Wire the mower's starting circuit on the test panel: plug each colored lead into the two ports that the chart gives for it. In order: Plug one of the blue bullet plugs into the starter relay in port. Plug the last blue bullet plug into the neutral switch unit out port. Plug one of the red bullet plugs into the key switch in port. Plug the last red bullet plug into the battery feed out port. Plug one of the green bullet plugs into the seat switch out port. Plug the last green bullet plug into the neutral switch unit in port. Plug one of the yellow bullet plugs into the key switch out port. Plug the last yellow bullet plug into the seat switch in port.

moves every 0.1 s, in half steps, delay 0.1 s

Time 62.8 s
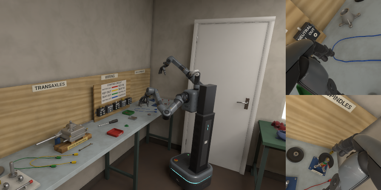C514 R571574876500600500443500582096t517487622i529606624m506607625r482607621e661572850 L514655776500600500557500418096t517513622i529394623m506393625r482393621e568657693

hold
Lm500502500
Lm500519499r501511502
Lm500544486r504542495
Li500501500m500556464r505563468
Lm500543457r504553450
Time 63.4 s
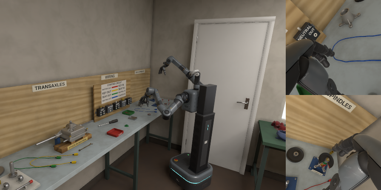C514 R571574876500600500443500582096t517487622i529606624m506607625r482607621e661572850 L514655776500600500557500418086t517513622i529394623m506425618r485421621e568657693

Lm500520468r501526456
hold
Lm500502494r500501492
Lm500500495r500500495
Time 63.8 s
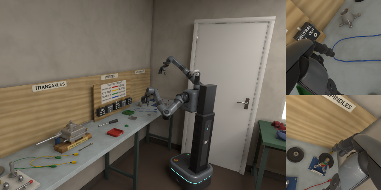C514 R571574876500600500443500582096t517487622i529606624m506607625r482607621e661572850 L514655776500600500557500418071t517513622i529395624m506456579r487461572e568657693

Rm500498500 Lr500499496
Rm500481499r501490501
Rm500456486r504458495
Ri500499500m500444464r505437468
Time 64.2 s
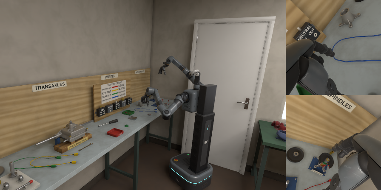C514 R571574876500600500443500582096t517487622i529606624m506596624r483601622e661572850 L514655776500600500557500418071t517513622i529395624m506456575r487460567e568657693

Rm500457457r504447448
Rm500480468r501475453
hold
Rm500498493r500500492
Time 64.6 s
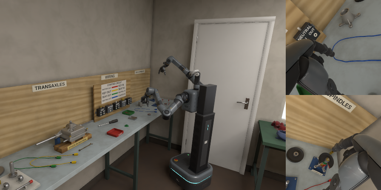C514 R571574876500600500443500582071t517487622i529605624m506544581r487540571e661572850 L514655776500600500557500418071t517513622i529395624m506456575r487460567e568657693

Rm500500495r500500497
R500496500 L500496500
R500486500e500486500 L500486500e500486500
R500472500e501472503 L500472500e500472500
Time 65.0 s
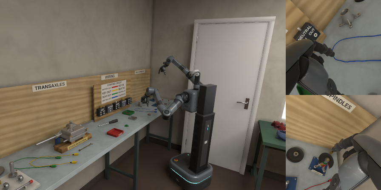C514 R571573876500600500443500582071t517487622i529605624m506544575r487540567e660572849 L514655776500600500557500418071t517513622i529395624m506456575r487460567e568657693

R503460499e502460501 L500460500e500460500
R503450499e497456492 L503450499e497456501
R500450500e497456492 L503450499e497456501
R498454499e498456495 L500454500e497456501
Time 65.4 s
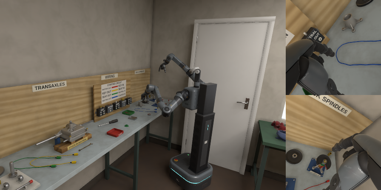C514 R571564876500600500443500582071t517487622i529605624m506544575r487540567e660564849 L514645776500600500557500418071t517513622i529395624m506456575r487460567e568649693

R500458500e500458500 L500458500e500458500
R502458501e502458501 L500460500e500460500
R502458501e500460500 L500460500e500460500
R502458501e500460500 L500460500e500460500
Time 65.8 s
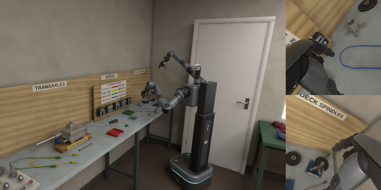C514 R571554876500600500443500582071t517487622i529605624m506544575r487540567e660555848 L514636776500600500557500418071t517513622i529395624m506456575r487460567e568640693

R500462500e501460503 L500460500e500460500
R500462500e501460503 L500460500e500460500
R500460500e500460500 L500460500e500460500
R500460500e500460500 L502462501e501460498
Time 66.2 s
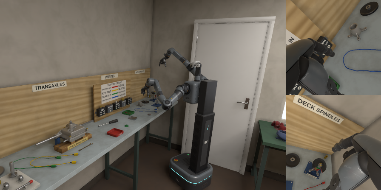C514 R571546876500600500443500582071t517487622i529605624m506544575r487540567e660546848 L514627776500600500557500418071t517513622i529395624m506456575r487460567e568631693

R500464500e502462505 L502464501e503462499
R500472500e506466513 L500472500e507464498
R502484501e505480510 L500484500e505478498
Re503494503
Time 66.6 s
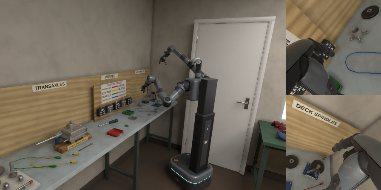C514 R571539876500600500443500582071t517487622i529605624m506544575r487540567e660538849 L514620776500600500557500418071t517513622i529395624m506456575r487460567e568623693

hold
R498498499
hold
hold
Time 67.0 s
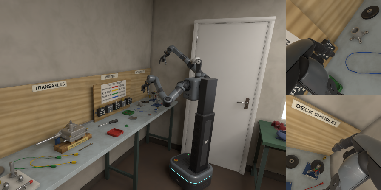C514 R571539876500600500443500582071t517487622i529605624m506544575r487540567e661537850 L514620776500600500557500418071t517513622i529395624m506456575r487460567e568622693

B501500503
B504500510
B509500521
L498502499 B514500533
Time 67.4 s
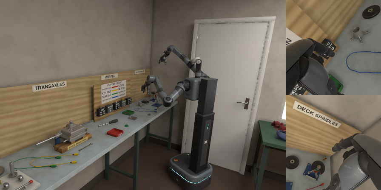C514 R569538875500600500442500581071t517487622i529605624m506544575r487540567e659537850 L513620775499600500559500419071t517513622i529395624m506456575r487460567e569622693

R494502500 L496502499 B517501543
B521501552
R497500497 L497500497 B524501559
B527502565
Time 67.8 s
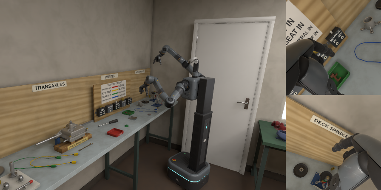C514 R548539867500600500431500573071t517487622i529605624m506544575r487540567e644537854 L507620760500600500569500428071t517513622i529395624m506456575r487460567e573622687

R498500499 B530502571
B532502575
L498502499 B533502577
B534503581
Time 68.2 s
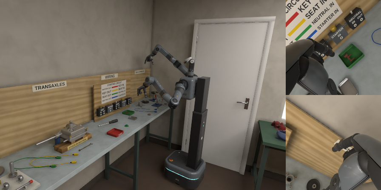C514 R519539849500600500417500556071t517487622i529605624m506544575r487540567e616537856 L502620735500600500583500444071t517513622i529395624m506456575r487460567e581622678

B534503581
B533503579
B532503575
B530503572
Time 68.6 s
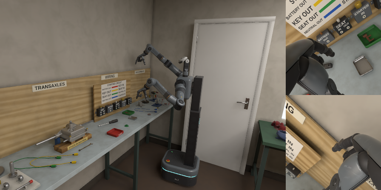C514 R491539821500600500406500534071t517487622i529605624m506544575r487540567e584537852 L503620706500600500594500466071t517513622i529395624m506456575r487460567e594622671

B528502566
B526502559
L502498501 B523502552
B519501545
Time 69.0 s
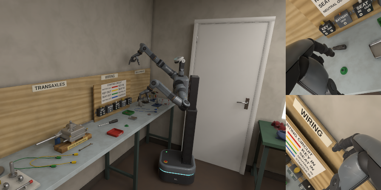C514 R475539794500600500401500515071t517487622i529605624m506544575r487540567e559537842 L508620684500600500599500485071t517513622i529395624m506456575r487460567e605622667

B515501535
R503498503 L501498503 B511501526
B507501517
R502498505 L500498504
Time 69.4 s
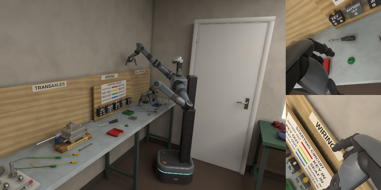C514 R468539780500600500400500506071t517487622i529605624m506544575r487540567e546537834 L512620673500600500600500495071t517513622i529395624m506456575r487460567e611622666

hold
hold
hold
R500500500
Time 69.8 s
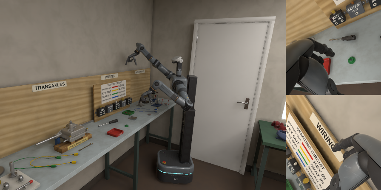C514 R468538780500600500400500505071t517487622i529605624m506544575r487540567e544537834 L512620674500600500600500495071t517513622i529395624m506456575r487460567e611622665

hold
hold
hold
R503500503i500499501 L500500504i500501501 B500500500
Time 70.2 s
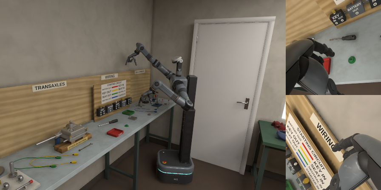C514 R468539780500600500400500505071t517487622i529605624m506544575r487540567e544537834 L512620673500600500600500495071t517513622i529395624m506456575r487460567e612622665

R506506511498506499500t500506502i499489502 L495504519500504500500t500494502i499511502
R513512522496514499500t500511502i498483500 L488508536503508499500t500489502i498517500
R521520534495524496500t500512502i499486499 L479510558504512500500t500488502i499514499
R526526544495530496500t500511500i499490493 L475514576504514500500t500489500i499510493
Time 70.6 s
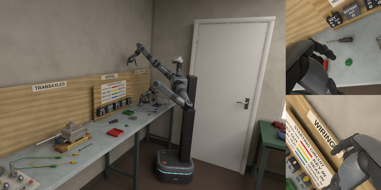C514 R470540782501600498401501512056t517495624i528591625m506544575r487540567e544538838 L511622679500600501600500491056t517505624i528409625m506456575r487460567e611622665

R530528550493532495500t500510494i499490486 L472518588505516498500t500490494i499510486
R535530554493534497500t500509491i499489486 L470518593507518498500t500491491i499511486
R535532554493536497500t500511485i499490491e512502563 L469518595507520498500t500489485i499510491
R535532552493536497500t500511488i499490497e522492558 L469520595507520498500t500489488i499510497
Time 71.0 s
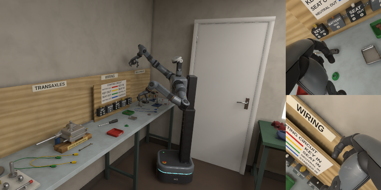C514 R477547793501600493407504536036t517508618i527577610m506544575r487540567e544540851 L504626698502600505598499479036t517492618i527423610m506456575r487460567e604620664

R535530552493536497500t500511492i499490499e530486555 L470520593507520498500t500489492i499510499
R535530552491536496500t500510497i499489500e533484552 L470520593507518498500t500490497i499511500
R535530552491536496500t500510499i499495500e537484549 L467520595507518498500t500490499i499505500
R535532552492536499500t500509500i500496500e540484546 L468520597507520498500t500491500i500504500
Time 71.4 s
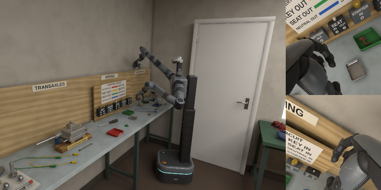C514 R485554804500599486420509560016t517521608i526565609m506544575r487540567e550537864 L498630718505600508594498465016t517479608i526435609m506456575r487460567e592618663

R535532552492536499500t500507500e541488544 L471520596505520498500t500493500i500502500
R535530552492536499500t500498499i499495498e540490541 L475520597505520498500t500503499i499504498r500500499
R535530552492536499500t501507496i499487493m500500497r500500498e538494541 L485524597507520498500t501493496i499513493m500500498r500500497
R535532552491536501500t500501500i500500501m500500501r500501500e533502541 L498526598508520497500t500499500i500500501m500500501r500500499
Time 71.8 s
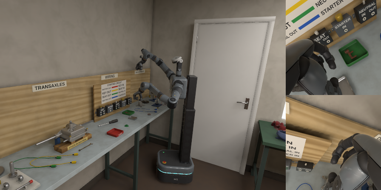C514 R492560815495598480439513578008t517527607i525561608m506544575r487540567e559535874 L492635739509599510587497451009t517473607i525439608m506456575r487460567e576618667

R537532553493536502500i500504502m500500501r500500501 L514530596508520497500i500497502m500500501r500500501
R538532551493536502500t500500502r500500501 L528530593505520498500t500501501m500500501
R536532551492536503500 L541532587505520498500t500500501
R536532551494536504500 L548532581506518496500t500499500i500499500
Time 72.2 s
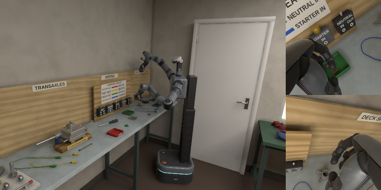C514 R500568826487596476462518591006t517530608i525562609m506544575r487540567e566537883 L496641759514598513579497439006t517470607i525439609m506456575r487460567e567623674

R536532551494536504500 L553534579506518496500
R535532548494536504500 L555534579504520495500
R535532548495536502500 L555534579504520495500
R533532547495536502500 L553534579504518495500
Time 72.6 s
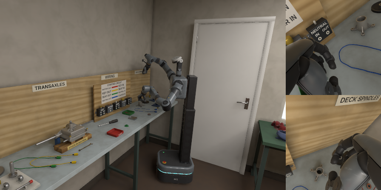C514 R507574837476594476487521597005t518531608i525562609m506544575r487540567e573541892 L508649776519597513569496428006t517469607i525438609m506456575r487460567e565629680

R532534545497536503500 L553534579504518495500
R533536543497538503500 L553534579504518495500
R533536541499538504500 L554534577504518495500
R531536540499536504500 L553534579504518495500
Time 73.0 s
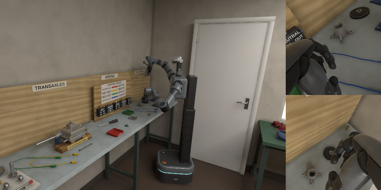C514 R514582847468593481514525596005t518531608i525562609m506544575r487540567e580545898 L520657793525596513559496419006t517469607i525438609m506456575r487460567e561635689

R530536538499536504500 L553532579504518495500
R530538538499538504500 L555534579504518495500
R528538537499536502500 L554536577503518493500
R529538535499536502500 L553540572503520493500
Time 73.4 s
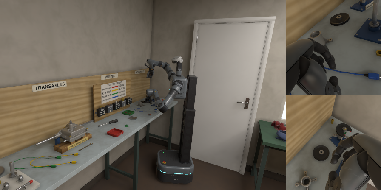C514 R520590856460591490538526588005t518531608i525562609m506544575r487540567e585549902 L531664811530595511547495412006t517469607i525438609m506456575r487460567e558640700

R529538535499538502500 L546548557502518494500
R529538535499538502500 L537556536501516496500
R529540535499536502500 L524552516503514497500
R527538534499536502500 L513540501503508497500
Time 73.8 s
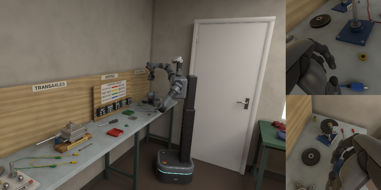C514 R527599864457591501561528574005t518531608i525562609m506544575r487540567e591553905 L541675821536593507534494406006t517469607i525438609m506456575r487460567e557644710

R527538534501538503500 L505522498501504498500
R527538534501536503500 L501508498
R524536533501534503500
R523530528501530503500
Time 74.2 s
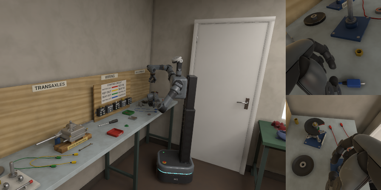C514 R532607872457589512578530555005t518531608i525562609m506544575r487540567e596557907 L542679821537593507531495405006t517469607i525438609m506456575r487460567e558645710

R517524522499524502500
R511516515499516502500
R506508507500508500500
hold
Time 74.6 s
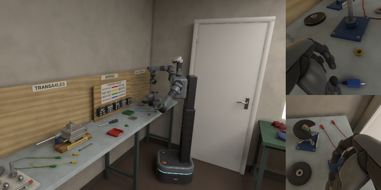C514 R536612877458589519585531542005t518531608i525562609m506544575r487540567e600559908 L542679821537593507531495405006t517469607i525438609m506456575r487460567e558645710

R500500500
hold
hold
Le478480489
L502500501e452456481
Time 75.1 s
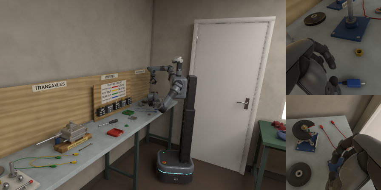C514 R536612877459589519585531542005t518531608i525562609m506544575r487540567e600559908 L542679821537593507531495405006t517469607i525438609m506456575r487460567e558645710

Le442442479
Le442438484
Le445434487
L501500498e449434493
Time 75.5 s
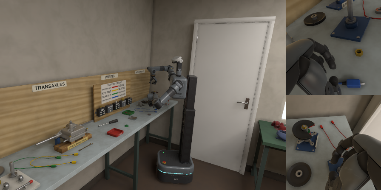C514 R536612877459589519585531542005t518531608i525562609m506544575r487540567e600560908 L542679821537593507531495405006t517469607i525438609m506456575r487460567e547634706

Le453432499
L501500498e463444502
Le482470502
hold
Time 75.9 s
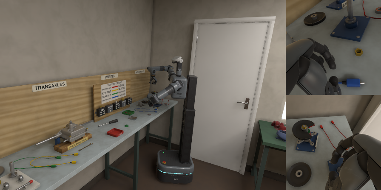C514 R536612877459589519585531542005t518531608i525562609m506544575r487540567e600560908 L542679821537593507532495405006t517469607i525438609m506456575r487460567e537620705

L500500500
hold
hold
L506514496
L513528490
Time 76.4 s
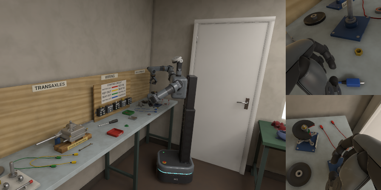C514 R536612877459589519585531542005t518531608i525562609m506544575r487540567e600559908 L542679821537593507532495405006t517469607i525438609m506456575r487460567e537619705

L514534491
L514532492500502500500
L510524495
L505516498
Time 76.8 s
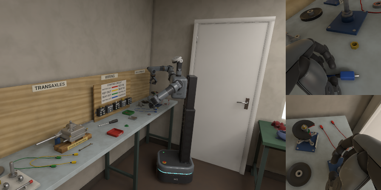C514 R536612876459589519585531542005t518531608i525562609m506544575r487540567e600559908 L544686819537593507531495405006t517469607i525438609m506456575r487460567e539623705

hold
L502504501
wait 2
Lt500499501i500503500
Lt500496501i500505500
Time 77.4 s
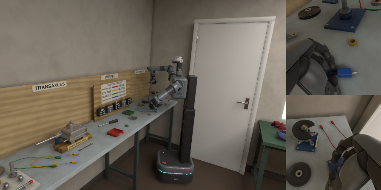C514 R536612876459589519585531542005t518531608i525562609m506544575r487540567e600559908 L545688819537593507531495405005t518469607i525438609m506456575r487460567e540624705

hold
Li499505500
Lt499498501i499505500
Lt499498501i499505500
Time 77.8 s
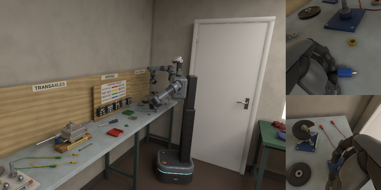C514 R536612876459589519585531542005t518531608i525562609m506544575r487540567e600559908 L545688819537593507531495405000t518466607i525444609m506456575r487460567e540624705

Lt499497501i499505500
Lt500501500i500501499
Lt500497499i500504498m500500498r500500498
Lt500496498i500505497m500500497r500500497
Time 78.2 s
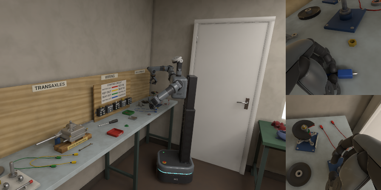C514 R536612876459589519585531542005t518531608i525562609m506544575r487540567e600559908 L545687819537593507531495405000t518465607i524447609m506456575r487460567e540624705

Lt500496499m500500497
Li500504498m500500497r500500497
Lm500500497r500500497
Lm500500497r500500497
Lm500500497r500500497
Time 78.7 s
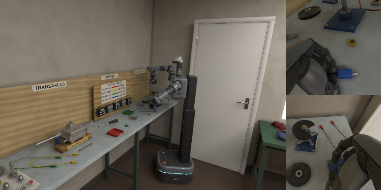C514 R536612876459589519585531542005t518531608i525562609m506544575r487540567e600559908 L545688819537593507531495405000t518465607i524448609m506456571r487460563e540624705

R501502498500502500500 L500502500
R505506493500508500500 L500496500m500500497r500499498
R508512484501514498500 L500488500
R514518471501522496500 L498470499r500499499
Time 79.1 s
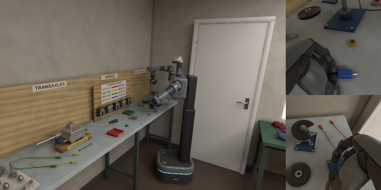C514 R536612876459589520586531540005t518531608i525562609m506544575r487540567e600559908 L545687819537593507531495405000t518465607i524448609m506456567r487460560e540624705

R516522463501528496500 L497454497500498500500t500497500i500502499r500499500
R520526459501534496500 L488434491500494500500m500500501r500500501
R522528455501536496500 L479422483500490500500m500500502
R520530454501536496500e455492489 L467420474500486500500t501497499i500503499
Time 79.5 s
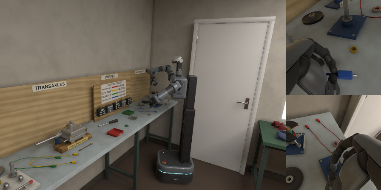C514 R540617869466590529593528522005t518531608i525562609m506544575r487540567e592558907 L544678818537593508533495406000t517465608i524448609m506456566r487458559e539620702

R518530455500538496500e458492486 L457426468501480498500e500454461
R514530454500538496500 L452432464501478498500
R511530455500536496500 L449436461500476500500
R509532456499536497500 L448440458498476499500
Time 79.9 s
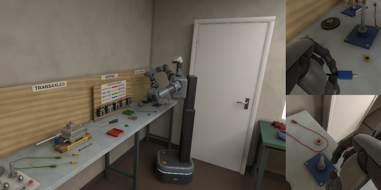C514 R544624859478590538597525495005t518531608i525562609m506544575r487540567e582557904 L535661812535593513545496411000t517465608i524448610m506456568r487459560e539610694

R507532455499536497500 L447442455498476499500
R505532455497538497500 L444446450500474500500
R500532455497538497500 L446450447500474500500
R499534454497536497500 L445454442500474500500
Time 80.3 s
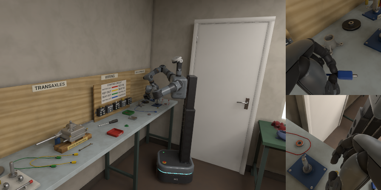C514 R546631850492591541592523469005t518531608i525562609m506544575r487540567e573558901 L524649803532593520561495421000t517465608i524448610m506456568r487459560e542602685

R494534455497536497500 L446458440500474500500
R492534456497536497500e471508486 L445464438498476499500
R492536456497536497500 L444466435498476499500
R490534455497536497500 L445466433500474500500e533460470
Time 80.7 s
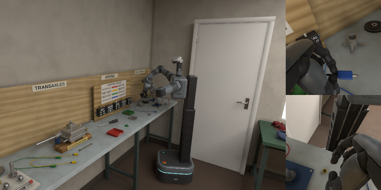C514 R546638840506591541581519445005t518531608i525562609m506544575r487540567e565561898 L512640790528593525575495434000t517465608i524448610m506456568r487459560e549594676

R492534456496538499500 L448468435500474500500e535462471
R492534456496538499500 L452470441500478500500e526468478
R492536456496536499500 L457472446500480500500e524474482
R491536458496536499500 L465478458498484499500e518480488
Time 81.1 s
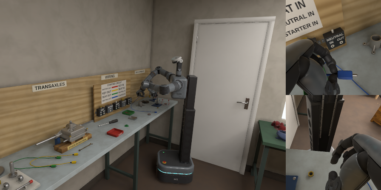C514 R544646830519592536563517424005t518531608i525562609m506544575r487540567e560564896 L501632776523592530586495449000t517465608i524448610m506456568r487459560e556586670

R491536458496536499500 L475486471498488499500e512484492
R491534458496538499500 L488494487e507494494
R492534456496538500500
R493536457496536500500
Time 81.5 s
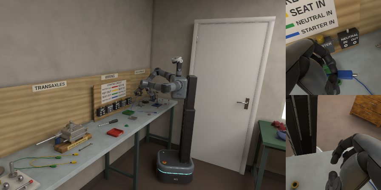C514 R542654820529592527540514409005t518531608i525562609m506544575r487540567e556569894 L495629769520593532590495457000t517465608i524448610m506456568r487459560e559583668

R493536458496536500500
R491534458496536500500 L501500498
R493534458494538500500
R495536459496538500500
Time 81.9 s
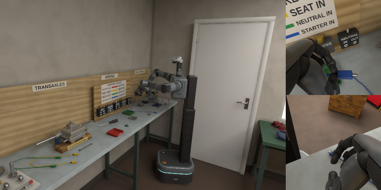C514 R541661810536592516514512402005t518531608i525562609m506544575r487540567e554573893 L495629769520593532590495457000t517465608i524448610m506456568r487459560e559583668

R496538462496536500500
R497540464495536502500
R497542469495536502500
R501544477495534502500
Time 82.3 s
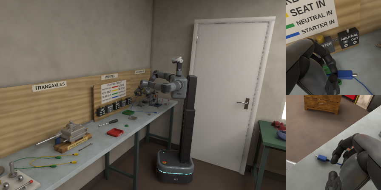C514 R539669801538592502486508401005t518531608i525562609m506544575r487540567e552578892 L495629769520593532590495457000t517465608i524448610m506456568r487459560e559583668

R503540482497530501500
R504534489497524501500
R503524493497518501500
R501512496499510502500
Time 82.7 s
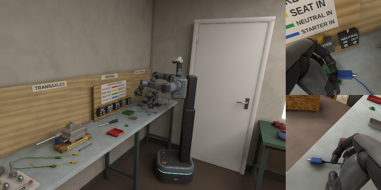C514 R539678796537592492464506407005t518531608i525562609m506544575r487540567e551583892 L495629769520593532590495457000t517465608i524448610m506456568r487459560e559583668

R501502498
R500500500
hold
hold
R502506490
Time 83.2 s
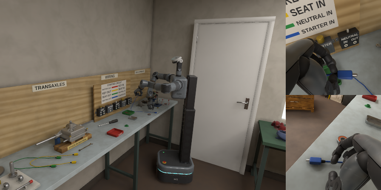C514 R540680796536593490460505408005t518531608i525562609m506544575r487540567e551583892 L495629769520593532590495457000t517465608i524448610m506456568r487459560e559583668

R504512480500502500500
R506524468500504500500
R508532462500506500500
R511530472
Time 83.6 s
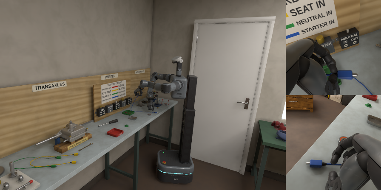C514 R540682792536593489459505409005t518531608i525562609m506544575r487540567e548585888 L495629769520593532590495457000t517465608i524448610m506456568r487459560e559583668

R511524487
R510516497
R506510500
R502504501
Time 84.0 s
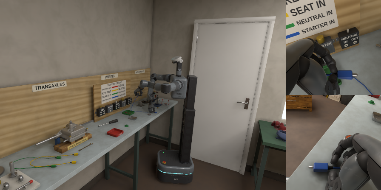C514 R542688788536593488458505410005t518531608i525562609m506544575r487540567e545588884 L495629769520593532590495457000t517465608i524448610m506456568r487459560e559583668

Rt499499500 L500500500
hold
hold
R502504501t500503501i500497500
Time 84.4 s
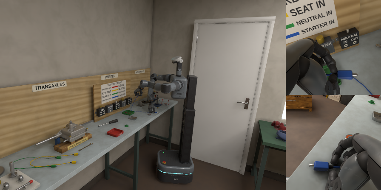C514 R543688788536593488457505410005t518531607i525562609m506544575r487540567e545589884 L495629769520593532590495457000t517465608i524448610m506456568r487459560e559583668

R504506500t500504501i500495500
R504506500
Ri499495500
Rt499502501i499495500
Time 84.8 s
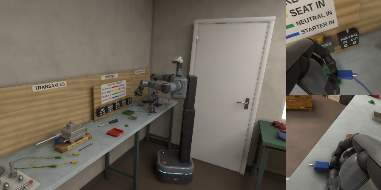C514 R543688788536593488457505410000t518534607i525558609m506544575r487540567e545589884 L495629770520593532590495457000t517465608i524448610m506456568r487459560e559583668

Ri499495500
Rt499502501i499495500
Rt499498501i500499500
Rt500501500i500497498m500500499r500500499
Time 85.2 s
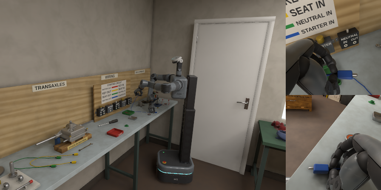C514 R543688788536593488457505410000t518535607i524553609m506544575r487540567e545588884 L495629770520593532590495457000t517465608i524448610m506456568r487459560e559583668

Rt500503499i500496497m500500497r500500497
hold
Rm500500497r500500497
Rm500500497r500500497
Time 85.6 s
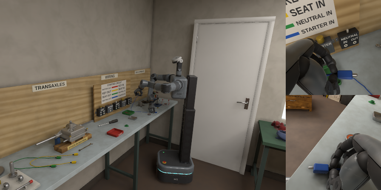C514 R543688788536593488457505410000t518535606i524552608m506544572r487540564e545589884 L495629770520593532590495457000t517465608i524448610m506456568r487459560e559583668

Rm500500497r500500497
R500498500m500500497r500500497 L497498497500498500500
R500486500m500500497r500500497 L496498494500496500500
R500466500i500497499m500500497r500501498 L495496491500494500500
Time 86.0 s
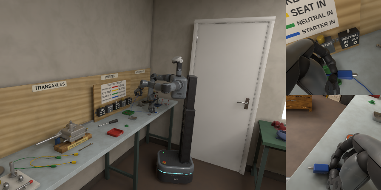C514 R543688788536593488457505410000t518535606i524552608m506544569r487540560e544588884 L495629769520593532591495458000t517465608i524448610m506456568r487459560e559583668

R501444503500498500500t500502500i500498499 L495494490500492500500
R500422511500486500500m500500499r500501501 L494492487500490500500
R498408516503476499500i500498499m500500501 L494494487500490500500
R495414524503468499500m500500502 L492494486500490500500
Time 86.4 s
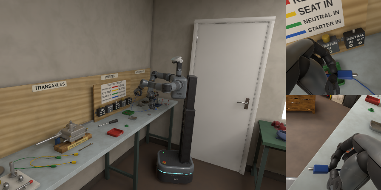C514 R543675790536593491463505407000t517535607i524551608m506544567r487541559e546580886 L493627767518593533593495464000t517465608i524448610m506456568r487459560e560582667

R494426526502462501500r500500501 L492494486500490500500
R495438528503460499500t501503499i500497499 L492494486499490502500
R495446528503462499500m500500499r500500499 L492494488499490502500
R494452528503462499500t501504498i500496498m500500498 L491494486500490500500
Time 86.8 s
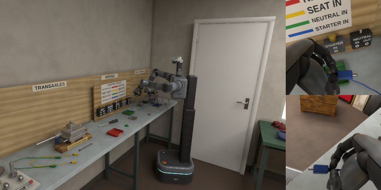C514 R542659796537593503490507401000t517535607i524551608m506544568r487542561e551572890 L491626764515593534596495471000t517465608i524448610m506456568r487459560e562581666

R494454528504462501500 L491496486500490500500
R495452528504462501500m500500498r500501499 L492496486500490500500
R495452528502462501500 L494496487500490500500
R494454528502462501500 L494496487500490500500
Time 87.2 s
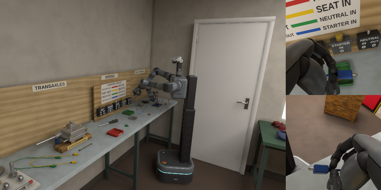C514 R541649802533593515518509402000t517535607i524551608m506544566r487542559e552568890 L489625761512593536597495478000t517465608i524448610m506456568r487459560e563580666

R492458527504462501500 L492498488500490500500
R488462525504462501500 L492498488500490500500
R484468524504464501500 L492500486498490499500
R480472522502462501500 L492500486500490500500
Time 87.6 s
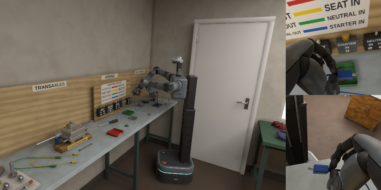C514 R538640808526593525544511411000t517535607i524551608m506544565r487543559e552564888 L488625758510593536599495486000t517465608i524448610m506456568r487459560e564580665

R479478522502462501500 L492500488500490500500
R473484520503462503500 L494500489500490500500
R468490515503462503500t501504499i500497499r500500499 L494500489500490500500
R463494513501464503500t501503499i500498499m500500501r500499500 L494502489500490500500
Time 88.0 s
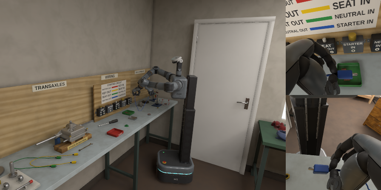C514 R533636813516593532567514427000t517535607i524551608m506544565r487543559e549563885 L486625756507593537600495493000t517465608i524448610m506456568r487459560e565579665

R458500514501464503500m500500502r500499501 L492502488500490500500
R454506512501462503500r500499502 L492504488500488500500
R453510510501462503500m500500502 L494504489500490500500
R451514509500462504500 L494504489500490500500
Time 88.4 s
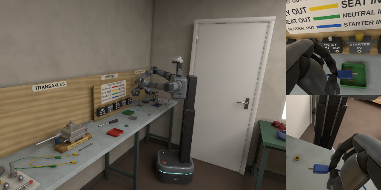C514 R523636816505593536584515448000t517535608i524551609m506544567r487541560e544563878 L484625753504593538600495501000t517465608i524448610m506456568r487459560e566580665

R452518507500462504500 L494504489498490499500
R453520505500462504500 L494506489498490499500
R454522503500464504500 L493506491500490500500
R456524502499464504500 L493506491500490500500
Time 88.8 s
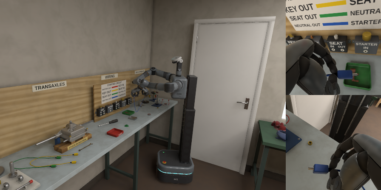C514 R512640818493593535595517474000t517535608i524551609m506544568r487541560e539565871 L483626751501593537599495509000t517465608i524448610m506456568r487459560e566580665

R457528500499462504500e483508466 L495506490500490500500
R458532497499462504500e483506461 L495508490500490500500
R462534494499462504500 L493510491500490500500
R464536492499462504500 L493510491500490500500
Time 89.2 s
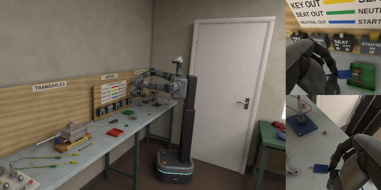C514 R502647817482593531598519501000t517535608i524551609m506544568r487541560e535568863 L481628748499593538599495516000t517465608i524448610m506456568r487459560e566581664

R464538492499462504500i500497499r500500501 L493512491500490500500
R464540492499462504500 L493512491500490500500
R465542495499462504500 L495510491500490500500
R469544497499464504500t501504499i500497498 L495510491500490500500
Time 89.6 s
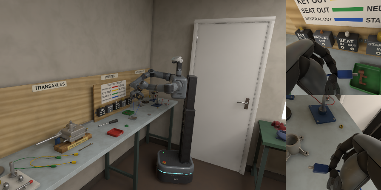C514 R494655815472593523594521528000t517535608i524551609m506544568r487541561e532571856 L479630746496593538597495524000t517465608i524448610m506456568r487459560e565582665

R470544499497464503500i500496498m500500499r500500499 L493512491500490500500
R472540500497466503500t501505498m500500498r500500498 L495512491500490500500
R476538501497470501500 L497510492499492502500
R485530500499476502500i500496497m500500498r500501498 L496506494499494502500
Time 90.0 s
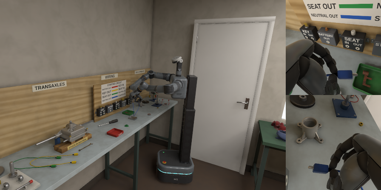C514 R487664815466593513583523551000t517535608i524551609m506544567r487541560e531575853 L478633744493593537595495531000t517465608i524448610m506456568r487459560e565584665

R490520503499482502500i500496498 L497504497500496500500
R496510500t501503498i500497498m500500501r500500501
hold
R500500500m500500502r500499502
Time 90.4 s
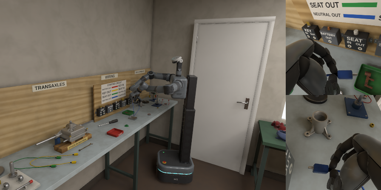C514 R485668815464593509577524560000t517535608i524551609m506544566r487542559e530577852 L477634744492593537594495533000t517465608i524448610m506456568r487459560e565585665

hold
hold
R494500504498496495500
R488502508493494491500
R487502510492494488500
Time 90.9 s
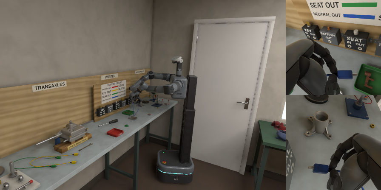C514 R484669815466594507576523561000t517535608i524551609m506544568r487541560e530577852 L477634744492593537594495533000t517465608i524448610m506456568r487459560e565585665

R487502510494494489500
R485500511497496492500
R481500510
R484500509
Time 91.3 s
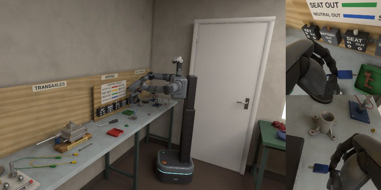C514 R482669817472596503576520562000t517535608i524551609m506544568r487541560e530579853 L477634744492593537594495533000t517465608i524448610m506456568r487459560e565585665

R488500508
R491500507
R491500505
R490498505
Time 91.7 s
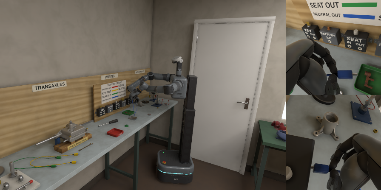C514 R479669819473596503576520562000t517535608i524551609m506544568r487541560e530580852 L477634744492593537594495533000t517465608i524448610m506456568r487459560e565585665

R489496506
R491496507
R491496507t502504499
R491496507i500496498
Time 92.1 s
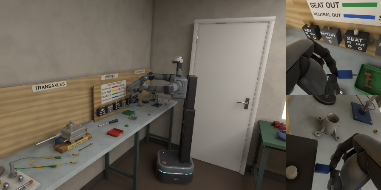C514 R478669819473596503575520563000t516535607i524551609m506544568r487541560e530581852 L477634744492593537594495533000t517465608i524448610m506456568r487459560e565585665

Rt502505498m500500499r500500499
Ri500495497r500501498
Rm500500498
Rt502505498i499494497
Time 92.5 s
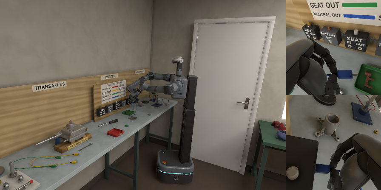C514 R478668819473596503575520563000t516536608i524551609m506544567r487542559e530581852 L478634744492593537594495533000t517465608i524448610m506456568r487459560e565585665

R486498509t502507497i499492496m500501498r500500499
R477498515i499492495m500501498r500500499
R472498517t503508497r500501498
R474500516
R485502511
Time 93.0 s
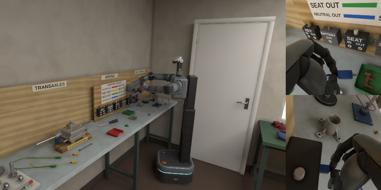C514 R477668820473596502576519563000t516537608i524552610m506545564r487542557e530581851 L478633743492592537594495533000t517465608i524448610m506456568r487459560e565585665

R496502505
R504504501t502505497i499493496
R507502498m500500501r500499501
R507500498
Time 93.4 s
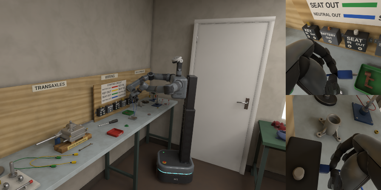C514 R477668820472596503576520562000t516537608i524551609m506545564r486543556e530580852 L477634744492593537594495533000t517465608i524448610m506456568r487459560e565585665

Rt502507497i499493496 L503498499500498500500
Rt502506497i499494496m500500499
Rt502507497i499493496r500501499
hold
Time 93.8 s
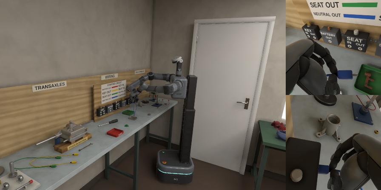C514 R477668820472596503576520562000t516536608i524551609m506545565r487542557e530580852 L477634744492593537594495534000t517465608i524448610m506456568r487459560e564585665

R506498496t502504497i500498497m500499502r500500502
R508496497t502499499i501505499m500500506r500499505
R509490495t501495499i501511499m500498508r500498509
R511484494i501511500m500499508r500498507
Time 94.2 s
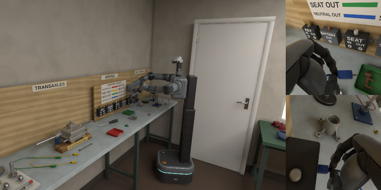C514 R478668820472596503576520562000t517536608i524552609m506544566r487542559e530580852 L477634744492593537594495534000t517465608i524448610m506456568r487459560e564585665

R518474492m500500506r500499505
R526464493501502503500 L499500502
R537446499502508505500 L499506508499494497500
R546432507502510505500 L498512516500486496500
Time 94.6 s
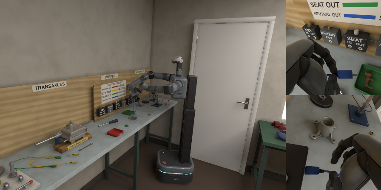C514 R481663818471596503576521562005t517531607i525562609m506544575r487541566e531576854 L477634744492593537594495534000t517465608i524448610m506456568r487459560e564585665

R549420517503514508500i500499500 L498520527500478496500
R551418524505516510500e529436541 L495526535500474496500e452530530
R551418524506516511500 L495530541500470494500
R550416522507518509500 L494534543501466492500
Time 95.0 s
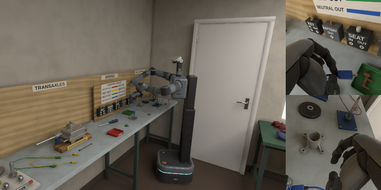C514 R491647821466593508580524555006t517531607i525562609m506544575r487541566e536563864 L476638749490593536588492547000t517465608i524448610m506456568r487459560e557590669

R547414518507518509500 L494536543502464490500
R544412515507516509500 L492534542501464492500
R541408512507516509500 L492534542501466492500
R536408508508518507500 L492532542503466493500
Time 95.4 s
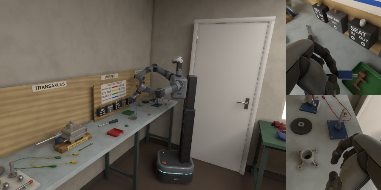C514 R501628825460590517584529546006t517531607i525562609m506544575r487541567e544552871 L475645758487593534572486568000t517465608i524448610m506456568r487459560e545599680

R533406504510518508500 L492534542503464493500
R530406501510516508500e534446494 L490536541503464493500t501496498i500504497r500500501e465526562
R530406501510516508500e545428483 L489536539505466493500e470522559
R530406501509518510500e549428480 L490536537507466494500t501495498i500505497m500500499r500499499
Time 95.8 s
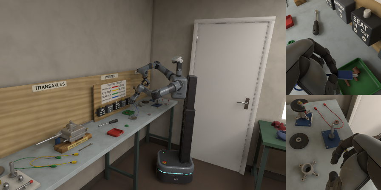C514 R508607827456586528587532538006t517531607i525562609m506544575r487541567e551542873 L472653767483593532550480584000t517465608i524448609m506456568r487459560e537606693

R530404501509518510500e551434479 L488538536507466494500m500500498
R530408501508516507500e552442477 L486538535505466493500r500499498
R527414502509514506500e547452480 L486536531504468495500
R523424501509512506500e534466483 L485532526505472498500r500500499
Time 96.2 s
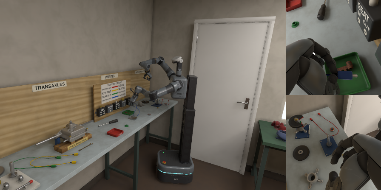C514 R515587827455581538589536529006t517531607i525562609m506544575r487541567e562528868 L469661775480593532526474593000t517465608i524449609m506456566r487458559e533611706

R517442500507510505500e521480491 L488524519505478498500
R513458501505508504500e513488494 L492518514503484499500
R506478500 Lt501497499i500503499
L499502502500498500500m500500501r500501501
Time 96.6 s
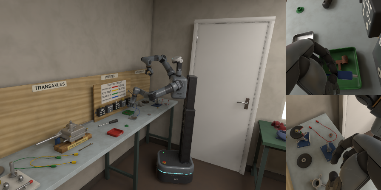C514 R519573828455577545589538524006t517531607i525562609m506544575r487541567e568523866 L467667779476592531509471595000t517465608i524449609m506456566r487458558e531614715

R500500500 Lm500500502r500501502
hold
L498500499502500501500
L492500503504496506500
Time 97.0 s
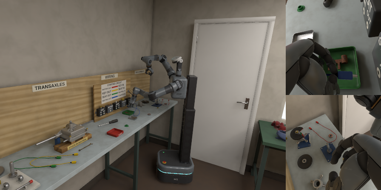C514 R519572828455577546589538524006t517531607i525562609m506544575r487541567e568522866 L467667780476592530508471595000t517465608i524449609m506456568r487459560e531614715

L486500508505492509500
L484500509505490510500
L482500508505492510500
L481500510503494508500
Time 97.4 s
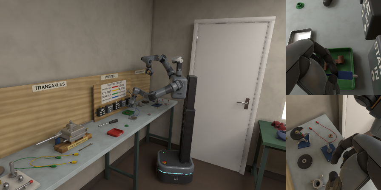C514 R519572828455577546589538524006t517531607i525562609m506544575r487541567e568522866 L464667781469590532505468595000t517465608i524449609m506456568r487459560e531615716

L481500510
L483498511
L488500508
L489500506
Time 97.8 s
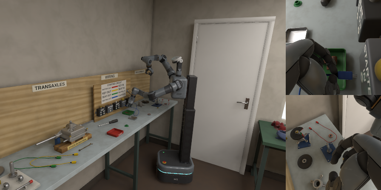C514 R519573828455577546589538524006t517531607i525562609m506544575r487541567e568522866 L460667783466588532504467594000t516465608i524449609m506456568r487459560e531615720

L491500505
L491500505
L489498506
L489498506
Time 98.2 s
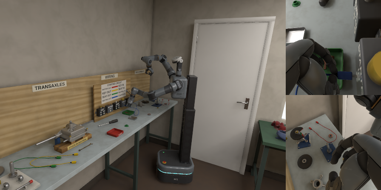C514 R520572828455577546589538524006t517531607i525562609m506544575r487541567e568523866 L458667784466588532504467594000t516465608i524449609m506456568r487459560e530615722

Lt502496498i500504498
hold
Lt502495498i500505497m500500499r500500499
L493498506
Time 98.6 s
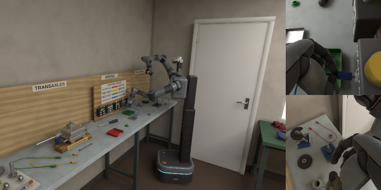C514 R520572828455577546589538524006t517531607i525562609m506544575r487541567e568523866 L457667784466588532504467594000t516464608i524449609m506456568r487459560e530614723

L489498511
L483498517
L479498522m500500501r500500501
L476498523t502495498i499507497m500499500
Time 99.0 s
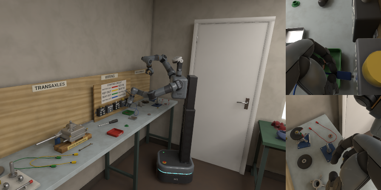C514 R520572827455576546589538524006t517531607i525562609m506544575r487541567e568523866 L457667784466588532503467594000t515463607i524447609m506456567r487459559e530614724

L485498516i499508497m500500499r500499500
R490504509 L495498507t503495497i499509496r500499498
L503504499t502496498i499508497m500500498
L509500495500502500500
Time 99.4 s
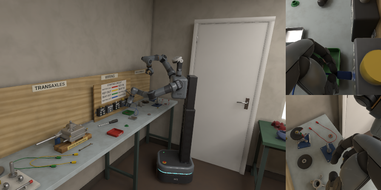C514 R519572828455577546589538524006t517531607i525562609m506544575r487541567e568522866 L456667785465588532504467594000t516463608i524448609m506456566r487458559e530614724

L509500495m500500501r500500501
R503498497 Lt502494497m500500501
R501498496 L504500495i499507496m500500499r500500499
Lt502492496i499507495
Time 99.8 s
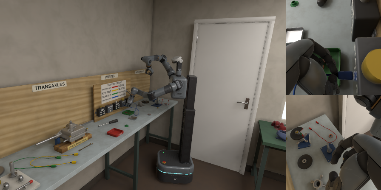C514 R519572828455577546589538523006t517531607i525562609m506544575r487541567e568522866 L457667785465588533505467594000t516464608i524449610m506456566r487458559e530615723

R501500498 L504500495t502491496
hold
L507498494t502494497i500503497m500500502r500500502
L509496495t502500498i501495499m500500506r500501505
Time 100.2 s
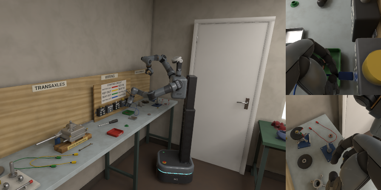C514 R519573828455577546589538523006t517531607i525562609m506544575r487541567e568522866 L457667784466588533505467594000t516464609i524450609m506456565r487458557e530615722

L511492494t501505499i501489500m500499507r500502507e497492490
L511486494i501488500m500500506r500502507
R502500501 L518472492498502499500t500505500i501492500m500500505
L528462489496508499500i500497500
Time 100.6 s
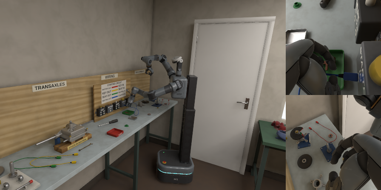C514 R519572828455577546589538524006t517531607i525562609m506544575r487541567e568522866 L459665783466588532505467594004t517468607i525439609m506455572r487460565e530614720

L535452488493518502500
L542446486490528503500
L542446486488532504500
L541450488486534503500
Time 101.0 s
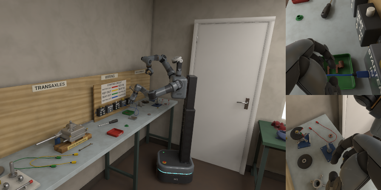C514 R519573828455577546589538524006t517531607i525562609m506544575r487541567e568522866 L468654780469590532520473594006t517470607i525438609m506456574r487460566e531611712

L538454491485536505500e502470462
R499500502 L537454493487536506500e502464462
L537454493487534506500e506470464
L538454491487534506500e509474465
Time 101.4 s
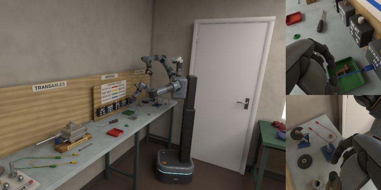C514 R519573828455577546589538524006t517531607i525562609m506544575r487541567e568523866 L476644778474592530545484588006t517470607i525438609m506456574r487460566e532605703

L535458492489532506500e509472465
L531462493493528508500e511474466
L524472494493522506500e510484474
L516478498494516504500
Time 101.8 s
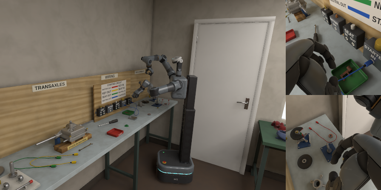C514 R519572828455577546589538524006t517531607i525562609m506544575r487541567e568523866 L483635776475592529564493577006t517470607i525438609m506456574r487460566e534600696

L509488499
L502496501500502500500
hold
hold
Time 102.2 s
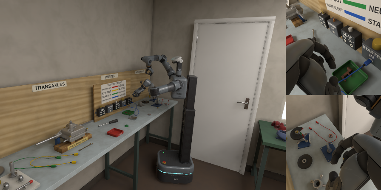C514 R519572828455577546589538524006t517531607i525562609m506544575r487541567e568523866 L485633776475593528568496573006t517470607i525438609m506456574r487460566e535598694

hold
B500500496
B500500489
B500500479
R501500503 B500500470
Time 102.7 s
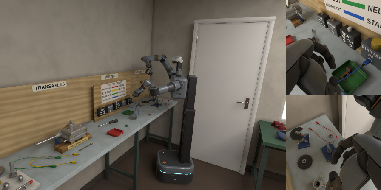C514 R520572829456577546590538523006t517531607i525562609m506544575r487541567e569523866 L485633778476593529569495572006t517470607i525438609m506456574r487460566e534598695

B500500462
L501500503500502500500 B500500455
R501500503 L501500503 B500500448
R501500503500502500500 B500500442
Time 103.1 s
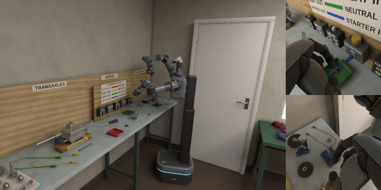C514 R525573840461577551592538513006t517531607i525562609m506544575r487541567e578523872 L485633792479593531576495564006t517470607i525438609m506456574r487460566e525598704

B500500437
L501498503 B500500432
R502500501 B500500427
B500500422
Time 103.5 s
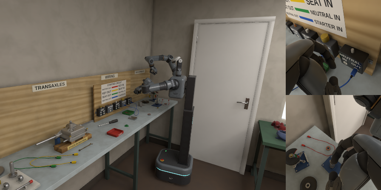C514 R537573857472577558592538495006t517531607i525562609m506544575r487541567e595523878 L489633818486593535587495549006t517470607i525438609m506456574r487460566e512598724

L502500501 B500500419
B500500417
B500500416
B500500415
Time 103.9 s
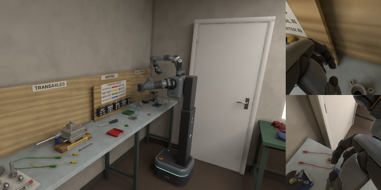C514 R557573875486577563589538473006t517531607i525562609m506544575r487541567e618523882 L501633848494593537596495527006t517470607i525438609m506456574r487460566e501598751

B500500416
B500500417
B500500419
B500500422
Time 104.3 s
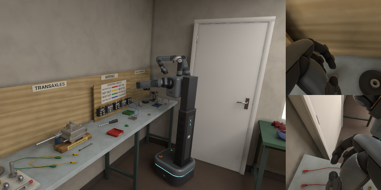C514 R581573888502577564579538452006t517531607i525562609m506544575r487541567e642523880 L521633876504593537600495502006t517470607i525438609m506456574r487460566e496598782

B500500426
B500500431
B500500437
B500500443
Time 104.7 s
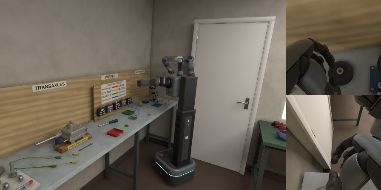C514 R606573894516577562567538436006t517531607i525562609m506544575r487541567e663523872 L544633896512593536598495480006t517470607i525438609m506456574r487460566e499598810

B500500449
B500500456
L496500499 B500500464
B500500472
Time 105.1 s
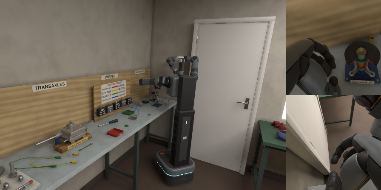C514 R623573895525577559556538426006t517531607i525562609m506544575r487541567e677523865 L562633907517593533594495465006t517470607i525438609m506456574r487460566e505598829

B500500480
R496498499 B500500488
R496498499500498500500 L497500497
hold
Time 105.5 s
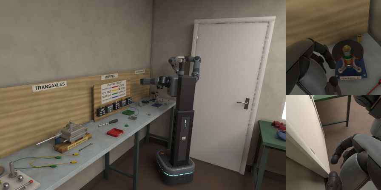C514 R630572895529577557551538423006t517531607i525562609m506544575r487541567e682523861 L570633911519593532591495459006t517470607i525438609m506456574r487460566e508598836

R498500499 L498500499
hold
hold
L511510511500494500500
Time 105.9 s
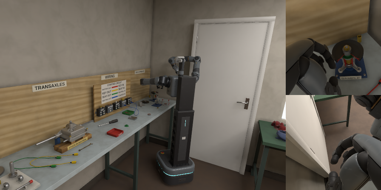C514 R630572895529577557551538423006t517531607i525562609m506544575r487541567e682523861 L570633910519593532591495459006t517470607i525438609m506456574r487460566e508598836

L521524523500486500500
L531536536500478500500
L538544545500472500500
L543554554501468503500
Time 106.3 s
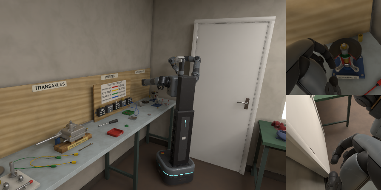C514 R630572894529577557551538423006t517531607i525562609m506544575r487541567e682523861 L573638915516593534594495468006t517470607i525438609m506456574r487460566e514601842

L546558557501466503500
L545564554502466501500e594522545
L538572551502466501500
L526580544502468501500
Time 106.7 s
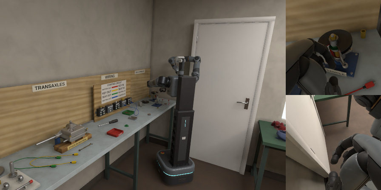C514 R630572895529577557551538423006t517531607i525562609m506544575r487541567e682523861 L583650927507593537600496492006t517470607i525438609m506456575r487460566e533607853

L516588536503470499500
L504588527501474498500
L495580517501478498500e554522500
L491562512502484501500
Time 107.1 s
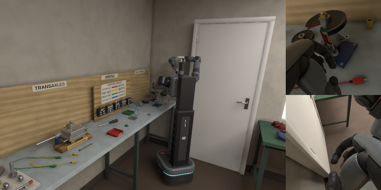C514 R630572895529577557551538423006t517531607i525562609m506544575r487541567e682523861 L586669935498593538599496514006t517470607i525438609m506456575r487460566e552614856

L491544505502490501500
L495522502
hold
L500500500
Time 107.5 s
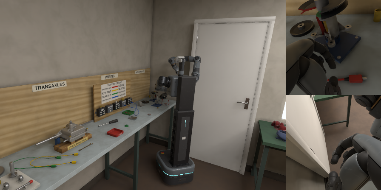C514 R630572895529577557551538423006t517531607i525562609m506544575r487541567e682523861 L585679937495592538597496523006t517470607i525438609m506456575r487460566e558617855

hold
L500502500
L500514506
L501528513500498500500
L502534516
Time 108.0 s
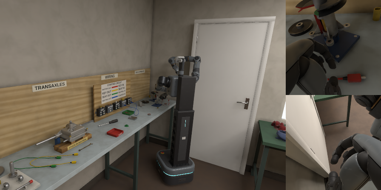C514 R630572895529577557551538423006t517531607i525562609m506544575r487541567e682523861 L585681938495592538597496523006t517470607i525438609m506456575r487460566e559617855

L504532517
L502524511
L502514507e516494502
L499508502t500500501
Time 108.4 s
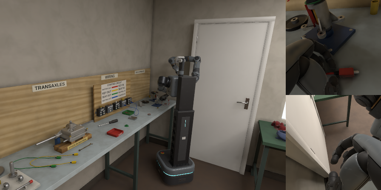C514 R630572895529577557551538423006t517531607i525562609m506544575r487541567e682523861 L585687941495592538597496523006t517469606i525438609m506456575r487460566e568618855

L497506501
hold
hold
L499506504t500497501i500505500
L498506506
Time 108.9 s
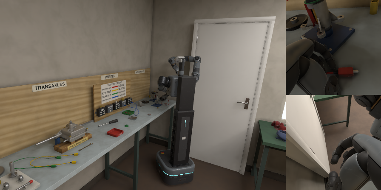C514 R630572894529577557551538423006t517531607i525562609m506544575r487541567e682523861 L586687941495592538597496523005t517468606i525438609m506456575r487460566e568617855

Li500505500
Lt500498501i500505500
Li500505500
Lt500498501i500505500
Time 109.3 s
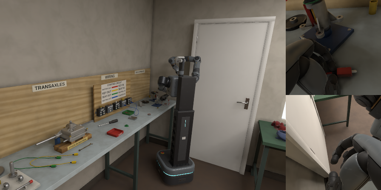C514 R630572894529577557551538423006t517531607i525562609m506544575r487541567e682523861 L586687942495592538597496523000t518465606i525443609m506456575r487460566e569617855

Lt500498501i500502500
Lt500500501i500501499
Lt500497499i500504497m500501497r500500498
Lr500500497
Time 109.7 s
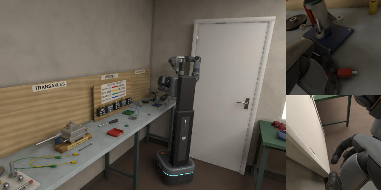C514 R630572894529577557551538423006t517531607i525562609m506544575r487541567e682523861 L586687942495592538597496523000t518465607i525446609m506456575r487460566e569617855

Li500504498m500500497
Lm500500497r500500497
Lm500500497r500500497
L497500497m500500497e490492505
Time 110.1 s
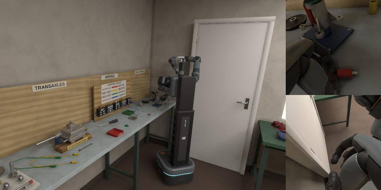C514 R630572894529577557551538423006t517531607i525562609m506544575r487541567e682523861 L586687942495592538597496523000t518465606i524447608m506456570r487460563e569617855

L498488493498502499500m500500497r500500497e476490508
L503468493498506499500t500498500i500503499m500500497r500499498e460486508
L505446493500510500500i500502499
L504420489500514500500m500500501r500499500
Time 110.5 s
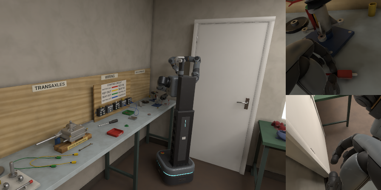C514 R630573895529577557551538423006t517531607i525562609m506544575r487541567e682523861 L586682941496593538598496521000t517465607i524448609m506456567r487460559e564615856

L501402481500518500500r500499501
L495396474500520500500e421458504
L488396470500520500500i500503499e422456497
L482398465498520499500e424458492
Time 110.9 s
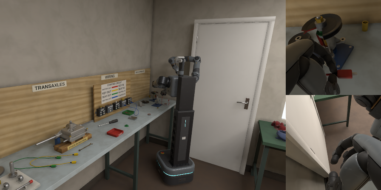C514 R630572895529577557551538423006t517531607i525562609m506544575r487541567e682523861 L586662936501592538600496507000t517465607i524447609m506456568r487459560e549608858

L478400463497520501500t501497499m500500499e430458488
L479400462499520502500t501496499i500504498r500500499e434460483
L477400461500522500500m500499498e437460480
L470404460498524499500r500499498e434460472
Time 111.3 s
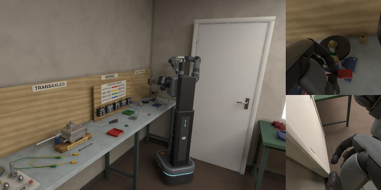C514 R630572895529577557551538423006t517531607i525562609m506544575r487541567e682523861 L582640928507592538600496492000t517465607i524448609m506456567r487458560e533599855

R498502499 L460408461497526501500e430458464
R493516506497498503500 L443422460497530501500e418462446
R486534514491498505500 L425438462500534500500e410468428
R476552523489496506500 L411460465498536499500e405474407
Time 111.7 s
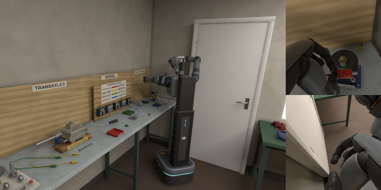C514 R629575895527578556551538423006t517531607i525562609m506544575r487541567e681523862 L572622919514593535596496471000t517464607i524448609m506455566r487458558e518591847

R469568531486494509500 L407476470498538499500e413478397
R465578534483494511500 L411486476500534500500e429480395
R466584536480494512500 L421490478500530500500
R466588538480492512500 L438492482500524500500
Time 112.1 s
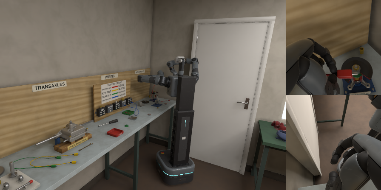C514 R622590902520586547552532421006t517531607i525562609m506544575r487541567e677528869 L553617913523593530585496447000t517464607i524448609m506455566r487458558e499586826

R468588539482492512500 L458496488500516500500
R468588539482492512500 L478496496500508500500
R470588538483490511500 Lt501497499i500503498
R475590537486488508500e467548530 Lm500501501r500501501
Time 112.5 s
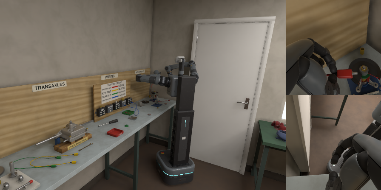C514 R614610910511593535554524420006t517531607i525562609m506544575r487541567e670538878 L545616910526593527579496438000t517464607i524448609m506455566r487458558e494583813

R477592536491486507500 L500500500m500501502r500501502
R482594534496482505500
R489594534499480502500 Lr500500502
R495594535504478500500
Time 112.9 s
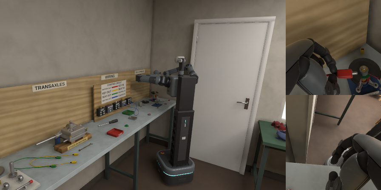C514 R610630917503595530562521425006t517531607i525562609m506544575r487541567e663549885 L545616911526593527579496438000t517464607i524448609m506456568r487458560e494583813

R500596534506476500500
R500596532508474501500
R500596532509474499500e475542509
R498596532507478498500e469546507
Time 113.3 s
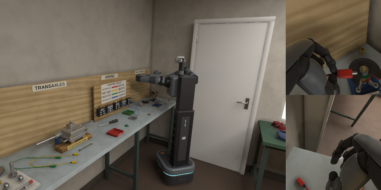C514 R609651925498594534575524438006t517531607i525562609m506544575r487541567e658560889 L545616911526593527579496438000t517465607i524448609m506456568r487458561e494583813

R495594528507480498500 L501500498
R491588524505486498500
R488580519503492497500
R489562513
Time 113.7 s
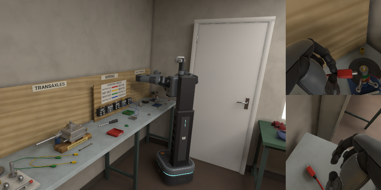C514 R608671931496593537582524449006t517531607i525562609m506544575r487541567e651572890 L545616910526593527579496438000t517465607i524448609m506456568r487458561e494583813

R489544506501498498500
R493522502
hold
hold
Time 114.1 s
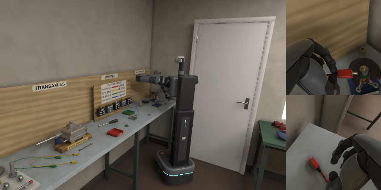C514 R606679932497593537583523450006t517531607i525562609m506544575r487541567e645581890 L545616910526593527579496438000t517465607i524448609m506456568r487458561e494583813

hold
hold
hold
R499500502500506500500
R499500504500514500500
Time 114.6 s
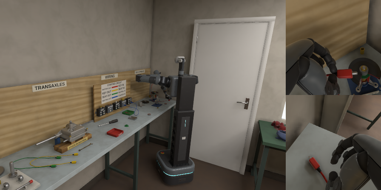C514 R606679932496593537583523450006t517531607i525562609m506544575r487541567e646581890 L545616910526593527579496438000t517465607i524448609m506456568r487458561e494583813

R499502504500524500500
R498504506502530501500
R495506507502532501500
R497506507499534502500
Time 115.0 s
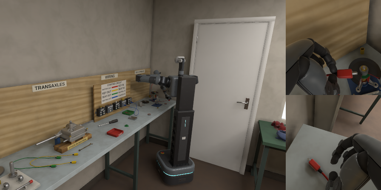C514 R606680933502593537574524437006t517531607i525562609m506544575r487541567e644585889 L545616910526593527579496438000t517465607i524448609m506456568r487458561e494583813

R497506507499534502500
R496506509502532501500
R498510510502532501500
R502516511502532501500
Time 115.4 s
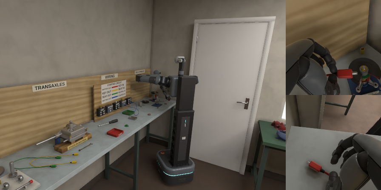C514 R605681935511593536556524421006t517531607i525562609m506544575r487541567e641592888 L545616910526593527579496438000t517465607i524448609m506456568r487458561e494583813

R504524512500520500500
R508528512
R507524509
R506516507
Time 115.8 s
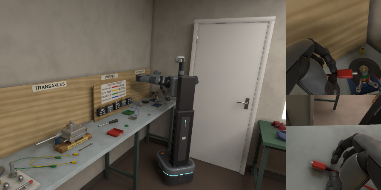C514 R606686937516593534543524413006t517531607i525562609m506544575r487541567e638602884 L545616910526593527579496438000t517465607i524448609m506456568r487458561e494583813

hold
R501502503
Ri500501501
hold
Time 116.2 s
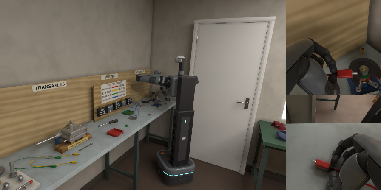C514 R607688938516593534543524413006t517531607i525561608m506544575r487541567e636605883 L545616910526593527579496438000t517465607i524448609m506456568r487458561e494583813

Rt500502501i500498501
Rt500505500i499496500
hold
Rt500504500i499495500
Rt500503500i499496500
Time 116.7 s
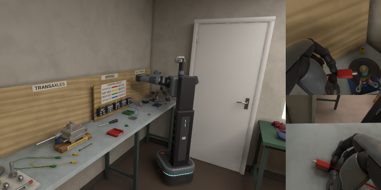C514 R607688938516593534544524413000t517534608i525558609m506544575r487541567e636606882 L545616910526593527579496438000t517465607i524448609m506456568r487458561e494583813

Ri500498500
R500502500t501501499i500498499m500500499
Rt501502498i500497498m500500497r500500497
hold
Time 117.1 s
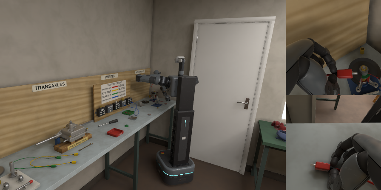C514 R607688938516593534544524413000t517537608i525555609m506544575r487541567e636606882 L545616910526593527579496438000t517465607i524448609m506456568r487458561e494583813

Rt500503499i500497499m500500497r500500497
Rm500500497r500500497
Rm500500497r500500497
Ri500497499m500500497r500500497
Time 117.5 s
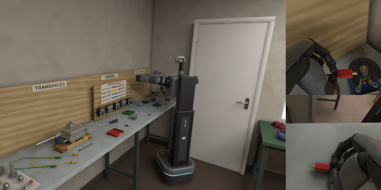C514 R607688938516593534544524413000t517537607i525554608m506544571r487541563e636605883 L545616910526593527579496438000t517465607i524448609m506456568r487458561e494583813

R500500500t501501500i500498500m500500497
R500494500r500501499
R500484500
R501466496t500502499i500498499m500500501r500500501
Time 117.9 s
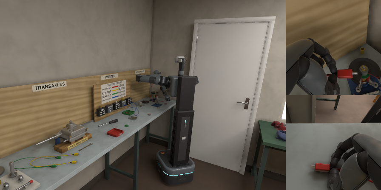C514 R607687938516593534544524413000t517537607i525554609m506544567r487541560e637605883 L545616910526593527579496438000t517465607i524448609m506456568r487458561e494583813

R503448493
R502422490500496500500
R501406487501492498500 L501498498500502500500
R500396489502488494500 L495490496500504500500
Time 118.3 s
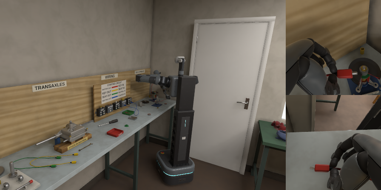C514 R607677937515593534545524414000t517537607i525554609m506544568r487541561e643591888 L545616911526593527579496438000t517465607i524448609m506456568r487458561e494583813

R500396489503484493500e514412501 L488482493500506500500
R500396489503482493500t501503499e511412494 L481472488500510500500
R500396489505480493500i500497499e510418491 L475466486500514500500
R500398489506478491500i500497498m500500499r500501499 L472460485500516500500
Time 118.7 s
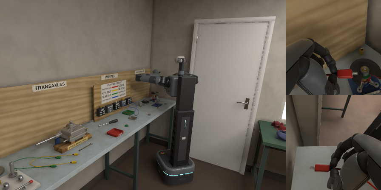C514 R607654935515591539555525421000t517537607i525554609m506544568r487541561e647572889 L543613909527593526576496435000t517465607i524448609m506456568r487458561e493581809

R499398491506478491500t501504499i500496498m500500498r500501498 L472456485500518500500
R499398491506478491500 L470454484500518500500
R499398491506478491500i500497499m500500498 L470454484500518500500
R499398491506478491500t501502499i500498499m500500499 L470456484500518500500
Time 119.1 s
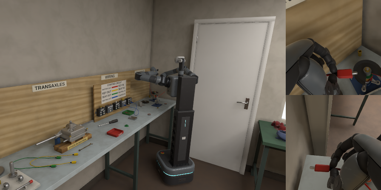C514 R607632933513588545569525432000t517537608i524553609m506544567r487542559e650556886 L537603906530593522566496425000t517465607i524448609m506456568r487458561e491575800

R499400491507478492500m500500501r500500501 L472456485500518500500
R498406493507480494500t501503499m500500502 L474458485500516500500
R498418493506482496500 L477462487500514500500
R500438496506486496500 L483472489500512500500
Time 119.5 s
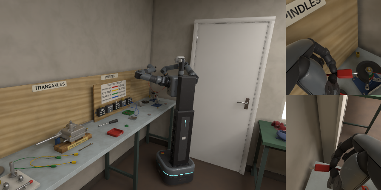C514 R606610931509585552581524446000t517537608i524553609m506544567r487542560e653544880 L531594902532593518556496417000t517465607i524448609m506456568r487458561e492569792

R501456498503490497500 L488480493500508500500
R501476498501496498500 L493490497
R500492500
hold
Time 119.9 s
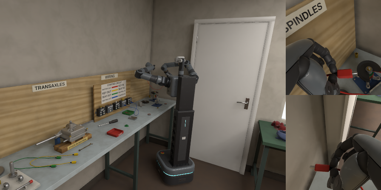C514 R606600931507584554585523453000t517537608i525554609m506544568r487542560e655538877 L528590900533593515551496414000t517465607i524448609m506456568r487458561e492567788

hold
hold
hold
B494500502
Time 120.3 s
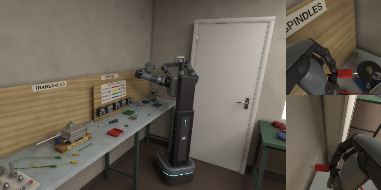C514 R606600931507584554585523453000t517537608i525554609m506544568r487542560e654538877 L528590900533593515551496414000t517465607i524448609m506456568r487458561e492567788

B484500507
B472500512
B462499518
B453499522
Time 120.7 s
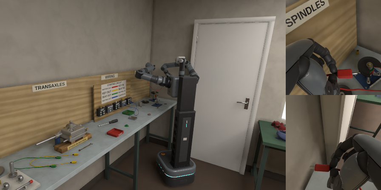C514 R605601924506584554586523454000t517537608i525554609m506544568r487542560e655538872 L528590892533593515553495415000t517465607i524448609m506456568r487458561e494567781

R500494489 L500496489 B445499525
B439499525
B435498528
B434498529
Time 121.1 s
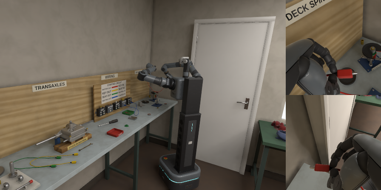C514 R602600898502584555589523461000t517537608i525554609m506544568r487542560e655538852 L527590860532593518559496419000t517465607i524448609m506456568r487458561e501567749

B434498528
L501498498 B436498525
B440499524
B447499521
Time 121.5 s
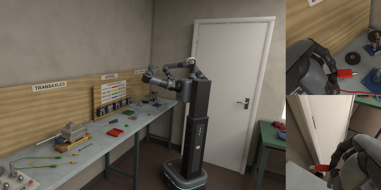C514 R601600868497584555592523469000t517537608i525554609m506544568r487542560e658538828 L530590824530593521566496425000t517465607i524448609m506456568r487458561e514567712

B456499519
B465499516
R499504508 L497504507 B475500510
B487500504
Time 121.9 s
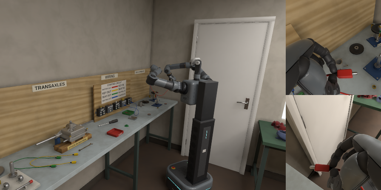C514 R602600849494583555594523474000t517537608i525554609m506544568r487542560e661538811 L534589802529593523570496428000t517465607i524448609m506456568r487458561e524567687

B496500503
B500500508
B501500517
L498500499 B501500527
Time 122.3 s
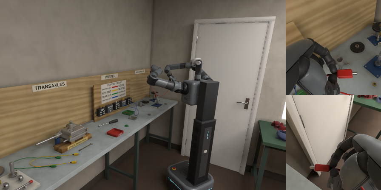C514 R602600848493584554594523475000t517537608i525554609m506544568r487542560e662538808 L534590799528593523571496429000t517465607i524448609m506456568r487458561e526567682

R497496492 L498498493 B500500536
R497496492 B500500544
L500498496 B500500550
B500500556
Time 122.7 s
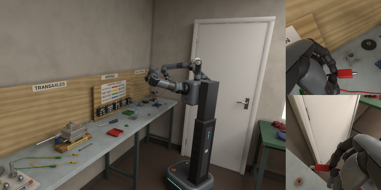C514 R586600841487584553596523486000t517537608i525554609m506544568r487542560e652538808 L524590785526593526578496438000t517465607i524448609m506456568r487458561e529567670

R499502502 L500500500 B500500561
B500500567
R500498496 B500500573
R500498496502498501500 L500500496 B500500577
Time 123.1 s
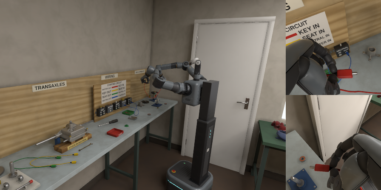C514 R562600827478584550597523504000t517537608i525554609m506544568r487542560e634539807 L512590760520593531588496453000t517465607i524448609m506456568r487458561e539567648

B500500580
R501498498500500500500 B500500582
B500500584
B500500585
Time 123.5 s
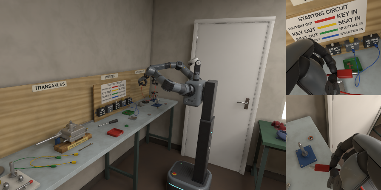C514 R537600801466583543593523528000t517537608i525554609m506544568r487542560e612538799 L504590724513593535597496476000t517465607i524448609m506456568r487458561e556567623

L501498498 B500500584
B500500582
R502500501 B500500579
B500500576
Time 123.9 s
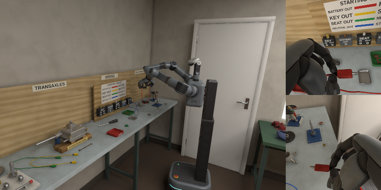C514 R518600770457583534583523550000t517537608i525554609m506544568r487542560e591538786 L505590687504593537600496500000t517465607i524448609m506456568r487458561e581567602

B500500572
B500500567
L501500503 B500500560
B500500553
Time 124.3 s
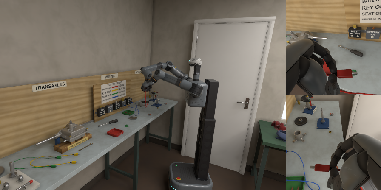C514 R508600740450583524571523566000t517537608i525554609m506544568r487542560e575539771 L513590657496593537598496521000t517465607i524448609m506456568r487458561e606567589

R500500504 B500500546
B500500539
L500498504 B500500531
B500500523
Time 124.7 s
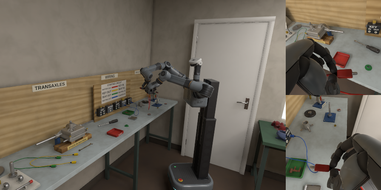C514 R505600721448583517562523575000t517537608i525554609m506544568r487542560e567538760 L521590639491593536594496534000t517465607i524448609m506456568r487458561e623567584

B500500514
R500500504 L499500504
B506500499
B516500497
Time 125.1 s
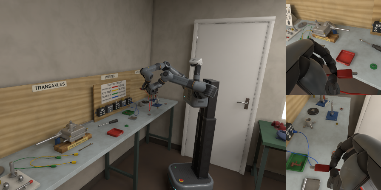C514 R505600716447583515559523577000t517537608i525554609m506544568r487542560e565538756 L524590634490593536593496538000t517465607i524448609m506456568r487458561e629567582

B527500496
B537500494
B546500492
B553499492
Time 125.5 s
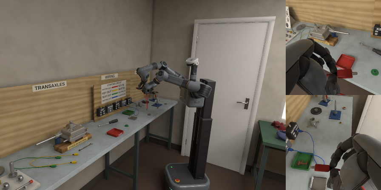C514 R493600717447583516560524577000t517537608i525554609m506544568r487542560e555538756 L511589635490593535593496536000t517465607i524448609m506456568r487458561e617567581

B558499491
B561499492
B563500493
B562500493
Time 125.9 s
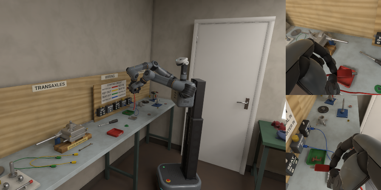C514 R468600718448583517562523575000t517537608i525554609m506544568r487542560e532538756 L483590636491593536594496534000t517465607i524448609m506456568r487458561e589567580

B558500492
B552499491
B545500493
B536500496
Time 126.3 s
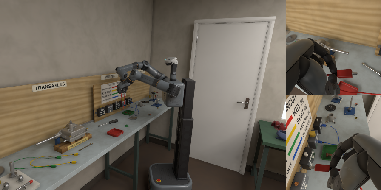C514 R443601720448584519564523573000t517537608i525554609m506544568r487542560e508538755 L456590637492593536595496531000t517465607i524448609m506456568r487458561e561567578

R508494501 B526500498
B515500497
hold
hold
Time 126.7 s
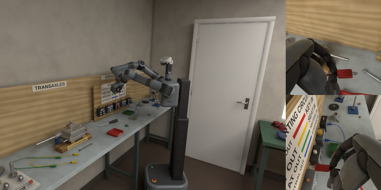C514 R433600720449584519564523573000t517537608i525554609m506544568r487542560e497538755 L446590637493593536595496531000t517465607i524448609m506456568r487458561e548567578

hold
hold
hold
hold
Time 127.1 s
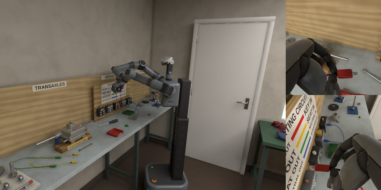C514 R435600720448583519564524573000t517537608i525554609m506544568r487542560e497538756 L447589638492593536595496531000t517465607i524448609m506456568r487458561e548567578

hold
hold
hold
hold
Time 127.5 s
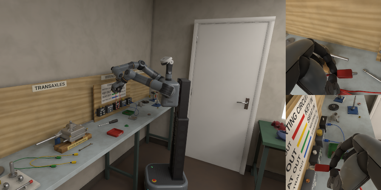C514 R434600720448583519564523573000t517537608i525554609m506544568r487542560e497538756 L447590637492593536595496531000t517465607i524448609m506456568r487458561e548567578

hold
hold
hold
hold
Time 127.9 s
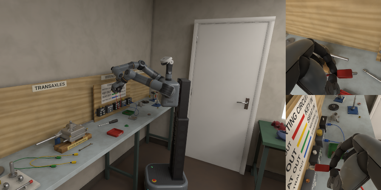C514 R434600720448583519564523573000t517537608i525554609m506544568r487542560e497538756 L447590637492593536595496531000t517465607i524448609m506456568r487458561e548567578

hold
hold
hold
hold
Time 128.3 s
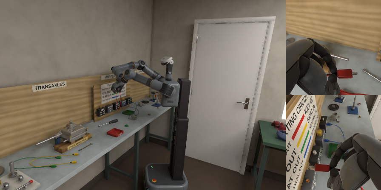C514 R434600720448583519564523573000t517537608i525554609m506544568r487542560e497538756 L447590637492593536595496531000t517465607i524448609m506456568r487458561e548567578

hold
hold
hold
hold
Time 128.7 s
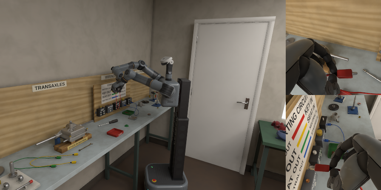C514 R434600720448583519564523573000t517537608i525554609m506544568r487542560e497538756 L447590637492593536595496531000t517465607i524448609m506456568r487458561e548567578

hold
hold
hold
hold
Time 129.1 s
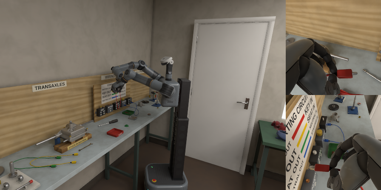C514 R434600720448583519564523573000t517537608i525554609m506544568r487542560e497538756 L447590637492593536595496531000t517465607i524448609m506456568r487458561e548567578

hold
hold
hold
hold
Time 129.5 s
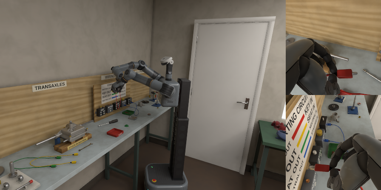C514 R434600720448583519564523573000t517537608i525554609m506544568r487542560e497538756 L447590637492593536595496531000t517465607i524448609m506456568r487458561e548567578

hold
hold
hold
R500502500 L500502500
R502518501498500499500 L496510505
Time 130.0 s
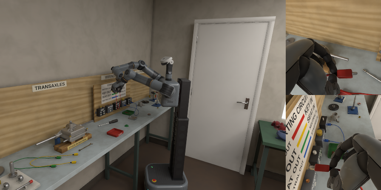C514 R434600720448583519564523573000t517537608i525554609m506544568r487542560e497538756 L447590637492593536595496531000t517465607i524448609m506456568r487458561e548567578

R504538500497502497500 L492520510500498500500
R506560500495504496500 L485534516500496500500
R509576499496504494500 L479544520500496500500
R511588500494504493500 L476550523500496500500
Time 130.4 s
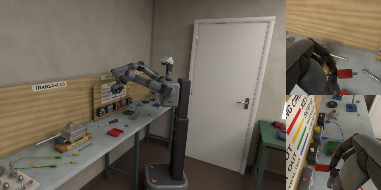C514 R435608720450585518566524572000t517537608i525554609m506544568r487542560e495541756 L445594639492593536595496532000t517465607i524448609m506456568r487458561e545569578

R511594500492504493500 L476552523500494500500
R513596501491504494500 L478554524500494500500
R513596501491504494500 L478554524500494500500
R511594500492504493500 L478554524
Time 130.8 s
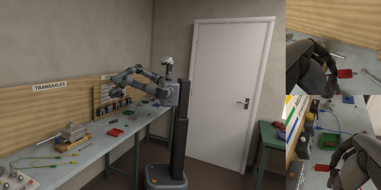C514 R437628720454588515569524568000t517537608i525554609m506544568r487542560e490550757 L440605644491593536593496536000t517465607i524448609m506456568r487458561e538576579

R508596501492506493500e481548495 L476554523500496500500
R501596503491506494500e483548493 L476554523500494500500
R495594507491504494500 L476552523499494502500
R488586508493504495500 L478548524499494502500
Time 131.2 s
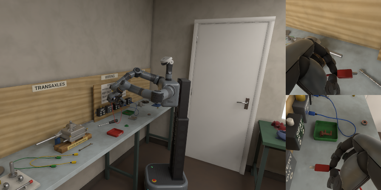C514 R439649720459591512573524564000t517537608i525554609m506544568r487542560e486560757 L434617649490593535592495539000t517465607i524448609m506456568r487458561e531583581

R483576511493504495500i500497498m500500501r500499501 L483544521
R483558511495502496500t501503498 L488534515500496500500
R488540508496502499500t501504498i500496498m500500499r500500499 L490524509e486510509
R494518504 L496512505e491500505
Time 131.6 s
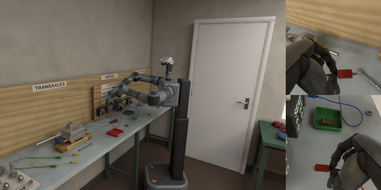C514 R436666722463593509576524561000t517537608i525553609m506544568r487541561e483572756 L430626653488593535591496542000t517465607i524448609m506456568r487458561e525590584

Rt501503499i500497499m500500499r500500499
R500498500r500500501
R500498500m500500501
hold
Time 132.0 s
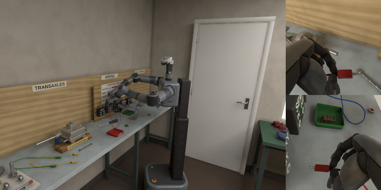C514 R435668722463593508576525560000t517537608i524553609m506544567r487541560e483574756 L429628654488593535590496543000t517465607i524448609m506456568r487458561e524590585

R497500501
R484502509500494500500
R472502517499490502500
R472502517
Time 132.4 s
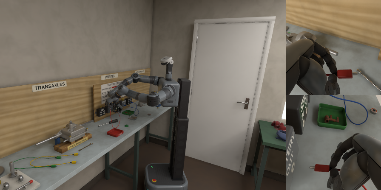C514 R433668724463593507574525562000t517537608i524553609m506544568r487542561e483574756 L429628654488593535590496543000t517465607i524448609m506456568r487458561e524590585

R475500514
R483500511
R489500506 L500500500
R490500505
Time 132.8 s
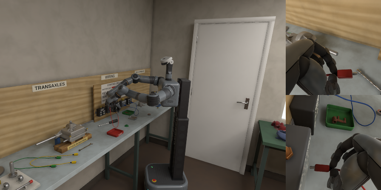C514 R428669726462592507573525563000t517537608i524553609m506544568r487542561e483576756 L429628654488593535590496543000t517465607i524448609m506456568r487458561e524590585

R490498505
R489498506
R488500508
hold
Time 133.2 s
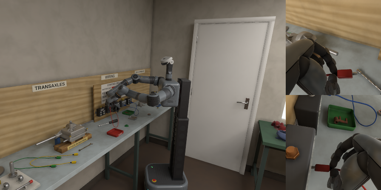C514 R427668727463592506573525563000t517538608i524553609m506544568r487542561e483577756 L430628654488593535590496543000t517465607i524448609m506456568r487458561e524590585

R491500505t501503498
Rt501504498i500496498m500500499
Rr500500499
R491500505t501505497i499494497m500500498r500500498
R484500507t502507497i500493496m500500498
R479500511m500500497r500501498
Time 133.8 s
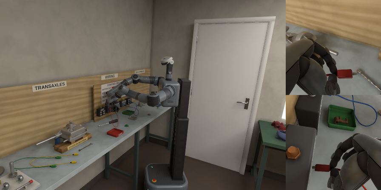C514 R426669727462592507573525563000t516538608i525554609m506544567r487542560e483577756 L430628654488593535590496543000t517465607i524448609m506456568r487458561e524590585

R473500515r500501498
R474502516
R485502511m500501499
R496502505
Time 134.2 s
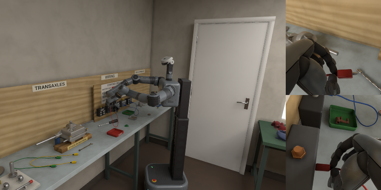C514 R425668728463593506573525563000t517539607i525555609m506544564r486542557e483578755 L430627653487593535590496543000t517465607i524448609m506456568r487458561e524590585

R504502501
R507502498500498500500
R508500497
hold
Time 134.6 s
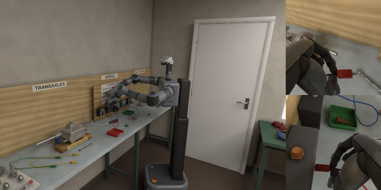C514 R425669728462592506573526563000t517538608i524553609m506545564r486542557e483577756 L429628654488593535590496543000t517465607i524448609m506456568r487458561e524590585

hold
hold
R507498498t501506496
R508494497t501501498i500500498m500499505r500499504
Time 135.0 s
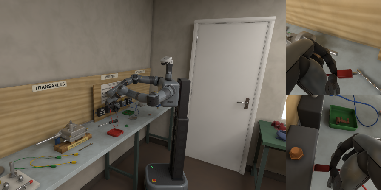C514 R426668728462592506573525564000t517538608i524553609m506545564r486542557e483577756 L429628654488593535590496543000t517465607i524448609m506456568r487458561e524590585

R511490494t501495499i501507499m500501507r500498508
R514484492t500493500i501509500m500499510r500500507
R522474494500504500500i501508501r500499505
R530464499501508498500r500499503
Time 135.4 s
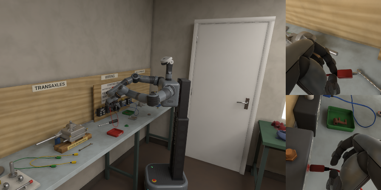C514 R428666727462592506573525564003t517533607i525560608m506545572r487541564e483575757 L429628654488593535590496543000t517465607i524448609m506456568r487458561e524590585

R541454512503518499500r500499502
R550450526503528499500m500500501 L499500502
R553452534501534498500 L499508508501492498500
R554456538501536496500 L495518517500486496500
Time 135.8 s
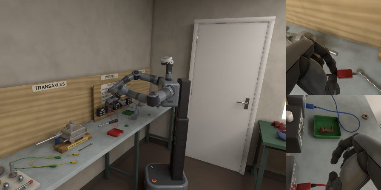C514 R437656730464592513582525552006t517530608i525562609m506544575r487540567e484567762 L429628654488593535590496543000t517465607i524448609m506456568r487458561e524590585

R551458539502538494500 L492528527500478494500
R549456541504538495500e521466545 L489536534500472494500
R550456537503538497500e524466544 L488544541501466492500
R552452531501538496500e527470547 L488546542501464492500
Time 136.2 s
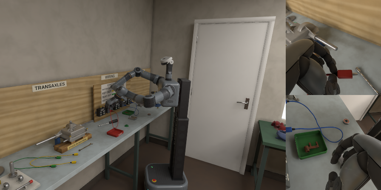C514 R448647739471593524593522528006t517530608i525562609m506544575r487540567e488559773 L427635660486593533581491559000t517465607i524448609m506456568r487458561e517595590

R552450527501538496500e527472545 L488548542504464491500
R551448524501538496500 L488548542504464491500
R549446517502538494500 L485548544503464493500
R549446513500538494500 L486548542505464493500
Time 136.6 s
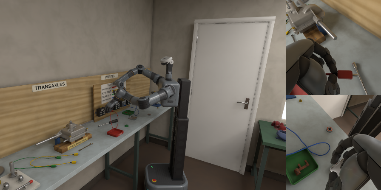C514 R460636744480593531598520501006t517530608i525562609m506544575r487540567e495553783 L424645669484593531561484578000t517465607i524448609m506456568r487458561e507602602

R550444509500538496500 L486548542505462493500
R551440507501538496500 L486548542505462493500r500500499
R552440505501536496500 L485546544507464494500t501496499i500504498m500500499e473520569
R551442503500536496500 L484546541509464495500m500500498r500500498e478516567
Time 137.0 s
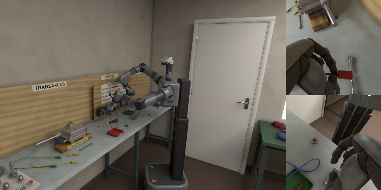C514 R471623746492593535595518474006t517530608i525562609m506544575r487540567e502548792 L421656678480593530536478591000t517465607i524448609m506456568r487458561e500608616

R546446503500534496500 L484542537507468494500
R539452505500530496500 L485538533506472496500r500500498
R531462503500524496500 L488530525505476498500m500499499
R523474502499518497500 L491520518504482500500
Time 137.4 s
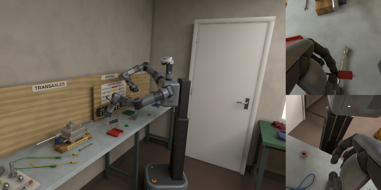C514 R481612747503593535586516452006t517530608i525562609m506544575r487540567e511545800 L417665686477592530513473595000t517464608i524448609m506456566r487458558e496612630

R513486501501510498500 L494510509
Lt501497499i500503499m500500501r500500501
L501500498500500500500m500501502r500500502
hold
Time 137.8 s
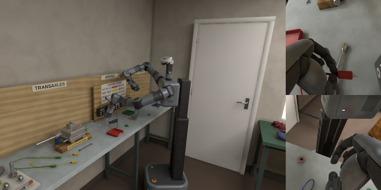C514 R483610747506593535583515447006t517530608i525562609m506544575r487540567e514545803 L416667688475592530508471595000t517464608i524448609m506455566r487458558e496613635

L500500500i500503498m500500502r500500502
hold
hold
hold
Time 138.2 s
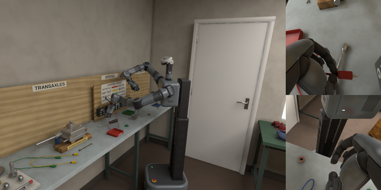C514 R483610747506593535583515447006t517530608i525562609m506544575r487540567e514545803 L416667687475592530508471595000t517465608i524448609m506456568r487458561e496613635

R501500498
hold
hold
hold
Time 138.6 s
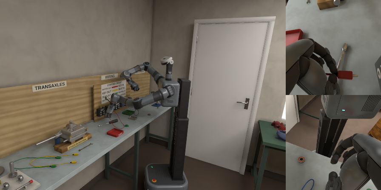C514 R483610747506593535583515447006t517530608i525562609m506544575r487540567e514545802 L416667687475592530508471595000t517464608i524448609m506456568r487458561e496613635

L486500508499492502500
L471500514500484504500
L470498516501486503500
L476498512
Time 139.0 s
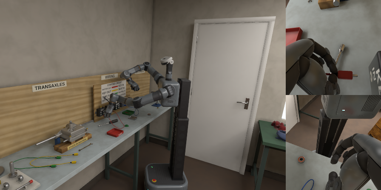C514 R483610747506593535583515447006t517530608i525562609m506544575r487540567e514545802 L412667689471592528501471596000t517464608i524448609m506456568r487458561e495612640

L483498511
L489500506
L490500505
L490500505
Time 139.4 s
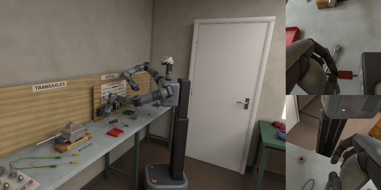C514 R483610747506593535583515447006t517530608i525562609m506544575r487540567e514545802 L408667691471592528500471596000t517464608i524448609m506456568r487458561e494611646

L489500506
L489500506
L491498507
hold
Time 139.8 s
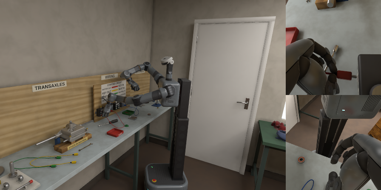C514 R484609747506593535584515447006t517530608i525562609m506544575r487540567e514545802 L407667691471592528500471596000t516463607i524447609m506456568r487458561e494610649

R496502505 L492500510t501497499i499505498
Lm500500499r500500499
L494500510499502502500t502496499m500500498r500500498
hold
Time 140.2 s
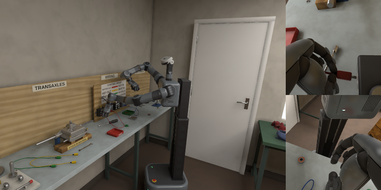C514 R484609747506593535584515447006t517530608i525562609m506544575r487540567e514545803 L407667691471592528499471596000t516463607i524447609m506456568r487458560e494610650

Lm500500498
hold
hold
L502500505
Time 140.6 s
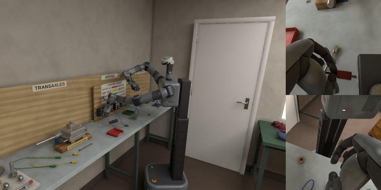C514 R484609747506593535583515447006t517530608i525562609m506544575r487540567e514545803 L407667691471592527500471596000t516462608i524446610m506455565r487458559e493610649

L511500498
R496502500 L519502490
L523500485t501497498
L523498485m500500502r500500501
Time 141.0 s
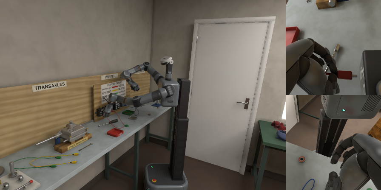C514 R483610748506593535583514447006t517530608i525562609m506544575r487540567e514545803 L410667691471592528501471596000t516463608i524448610m506456565r487458559e494612645

R503498497 L518498488e501500477
R501498498 L509498493t501497499m500500502r500500502
Lm500500502
R499500502
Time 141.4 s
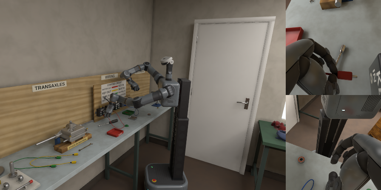C514 R483609747506593535583515447006t517530608i525562609m506544575r487540567e514545802 L413667689471591528501471596000t516464608i524448609m506456567r487458560e494612640

L499500502
R502500501 L501500503
L501498503501498498500
L493496506499494497500
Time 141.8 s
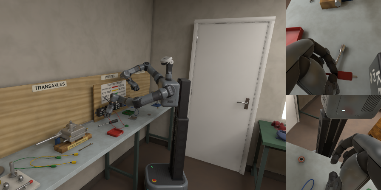C514 R483610747506593535583515447006t517530608i525562609m506544575r487540567e514545802 L413667689471592528500471596000t516464608i524448609m506456569r487458561e495612640

L487494512496490499500
L485496511
L487496510
L489498506
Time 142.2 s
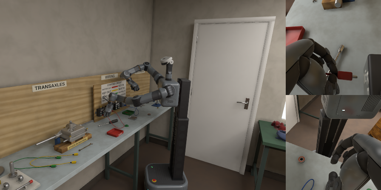C514 R483610747506593535583515447006t517530608i525562609m506544575r487540567e514545802 L410666691471592525495473596000t516464608i524448609m506456569r487458561e494611646

L490500505
L490500505
L490500505
L490500505
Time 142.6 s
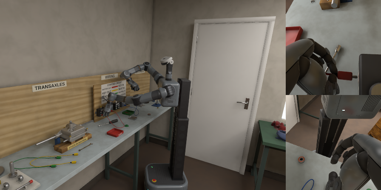C514 R483610747506593535583515447006t517530608i525562609m506544575r487540567e514545802 L408666692471592525495473596000t516464608i524448609m506456569r487458561e493609650

L491500507
hold
hold
Lt502496498
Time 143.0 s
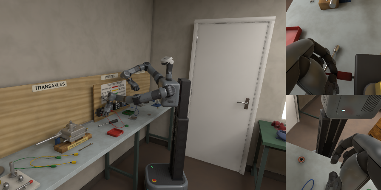C514 R483609747506593535583515447006t517530608i525562609m506544575r487540567e514545802 L407666692471592525495473596000t516464608i524448609m506456569r487458561e493609653

Lm500500499r500500499
L494498504t502495498i500505497
L490500509
L484500513i499506497m500500499r500500499
L478500517499500502500i499505497
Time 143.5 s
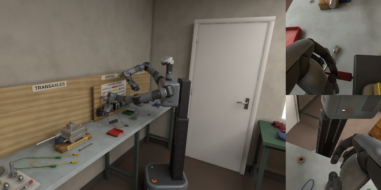C514 R484609747506593535583515447006t517530608i525562609m506544575r487540567e514545802 L406666692471592525495473596000t516463608i524448609m506456568r487458560e493608654

L479500515
R496502505 L490498509i499506497
L499498502
L506500496
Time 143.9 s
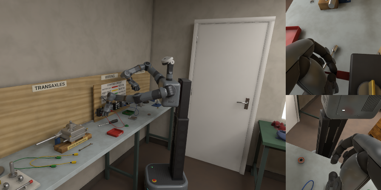C514 R485609747505593536584515447006t517530608i525562609m506544575r487540567e514545802 L406666693470592524495473596000t516462608i524447609m506456567r487458559e494608658

L510498495
R503500499 L509496493
Lt502495497
R501498496 Li500506497m500500498r500500499
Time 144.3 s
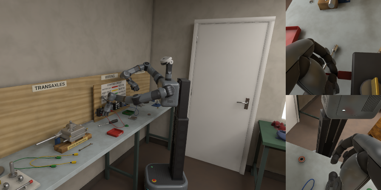C514 R483610748506593535583515447006t517530608i525562609m506544575r487540567e514545803 L406666693470592525496473596000t516464608i524448609m506456567r487458559e493609653

L504500495t502493496i500507496r500499498
Lm500500498
Lt502492496i500507496m500500498
Lr500500499
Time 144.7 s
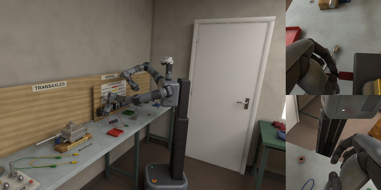C514 R483610747506593535583515447006t517530608i525562609m506544575r487540567e514545802 L407666693470592525496473596000t516464608i524449609m506456565r487458558e493609652

hold
L506496496t502495497i500502497m500500502r500501502
R504498501 L508494497t501501498i500494499m500501507r500502506
L509492495t501505499i501489499m500501508r500502508
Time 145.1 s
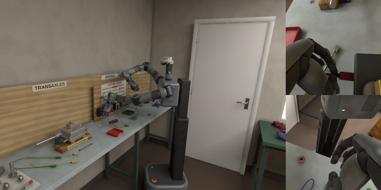C514 R483610747506593535583515447006t517530608i525562609m506544575r487540567e514545802 L407666692470592524495473596000t517464608i524449609m506456565r487458558e493609652

R503500499 L511486494t500506500i501489501m500500506r500502507
R501500498 L517476489500502500500m500500505r500500505
L523464485500506500500t500502500r500500502e498494450
L531452482498516499500e500490434
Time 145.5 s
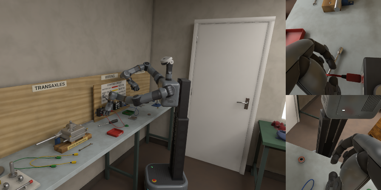C514 R483610747506593535584515447006t517530608i525562609m506544575r487540567e514545802 L410662691470592525496473596006t517469608i525438609m506457573r487460566e493610647

Re503494497 L538446479496526500500e505490427
L538448479495532502500
L534452479495534502500
L530454479495536502500
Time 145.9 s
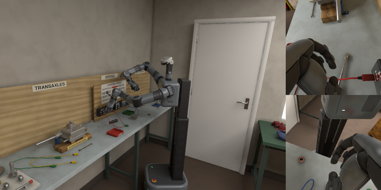C514 R483609747506593535583515447006t517530608i525562609m506544575r487540567e514544802 L418651686474593527516476596006t517469607i525438609m506457575r487460567e494608632

L530456479495536502500
L530458477495534502500
L530456473494534504500
L530456473496534505500e524474439
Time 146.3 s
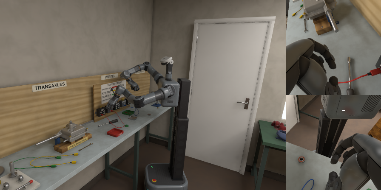C514 R483610747506593535583515447006t517530608i525562609m506544575r487540567e514544802 L424641682479593529541481589006t517469607i525437609m506457575r487460567e497605619

L528458472497536503500
L529460470497536503500
L528460468498534506500
L526460467498534506500
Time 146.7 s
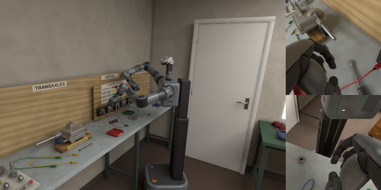C514 R483610747506593535583515447006t517530608i525562609m506544575r487540567e514544802 L431632676484593531564486576006t517469607i525437609m506457575r487460567e503600606

L528462466498534506500
L528462466498534506500
L526460465498534506500
L526460465500534504500
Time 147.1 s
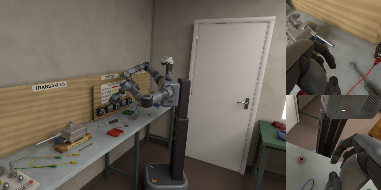C514 R483610747506593535583515447006t517530608i525562609m506544575r487540567e514544802 L437624668487593533581490557006t517469607i525437609m506457575r487460567e513596594

L526462465500534504500
L525464469500532506500e559462459
L522468472500528506500e554464467
L517474479501522503500
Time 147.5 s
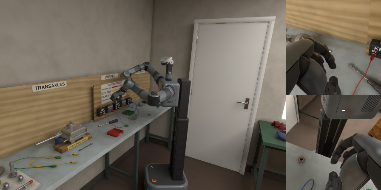C514 R483610747506593535583515447006t517530608i525562609m506544575r487540567e514544802 L443616661492593535593495536006t517469607i525437609m506457575r487460567e525589584

L512482485501516503500
L505490493
L501496498500502500500
hold
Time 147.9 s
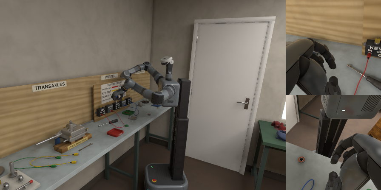C514 R483610747506593535583515447006t517530608i525562609m506544575r487540567e514544802 L445612659494593536596496527006t517469607i525437609m506457575r487460567e532585580

hold
B500500502
B499500509
B498500519
L501500498 B496500530
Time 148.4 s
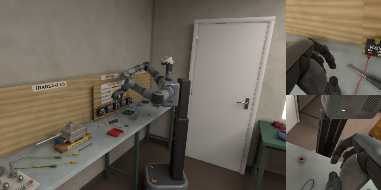C514 R483610747506593535584515447006t517530608i525562609m506544575r487540567e514544802 L445612658494593536596496527006t517469607i525437609m506457575r487460567e533585580

L502500494 B495500539
R501498496 B494500548
B494500556
R501500498 B493500562
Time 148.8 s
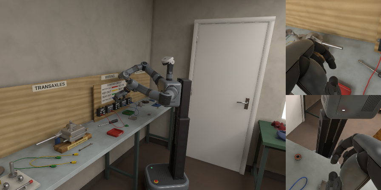C514 R481610736502593536589515457006t517530608i525562609m506544575r487540567e505544794 L453613643490593535593496537006t517469607i525437609m506457575r487460567e549585576

L501500498 B492499568
B491499574
B491499578
R503498499500498500500 B490499580
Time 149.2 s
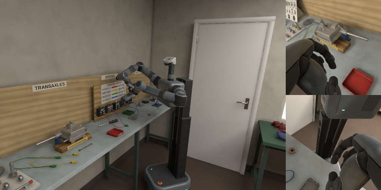C514 R479610716495593535596515475006t517530608i525562609m506544575r487540567e492544778 L471613620483593532583496555006t517469607i525437609m506457575r487460567e578585572

B490499582
B490499582
B490499581
B490499580
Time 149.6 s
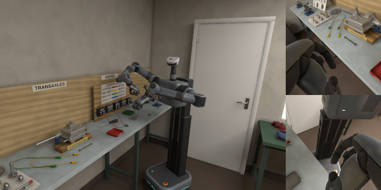C514 R484609691486593533599515500006t517530608i525562609m506544575r487540567e481544755 L498613596476593527568496573006t517469607i525437609m506457575r487460567e614585576

R502500501 B491499576
B492499572
B492499565
B493499559
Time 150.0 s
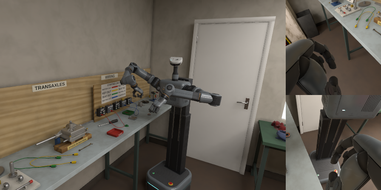C514 R493609670479593529596515523006t517530608i525562609m506544575r487540567e476544731 L529613581470593521549496587006t517469607i525437609m506457575r487460567e646585588

B494499551
R499500504 B495500544
L497500501 B496500535
R497500501 B497500525
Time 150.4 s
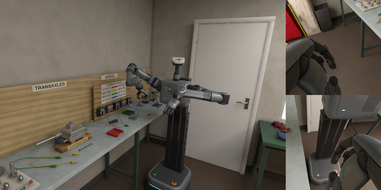C514 R502610657475593525591515538006t517530608i525562609m506544575r487540567e475544714 L552613575467593516535496594006t517469607i525437609m506457575r487460567e666585600

B498500516
R497500503500502500500 L496500500
B503500501
L497500501 B508500499
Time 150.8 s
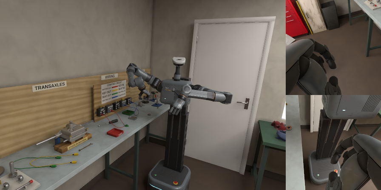C514 R505609653473593524589515542006t517530608i525562609m506544575r487540567e476544709 L560613573466593514529496596006t517469607i525437609m506457575r487460567e672585605

B515500500
B521500500
R498502493 B527500500
B532500501
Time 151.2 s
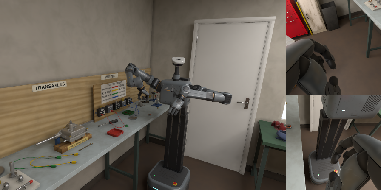C514 R502609649473593524590515542006t517530608i525562609m506544575r487540567e473544704 L556612569466593514530496595006t517469607i525437609m506457575r487460567e669585600

B538500501
B543500501
B548500501
B552500501
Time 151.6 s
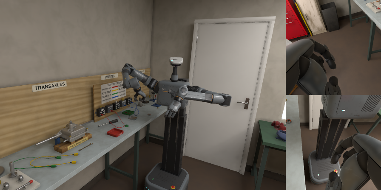C514 R495609635473593524590515542006t517530608i525562609m506544575r487540567e465544690 L548612555466593514530496595006t517469607i525437609m506457575r487460567e661585586

B556500500
B560500500
B564500500
B566500500
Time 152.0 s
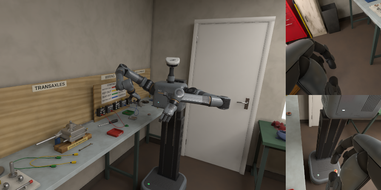C514 R483609614473593524590515542006t517530608i525562609m506544575r487540567e453544669 L537612534466593514530496595006t517469607i525437609m506457575r487460567e649585565

B568500499
B569500499
B571500500
B571500500
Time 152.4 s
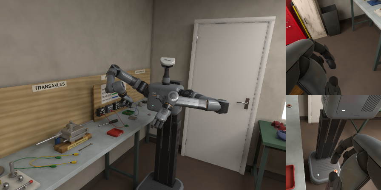C514 R468610588473593524590515542006t517530608i525562609m506544575r487540567e439544644 L522613508466593514530496595006t517469607i525437609m506457575r487460567e635585539

B571500500
B571500500
B570500500
B569500499
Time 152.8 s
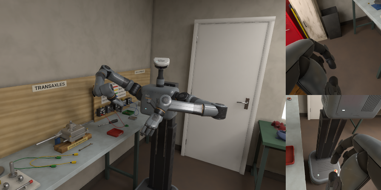C514 R453610561474593524590515542006t517530608i525562609m506544575r487540567e424544617 L507613481467593514530496595006t517469607i525437609m506457575r487460567e620585513

B567500499
B564500500
B561500500
B557500500
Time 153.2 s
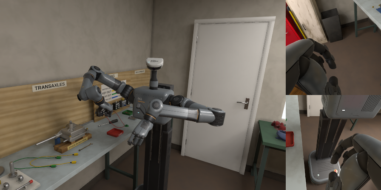C514 R439610536474593524590515542006t517530608i525562609m506544575r487540567e409544592 L492613456467593514530496595006t517469607i525437609m506457575r487460567e605585487

B553500500
B549500500
B545500500
B539500500
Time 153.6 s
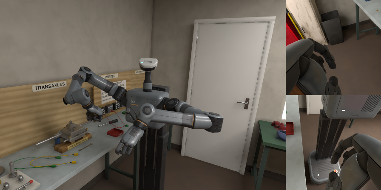C514 R427610516474593524590515542006t517530608i525562609m506544575r487540567e398544572 L481613436467593514530496595006t517469607i525437609m506457575r487460567e594585467

B534500500
B528500500
B523500500
B517500500
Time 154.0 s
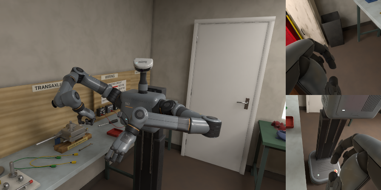C514 R420610502474593525590514542006t517530608i525562609m506544575r487540567e390544558 L473613422467593515530496595006t517469607i525437609m506457575r487460567e586585453

B510500500
B504500499
B502500494
B504500485
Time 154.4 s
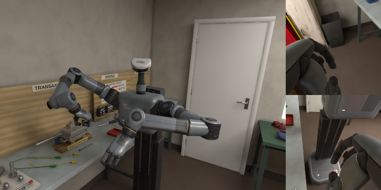C514 R417610498474593525590514542006t517530608i525562609m506544575r487540567e388544554 L471613418467593515530496595006t517469607i525437609m506457575r487460567e584585449

B507500473
R494502498 L494502498 B511499461
B514499451
L494500500 B517499443
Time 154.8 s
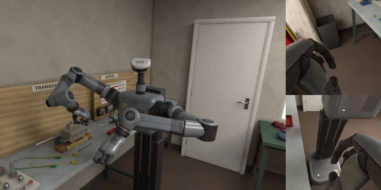C514 R413609502475593526592515535006t517530608i525562609m506544575r487540567e387544560 L461612419467593517536496593006t517469607i525437609m506457575r487460567e575585442

R497500503 L495500502 B518499438
B520498431
R501500503 B522498426
B523498423
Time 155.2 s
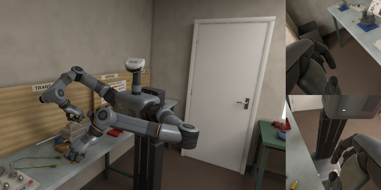C514 R399609515481593530597515517006t517530608i525562609m506544575r487540567e385544576 L430613424471593522553496585006t517469607i525437609m506457575r487460567e547585424

L497500501 B523498423
B523498423
B522498424
B521498428
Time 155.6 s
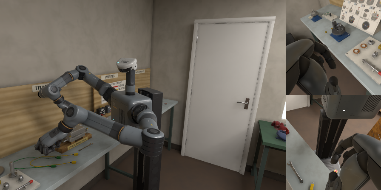C514 R386610533488593534599515494006t517530608i525562609m506544575r487540567e387544597 L395613437477593529572496570006t517469607i525437609m506457575r487460567e509585411

B520498432
B518498438
B516499447
B513499456
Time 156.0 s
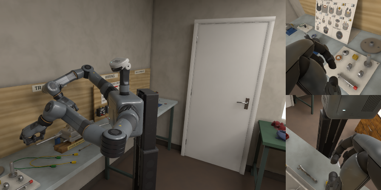C514 R379610552496593536595515473006t517530608i525562609m506544575r487540567e393544614 L368613456484593533585496553006t517469607i525437609m506457575r487460567e473585406

B510499465
L505498498 B507499474
R503498499 B504499485
R501498496 L503498497
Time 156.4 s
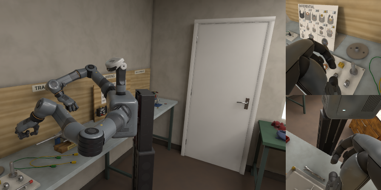C514 R377610562500593536592514463006t517530608i525562609m506544575r487540567e397544622 L355613468488593534590496544006t517469607i525437609m506457575r487460567e455585407

hold
hold
L501500498
hold
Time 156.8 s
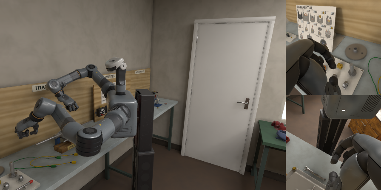C514 R377609562500593536591515462006t517530608i525562609m506544575r487540567e398544622 L355612469488593534590496543006t517469607i525437609m506457575r487460567e454585407

hold
hold
hold
R503500499500504500500 L503508510500506500500 B500500500
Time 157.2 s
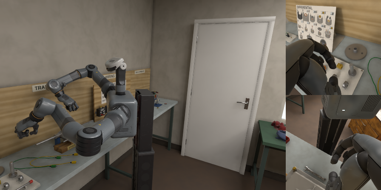C514 R377610563500593536591515462006t517530608i525562609m506544575r487540567e398544622 L354613469488593534590496543006t517469607i525437609m506457575r487460567e454585407

R504502500500508500500 L505516521500514500500
R505502498500510500500 L506526534500522500500
R507502498500514500500 L508534544500530500500
R508504497500516500500 L511540549500534500500
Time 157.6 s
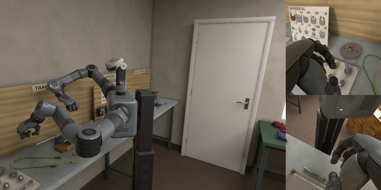C514 R378610562502593536590515458006t517530608i525562609m506544575r487540567e398544623 L355616473491593535594496534006t517469607i525437609m506457575r487460567e453587407

R510504497500518500500 L511542554500536500500
R510504497500518500500 L510542556500536500500
R510504497500518500500 L510542556500536500500
R508504497500518500500 L509542555500536500500
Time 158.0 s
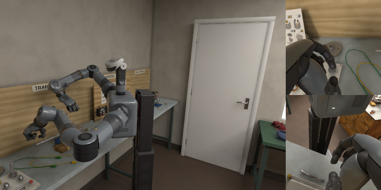C514 R380611562506593536583515447006t517530608i525562609m506544575r487540567e400545625 L358625484501593536600496508006t517469607i525437609m506457575r487460567e450592408

R508504497500518500500 L509544553500536500500
R510504497500518500500 L510544556500536500500
R510504495500518500500 L512544556501536498500
R510504495500518500500 L510542556500536500500
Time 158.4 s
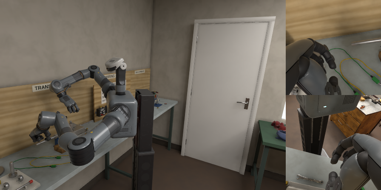C514 R382612561511593535575515436006t517530608i525562609m506544575r487540567e401546628 L360635496511594534598495481006t517469607i525437609m506457575r487460567e444598411

R510504497498518499500 L509542553502536501500
R509504499498518499500 L506544552502536501500
R510504497500518500500e510514519 L504546551500536500500
R508504497500518500500 L500550549500536500500
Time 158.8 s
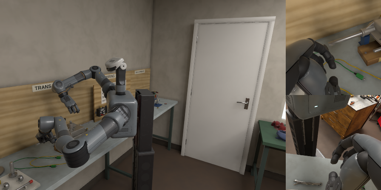C514 R384612560516593532566514426006t517530608i525562609m506544575r487540567e404547631 L362644508520593530589495455006t517469607i525437609m506457575r487460567e437604416

R508504497500518500500 L497552546500536500500
R510504497500518500500 L494554543500536500500
R510504497500518500500 L491554539500536500500
R510504497500518500500 L487560538500536500500e458518548
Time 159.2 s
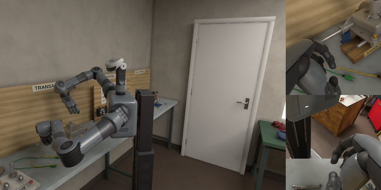C514 R386613559520593530555515418006t517530608i525562609m506544575r487540567e406550634 L362655518528593523573494432006t517469607i525437609m506457575r487460567e428610425

R510502497500518500500 L484562537500534500500
R509502499500516500500 L477568532499528502500
R507504498500514500500 L474568528499522502500
R505502498500512500500 L477556519500512500500
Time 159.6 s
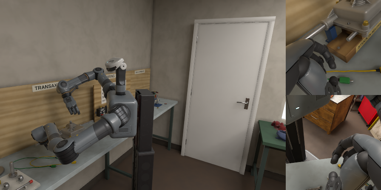C514 R388614559523593527544515412006t517530608i525562609m506544575r487540567e409551637 L358669525533593515554494416006t517469607i525437609m506457575r487460567e419614436

R505500498500508500500 L481542510
L490524503499500502500
R503500499
hold
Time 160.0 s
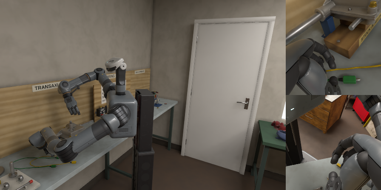C514 R389614558525593526539515409006t517530608i525562609m506544575r487540567e410552639 L354679528535593513549493413006t517469607i525437609m506457575r487460567e416618444

hold
L499516497
L499532497
L504536500
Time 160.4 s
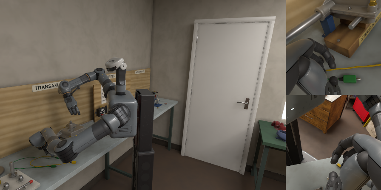C514 R389615558525593526539515409006t517530608i525562609m506544575r487540567e410552639 L354680528534593512550494413006t517469607i525437609m506457575r487460567e416619444

L508532501
L508524501
L506514500
L504506500
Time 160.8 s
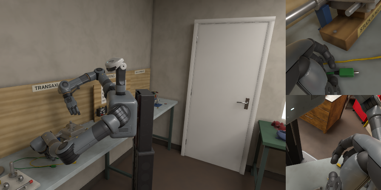C514 R389615558525593526539515409006t517530608i525562609m506544575r487540567e410552639 L355687528534593513550494413006t517469607i525437609m506457575r487460567e417622445

Lt500500501i500501500
hold
hold
L506504500t500496501i500505500
hold
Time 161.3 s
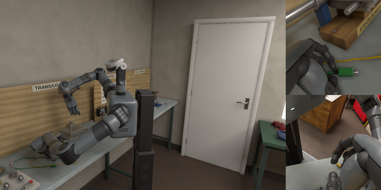C514 R389615558525593526539515409006t517530608i525562609m506544575r487540567e410552639 L356687528534593513550494413005t517469607i525438609m506457575r487460567e417622445

L506506500i500505500
Lt500498500i500506499
Lt500498500i500506499
Li500505500
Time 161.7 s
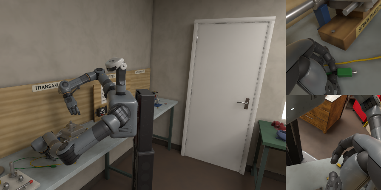C514 R389614558525593526539515409006t517530608i525562609m506544575r487540567e410552639 L356687528533593513550494413000t518465607i525444609m506457575r487460567e418622445

Lt500502501i500501500
Lt500499499i500503498m500500499r500500499
Lt500497499i500504497m500500497r500500497
L503504499
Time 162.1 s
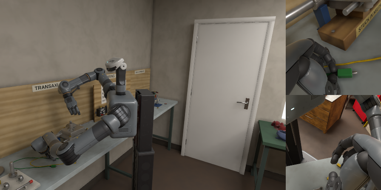C514 R389615558525593526539515409006t517530608i525562609m506544575r487540567e410552639 L356687528534593513550494413000t518465606i525446609m506457574r487460566e418622445

Lm500500497r500500497
Lm500500497r500500497
Lm500500497r500500497
L501498498m500500497r500500497
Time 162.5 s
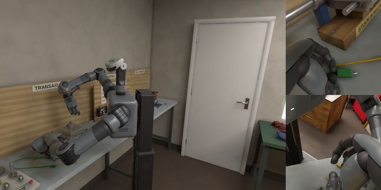C514 R389614558525593526539515409006t517530608i525562609m506544575r487540567e410552639 L356687528534593513550494413000t517464606i525447608m506456570r487460562e418622445

L501488496m500500497
L504470495i500503499m500500497r500499498e497482486
L507450494t501499500i500502500m500499499
L504428489501496498500r500499500
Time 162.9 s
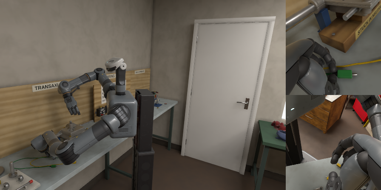C514 R389615558525593526539515409006t517530608i525562609m506544575r487540567e410552639 L357683527534593513550494413000t517464607i524447608m506456566r487459559e418620443

L500410485501492498500t501498500i500502499m500500502r500500501
L488404482500488500500r500500502
L479406481500486500500
L472408478500484500500t500497499i500503499e495454479
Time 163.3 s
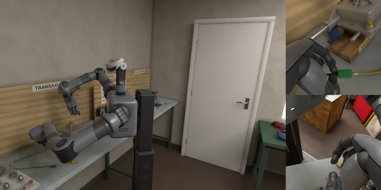C514 R389614558525593526539515409006t517530608i525562609m506544575r487540567e410552639 L356664524533593515556494417000t517465608i524447609m506456568r487459560e418613437

R499502497500502500500 L468408479500482500500
R493510484500504500500 L466410478501482498500
R487522467500508500500 L463412475501482498500
R477534448500512500500 L455416472500482500500
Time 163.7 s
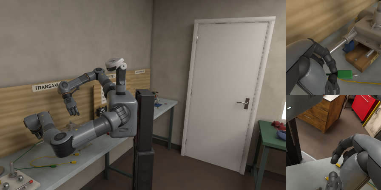C514 R388616556526593525537515408006t517530608i525562609m506544575r487540567e409551638 L349644520531593520566494425000t517464608i524448609m506456568r487459561e417604433

R471544433500516500500 L452420468500482500500
R465550424499518502500 L447424466500482500500
R466554418499520502500 L443426465500480500500
R464556415499520502500e443504431 L441432464499482502500e485458511
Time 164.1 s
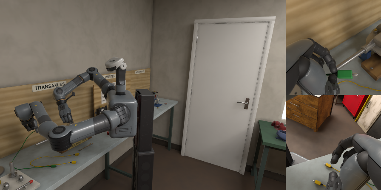C514 R382626541528593523526515405006t517530608i525562609m506544575r487540567e399550628 L338627513528593524576494435000t517464608i524448609m506456568r487459561e415597433

R464556415497520501500e447510428 L440436461499482502500
R464556417497522501500 L442442462500482500500
R464558417499522502500 L449448467500484500500
R463560419499522502500 L460460476499488502500
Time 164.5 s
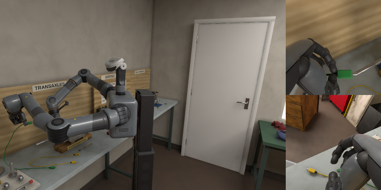C514 R374638523532593518511515402006t517530608i525562609m506544575r487540567e387553613 L325613505524593528584494446000t517464608i524448609m506456568r487459561e411588436

R462562423499522502500 L472472483499492502500
R458570432499522502500 L486484492
R456578442499522502500 L496494499
R452586458497522501500 L500500500
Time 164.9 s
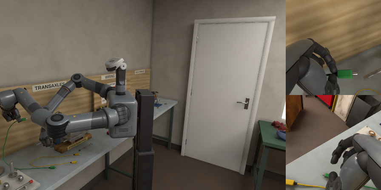C514 R366652507534593513496516401006t517530608i525562609m506544575r487540567e378560597 L320608502522593529586495450000t517464608i524448609m506456568r487459561e409585439

R452590470497520501500
R460588482499516502500
R470582488499514502500
R483566493
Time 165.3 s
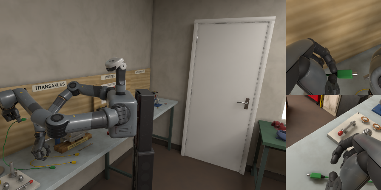C514 R357671501536593508483515403006t517530608i525562609m506544575r487540567e374575589 L320608502522593528586495450000t517464608i524448609m506456568r487459561e409585439

R494548498
R500524500
hold
hold
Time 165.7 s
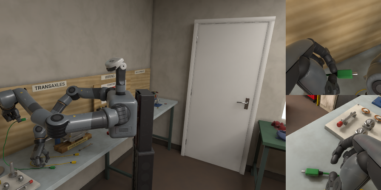C514 R355679500536593507481515403006t517530608i525562609m506544575r487540567e373583586 L320608502522593528586495450000t517464608i524448609m506456568r487459561e409585439

hold
R507514503500508500500 L500500500
R516530504500512500500
R520536504500510500500
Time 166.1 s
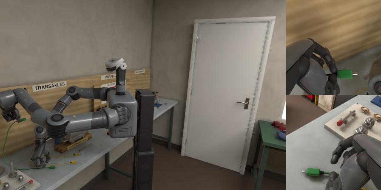C514 R356681501536593506478515404006t517530608i525562609m506544575r487540567e373583587 L320608502522593528586495450000t517464608i524448609m506456568r487459561e409585439

R518534503499506502500
R512526503499504502500
R507518503
hold
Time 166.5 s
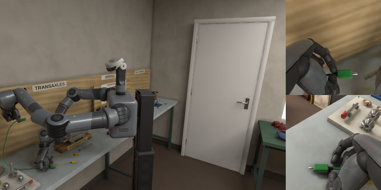C514 R359688501535593504473514405006t517530608i525562609m506544575r487540567e373586588 L320608502522593528586495450000t517464608i524448609m506456568r487459561e409585439

hold
Rt501503500i500498501
Rt500505500i499496501
Rt500505500
Rt500504500i500496501
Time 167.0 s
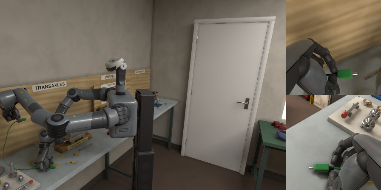C514 R359688501535594504473514405003t517532608i525560609m506544575r487540567e373587588 L320608502522593528586495450000t517464608i524448609m506456568r487459561e409585439

Ri499495500
Rt500503500
Rt500503500i500495500
Rt500500499i500498499
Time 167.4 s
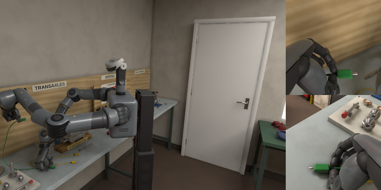C514 R360688501535594504473514405000t517536608i525555609m506544575r487540567e373587588 L320608502522593528586495450000t517464608i524448609m506456568r487459561e409585439

Rt501503498i500496498m500500497r500500498
Rt501504498r500500497
Ri500496498m500500497
R502502501m500500497r500500497
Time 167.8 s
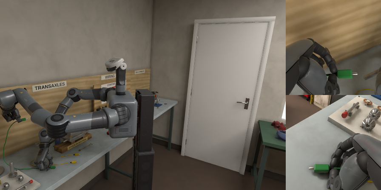C514 R360688501535594504473514405000t518536607i525554609m506544573r487540565e373587588 L320608502522593528586495450000t517464608i524448609m506456568r487459561e409585439

hold
Rm500500497r500500497
hold
R500500500m500500497r500500497
R502494501
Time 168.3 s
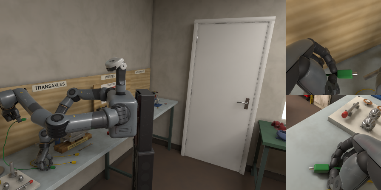C514 R360688501535594504473514405000t517536607i525554608m506544569r487540561e373587588 L320608502522593528586495450000t517464608i524448609m506456568r487459561e409585439

R503484499t500503499i500497499m500500497r500501498
R505464498t500502499i500498499m500500499r500501500
R509444499500496500500m500500501r500501501
R515422506501486498500
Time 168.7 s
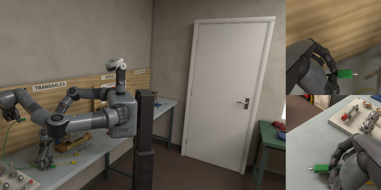C514 R360685501535594504473514405000t517536607i525554609m506544566r487541559e373584588 L320608502522593528586495450000t517464608i524448609m506456568r487459561e409585439

R520408514501476498500m500500502r500500501 L502498501
R524412522501468498500 L504490500500496500500
R526426527501464496500t501503499i500497499r500500501 L510478497500490500500
R525438529501462496500 L517466496500486500500
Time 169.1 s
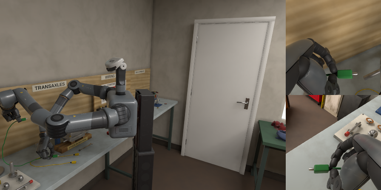C514 R364667504534593509488514402000t517536607i525554609m506544568r487541560e375571592 L320607502522593529587495451000t517464608i524448609m506456568r487459561e409585439

R523446528501460496500i500496498m500500499r500500499 L522460494500484500500
R523450528501460498500t501504498m500500498 L523460490500480500500
R523452528503462499500 L525462486500478500500
R521452530503462497500m500500498r500501499 L524468483500478500500
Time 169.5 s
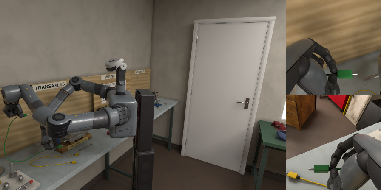C514 R369655510531593520517515403000t517536608i524553609m506544567r487541560e376565595 L324600501518593531592495462000t517464608i524448609m506456568r487459561e413582434

R521452530503460497500r500501499 L525474480500478500500e529482469
R519452529501460496500 L525480475500478500500t501497499i500503498
R516452530503462499500 L525484473500480500500
R514450531503462499500 L526490472500480500500
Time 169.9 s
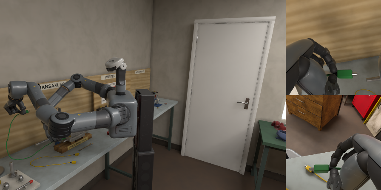C514 R373645517525592529544516412000t517536607i524553609m506544566r487542559e378560596 L329594496512593534598495478000t517464608i524448609m506456568r487459561e419578427

R512450530503462497500 L525492469500478500500
R512450530503462497500 L525496469501478498500
R507450531503462499500 L524500466501478498500
R505450530503462499500 L525502465500478500500
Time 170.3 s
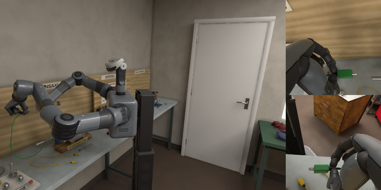C514 R375634524517591537567517428000t517536607i524553609m506544566r487542559e380555596 L335592490506593536600495495000t517464608i524448609m506456568r487459561e426577421

R505450532503462499500 L525504465500480500500
R503450531503462499500 L525504465500480500500
R501448530503462499500 L525504463500478500500
R500450532504462500500 L525506463500478500500
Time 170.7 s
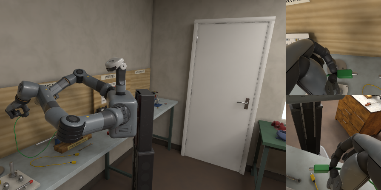C514 R376623531506591541585517450000t517536607i524553609m506544566r487542559e382551597 L340593482500593537599496511000t517464608i524448609m506456568r487459561e434577415

R500450532504464501500e514472501 L525506465500478500500
R501454530502466501500e516472502 L524506466498480499500
R501458526503470499500 L522504472498484499500
R500468522503476499500 L515504478500488500500e524488492
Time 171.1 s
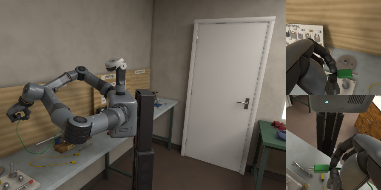C514 R376612538494590542595518475000t517536607i524553609m506544566r487542559e385545598 L345594474494593536596496527000t517464608i524448609m506456568r487459561e443576411

R499478514502482501500 L510502485500490500500
R499490508t500503499i500498499m500500501 L506502491
Rm500500502r500499501
Rr500499502
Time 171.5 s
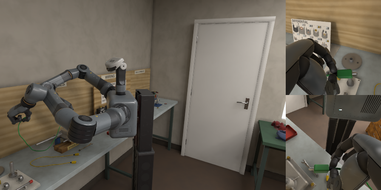C514 R375607541488590542598519488000t517536607i524553609m506544566r487542559e387543599 L347595471491593535594496534000t517464608i524448609m506456568r487459561e447574410

R500500500m500500502
hold
hold
B498500506
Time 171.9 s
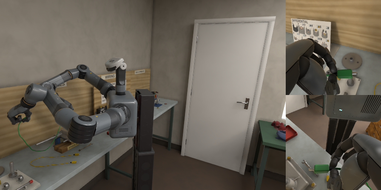C514 R375607541488590542598519488000t517536608i525553609m506544568r487541560e387543599 L347595471491593535594496534000t517464608i524448609m506456568r487459561e447574410

B494500516
B490500528
R506498496 L506496496 B486499539
L509496495502498501500 B482499549
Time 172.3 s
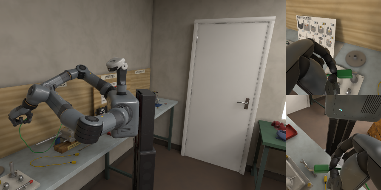C514 R377607537486590542598518493000t517536608i525553609m506544568r487541560e386543595 L353595465490593535592496539000t517464608i524448609m506456568r487459561e454574409

B479499557
R504498500500498500500 B476499563
L502498501 B474498569
B472498575
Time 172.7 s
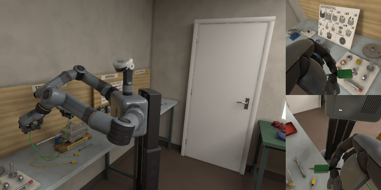C514 R389607521479590538598518511000t517536608i525553609m506544568r487541560e386543582 L377595446483593533583496555000t517464608i524448609m506456568r487459561e484574409

R502498501 B470498578
B470498579
B470498580
B471498579
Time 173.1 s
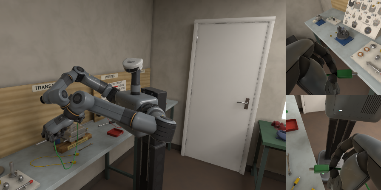C514 R407607504470590532592518534000t517536608i525553609m506544568r487541560e390543563 L414595428476593528568496573000t517464608i524448609m506456568r487459561e525574418

L499500502 B472498574
B473498569
B476498562
B479499555
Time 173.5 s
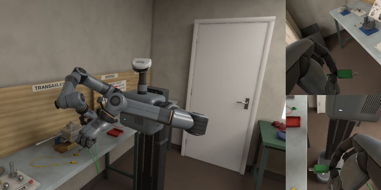C514 R427607493464590525582519553000t517536608i525553609m506544568r487541560e398543546 L451595420470593522550496586000t517464608i524448609m506456568r487459561e562574435

L495500502 B482499546
R496502500 B486499537
B490499527
B494499516
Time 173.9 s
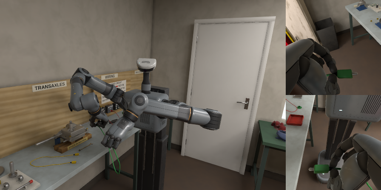C514 R440607488461590520575519564000t517536608i525553609m506544568r487541560e405543536 L473595420467593518539496592000t517464608i524448609m506456568r487459561e583574450

R496500500500502500500 L494502498
B497499500
B493499499
B488499500
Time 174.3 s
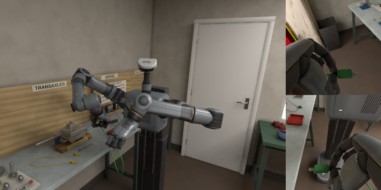C514 R442607488460590520574519565000t517536607i525553609m506544568r487541560e407543535 L475595420467593517537496593000t517464608i524448609m506456568r487459561e587574454

B483499500
B478499499
B473500497
B469500496
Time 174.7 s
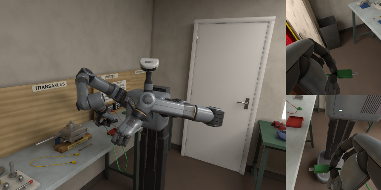C514 R446607495460590519574519565000t517536607i525553609m506544568r487541560e410543540 L481595427467593517536496593000t517464608i524448609m506456568r487459561e591574460

L499498504 B465500496
B461500497
B457500497
B453500497
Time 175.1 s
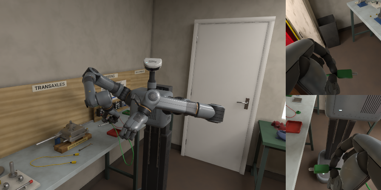C514 R453607509460590520574518565000t517536608i525553609m506544568r487541560e417543554 L487595441467593517537496593000t517464608i524448609m506456568r487459561e598574473

B449500497
B446500497
B443500497
B439500497
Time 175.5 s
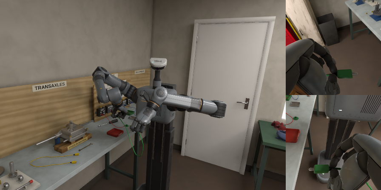C514 R464607529460590519574519565000t517536607i525553609m506544568r487541560e427543573 L498595461467593517537496593000t517464608i524448609m506456568r487459561e608574492

B437501498
B434501498
B432501499
B430501500
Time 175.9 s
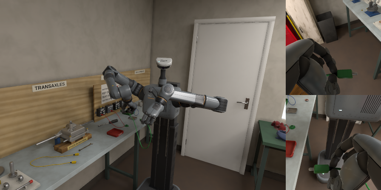C514 R477607554460590520574519564000t517536608i525553609m506544568r487541560e440543597 L510595485467593517537496593000t517464608i524448609m506456568r487459561e621574516

R500500500 B428500500
B427500500
B426500500
B425500499
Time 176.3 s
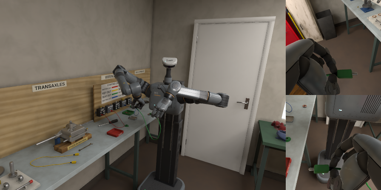C514 R492607581460590520574519564000t517536608i525553609m506544568r487541560e455543624 L525595513467593517537496593000t517464608i524448609m506456568r487459561e635574543

B425500500
B425500500
B424500500
B425500500
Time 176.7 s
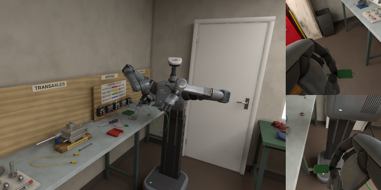C514 R508607610460590520574519564000t517536608i525553609m506544568r487541560e471543653 L541595542467593517537496593000t517464608i524448609m506456568r487459561e651574571

B425500500
B426500500
B427500499
B429501499
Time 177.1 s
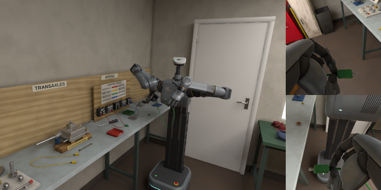C514 R523607638460590520574519564000t517536607i525553609m506544568r487541560e486543682 L557595570467593517537496593000t517464608i524448609m506456568r487459561e667574600

B431501499
B433500501
B436500502
B438500501
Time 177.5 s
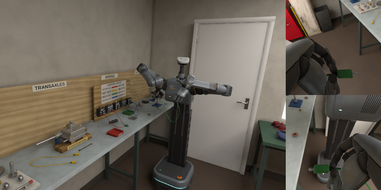C514 R537607664461590520574519564000t517536608i525553609m506544568r487541560e501543708 L571595596467593517537496593000t517464608i524448609m506456568r487459561e681574626

B442500500
B444500500
B447500500
B451500500
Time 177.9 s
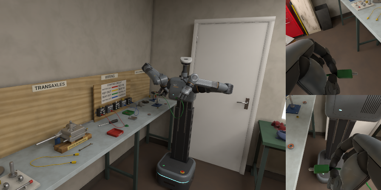C514 R550607686460590520574519564000t517536607i525553609m506544568r487541560e513543731 L583595618467593517537496593000t517464608i524448609m506456568r487459561e693574648

B455500500
B458500500
B463500500
B468500500
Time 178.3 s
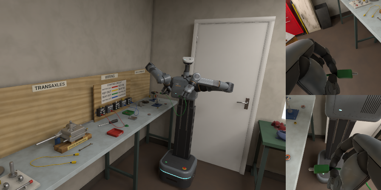C514 R559607703460590520574519564000t517536608i525553609m506544568r487541560e523543748 L592595635467593517537496593000t517464608i524448609m506456568r487459561e703574666

B471500500
B476500500
B481500500
B485500500
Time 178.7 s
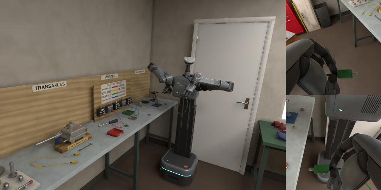C514 R565607713460590520574519564000t517536608i525553609m506544568r487541560e529543759 L598595645467593517537496593000t517464608i524448609m506456568r487459561e709574677

B489500500
hold
B499500498
B502500492
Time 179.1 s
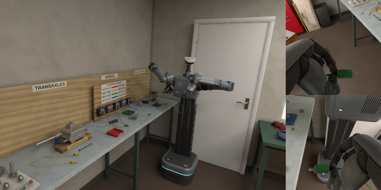C514 R567607717460590520574519564000t517536608i525553609m506544568r487541560e532543763 L600595649467593517538496593000t517464608i524448609m506456568r487459561e712574681

B504500482
B506500471
R497500503 L495500502 B508500462
B510500453
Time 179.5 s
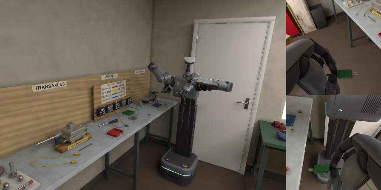C514 R561607719462590522578519559000t517536608i525553609m506544568r487541560e530543767 L591595649468593519543496590000t517464608i524448609m506456568r487459561e706574677

B511500446
B513499439
R499500502 L497500501498502499500 B514499433
B516499428
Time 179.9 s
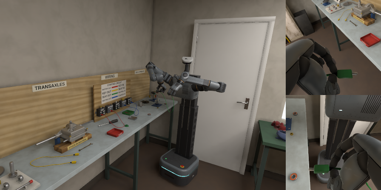C514 R548607730466590528587519546000t517536608i525553609m506544568r487541560e525543781 L564595655472593524558496582000t517464608i524448609m506456568r487459561e684574664

B516499425
B517499421
R499500502 B517499418
B518499417
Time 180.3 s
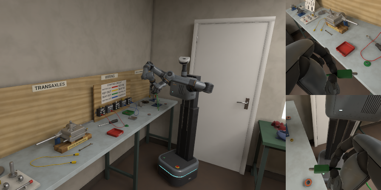C514 R532607747473590535595519525000t517536607i525553609m506544568r487541560e521543802 L531595671479593529575496566000t517464608i524448609m506456568r487459561e651574652

B518499417
B517499418
B517499421
B516499425
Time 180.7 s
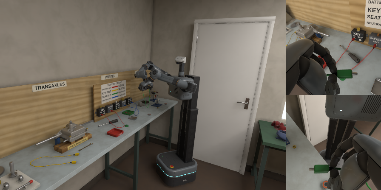C514 R520607769483590541598519501000t517536608i525553609m506544568r487541560e523543824 L501595695487593534589496546000t517464608i524448609m506456568r487459561e612574647

B515499429
B514499435
B513499442
B511499450
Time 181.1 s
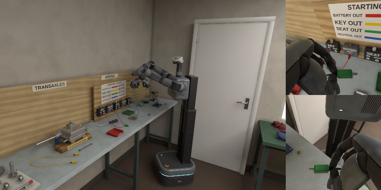C514 R514607789491590543596519481000t517536608i525553609m506544568r487541560e529543843 L480595720494593536596496527000t517464608i524448609m506456568r487459561e578574651

B509499457
L503498497 B507499467
R501498496 B505500476
B504500485
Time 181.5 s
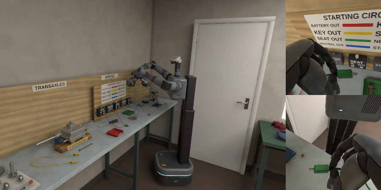C514 R513607801497590544593519469000t517536608i525553609m506544568r487541560e535543854 L471595737498593536599496515000t517464608i524448609m506456568r487459561e558574657

L502500494
L501500496
hold
hold
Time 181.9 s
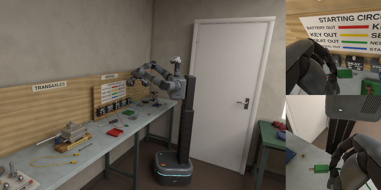C514 R513607802498590544593519467000t517536608i525553609m506544568r487541560e536543856 L470595739499593536599496513000t517464608i524448609m506456568r487459561e554574659

hold
hold
hold
R492514499500494500500 L500506500500498500500
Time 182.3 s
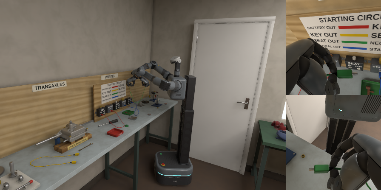C514 R513607802497590544593519467000t517536607i525553609m506544568r487541560e536543856 L470595739499593536599496513000t517464608i524448609m506456568r487459561e555574659

R484528498498486499500 L501514498
R473546498497478501500 L501524498500496500500
R464558499497470501500 L499530497500494500500
R460566499497466501500 L499534497500494500500
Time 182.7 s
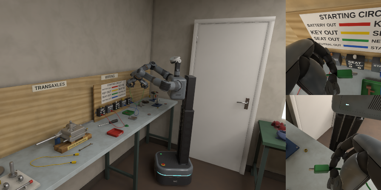C514 R508614802492590542596519479000t517536608i525553609m506544568r487541560e533546853 L470599739498593536599496515000t517464608i524448609m506456568r487459561e555575658

R458570498497464501500 L499536497500494500500
R458572498497464501500 L499536497500492500500
R458572498496464500500 L501536498500492500500
R458572498496464500500i500497498m500500499e480528469 L501536498500494500500
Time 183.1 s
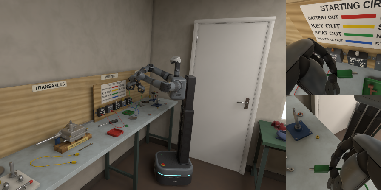C514 R499630801482591537598518505000t517536608i525554609m506544568r487541560e527553847 L470606738496593536598496521000t517464608i524448609m506456568r487459561e555578658

R457572500496464500500t501504498i500496498r500500499 L501538498500494500500
R459572501496464500500m500500498 L499538497500492500500
R461572502497464501500r500501498 L499536497500492500500
R462574504497464501500m500500498 L501536498500494500500
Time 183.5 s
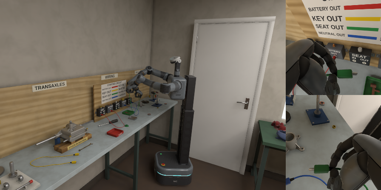C514 R489646801473592528594518530000t517536607i524553609m506544567r487541560e523560841 L469615738494593536597496526000t517464608i524448609m506456568r487459561e555581657

R465574508496464500500 L501536498499494502500
R474572511496466499500 L501534498499494502500
R480564514498470499500 L500530500500494500500
R487550512498478499500 L500524500
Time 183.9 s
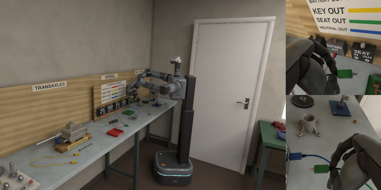C514 R482662803468593519583518553000t517536607i524553609m506544565r487542558e520568837 L469622737492593535595497530000t517464608i524448609m506456568r487459561e555584657

R491534507497484501500 L500516500500496500500
R497518503i500497498 L501508498
R499506502t501503499i500498499m500500501r500499501
R500500500500500500500m500500502
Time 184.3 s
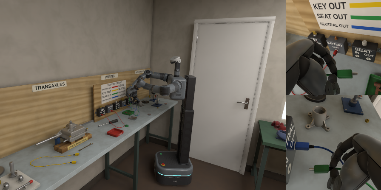C514 R480668804466593514577519560000t517536607i524553609m506544565r487542558e519572837 L469625737491593535595497533000t517464608i524448609m506456568r487459561e555586657

Rr500499502
R499498502m500500502
R486500508500504500500
R473500513498508499500
R473502515
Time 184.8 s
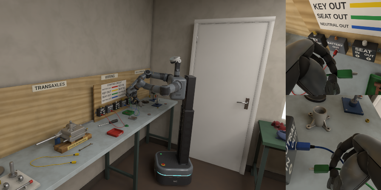C514 R479668805466593515578519560000t517536608i525553609m506544568r487541560e519573837 L469625737491593535595497532000t517464608i524448609m506456568r487459561e555586657

R477500515
R484500509
R487500506
R490500505
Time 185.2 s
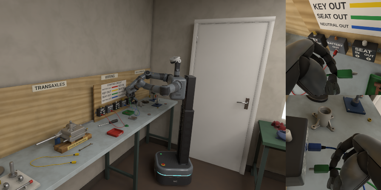C514 R474669807467593515580519558000t517536608i525553609m506544568r487541560e519575837 L469625737491593535595497532000t517464608i524448609m506456568r487459561e555586657

R489498506
R489500506
R489500506
R491500507
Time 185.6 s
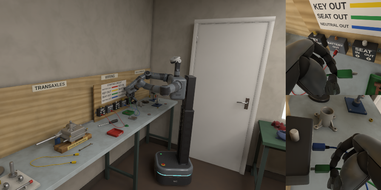C514 R472668808467593515580519558000t517537607i525554609m506544568r487541560e519575836 L469625737491593535595497532000t517464608i524448609m506456568r487459561e555586657

hold
Ri500496498
Rt501503499m500500499r500500499
Rt502504498i500495497
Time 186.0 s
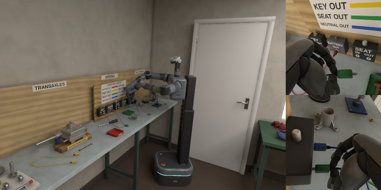C514 R471668808467593515580519558000t516537607i525554609m506544568r487541560e519575836 L469625737491593535595497532000t517464608i524448609m506456568r487459561e555586657

R486502508t502506497i500493496m500500497r500501498
R480506512r500501498
R474506516t502506497m500500497r500501498
R477504515m500501498r500501498
R488500508
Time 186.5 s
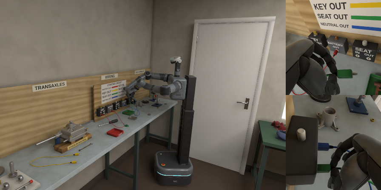C514 R470669809468594515580518558000t516538607i525554608m506544565r487542558e519577836 L470625737491593535595497532000t517464608i524448609m506456568r487459561e555586657

R499500502
R505500498
R510498495500500500500
hold
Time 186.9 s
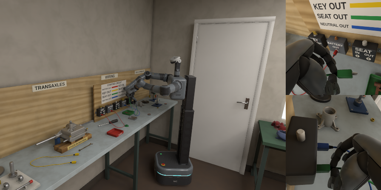C514 R470669809467593515580519557000t516538606i525553608m506545564r486543557e519576836 L469625737491593535595497532000t517464608i524448609m506456568r487459561e555586657

R508498497t502505498
Rt501507497
hold
Rt501507497
R508498497t501504498i500498498m500499502r500499502
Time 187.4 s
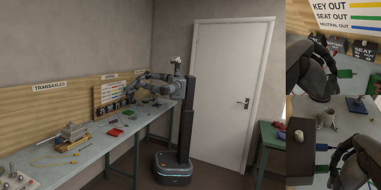C514 R471669809467593515580519557000t517537607i524553609m506545564r486543557e519575837 L469625737491593535595497532000t517464608i524448609m506456568r487459561e555586657

R509494495t501498500i501504500m500500506r500499505
R511490494t500494500i501509500m500499510r500498509
R513486494t500493501i501509501r500498507
R519476495500504500500m500500505r500499505
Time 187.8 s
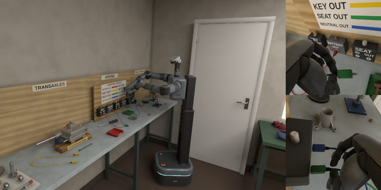C514 R472667808467593515580519557001t517534607i525558608m506544571r487541563e519575837 L469625737491593535595497532000t517464608i524448609m506456568r487459561e555586657

R529466496500508500500t500498500m500500502e506466511
R540456507500516500500
R548452521501526498500m500500501 L502502501
R550454530501532498500 L499508504500494500500
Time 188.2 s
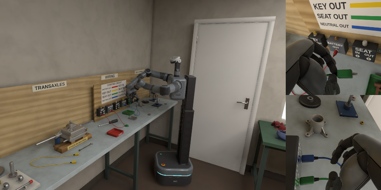C514 R479659809468593518584519550006t517531607i525562609m506544574r487540566e521568840 L469625737491593535595497532000t517464608i524448609m506456568r487459561e555586657

R548458536501534498500 L493518508501486498500
R547460540501536498500 L487530510500478496500e474516518
R546460537501536498500 L486538509500472494500e467516524
R545458533501536498500 L485542511501468492500
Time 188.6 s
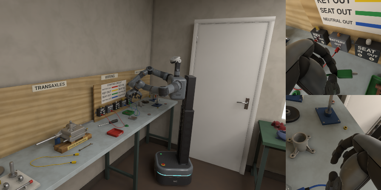C514 R490650817474593526594519527006t517531607i525562609m506544575r487540566e525561851 L467630738489593534590495544000t517464608i524448609m506456568r487459561e552589659

R545456528501536496500 L486546514501466492500
R543452521501536496500 L486548514501464492500
R539450515501536498500 L486548514501464492500
R537448510501536498500 L485546516503464493500
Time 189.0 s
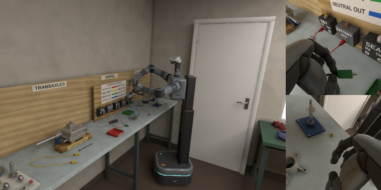C514 R500640822483593532598517501006t517531607i525562609m506544575r487540566e532556861 L464640741486594533575489565000t517464608i524448609m506456568r487459561e544595667

R537444504501536498500 L485548518503464493500
R537442498501536498500e531476525 L485546518505464493500
R535438492501536498500e531474521 L486544520504464495500
R532438489500534496500 L486544520504466495500
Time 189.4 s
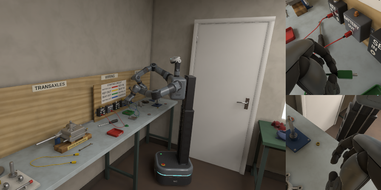C514 R508628823493593535595517475006t517531607i525562609m506544575r487540566e539552868 L460650745483593532554482582000t517464608i524448609m506456568r487459561e537602676

R530438488499534497500 L484544524505466493500
R530442490501532498500 L483542526507464494500
R528448489501530498500 L485540528507464494500e479520554
R521460491499522497500 L487536527506468496500
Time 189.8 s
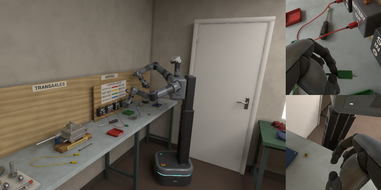C514 R515615820503593536587516452006t517531607i525562609m506544575r487540566e546548873 L456660750479593530530477592000t517464608i524448609m506456568r487459561e532608687

R514470492499516497500 L488530525505472498500t501496499i500504498m500500499r500500499
R508484497 L490524520505478498500
L492518514504484500500t501497499i500503499
R500500500500500500500 L497508507503492499500
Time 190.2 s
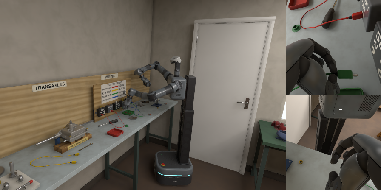C514 R518610819507593535581514444006t517531607i525562609m506544575r487540566e549546876 L454666755475592530511472595000t517464608i524448609m506456567r487459560e529612697

Lm500500501
Lr500500501
hold
L497500501499498502500
L486500509502492507500
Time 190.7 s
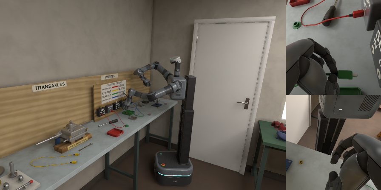C514 R518610819507593535581514444006t517531607i525562609m506544575r487540566e549546876 L454667755475592530509471595000t517464608i524448610m506456568r487459561e529612699

L474500518503488510500
L472500517502492507500
L477500515500498504500
L484500509
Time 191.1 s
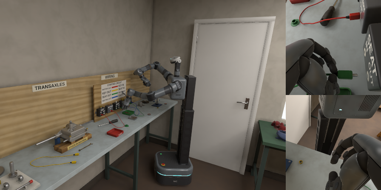C514 R518610819507593535581514444006t517531607i525562609m506544575r487540566e549546876 L449667758469590529504471596000t517464608i524448610m506456568r487459561e528612704

L487500506
L490498505
L491498507
L491500507
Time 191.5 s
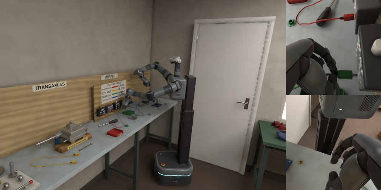C514 R518610819507593535581515444006t517531607i525562609m506544575r487540566e549546876 L446667760468590529505471595000t517464608i524448610m506456568r487459561e527612707

L489500506
hold
hold
Lt502497499i500504498
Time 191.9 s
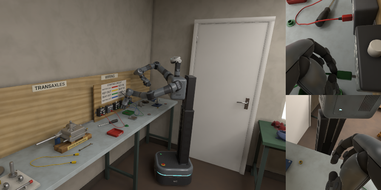C514 R518609819507593535582515444006t517531607i525562609m506544575r487540566e549546876 L445667760468590529504471596000t516464608i524447610m506456568r487459561e526612709

L495500507t502496498i500505497m500500499r500500499
Lm500499498r500499498
L494498509t502495498i500506497
L490500513t502493497i499508496m500499498r500499498
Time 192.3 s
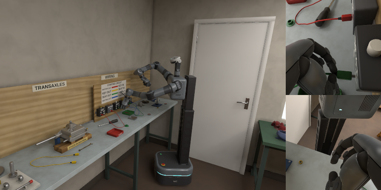C514 R518609819507593535582515444006t517531607i525562609m506544575r487540566e549546876 L444667760468590529504471596000t516463607i524447609m506456567r487459560e526612709

L486500520m500500498r500499498
L482500525m500500498
L479498526i499509495m500500498
L487496516
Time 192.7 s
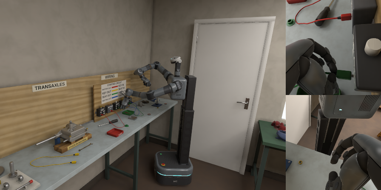C514 R518609818507593535582515444006t517531607i525562609m506544575r487540566e549546875 L444667761468590528503471596000t516462607i525446610m506455565r486457558e526612712

R493504508 L496494505e499492487
R493504508 L503498499
L505498498
L506498496
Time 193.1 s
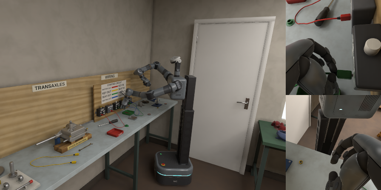C514 R518610819507593535581514444006t517531607i525562609m506544575r487540566e549546876 L444667761468590529504471596000t516462607i524447609m506455564r486457557e526611709

R501498498
R501500498 L502500494500500500500t502494497i500507496r500500499
R499500497 L502500494t502493497
hold
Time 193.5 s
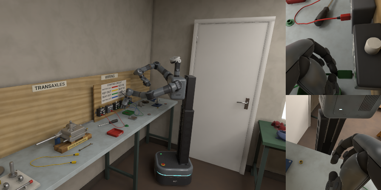C514 R518610820507594535581514444006t517531607i525562609m506544575r487540566e549546876 L444667761468590530505470595000t516463608i524448609m506455564r486457557e526611709

Li500507496
L499500504
L494500510
L489500517
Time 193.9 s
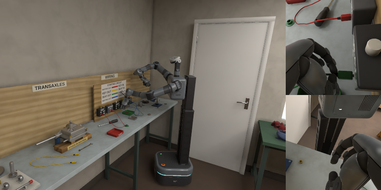C514 R517610819507593535581514444006t517531607i525562609m506544575r487540566e549546875 L444667761468590529505471595000t516463608i524449609m506455564r486457556e526611709

R501500503 L483500521
L475500525
R495502507 L476500523i499508496
R493504508 L487498512
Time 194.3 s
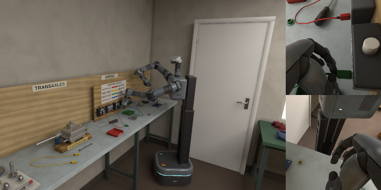C514 R519609818507593535582515444006t517531607i525562609m506544575r487540566e549546875 L444667761468590528503471596000t516462607i524447609m506455564r486457556e526611713

R490506509500502500500 L498500499
L504502495
L507500492
R501498498 L507500494
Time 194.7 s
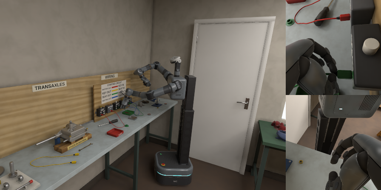C514 R518610820507593535581515443006t517531607i525562609m506544575r487540566e549546876 L444666762467590529504471595000t516462608i524448609m506455564r486457556e526611710

R501498496500498500500 L507500494
R501498496 L507502494
R501500496 L505502493
hold
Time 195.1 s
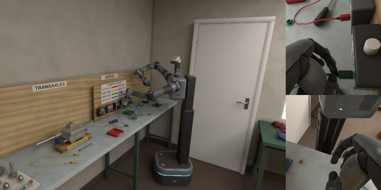C514 R518610820507593535581515444006t517531607i525562609m506544575r487540566e549546876 L444666761468590530505470595000t517463608i524449609m506455564r486457556e526612709

hold
L507498494t501491495
L509496493t501494497i500503497m500500502r500501502
L512492492t501501498i501495499m500500506r500501505
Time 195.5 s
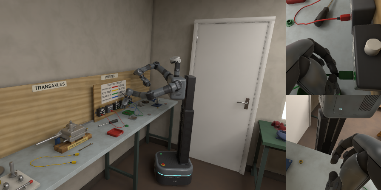C514 R517610819507593535581515444006t517531607i525562609m506544575r487540566e549546876 L444666761468590529505471595000t517464609i524449609m506455564r486457556e526612708

R503498499 L514484492t501506500i501489500m500501510r500503507
R502498501 L520472488498504499500i501488501m500501508r500502507e500486472
L526462489498510499500i501493501m500500505r500501505
L530456484496520500500t500502500m500500502r500500504
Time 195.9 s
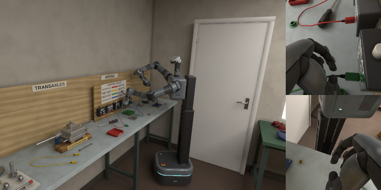C514 R518610819507593535581515444006t517531607i525562609m506544575r487540566e549546875 L447663759468590529506471596002t517467608i525440609m506456573r487460563e527611704

L531456480496528500500
R502500501 L529456481495534502500m500500501r500500501
L526458484495536502500
L526462484493536502500
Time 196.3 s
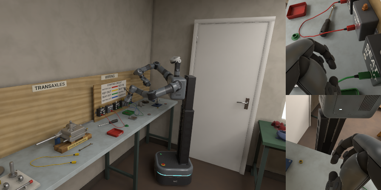C514 R518610819507593535581515444006t517531607i525562609m506544575r487540566e549546876 L454654755473591532524474594006t517469608i525438609m506456574r487460567e529607693

R500500500 L524464483492536503500
L522464483494538504500e520470450
L521462480497538503500
L521462478497536503500
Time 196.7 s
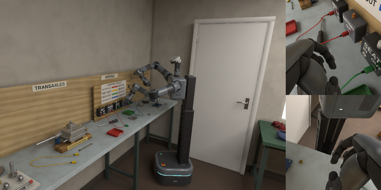C514 R518610819507593535581515444006t517531607i525562609m506544575r487540566e549547876 L459646752479592533550480585006t517469608i525438609m506456575r487460567e533602682

L520462478496536505500
L515462478496536505500
L513462477496536505500
L513462477496536505500
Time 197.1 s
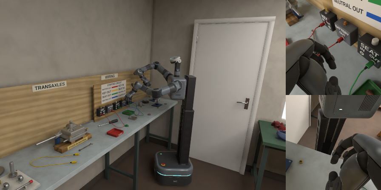C514 R518610819507593535581515444006t517531607i525562609m506544575r487540566e549547876 L463637747486593535571485568006t517469608i525438609m506456575r487460567e539597672

L512462475498536506500
L510462474498536506500
L510462474498538506500e542468463
L508462473500538506500e541464467
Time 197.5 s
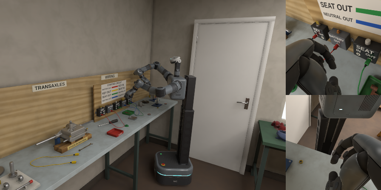C514 R518610819507593535581515444006t517531607i525562609m506544575r487540566e549547876 L466629742492593535588490547006t517469608i525438609m506456575r487460567e547592663

L508462473500536506500
L508464475500532506500
L507468477500530506500
L505476483500524504500
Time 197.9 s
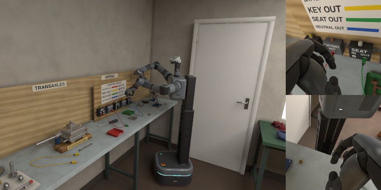C514 R518610819507593535581515444006t517531607i525562609m506544575r487540566e549547876 L468621737497593536597495522006t517469608i525438609m506456575r487460567e556585657

L503482488501516503500
L500490494500508500500
hold
L500500500
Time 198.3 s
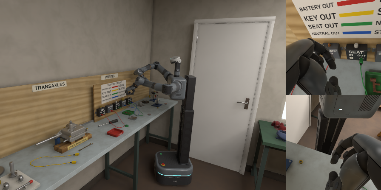C514 R518610819507593535581515444006t517531607i525562609m506544575r487540566e549547876 L469617734500593536600497509006t517469608i525438609m506456575r487460567e560582655

hold
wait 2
B500500502
B499500508
B499500517
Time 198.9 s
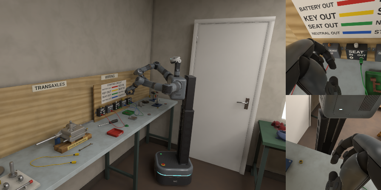C514 R518610819507593535581515444006t517531607i525562609m506544575r487540566e549547876 L469617734500593536600497509006t517469608i525438609m506456575r487460567e560582655

B498500528
R500498496 L502500494 B497500537
L502500494 B496500544
B496500551
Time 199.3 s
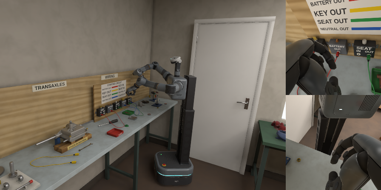C514 R515610812505593535585515450006t517531607i525562609m506544575r487540566e543547871 L473617724497593536599497516006t517469608i525438609m506456575r487460567e569582651

B496500558
B495500564
R501500498 L501500498 B495500569
B494500575
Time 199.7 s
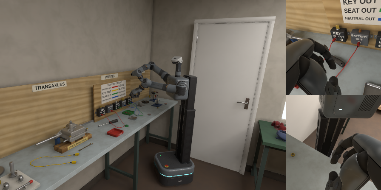C514 R512610795499593536592515465006t517531607i525562609m506544575r487540566e530546857 L486617701492593535595497532006t517469608i525438609m506456575r487460567e593582646

B494499579
B494499582
B494499583
B493499584
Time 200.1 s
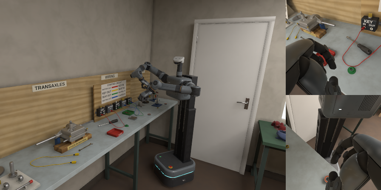C514 R513610771490593534598515487006t517531607i525562609m506544575r487540566e515546836 L509617673484593532585497553006t517469608i525438609m506456575r487460567e625582644

B493499583
B494499583
B494499580
B494499577
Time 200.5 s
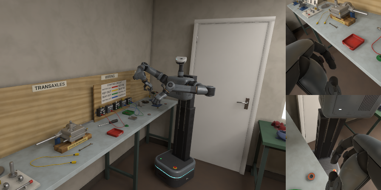C514 R520610747482593531598515511006t517531607i525562609m506544575r487540566e506546810 L540617651476593527569497572006t517469608i525438609m506456575r487460567e660582651

B494499572
B495500567
B495500561
B496500555
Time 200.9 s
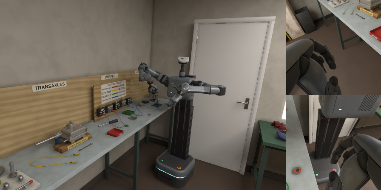C514 R530610727476593526593515533006t517531607i525562609m506544575r487540566e503546786 L571617638471593521552497585006t517469608i525438609m506456575r487460567e688582665

B496500548
R497500501 B497500539
L497500501 B498500531
B499500522
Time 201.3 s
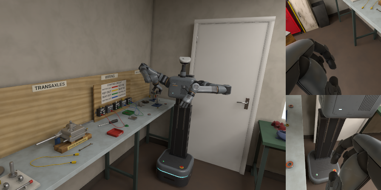C514 R540610715472593523587515546006t517531607i525562609m506544575r487540566e504546770 L594617633468593517539497592006t517469608i525438609m506456575r487460567e705582677

B499500514
R497500503 L496500500
R499500504 B503500500
R499500502 B508500499
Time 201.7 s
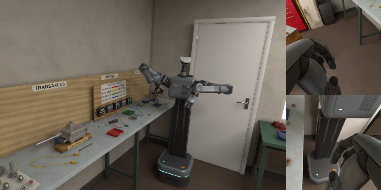C514 R543610712471593521585515550006t517531607i525562609m506544575r487540566e505547765 L600617632467593515534497594006t517469608i525438609m506456575r487460567e710582681

B513500499
B518500500
B523500500
B528500500
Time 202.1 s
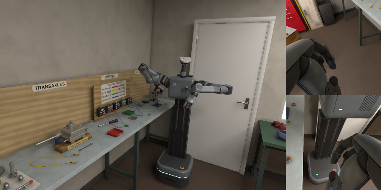C514 R541609708471593521585515550006t517531607i525562609m506544575r487540566e503547760 L598617628467593515534497594006t517469608i525438609m506456575r487460567e707582676

B533500500
B538500500
B542500500
B546500500
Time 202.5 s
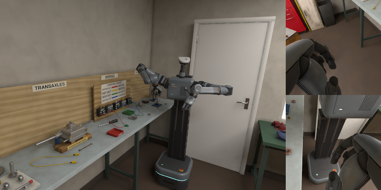C514 R535609696471593521585515550006t517531607i525562609m506544575r487540566e497547748 L592617616467593515534497594006t517469608i525438609m506456575r487460567e702582663

B550500500
B553500500
B557500500
B560500500
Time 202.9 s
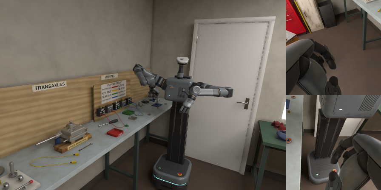C514 R526609676471593521585515550006t517531607i525562609m506544575r487540566e489547728 L583617596467593515534497594006t517469608i525438609m506456575r487460567e693582644

B562500500
B565500500
B568500499
B569500499
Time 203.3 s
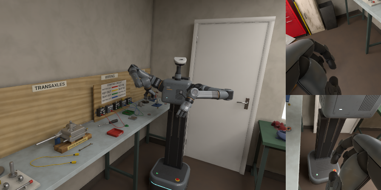C514 R515609651471593521585515550006t517531607i525562609m506544575r487540566e478547704 L572617571467593515534497594006t517469608i525438609m506456575r487460567e682582619

B570500500
B571500500
B572500500
B572500500
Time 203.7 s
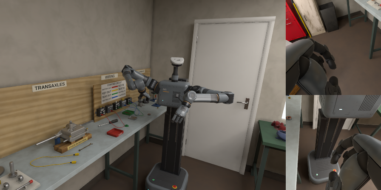C514 R503610624471593521585515550006t517531607i525562609m506544575r487540566e465547676 L560617544467593515534497594006t517469608i525438609m506456575r487460567e669582592

B571500500
B571500499
B570500499
B570500500
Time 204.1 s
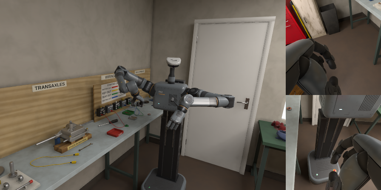C514 R490610595471593521585515550006t517531607i525562609m506544575r487540566e452547648 L547618515467593515535497594006t517469608i525438609m506456575r487460567e657582563

B568500500
B566500500
B563500500
L501498503 B560500500
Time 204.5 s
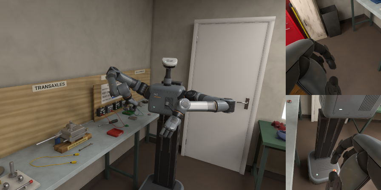C514 R478610568471593521586515550006t517531607i525562609m506544575r487540566e440547621 L534618488467593515535497594006t517469608i525438609m506456575r487460567e644582536

B557500500
B554500500
B550500500
B546500499
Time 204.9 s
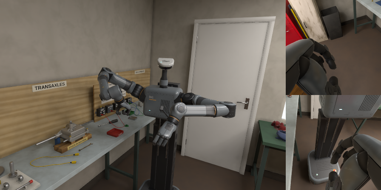C514 R467610546471593521586515550006t517531607i525562609m506544575r487540566e430547598 L524617466468593515535497594006t517469608i525438609m506456575r487460567e634582514

B542500499
B538500500
B534500500
B529500500
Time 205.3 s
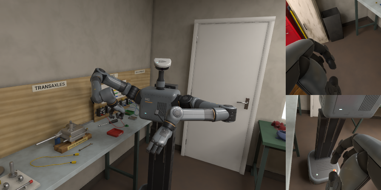C514 R459610529471593521586515550006t517531607i525562609m506544575r487540566e422547582 L516618448468593516535496594006t517469608i525438609m506456575r487460567e626582497

B523500500
B518500500
B514500500
B509500500
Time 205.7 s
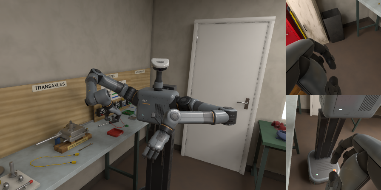C514 R455610519472593522586515550006t517531607i525562609m506544575r487540566e418547572 L512618439468593516535496594006t517469608i525438609m506456575r487460567e622582487

hold
B503500495
B506499486
B512499474
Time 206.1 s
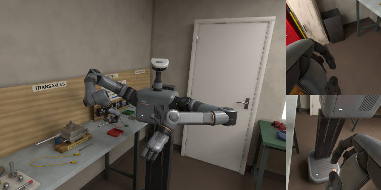C514 R454610517471593521586515549006t517531607i525562609m506544575r487540566e417547570 L510617437468593516535497594006t517469608i525438609m506456575r487460567e620582484

L493502497 B517499464
B522499456
R494502498 B525498448
B529498440
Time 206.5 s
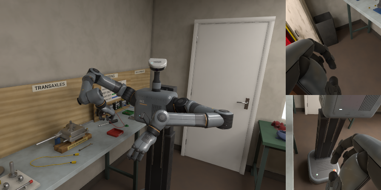C514 R445609520474593524590515541006t517531607i525562609m506544575r487540566e413547576 L493617434469593519544497590006t517469608i525438609m506456575r487460567e607582470

R499500504 B532498435
B535497431
L496502500 B537497426
L496502500 B538497423
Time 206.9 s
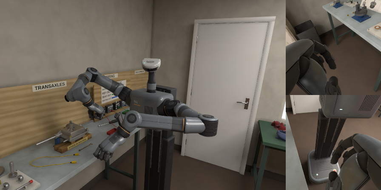C514 R427609527479593529596515522006t517531607i525562609m506544575r487540566e406547589 L457617434473593524561497579006t517469608i525438609m506456575r487460567e576582447

B539497422
R499500504500502500500 B539497420
B539497421
B537497424
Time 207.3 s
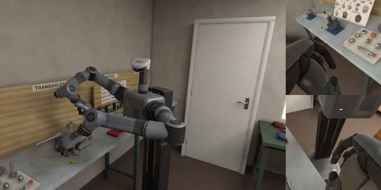C514 R407610540487593533599515498006t517531607i525562609m506544575r487540566e402547605 L414618442480593530578497562006t517469608i525438609m506456575r487460567e533582427

B536497428
B533497433
B530497439
B526498447
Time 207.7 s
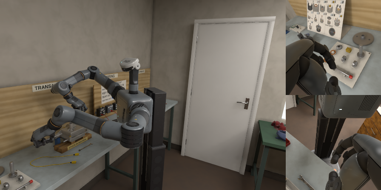C514 R392610557495593535596515475006t517531607i525562609m506544575r487540566e402547621 L377618460487593534590496543006t517469608i525438609m506456575r487460567e489582418

B523498456
L505498498 B519498464
R503498497 B514499472
R503498497500498500500 B509499482
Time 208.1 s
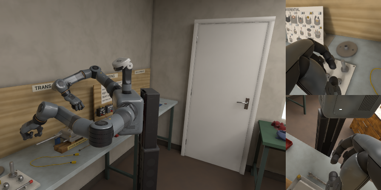C514 R384610570500593536591515462006t517531607i525562609m506544575r487540566e403547631 L355617476492593535595497530006t517469608i525438609m506456575r487460567e461582418

R503498497 L505498498 B504499492
hold
hold
hold
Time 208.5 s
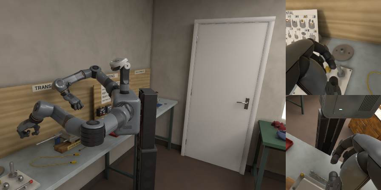C514 R383610572501593536591515460006t517531607i525562609m506544575r487540566e403547633 L351617478493593535596497527006t517469608i525438609m506456575r487460567e455582418

hold
hold
hold
hold
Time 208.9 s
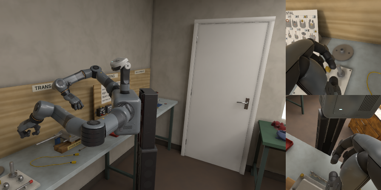C514 R383610572501593536590515460006t517531607i525562609m506544575r487540566e403547633 L351617479493593535596497527006t517469608i525438609m506456575r487460567e455582418

hold
hold
R502500501500502500500 L508510514500508500500 B500500500
R504500501500506500500 L517522528500516500500
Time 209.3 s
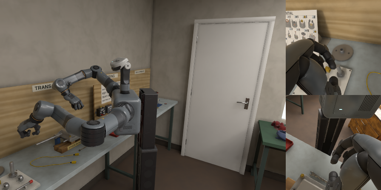C514 R383610572501593536590515460006t517531607i525562609m506544575r487540566e404547633 L351617479493593535596497527006t517469608i525438609m506456575r487460567e455582418

R506500500500508500500 L527532545500522500500
R508500501500510500500 L536538557500528500500
R510500502500512500500 L542546564500534500500
R510500502500512500500 L544550569500538500500
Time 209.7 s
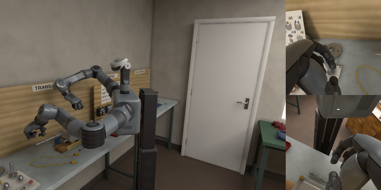C514 R384610572503593536588515455006t517531607i525562609m506544575r487540566e405547634 L357624488499593536599497511006t517469608i525438609m506456575r487460567e455584418

R510500502500512500500 L543552571501538498500
R510500502500514500500 L543552571501538498500
R510500502500514500500 L544554573500538500500
R510500502500514500500 L542552572500538500500
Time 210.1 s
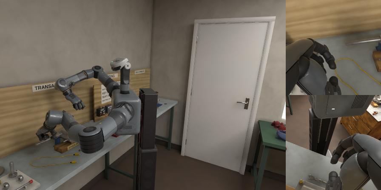C514 R387610572506593535583515447006t517531607i525562609m506544575r487540566e407547637 L367635502510594534598496483006t517469608i525438609m506456575r487460567e452590419

R510500502500512500500 L542554568501538498500
R511500500500512500500 L539558565501538498500e469532518
R510500502498514499500 L534564561500538500500e466530521
R510500502498514499500 L528570556500536500500
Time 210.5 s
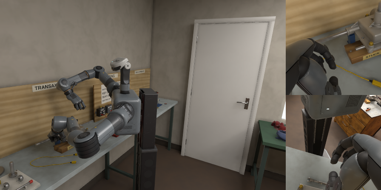C514 R389610573509593535578515439006t517531607i525562609m506544575r487540566e409548640 L376647517520593529590495456006t517469608i525438609m506456575r487460567e446598422

R510500502500512500500 L521580551500536500500
R510500502500512500500 L514586546500536500500
R508500501500512500500 L508586540500530500500
R508500501500512500500 L501578535500520500500
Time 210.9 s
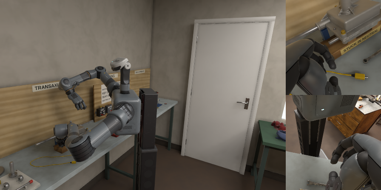C514 R391610573512594533571515432006t517531607i525562609m506544575r487540566e411549643 L381665528528593522574494433006t517469608i525438609m506456575r487460567e438606429

R506500500500508500500 L496562526500510500500
R506500500500506500500 L495544517
L496524509
hold
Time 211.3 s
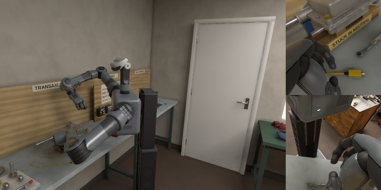C514 R393610573515594532567515427006t517531607i525562609m506544575r487540566e413549645 L380678534530593519567494426006t517469608i525438609m506456575r487460567e433614435

hold
hold
hold
L505514509500498500500
L508528518
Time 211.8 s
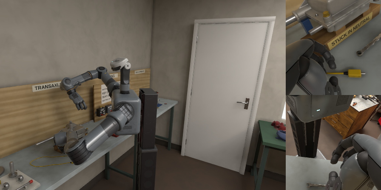C514 R393610573515594532566515427006t517531607i525562609m506544575r487540566e413550645 L380679535530593519567494426006t517469608i525438609m506456575r487460567e433615436

L512534520500498500500
L513530516500498500500
L512524509
L507516503
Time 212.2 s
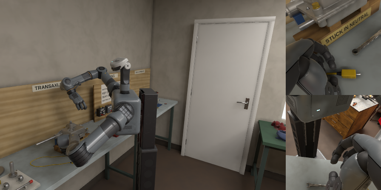C514 R393610573515594532566515427006t517531607i525562609m506544575r487540566e413550645 L382686538530593520568494427006t517469608i525438609m506456575r487460567e434619438

L504506501
hold
hold
L504504501t500499501i500503500
L506504502t500496501i500505500
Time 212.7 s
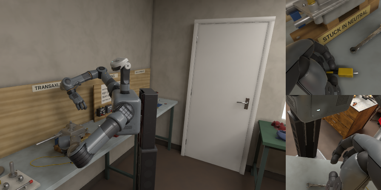C514 R393610573515594532566515427006t517531607i525562609m506544575r487540566e413550645 L383687539529593520568494427005t517469607i525438609m506456575r487460567e434621439

hold
Li500505500
Lt500498501i500505500
Li500505500
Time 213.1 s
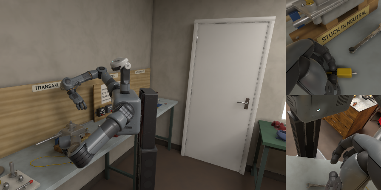C514 R393610573515594532566515427006t517531607i525562609m506544575r487540566e413550645 L384687539529594520568494427000t518465607i525443609m506456575r487460567e435621439

Lt500498501i500503500
Lt500499500i500502499m500500499r500500499
Lt500497499i500504497m500500497r500500497
Li500505497
Lm500500497r500500497
Lm500500497r500500497
Lm500500497r500500497
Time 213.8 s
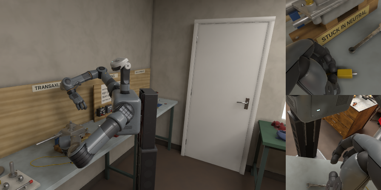C514 R393610573515594532566515427006t517531607i525562609m506544575r487540566e413550645 L384687539529593520568494427000t518464606i524447609m506456572r487460564e435621439

L501498496
L504488495m500500497r500500497
L506470490i500503498m500500497r500499498
L505450481t501498500i500502499
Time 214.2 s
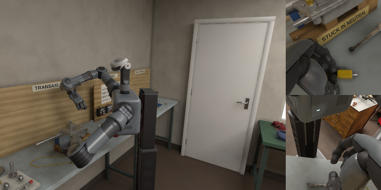C514 R393610573515594532566515427006t517531607i525562609m506544575r487540566e413550645 L384687538530593520568494427000t517465607i524448609m506456569r487460561e435620438

L499430470500498500500m500500499r500499500e506452468
L489416461500496500500m500500501r500499501e507442466
L476414456500494500500m500500502e505438470
R499502497 L464418454500492500500e505444476
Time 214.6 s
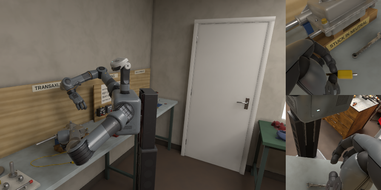C514 R393610573515594532566515427006t517531607i525562609m506544575r487540566e413550645 L384672532529594520570494428000t517465608i524448609m506456567r487459560e437611432

R500512485500506500500 L454422454500492500500
R502524467500512500500 L450426452501492498500
R503538448502518501500 L446428451501490498500
R502548430501522503500e465492463 L444428450498490499500
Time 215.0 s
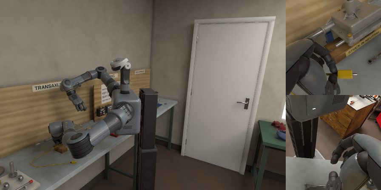C514 R393612570516593532563515424006t517531607i525562609m506544575r487540566e411549643 L375655523527594523574495433000t517465608i524448609m506456568r487458560e438600427

R502556419501526503500 L442430450498490499500
R504562413501528503500 L439432448500490500500
R505564412501530503500 L438436450500492500500
R503564411500530504500 L435438451500492500500
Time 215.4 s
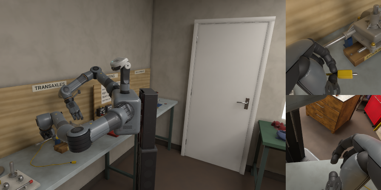C514 R394624553521593530548517414006t517531607i525562609m506544575r487540566e402549633 L363640512526593524579494439000t517465608i524448609m506456568r487458560e437593426

R502562413500530504500 L435440453500490500500
R504564413499530504500 L435440451499490502500
R501566415499530504500 L442444456499492502500
R498570418501530503500 L449450461499492502500e480474514
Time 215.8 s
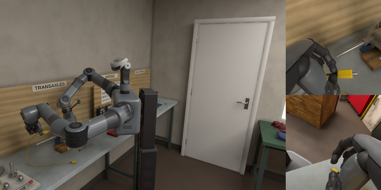C514 R394638534525593526528519406006t517531607i525562609m506544575r487540566e393551620 L349626501524593526583494444000t517465608i524448609m506456568r487458560e433589428

R488576427501532503500e472524424 L459460469500494500500e482480512
R477584437501532503500 L470472478500496500500
R464590454501532503500 L485486490
R459592469501530503500
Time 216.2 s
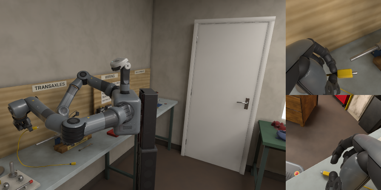C514 R392654518530593522506521402006t517531607i525562609m506544575r487540566e386557604 L340618495523593528585495448000t517465608i524448609m506456568r487458560e429585431

R460590480501524503500
R468582488501518503500
R481568493499512502500 L500500500500498500500
R493548497
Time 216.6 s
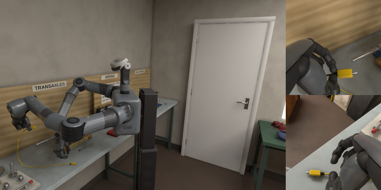C514 R385673512533593518489523403006t517531607i525562609m506544575r487540566e382569595 L339617494522594527585495448000t517465608i524448609m506456568r487458560e429585431

R500526500
hold
hold
hold
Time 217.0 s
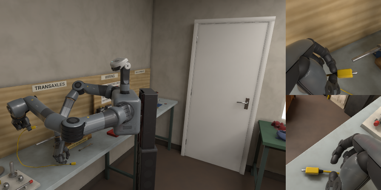C514 R384680512533593516486522403006t517531607i525562609m506544575r487540566e381574594 L339617494522593528586495448000t517465608i524448609m506456568r487458560e429585431

R508514501
R516528502499498502500
R518534503
R516532504
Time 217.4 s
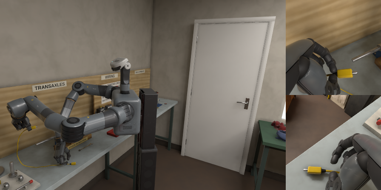C514 R385682512532593516487522403006t517531607i525562609m506544575r487540566e381575594 L339617494522593528586495448000t517465608i524448609m506456568r487458560e429585431

R511524504
R506514502
R504506501
hold
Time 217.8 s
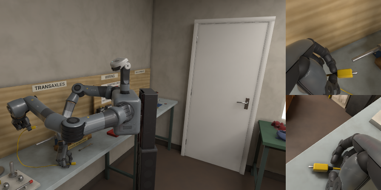C514 R388688512532593516487521403006t517531607i525562609m506544575r487540566e381579593 L339617494522593528586495448000t517465608i524448609m506456568r487458560e429585431

hold
hold
Rt500504500i500496500
R506504502
Rt500504500i500496500
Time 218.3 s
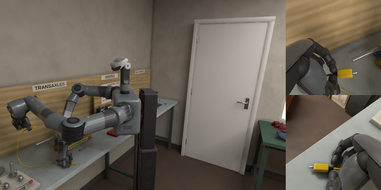C514 R388688512532594516487521403003t517532607i525560608m506544575r487540566e381579593 L339617494522593528586495448000t517465608i524448609m506456568r487458560e429585431

Rt500503500i500496501
R501502503i500496501
Rt500503500i500496500
Rt500503500i500495500
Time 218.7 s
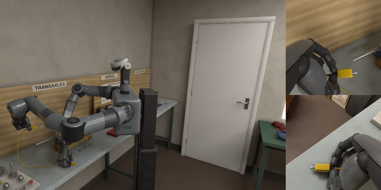C514 R388688512532594516487521403000t517536607i525555609m506544575r487540566e381579593 L339617494522593528586495448000t517465608i524448609m506456568r487458560e429585431

Rt500500499i500499499
Rt501503498i500496498m500500497r500500498
Rt501504498r500500497
Rm500500497
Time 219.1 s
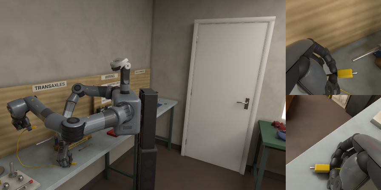C514 R388688512532593516487521403000t517536607i525553608m506544573r487541565e381579593 L339617494522593528586495448000t517465608i524448609m506456568r487458560e429585431

Rm500500497r500500497
R499500502m500500497r500500497
R500494500m500500497
R500482500m500500497r500500497
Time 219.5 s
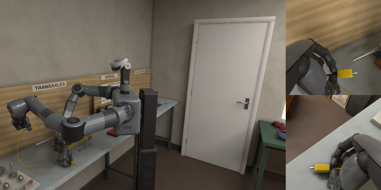C514 R388688513532593516487521403000t517537607i525553608m506544570r487541562e381579593 L339617494522593528586495448000t517465608i524448609m506456568r487458560e429585431

R501462496t501502499i500497499m500500497r500501498
R505444498500496500500i500498499m500500499
R510422506501486498500r500501501
R513406516501478498500m500500501r500500501 L503498499
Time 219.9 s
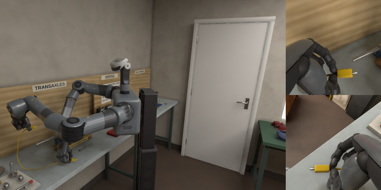C514 R389679513531593517489521403000t517536607i525553609m506544567r487541559e381573594 L339617494522593528585495448000t517465608i524448609m506456568r487458560e429585431

R512408524499470497500m500500501 L504490500500496500500
R510420530500464496500 L506478500500490500500
R508432533500462496500i500497499 L508468501500486500500
R508440535500462496500t501503499 L509462499500482500500
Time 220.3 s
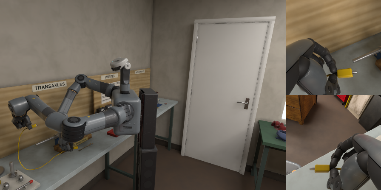C514 R391660518528593524512521403000t517536607i525553609m506544568r487541560e384562601 L340614494521593529588495453000t517465608i524448609m506456568r487458560e430584431

R506444534501462496500m500500499r500500499 L511460498500478500500
R506444534501462496500t501504499i500496498m500500498 L512460496500476500500
R504446534501462496500r500501498 L514466492500476500500
R502446533501462496500m500500498 L513472490500476500500
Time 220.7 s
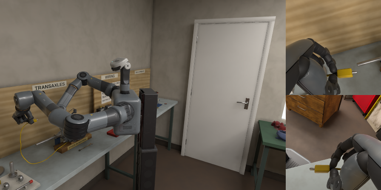C514 R392648526522592531539520410000t517536608i524553609m506544567r487541560e386557606 L342606494516593532595495468000t517465608i524448609m506456568r487458560e434580428

R498448533501462496500 L513476490500476500500
R496446533501462496500 L513478488500476500500
R494446532501462496500 L513480488500476500500
R491446533503462497500 L514482486500476500500
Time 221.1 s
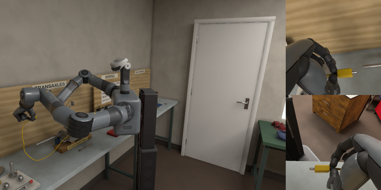C514 R392636533515592536563520425000t517537608i524553609m506544565r487542558e388554609 L344601491509593534599495486000t517465608i524448609m506456568r487458560e439576425

R488448532503462497500 L514486486500476500500e526484489
R485448533503462499500 L512488485500476500500e525480491
R483448532503462499500 L513490484500476500500e523486492
R481448531503464497500 L513490484500476500500
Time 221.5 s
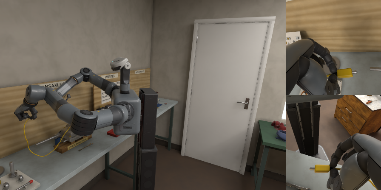C514 R389625541505591540582520446000t517537608i524553609m506544565r487542558e390550609 L347598488503593536600496504000t517465608i524448609m506456568r487458560e444573423

R481448531503464497500 L513490484499478502500
R481448531503464497500 L513492484499478502500
R482452529503466499500 L514494486500478500500
R485458528503468499500 L511494487501480498500
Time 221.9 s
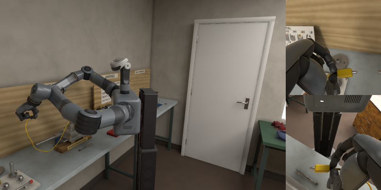C514 R384614548496591542594518470000t517537608i524553609m506544565r487542558e392547609 L349596484495593536598497521000t517465608i524448609m506456568r487458560e449571421

R488466521504476500500 L508494490500484500500
R492476516503484499500 L505496493500490500500
R495488507502490501500 L503498497500494500500
Rt501503499i500498499m500500501r500500501
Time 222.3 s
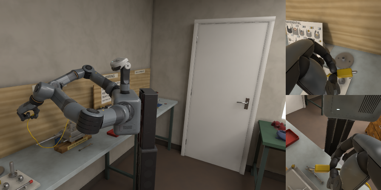C514 R382607552489590542597518486000t517537608i524553609m506544565r487542558e393544610 L351595482492593535595496532000t517465608i524448609m506456568r487458560e451570421

R500500500m500500502r500499502 L500500500
hold
Rm500500502
hold
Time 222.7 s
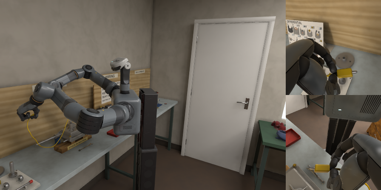C514 R381607552488590542597519487000t517536608i524553609m506544567r487541560e393544610 L351595482491593535595497532000t517465608i524448609m506456568r487458560e451570421

B498500506
B494500515
B490500528
R506498496 L508498497 B487500538
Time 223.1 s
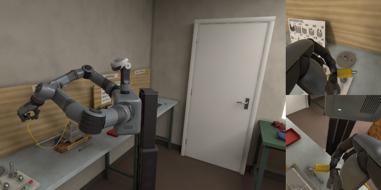C514 R382607550487590542598519489000t517536608i524553609m506544568r487541560e393544608 L353595479491593535594496535000t517465608i524448609m506456568r487458560e454570420

B483499548
B479499557
L503498499 B477499563
L504496500 B475498568
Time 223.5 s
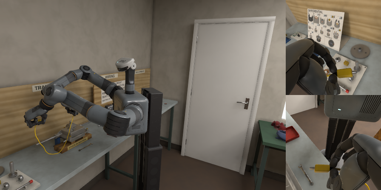C514 R391607535481590540598519504000t517536608i524553609m506544568r487541560e393544596 L373595462486593533587496548000t517465608i524448609m506456568r487458560e479570419

B473498574
B471498577
R504498500 B471498578
B471498580
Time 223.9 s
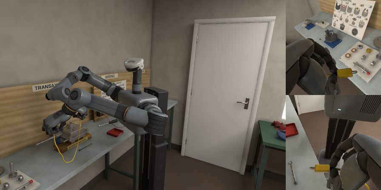C514 R407607518473590534595519526000t517536608i524553609m506544568r487541560e395544579 L406595442478593529575496566000t517465608i524448609m506456568r487458560e518570424

B471498579
L499500502 B471498576
B473498571
B476498565
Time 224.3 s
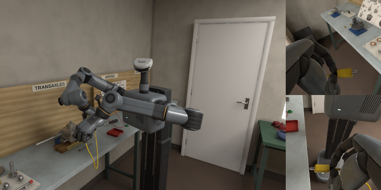C514 R428607504465590527586519547000t517537608i524553609m506544568r487541560e402544560 L445595430472593523557496582000t517465608i524448609m506456568r487458560e558570439

R497500501 B479498557
B481499549
L494502500 B484499540
B488499531
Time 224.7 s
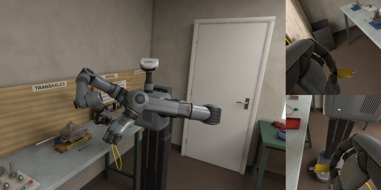C514 R444607498461590521577519561000t517537608i524553609m506544568r487541560e410544547 L474595428468593518542497591000t517465608i524448609m506456568r487458560e585570456

R497500503 B493499522
L496500499 B497499511
R494502498 L494500498 B497499503
B493499500
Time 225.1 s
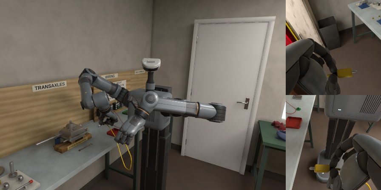C514 R450607496460590519573519565000t517537608i524553609m506544568r487541560e413544543 L483595428467593516537497593000t517465608i524448609m506456568r487458560e594570464

L497500503 B487499499
B481499499
B474499498
B468500497
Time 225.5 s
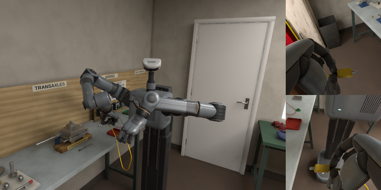C514 R452607501460590519573519566000t517537608i524553609m506544568r487541560e416544547 L485595433468593517537496593000t517465608i524448609m506456568r487458560e597570468

B462500496
B457500496
B452500497
B448500497
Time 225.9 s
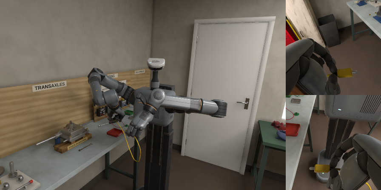C514 R460607516460590519573519566000t517537608i524553609m506544568r487541560e423544561 L493595448468593517537496593000t517465608i524448609m506456568r487458560e605570482

B443500498
B439500498
B435500498
B433501497
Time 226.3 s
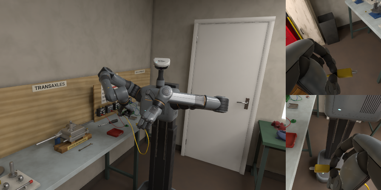C514 R473607538460590519573519566000t517537608i524553609m506544568r487541560e435544582 L506595470468593517537496593000t517465608i524448609m506456568r487458560e616570503

L501498503 B430501498
B429501499
B427500501
B426500500
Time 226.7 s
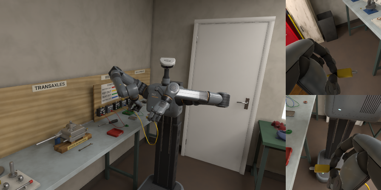C514 R487607565460590519573519565000t517537608i524553609m506544568r487541560e449544609 L520595497468593517537496593000t517465608i524448609m506456568r487458560e631570529

B426501500
B426501499
B427500501
B429500502
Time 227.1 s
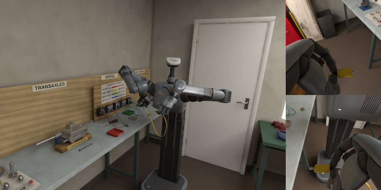C514 R503607594460590519574519565000t517537608i524553609m506544568r487541560e465544637 L535595525468593517538497593000t517465608i524448609m506456568r487458560e646570557

B431500501
B433500500
B436500501
B440500501
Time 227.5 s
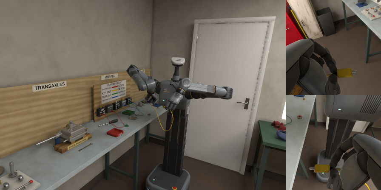C514 R518607619460590518573519565000t517537608i524553609m506544568r487541560e480544663 L551595551468593516537497593000t517465608i524448609m506456568r487458560e661570584

B443500500
B448500500
B453500500
B457500500
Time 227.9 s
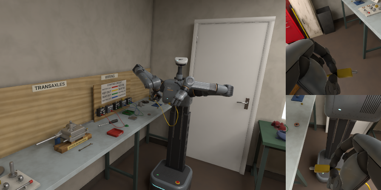C514 R529607640460590518573519565000t517537608i524553609m506544568r487541560e492544684 L562595572467593516537497593000t517465608i524448609m506456568r487458560e673570605

B462500500
B469500500
B475500500
B481500500
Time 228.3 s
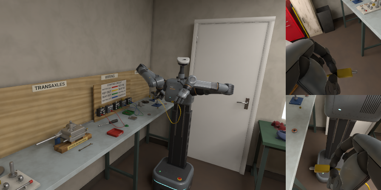C514 R537607654460590518573519565000t517537608i524553609m506544568r487541560e500544699 L570595586467593516537497593000t517465608i524448609m506456568r487458560e681570620

B487500500
B494500501
B499500498
B502500492
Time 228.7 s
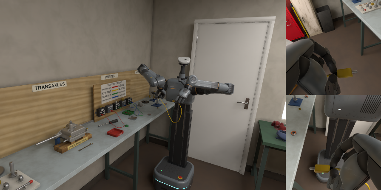C514 R539607658460590518573519565000t517537608i524553609m506544568r487541560e503544704 L572595590467593516537497593000t517465608i524448609m506456568r487458560e684570625

B504500481
B505500470
R497500503 L495498502 B507500461
B509500453
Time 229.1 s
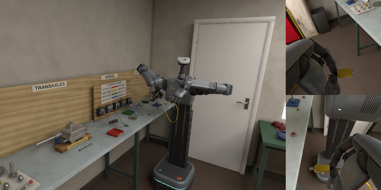C514 R533607661461590521577519561000t517537608i524553609m506544568r487541560e501544708 L562595590469593519543496590000t517465608i524448609m506456568r487458560e678570620

R497500503501502498500 B510500446
B511500439
R499500502500500500500 L497502501 B512499433
R499500502 B514499427
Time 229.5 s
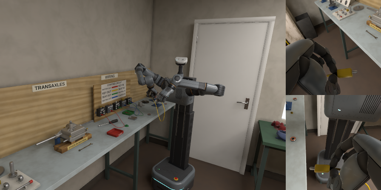C514 R520607671466590528587518546000t517537608i524553609m506544568r487541560e496544723 L536595597472593524557496582000t517465608i524448609m506456568r487458560e657570608

B514499423
B515499421
L499498502 B515499418
B515499417
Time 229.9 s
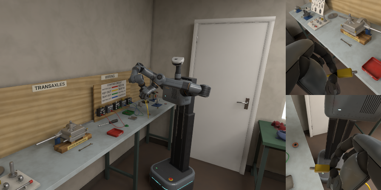C514 R504607689473590535595519525000t517537608i524553609m506544568r487541560e493544744 L503595613478593529575496566000t517465608i524448609m506456568r487458560e624570596

B515499417
B515499420
B515499422
B514499426
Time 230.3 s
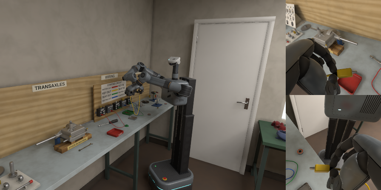C514 R493607711482590540598519501000t517537608i524553609m506544568r487541560e495544767 L473595638486593534589496546000t517465608i524448609m506456568r487458560e586570592

B513499431
B512499438
B510499444
R503498499 B509499452
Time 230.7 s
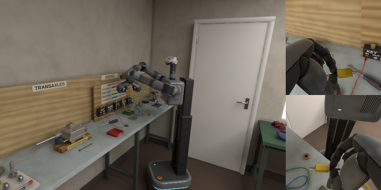C514 R488607731491590543597518482000t517537608i524553609m506544568r487541560e502544786 L453595663493593536596496527000t517465608i524448609m506456568r487458560e554570596

B508499460
L503500497 B506500469
B504500478
R501500496 B502500488
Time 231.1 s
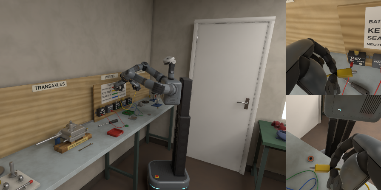C514 R486607743496590543594518471000t517537608i524553609m506544568r487541560e507544797 L445595679497593536599496516000t517465608i524448609m506456568r487458560e535570601

L504498495
hold
hold
hold
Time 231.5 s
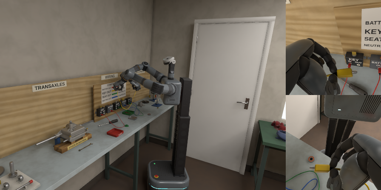C514 R487607743496590544593519470000t517537608i524553609m506544568r487541560e508544798 L445595680498593536599497515000t517465608i524448609m506456568r487458560e533570602

hold
hold
hold
hold
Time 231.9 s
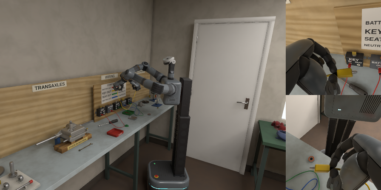C514 R487607744496590544593519470000t517537608i524553609m506544568r487541560e508544798 L445595680498593536599496515000t517465608i524448609m506456568r487458560e533570602

hold
R491514501500494500500 L497506501
R478528500497486501500 L495514502500498500500
R466544500497478501500 L490524503500496500500
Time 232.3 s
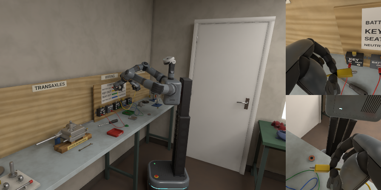C514 R485609743495590543594519473000t517537608i524553609m506544568r487541560e508545798 L445596680498593536599497515000t517465608i524448609m506456568r487458560e533570602

R458556498497472501500 L488530504500496500500
R452566501497468503500 L486534503500496500500
R448570501497464503500 L486536503500494500500
R448570501497464503500 L485536505500494500500
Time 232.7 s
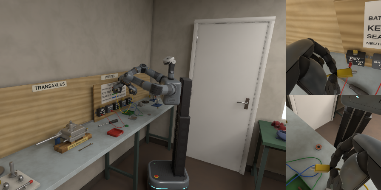C514 R475622743485591539598519493000t517537608i524553609m506544568r487541560e503550793 L442602681496593536598496519000t517465608i524448609m506456568r487458560e531573602

R448570501495464502500i500497498 L485536505500496500500
R448570501495464502500t501504498i500496498 L485538505499496502500
R448572501497464501500m500500499r500500499e483530467 L487536506499494502500
R448572501497464501500m500500498 L486536503500494500500
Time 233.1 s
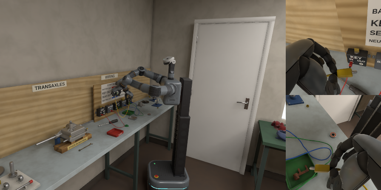C514 R464637743475592531596520519000t517537608i524553609m506544568r487541560e498558787 L438610682495593536597497522000t517465608i524448609m506456568r487458560e528577604

R450572502496464500500r500501498 L486536503500494500500
R455574506495464502500m500500498 L486538503500494500500
R460574508495464502500 L487536506500496500500
R468572511496468500500 L487532506500496500500
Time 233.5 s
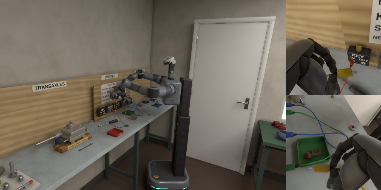C514 R453653744468592521588521543000t517537608i524553609m506544566r487542558e495566781 L435619682494593536596496527000t517465608i524448609m506456568r487458560e525581605

R476566512496472500500 L490528505499496502500
R485552511497476501500 L493524502499496502500
R490536509498482499500 L495516502e496502500
R496518505 L497506501
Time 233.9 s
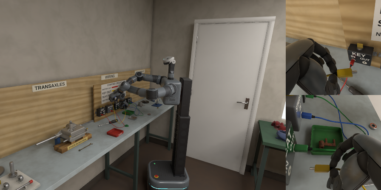C514 R448667746465593512578522559000t517537608i524553609m506544565r487542558e493573779 L432624683492593535596497529000t517465608i524448609m506456568r487458560e523584607

R499506502t500503499i500497499m500500501r500500501
R500500500499500502500m500500502r500499502
hold
Ri500497498m500500502 L500500500
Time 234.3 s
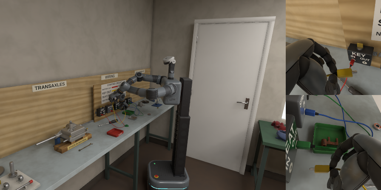C514 R447668746465593511576522561000t517537608i524553610m506544567r487542559e493574779 L432625683492593535596497529000t517465608i524448609m506456568r487458560e523584607

R499498502
R488500508500504500500
R477500515498506499500
R474500516
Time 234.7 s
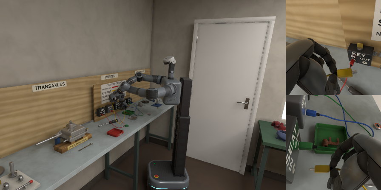C514 R446668747465593511577522559000t517537608i524553609m506544568r487541560e493575780 L432625683492593535596497529000t517465608i524448609m506456568r487458560e523584607

R477500515
R483500511
R487500506
R490500505
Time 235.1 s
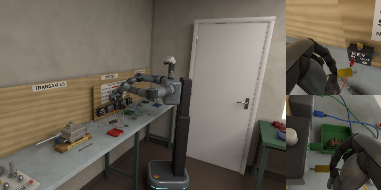C514 R441668750465593511578522558000t517537608i524553609m506544568r487541560e493576780 L432625683492593535596497529000t517465608i524448609m506456568r487458560e523584607

R491500505
R491498507
R488498508
R489500506
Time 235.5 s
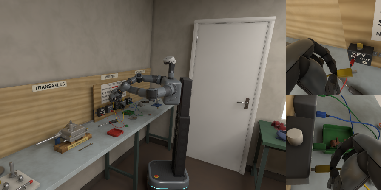C514 R440668751465593511578522559000t516537608i525553609m506544568r487541560e493577779 L432625683492593535596497529000t517465608i524448609m506456568r487458560e523584607

Rr500500501 L497500501501500498500
Rt501503498
Rt501504498i499495498m500500499r500500499 L497502501
R491500505t501505498i499494497
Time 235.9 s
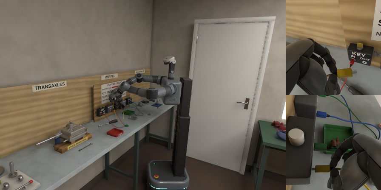C514 R440668751465593511578522558000t517538607i525554609m506544568r487541561e493577779 L432625683492593536596497529000t517465608i524448609m506456568r487458560e523584607

R484502509t502507497i500492496m500500497r500501498
R478504513r500501498
R473504515m500500497r500501498
R468504515m500501498r500501498 L495502502
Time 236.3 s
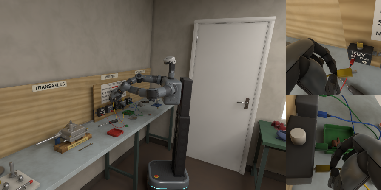C514 R439669751466593511578522558000t516539607i525554609m506544565r487542558e492578779 L433624683492593536596497529000t517465608i524448609m506456568r487458560e523584607

R484502509
R496498505t502504498i500492497
R504498500t501502499i499494498m500500501r500499501
R508498497t502503498i500494497m500499502
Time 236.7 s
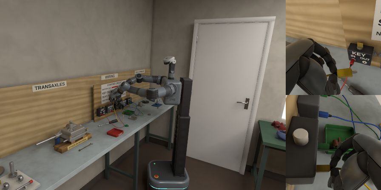C514 R438668752465593511578522558000t516538607i525554609m506545564r486543557e492578779 L432625683492593536596497529000t517465608i524448609m506456568r487458560e523584607

R508498497t502505498i500494497
Rt502504498i500495497r500500501
Rt501505498m500500501r500500501
Rt501506497
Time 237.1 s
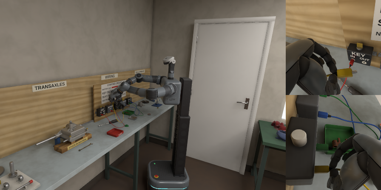C514 R439668752465593511578523558000t517537608i524552609m506544565r487542558e493577780 L432625684493593536596496529000t517465608i524448609m506456568r487458560e523584607

hold
R506498496t501503498i500499498m500500502r500499502
R506496496t501498499i501505499m500500506r500499505
R509490495t500494500i501509500m500499508r500499506
R511484494t500493500i501509501m500500506r500500506
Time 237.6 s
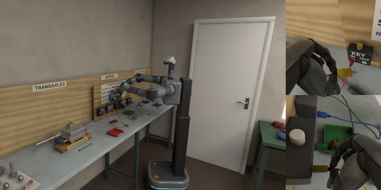C514 R440668751465593511578522558000t517536608i525555608m506544570r487541562e493577779 L432625683493593535596496529000t517465608i524448609m506456568r487458560e523584607

R519476495500502500500t500495500m500500504r500499504
R529466498500504500500i500502500
R542456512500508500500
R554448527500514500500 L500500500500498500500
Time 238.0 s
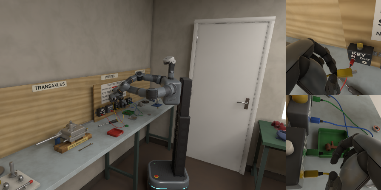C514 R444662750465593511579523557006t517530608i525562609m506544575r487540567e493573782 L432625683493593536596496529000t517465608i524448609m506456568r487458560e523584607

R561444541503520499500e525446553 L499508502500492500500
R565446549503522497500 L497518503500486500500
R567446548501522496500 L494530504499478497500
R569444544501524496500 L491538507500472496500
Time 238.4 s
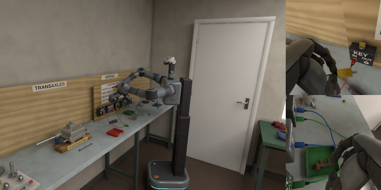C514 R458650759467593517586522546006t517530607i525562609m506544575r487540567e498562793 L432627683490593535593496536000t517465608i524448609m506456568r487458560e522585608

R570442536501524496500 L493544508500466494500
R571440526501524496500 L494548509500464494500e471522530
R573434511503524497500 L493550508502464494500e470522533
R573434501503524497500 L493548508502464494500e472524534
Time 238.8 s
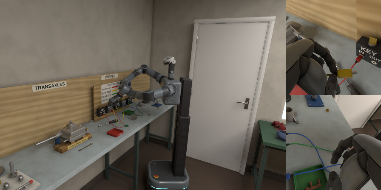C514 R473637766472593523593521530006t517530607i525562609m506544575r487540567e507553806 L429637685486593533581492558000t517465608i524448609m506456568r487458560e516590613

R568440492501522496500 L492548510502464494500
R558448488501520498500 L491546512502464494500
R544458492501516498500 L490546513502464494500
R531470493501510498500 L490546515502464494500
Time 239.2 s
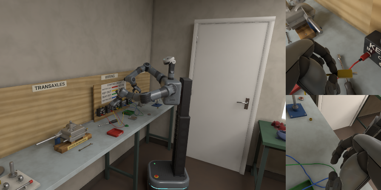C514 R487625765476593528597520516006t517530607i525562609m506544575r487540567e515548812 L427648687481593531562487578000t517465608i524448609m506456568r487458560e511596621

R517484496501506496500 L490546520503464497500
L488544521503462497500
L486540525504462495500e475518559
R500502500500500500500 L485538526506464496500
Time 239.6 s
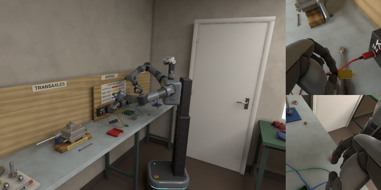C514 R490622764479593529597518513006t517530607i525562609m506544575r487540567e517546813 L425657691476593527537483591000t517465608i524448609m506456568r487458560e506603631

R500500500 L487534527505468498500
L491530524503472497500
L493522519503478499500i500503499
L494516515503484499500r500501501
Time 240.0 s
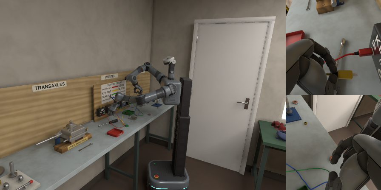C514 R490622764479593529597519513006t517530607i525562609m506544575r487540567e516546813 L422664697473593525515479597000t517465608i524448609m506456568r487458560e502607643

L497508507502490501500t500497499
hold
L501500498500500500500
hold
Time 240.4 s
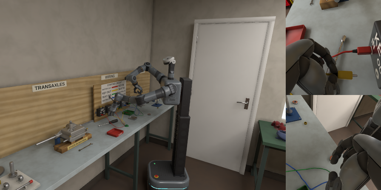C514 R490622764479593529597519513006t517530607i525562609m506544575r487540567e516546813 L421666698471593524509478597000t517465608i524448609m506456568r487459561e501608648

hold
L499500502
L494500504502496507500
L486500508506494513500
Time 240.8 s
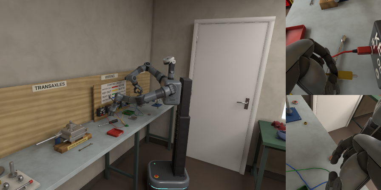C514 R490622764479593529597519513006t517530607i525562609m506544575r487540567e516546813 L421666698471593524509478597000t517465608i524448609m506456568r487459561e501608648

L486502509507492516500
L484502509505492515500
L484502509503494510500
L480500512
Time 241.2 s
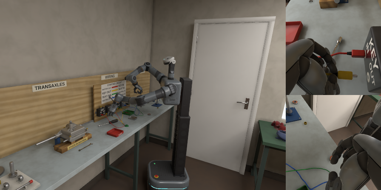C514 R490622764479593529597519513006t517530607i525562609m506544575r487540567e516546813 L417666700460588525506475597000t517465608i524448609m506456568r487459561e501610649

L483498511
L488500508
L490500505
L491500505
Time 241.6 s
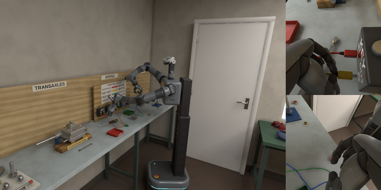C514 R490622764479593529597519513006t517530607i525562609m506544575r487540567e516546813 L414667702459588525506475597000t517465608i524448609m506456568r487459561e501610653

L491498505
L490498505
L491498505
hold
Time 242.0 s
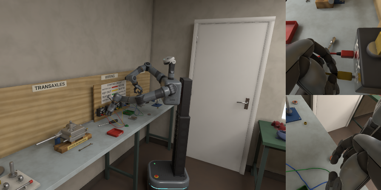C514 R490622764478593529597519513006t517530607i525562609m506544575r487540567e516546813 L412666702459588525506475597000t516464608i524448609m506456568r487459561e500609655

Lt502497498i500504498
Lt502496498m500500499r500499499
Lr500499498
L496500505t502495498i500505497m500500498
L493502512t502493497i499507496m500500497r500499498
L488504521r500499498
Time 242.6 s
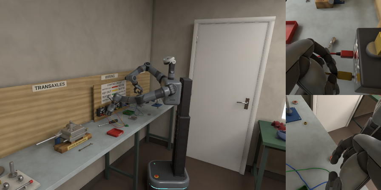C514 R490622764478593529597519513006t517530607i525562609m506544575r487540567e516546813 L412666702459588525506475597000t516464607i524448609m506456567r487458560e500609656

L482502523t502493497m500499498r500499498
L482502519m500499498
R496502505 L489500511
L498498499e502494479
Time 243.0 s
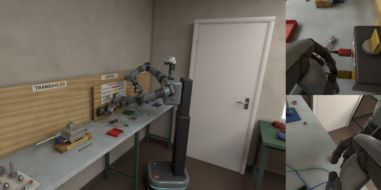C514 R491621763478593529597519513006t517530607i525562609m506544575r487540567e516546813 L411667704459588525505475597000t516463607i524447608m506455564r486457557e500609660

L504500495e501494475
L509500493500502500500
L509498493
hold
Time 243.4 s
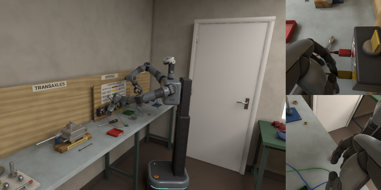C514 R490622764479593529598518512006t517530607i525562609m506544575r487540567e517546813 L412666704459587526506474596000t516463608i524448609m506455563r486457557e500609656

R501500496 L505500493
L505500493
hold
L505500493500498500500
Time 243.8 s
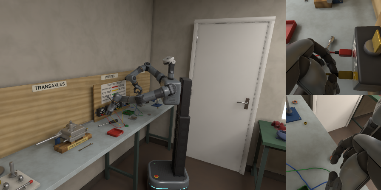C514 R490622764479593529598518512006t517530607i525562609m506544575r487540567e516546813 L412666703459587526507474596000t517464608i524449609m506455563r486457557e500609655

Lt502492496i500507496r500500499
L506498496t502494497i500504497m500500501r500501500
R503498499 L508496497t501499498i500497499m500501505r500502504
L510492495t501504499i501490500m500501510r500502507
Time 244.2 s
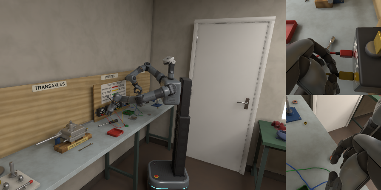C514 R489622764479593529597518513006t517530607i525562609m506544575r487540567e516546813 L412666703459587526506474596000t517464608i524449609m506455563r486457557e500609655

R504498501 L511486494t500505500i501489501m500501509r500501505
L514476491500502500500t500506501i501491501m500500507r500500506
L522464487498504499500t500503500i500497500r500500504
L533446476497510497500t500501500
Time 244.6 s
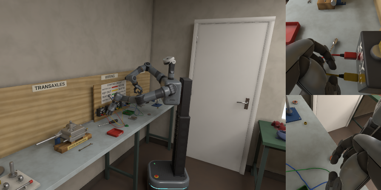C514 R490622764478593529597519513006t517530607i525562609m506544575r487540567e516546813 L414663701459587526506474596004t517468608i525439609m506456574r487459563e500608651

L540430470497520497500e511470429
L545420462495528496500e516460420
L548414454491532494500e524456417
R501500498 L552416449491534494500e533458416
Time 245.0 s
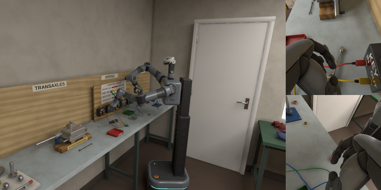C514 R490622764479593529597518513006t517530607i525562609m506544575r487540567e517546813 L423650696464589528518477596006t517469608i525438609m506456575r487459566e503603637

L555420448492536493500e542456415
L555430448491534494500e545456423
L551438451491530494500
L542450458493524495500
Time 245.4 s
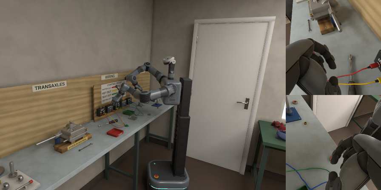C514 R490622764479593529597518513006t517530607i525562609m506544575r487540567e516546813 L435633685474592530541482589006t517469608i525438609m506456575r487459566e511593620

L531462469494518498500
L517480483498512499500
L505492493
hold
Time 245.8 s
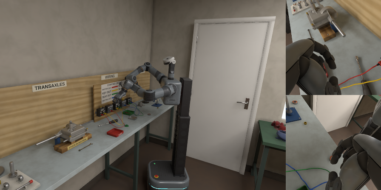C514 R490622764479593529597519513006t517530607i525562609m506544575r487540567e516546813 L442625678480593530553485583006t517469608i525438609m506456575r487459566e518588611

hold
hold
hold
hold
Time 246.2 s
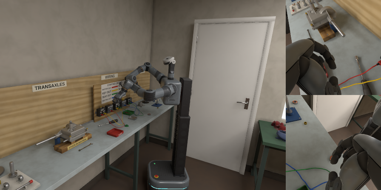C514 R490622764479593529597518513006t517530607i525562609m506544575r487540567e516546813 L442625678480593530553484583006t517469608i525438609m506456575r487459566e518588611

hold
hold
hold
hold
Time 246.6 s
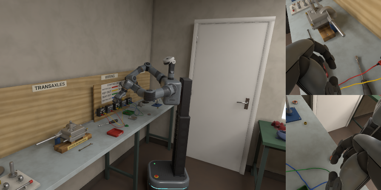C514 R490622764479593529597519513006t517530607i525562609m506544575r487540567e516546813 L442625678480593530553484583006t517469608i525438609m506456575r487459566e518588611

hold
hold
hold
hold
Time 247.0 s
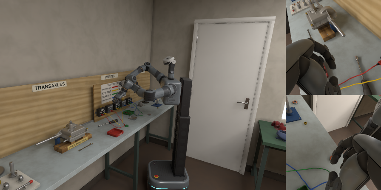C514 R490622764479593529597519513006t517530607i525562609m506544575r487540567e516546813 L442625678480593530553484583006t517469608i525438609m506456575r487459566e518588611

done
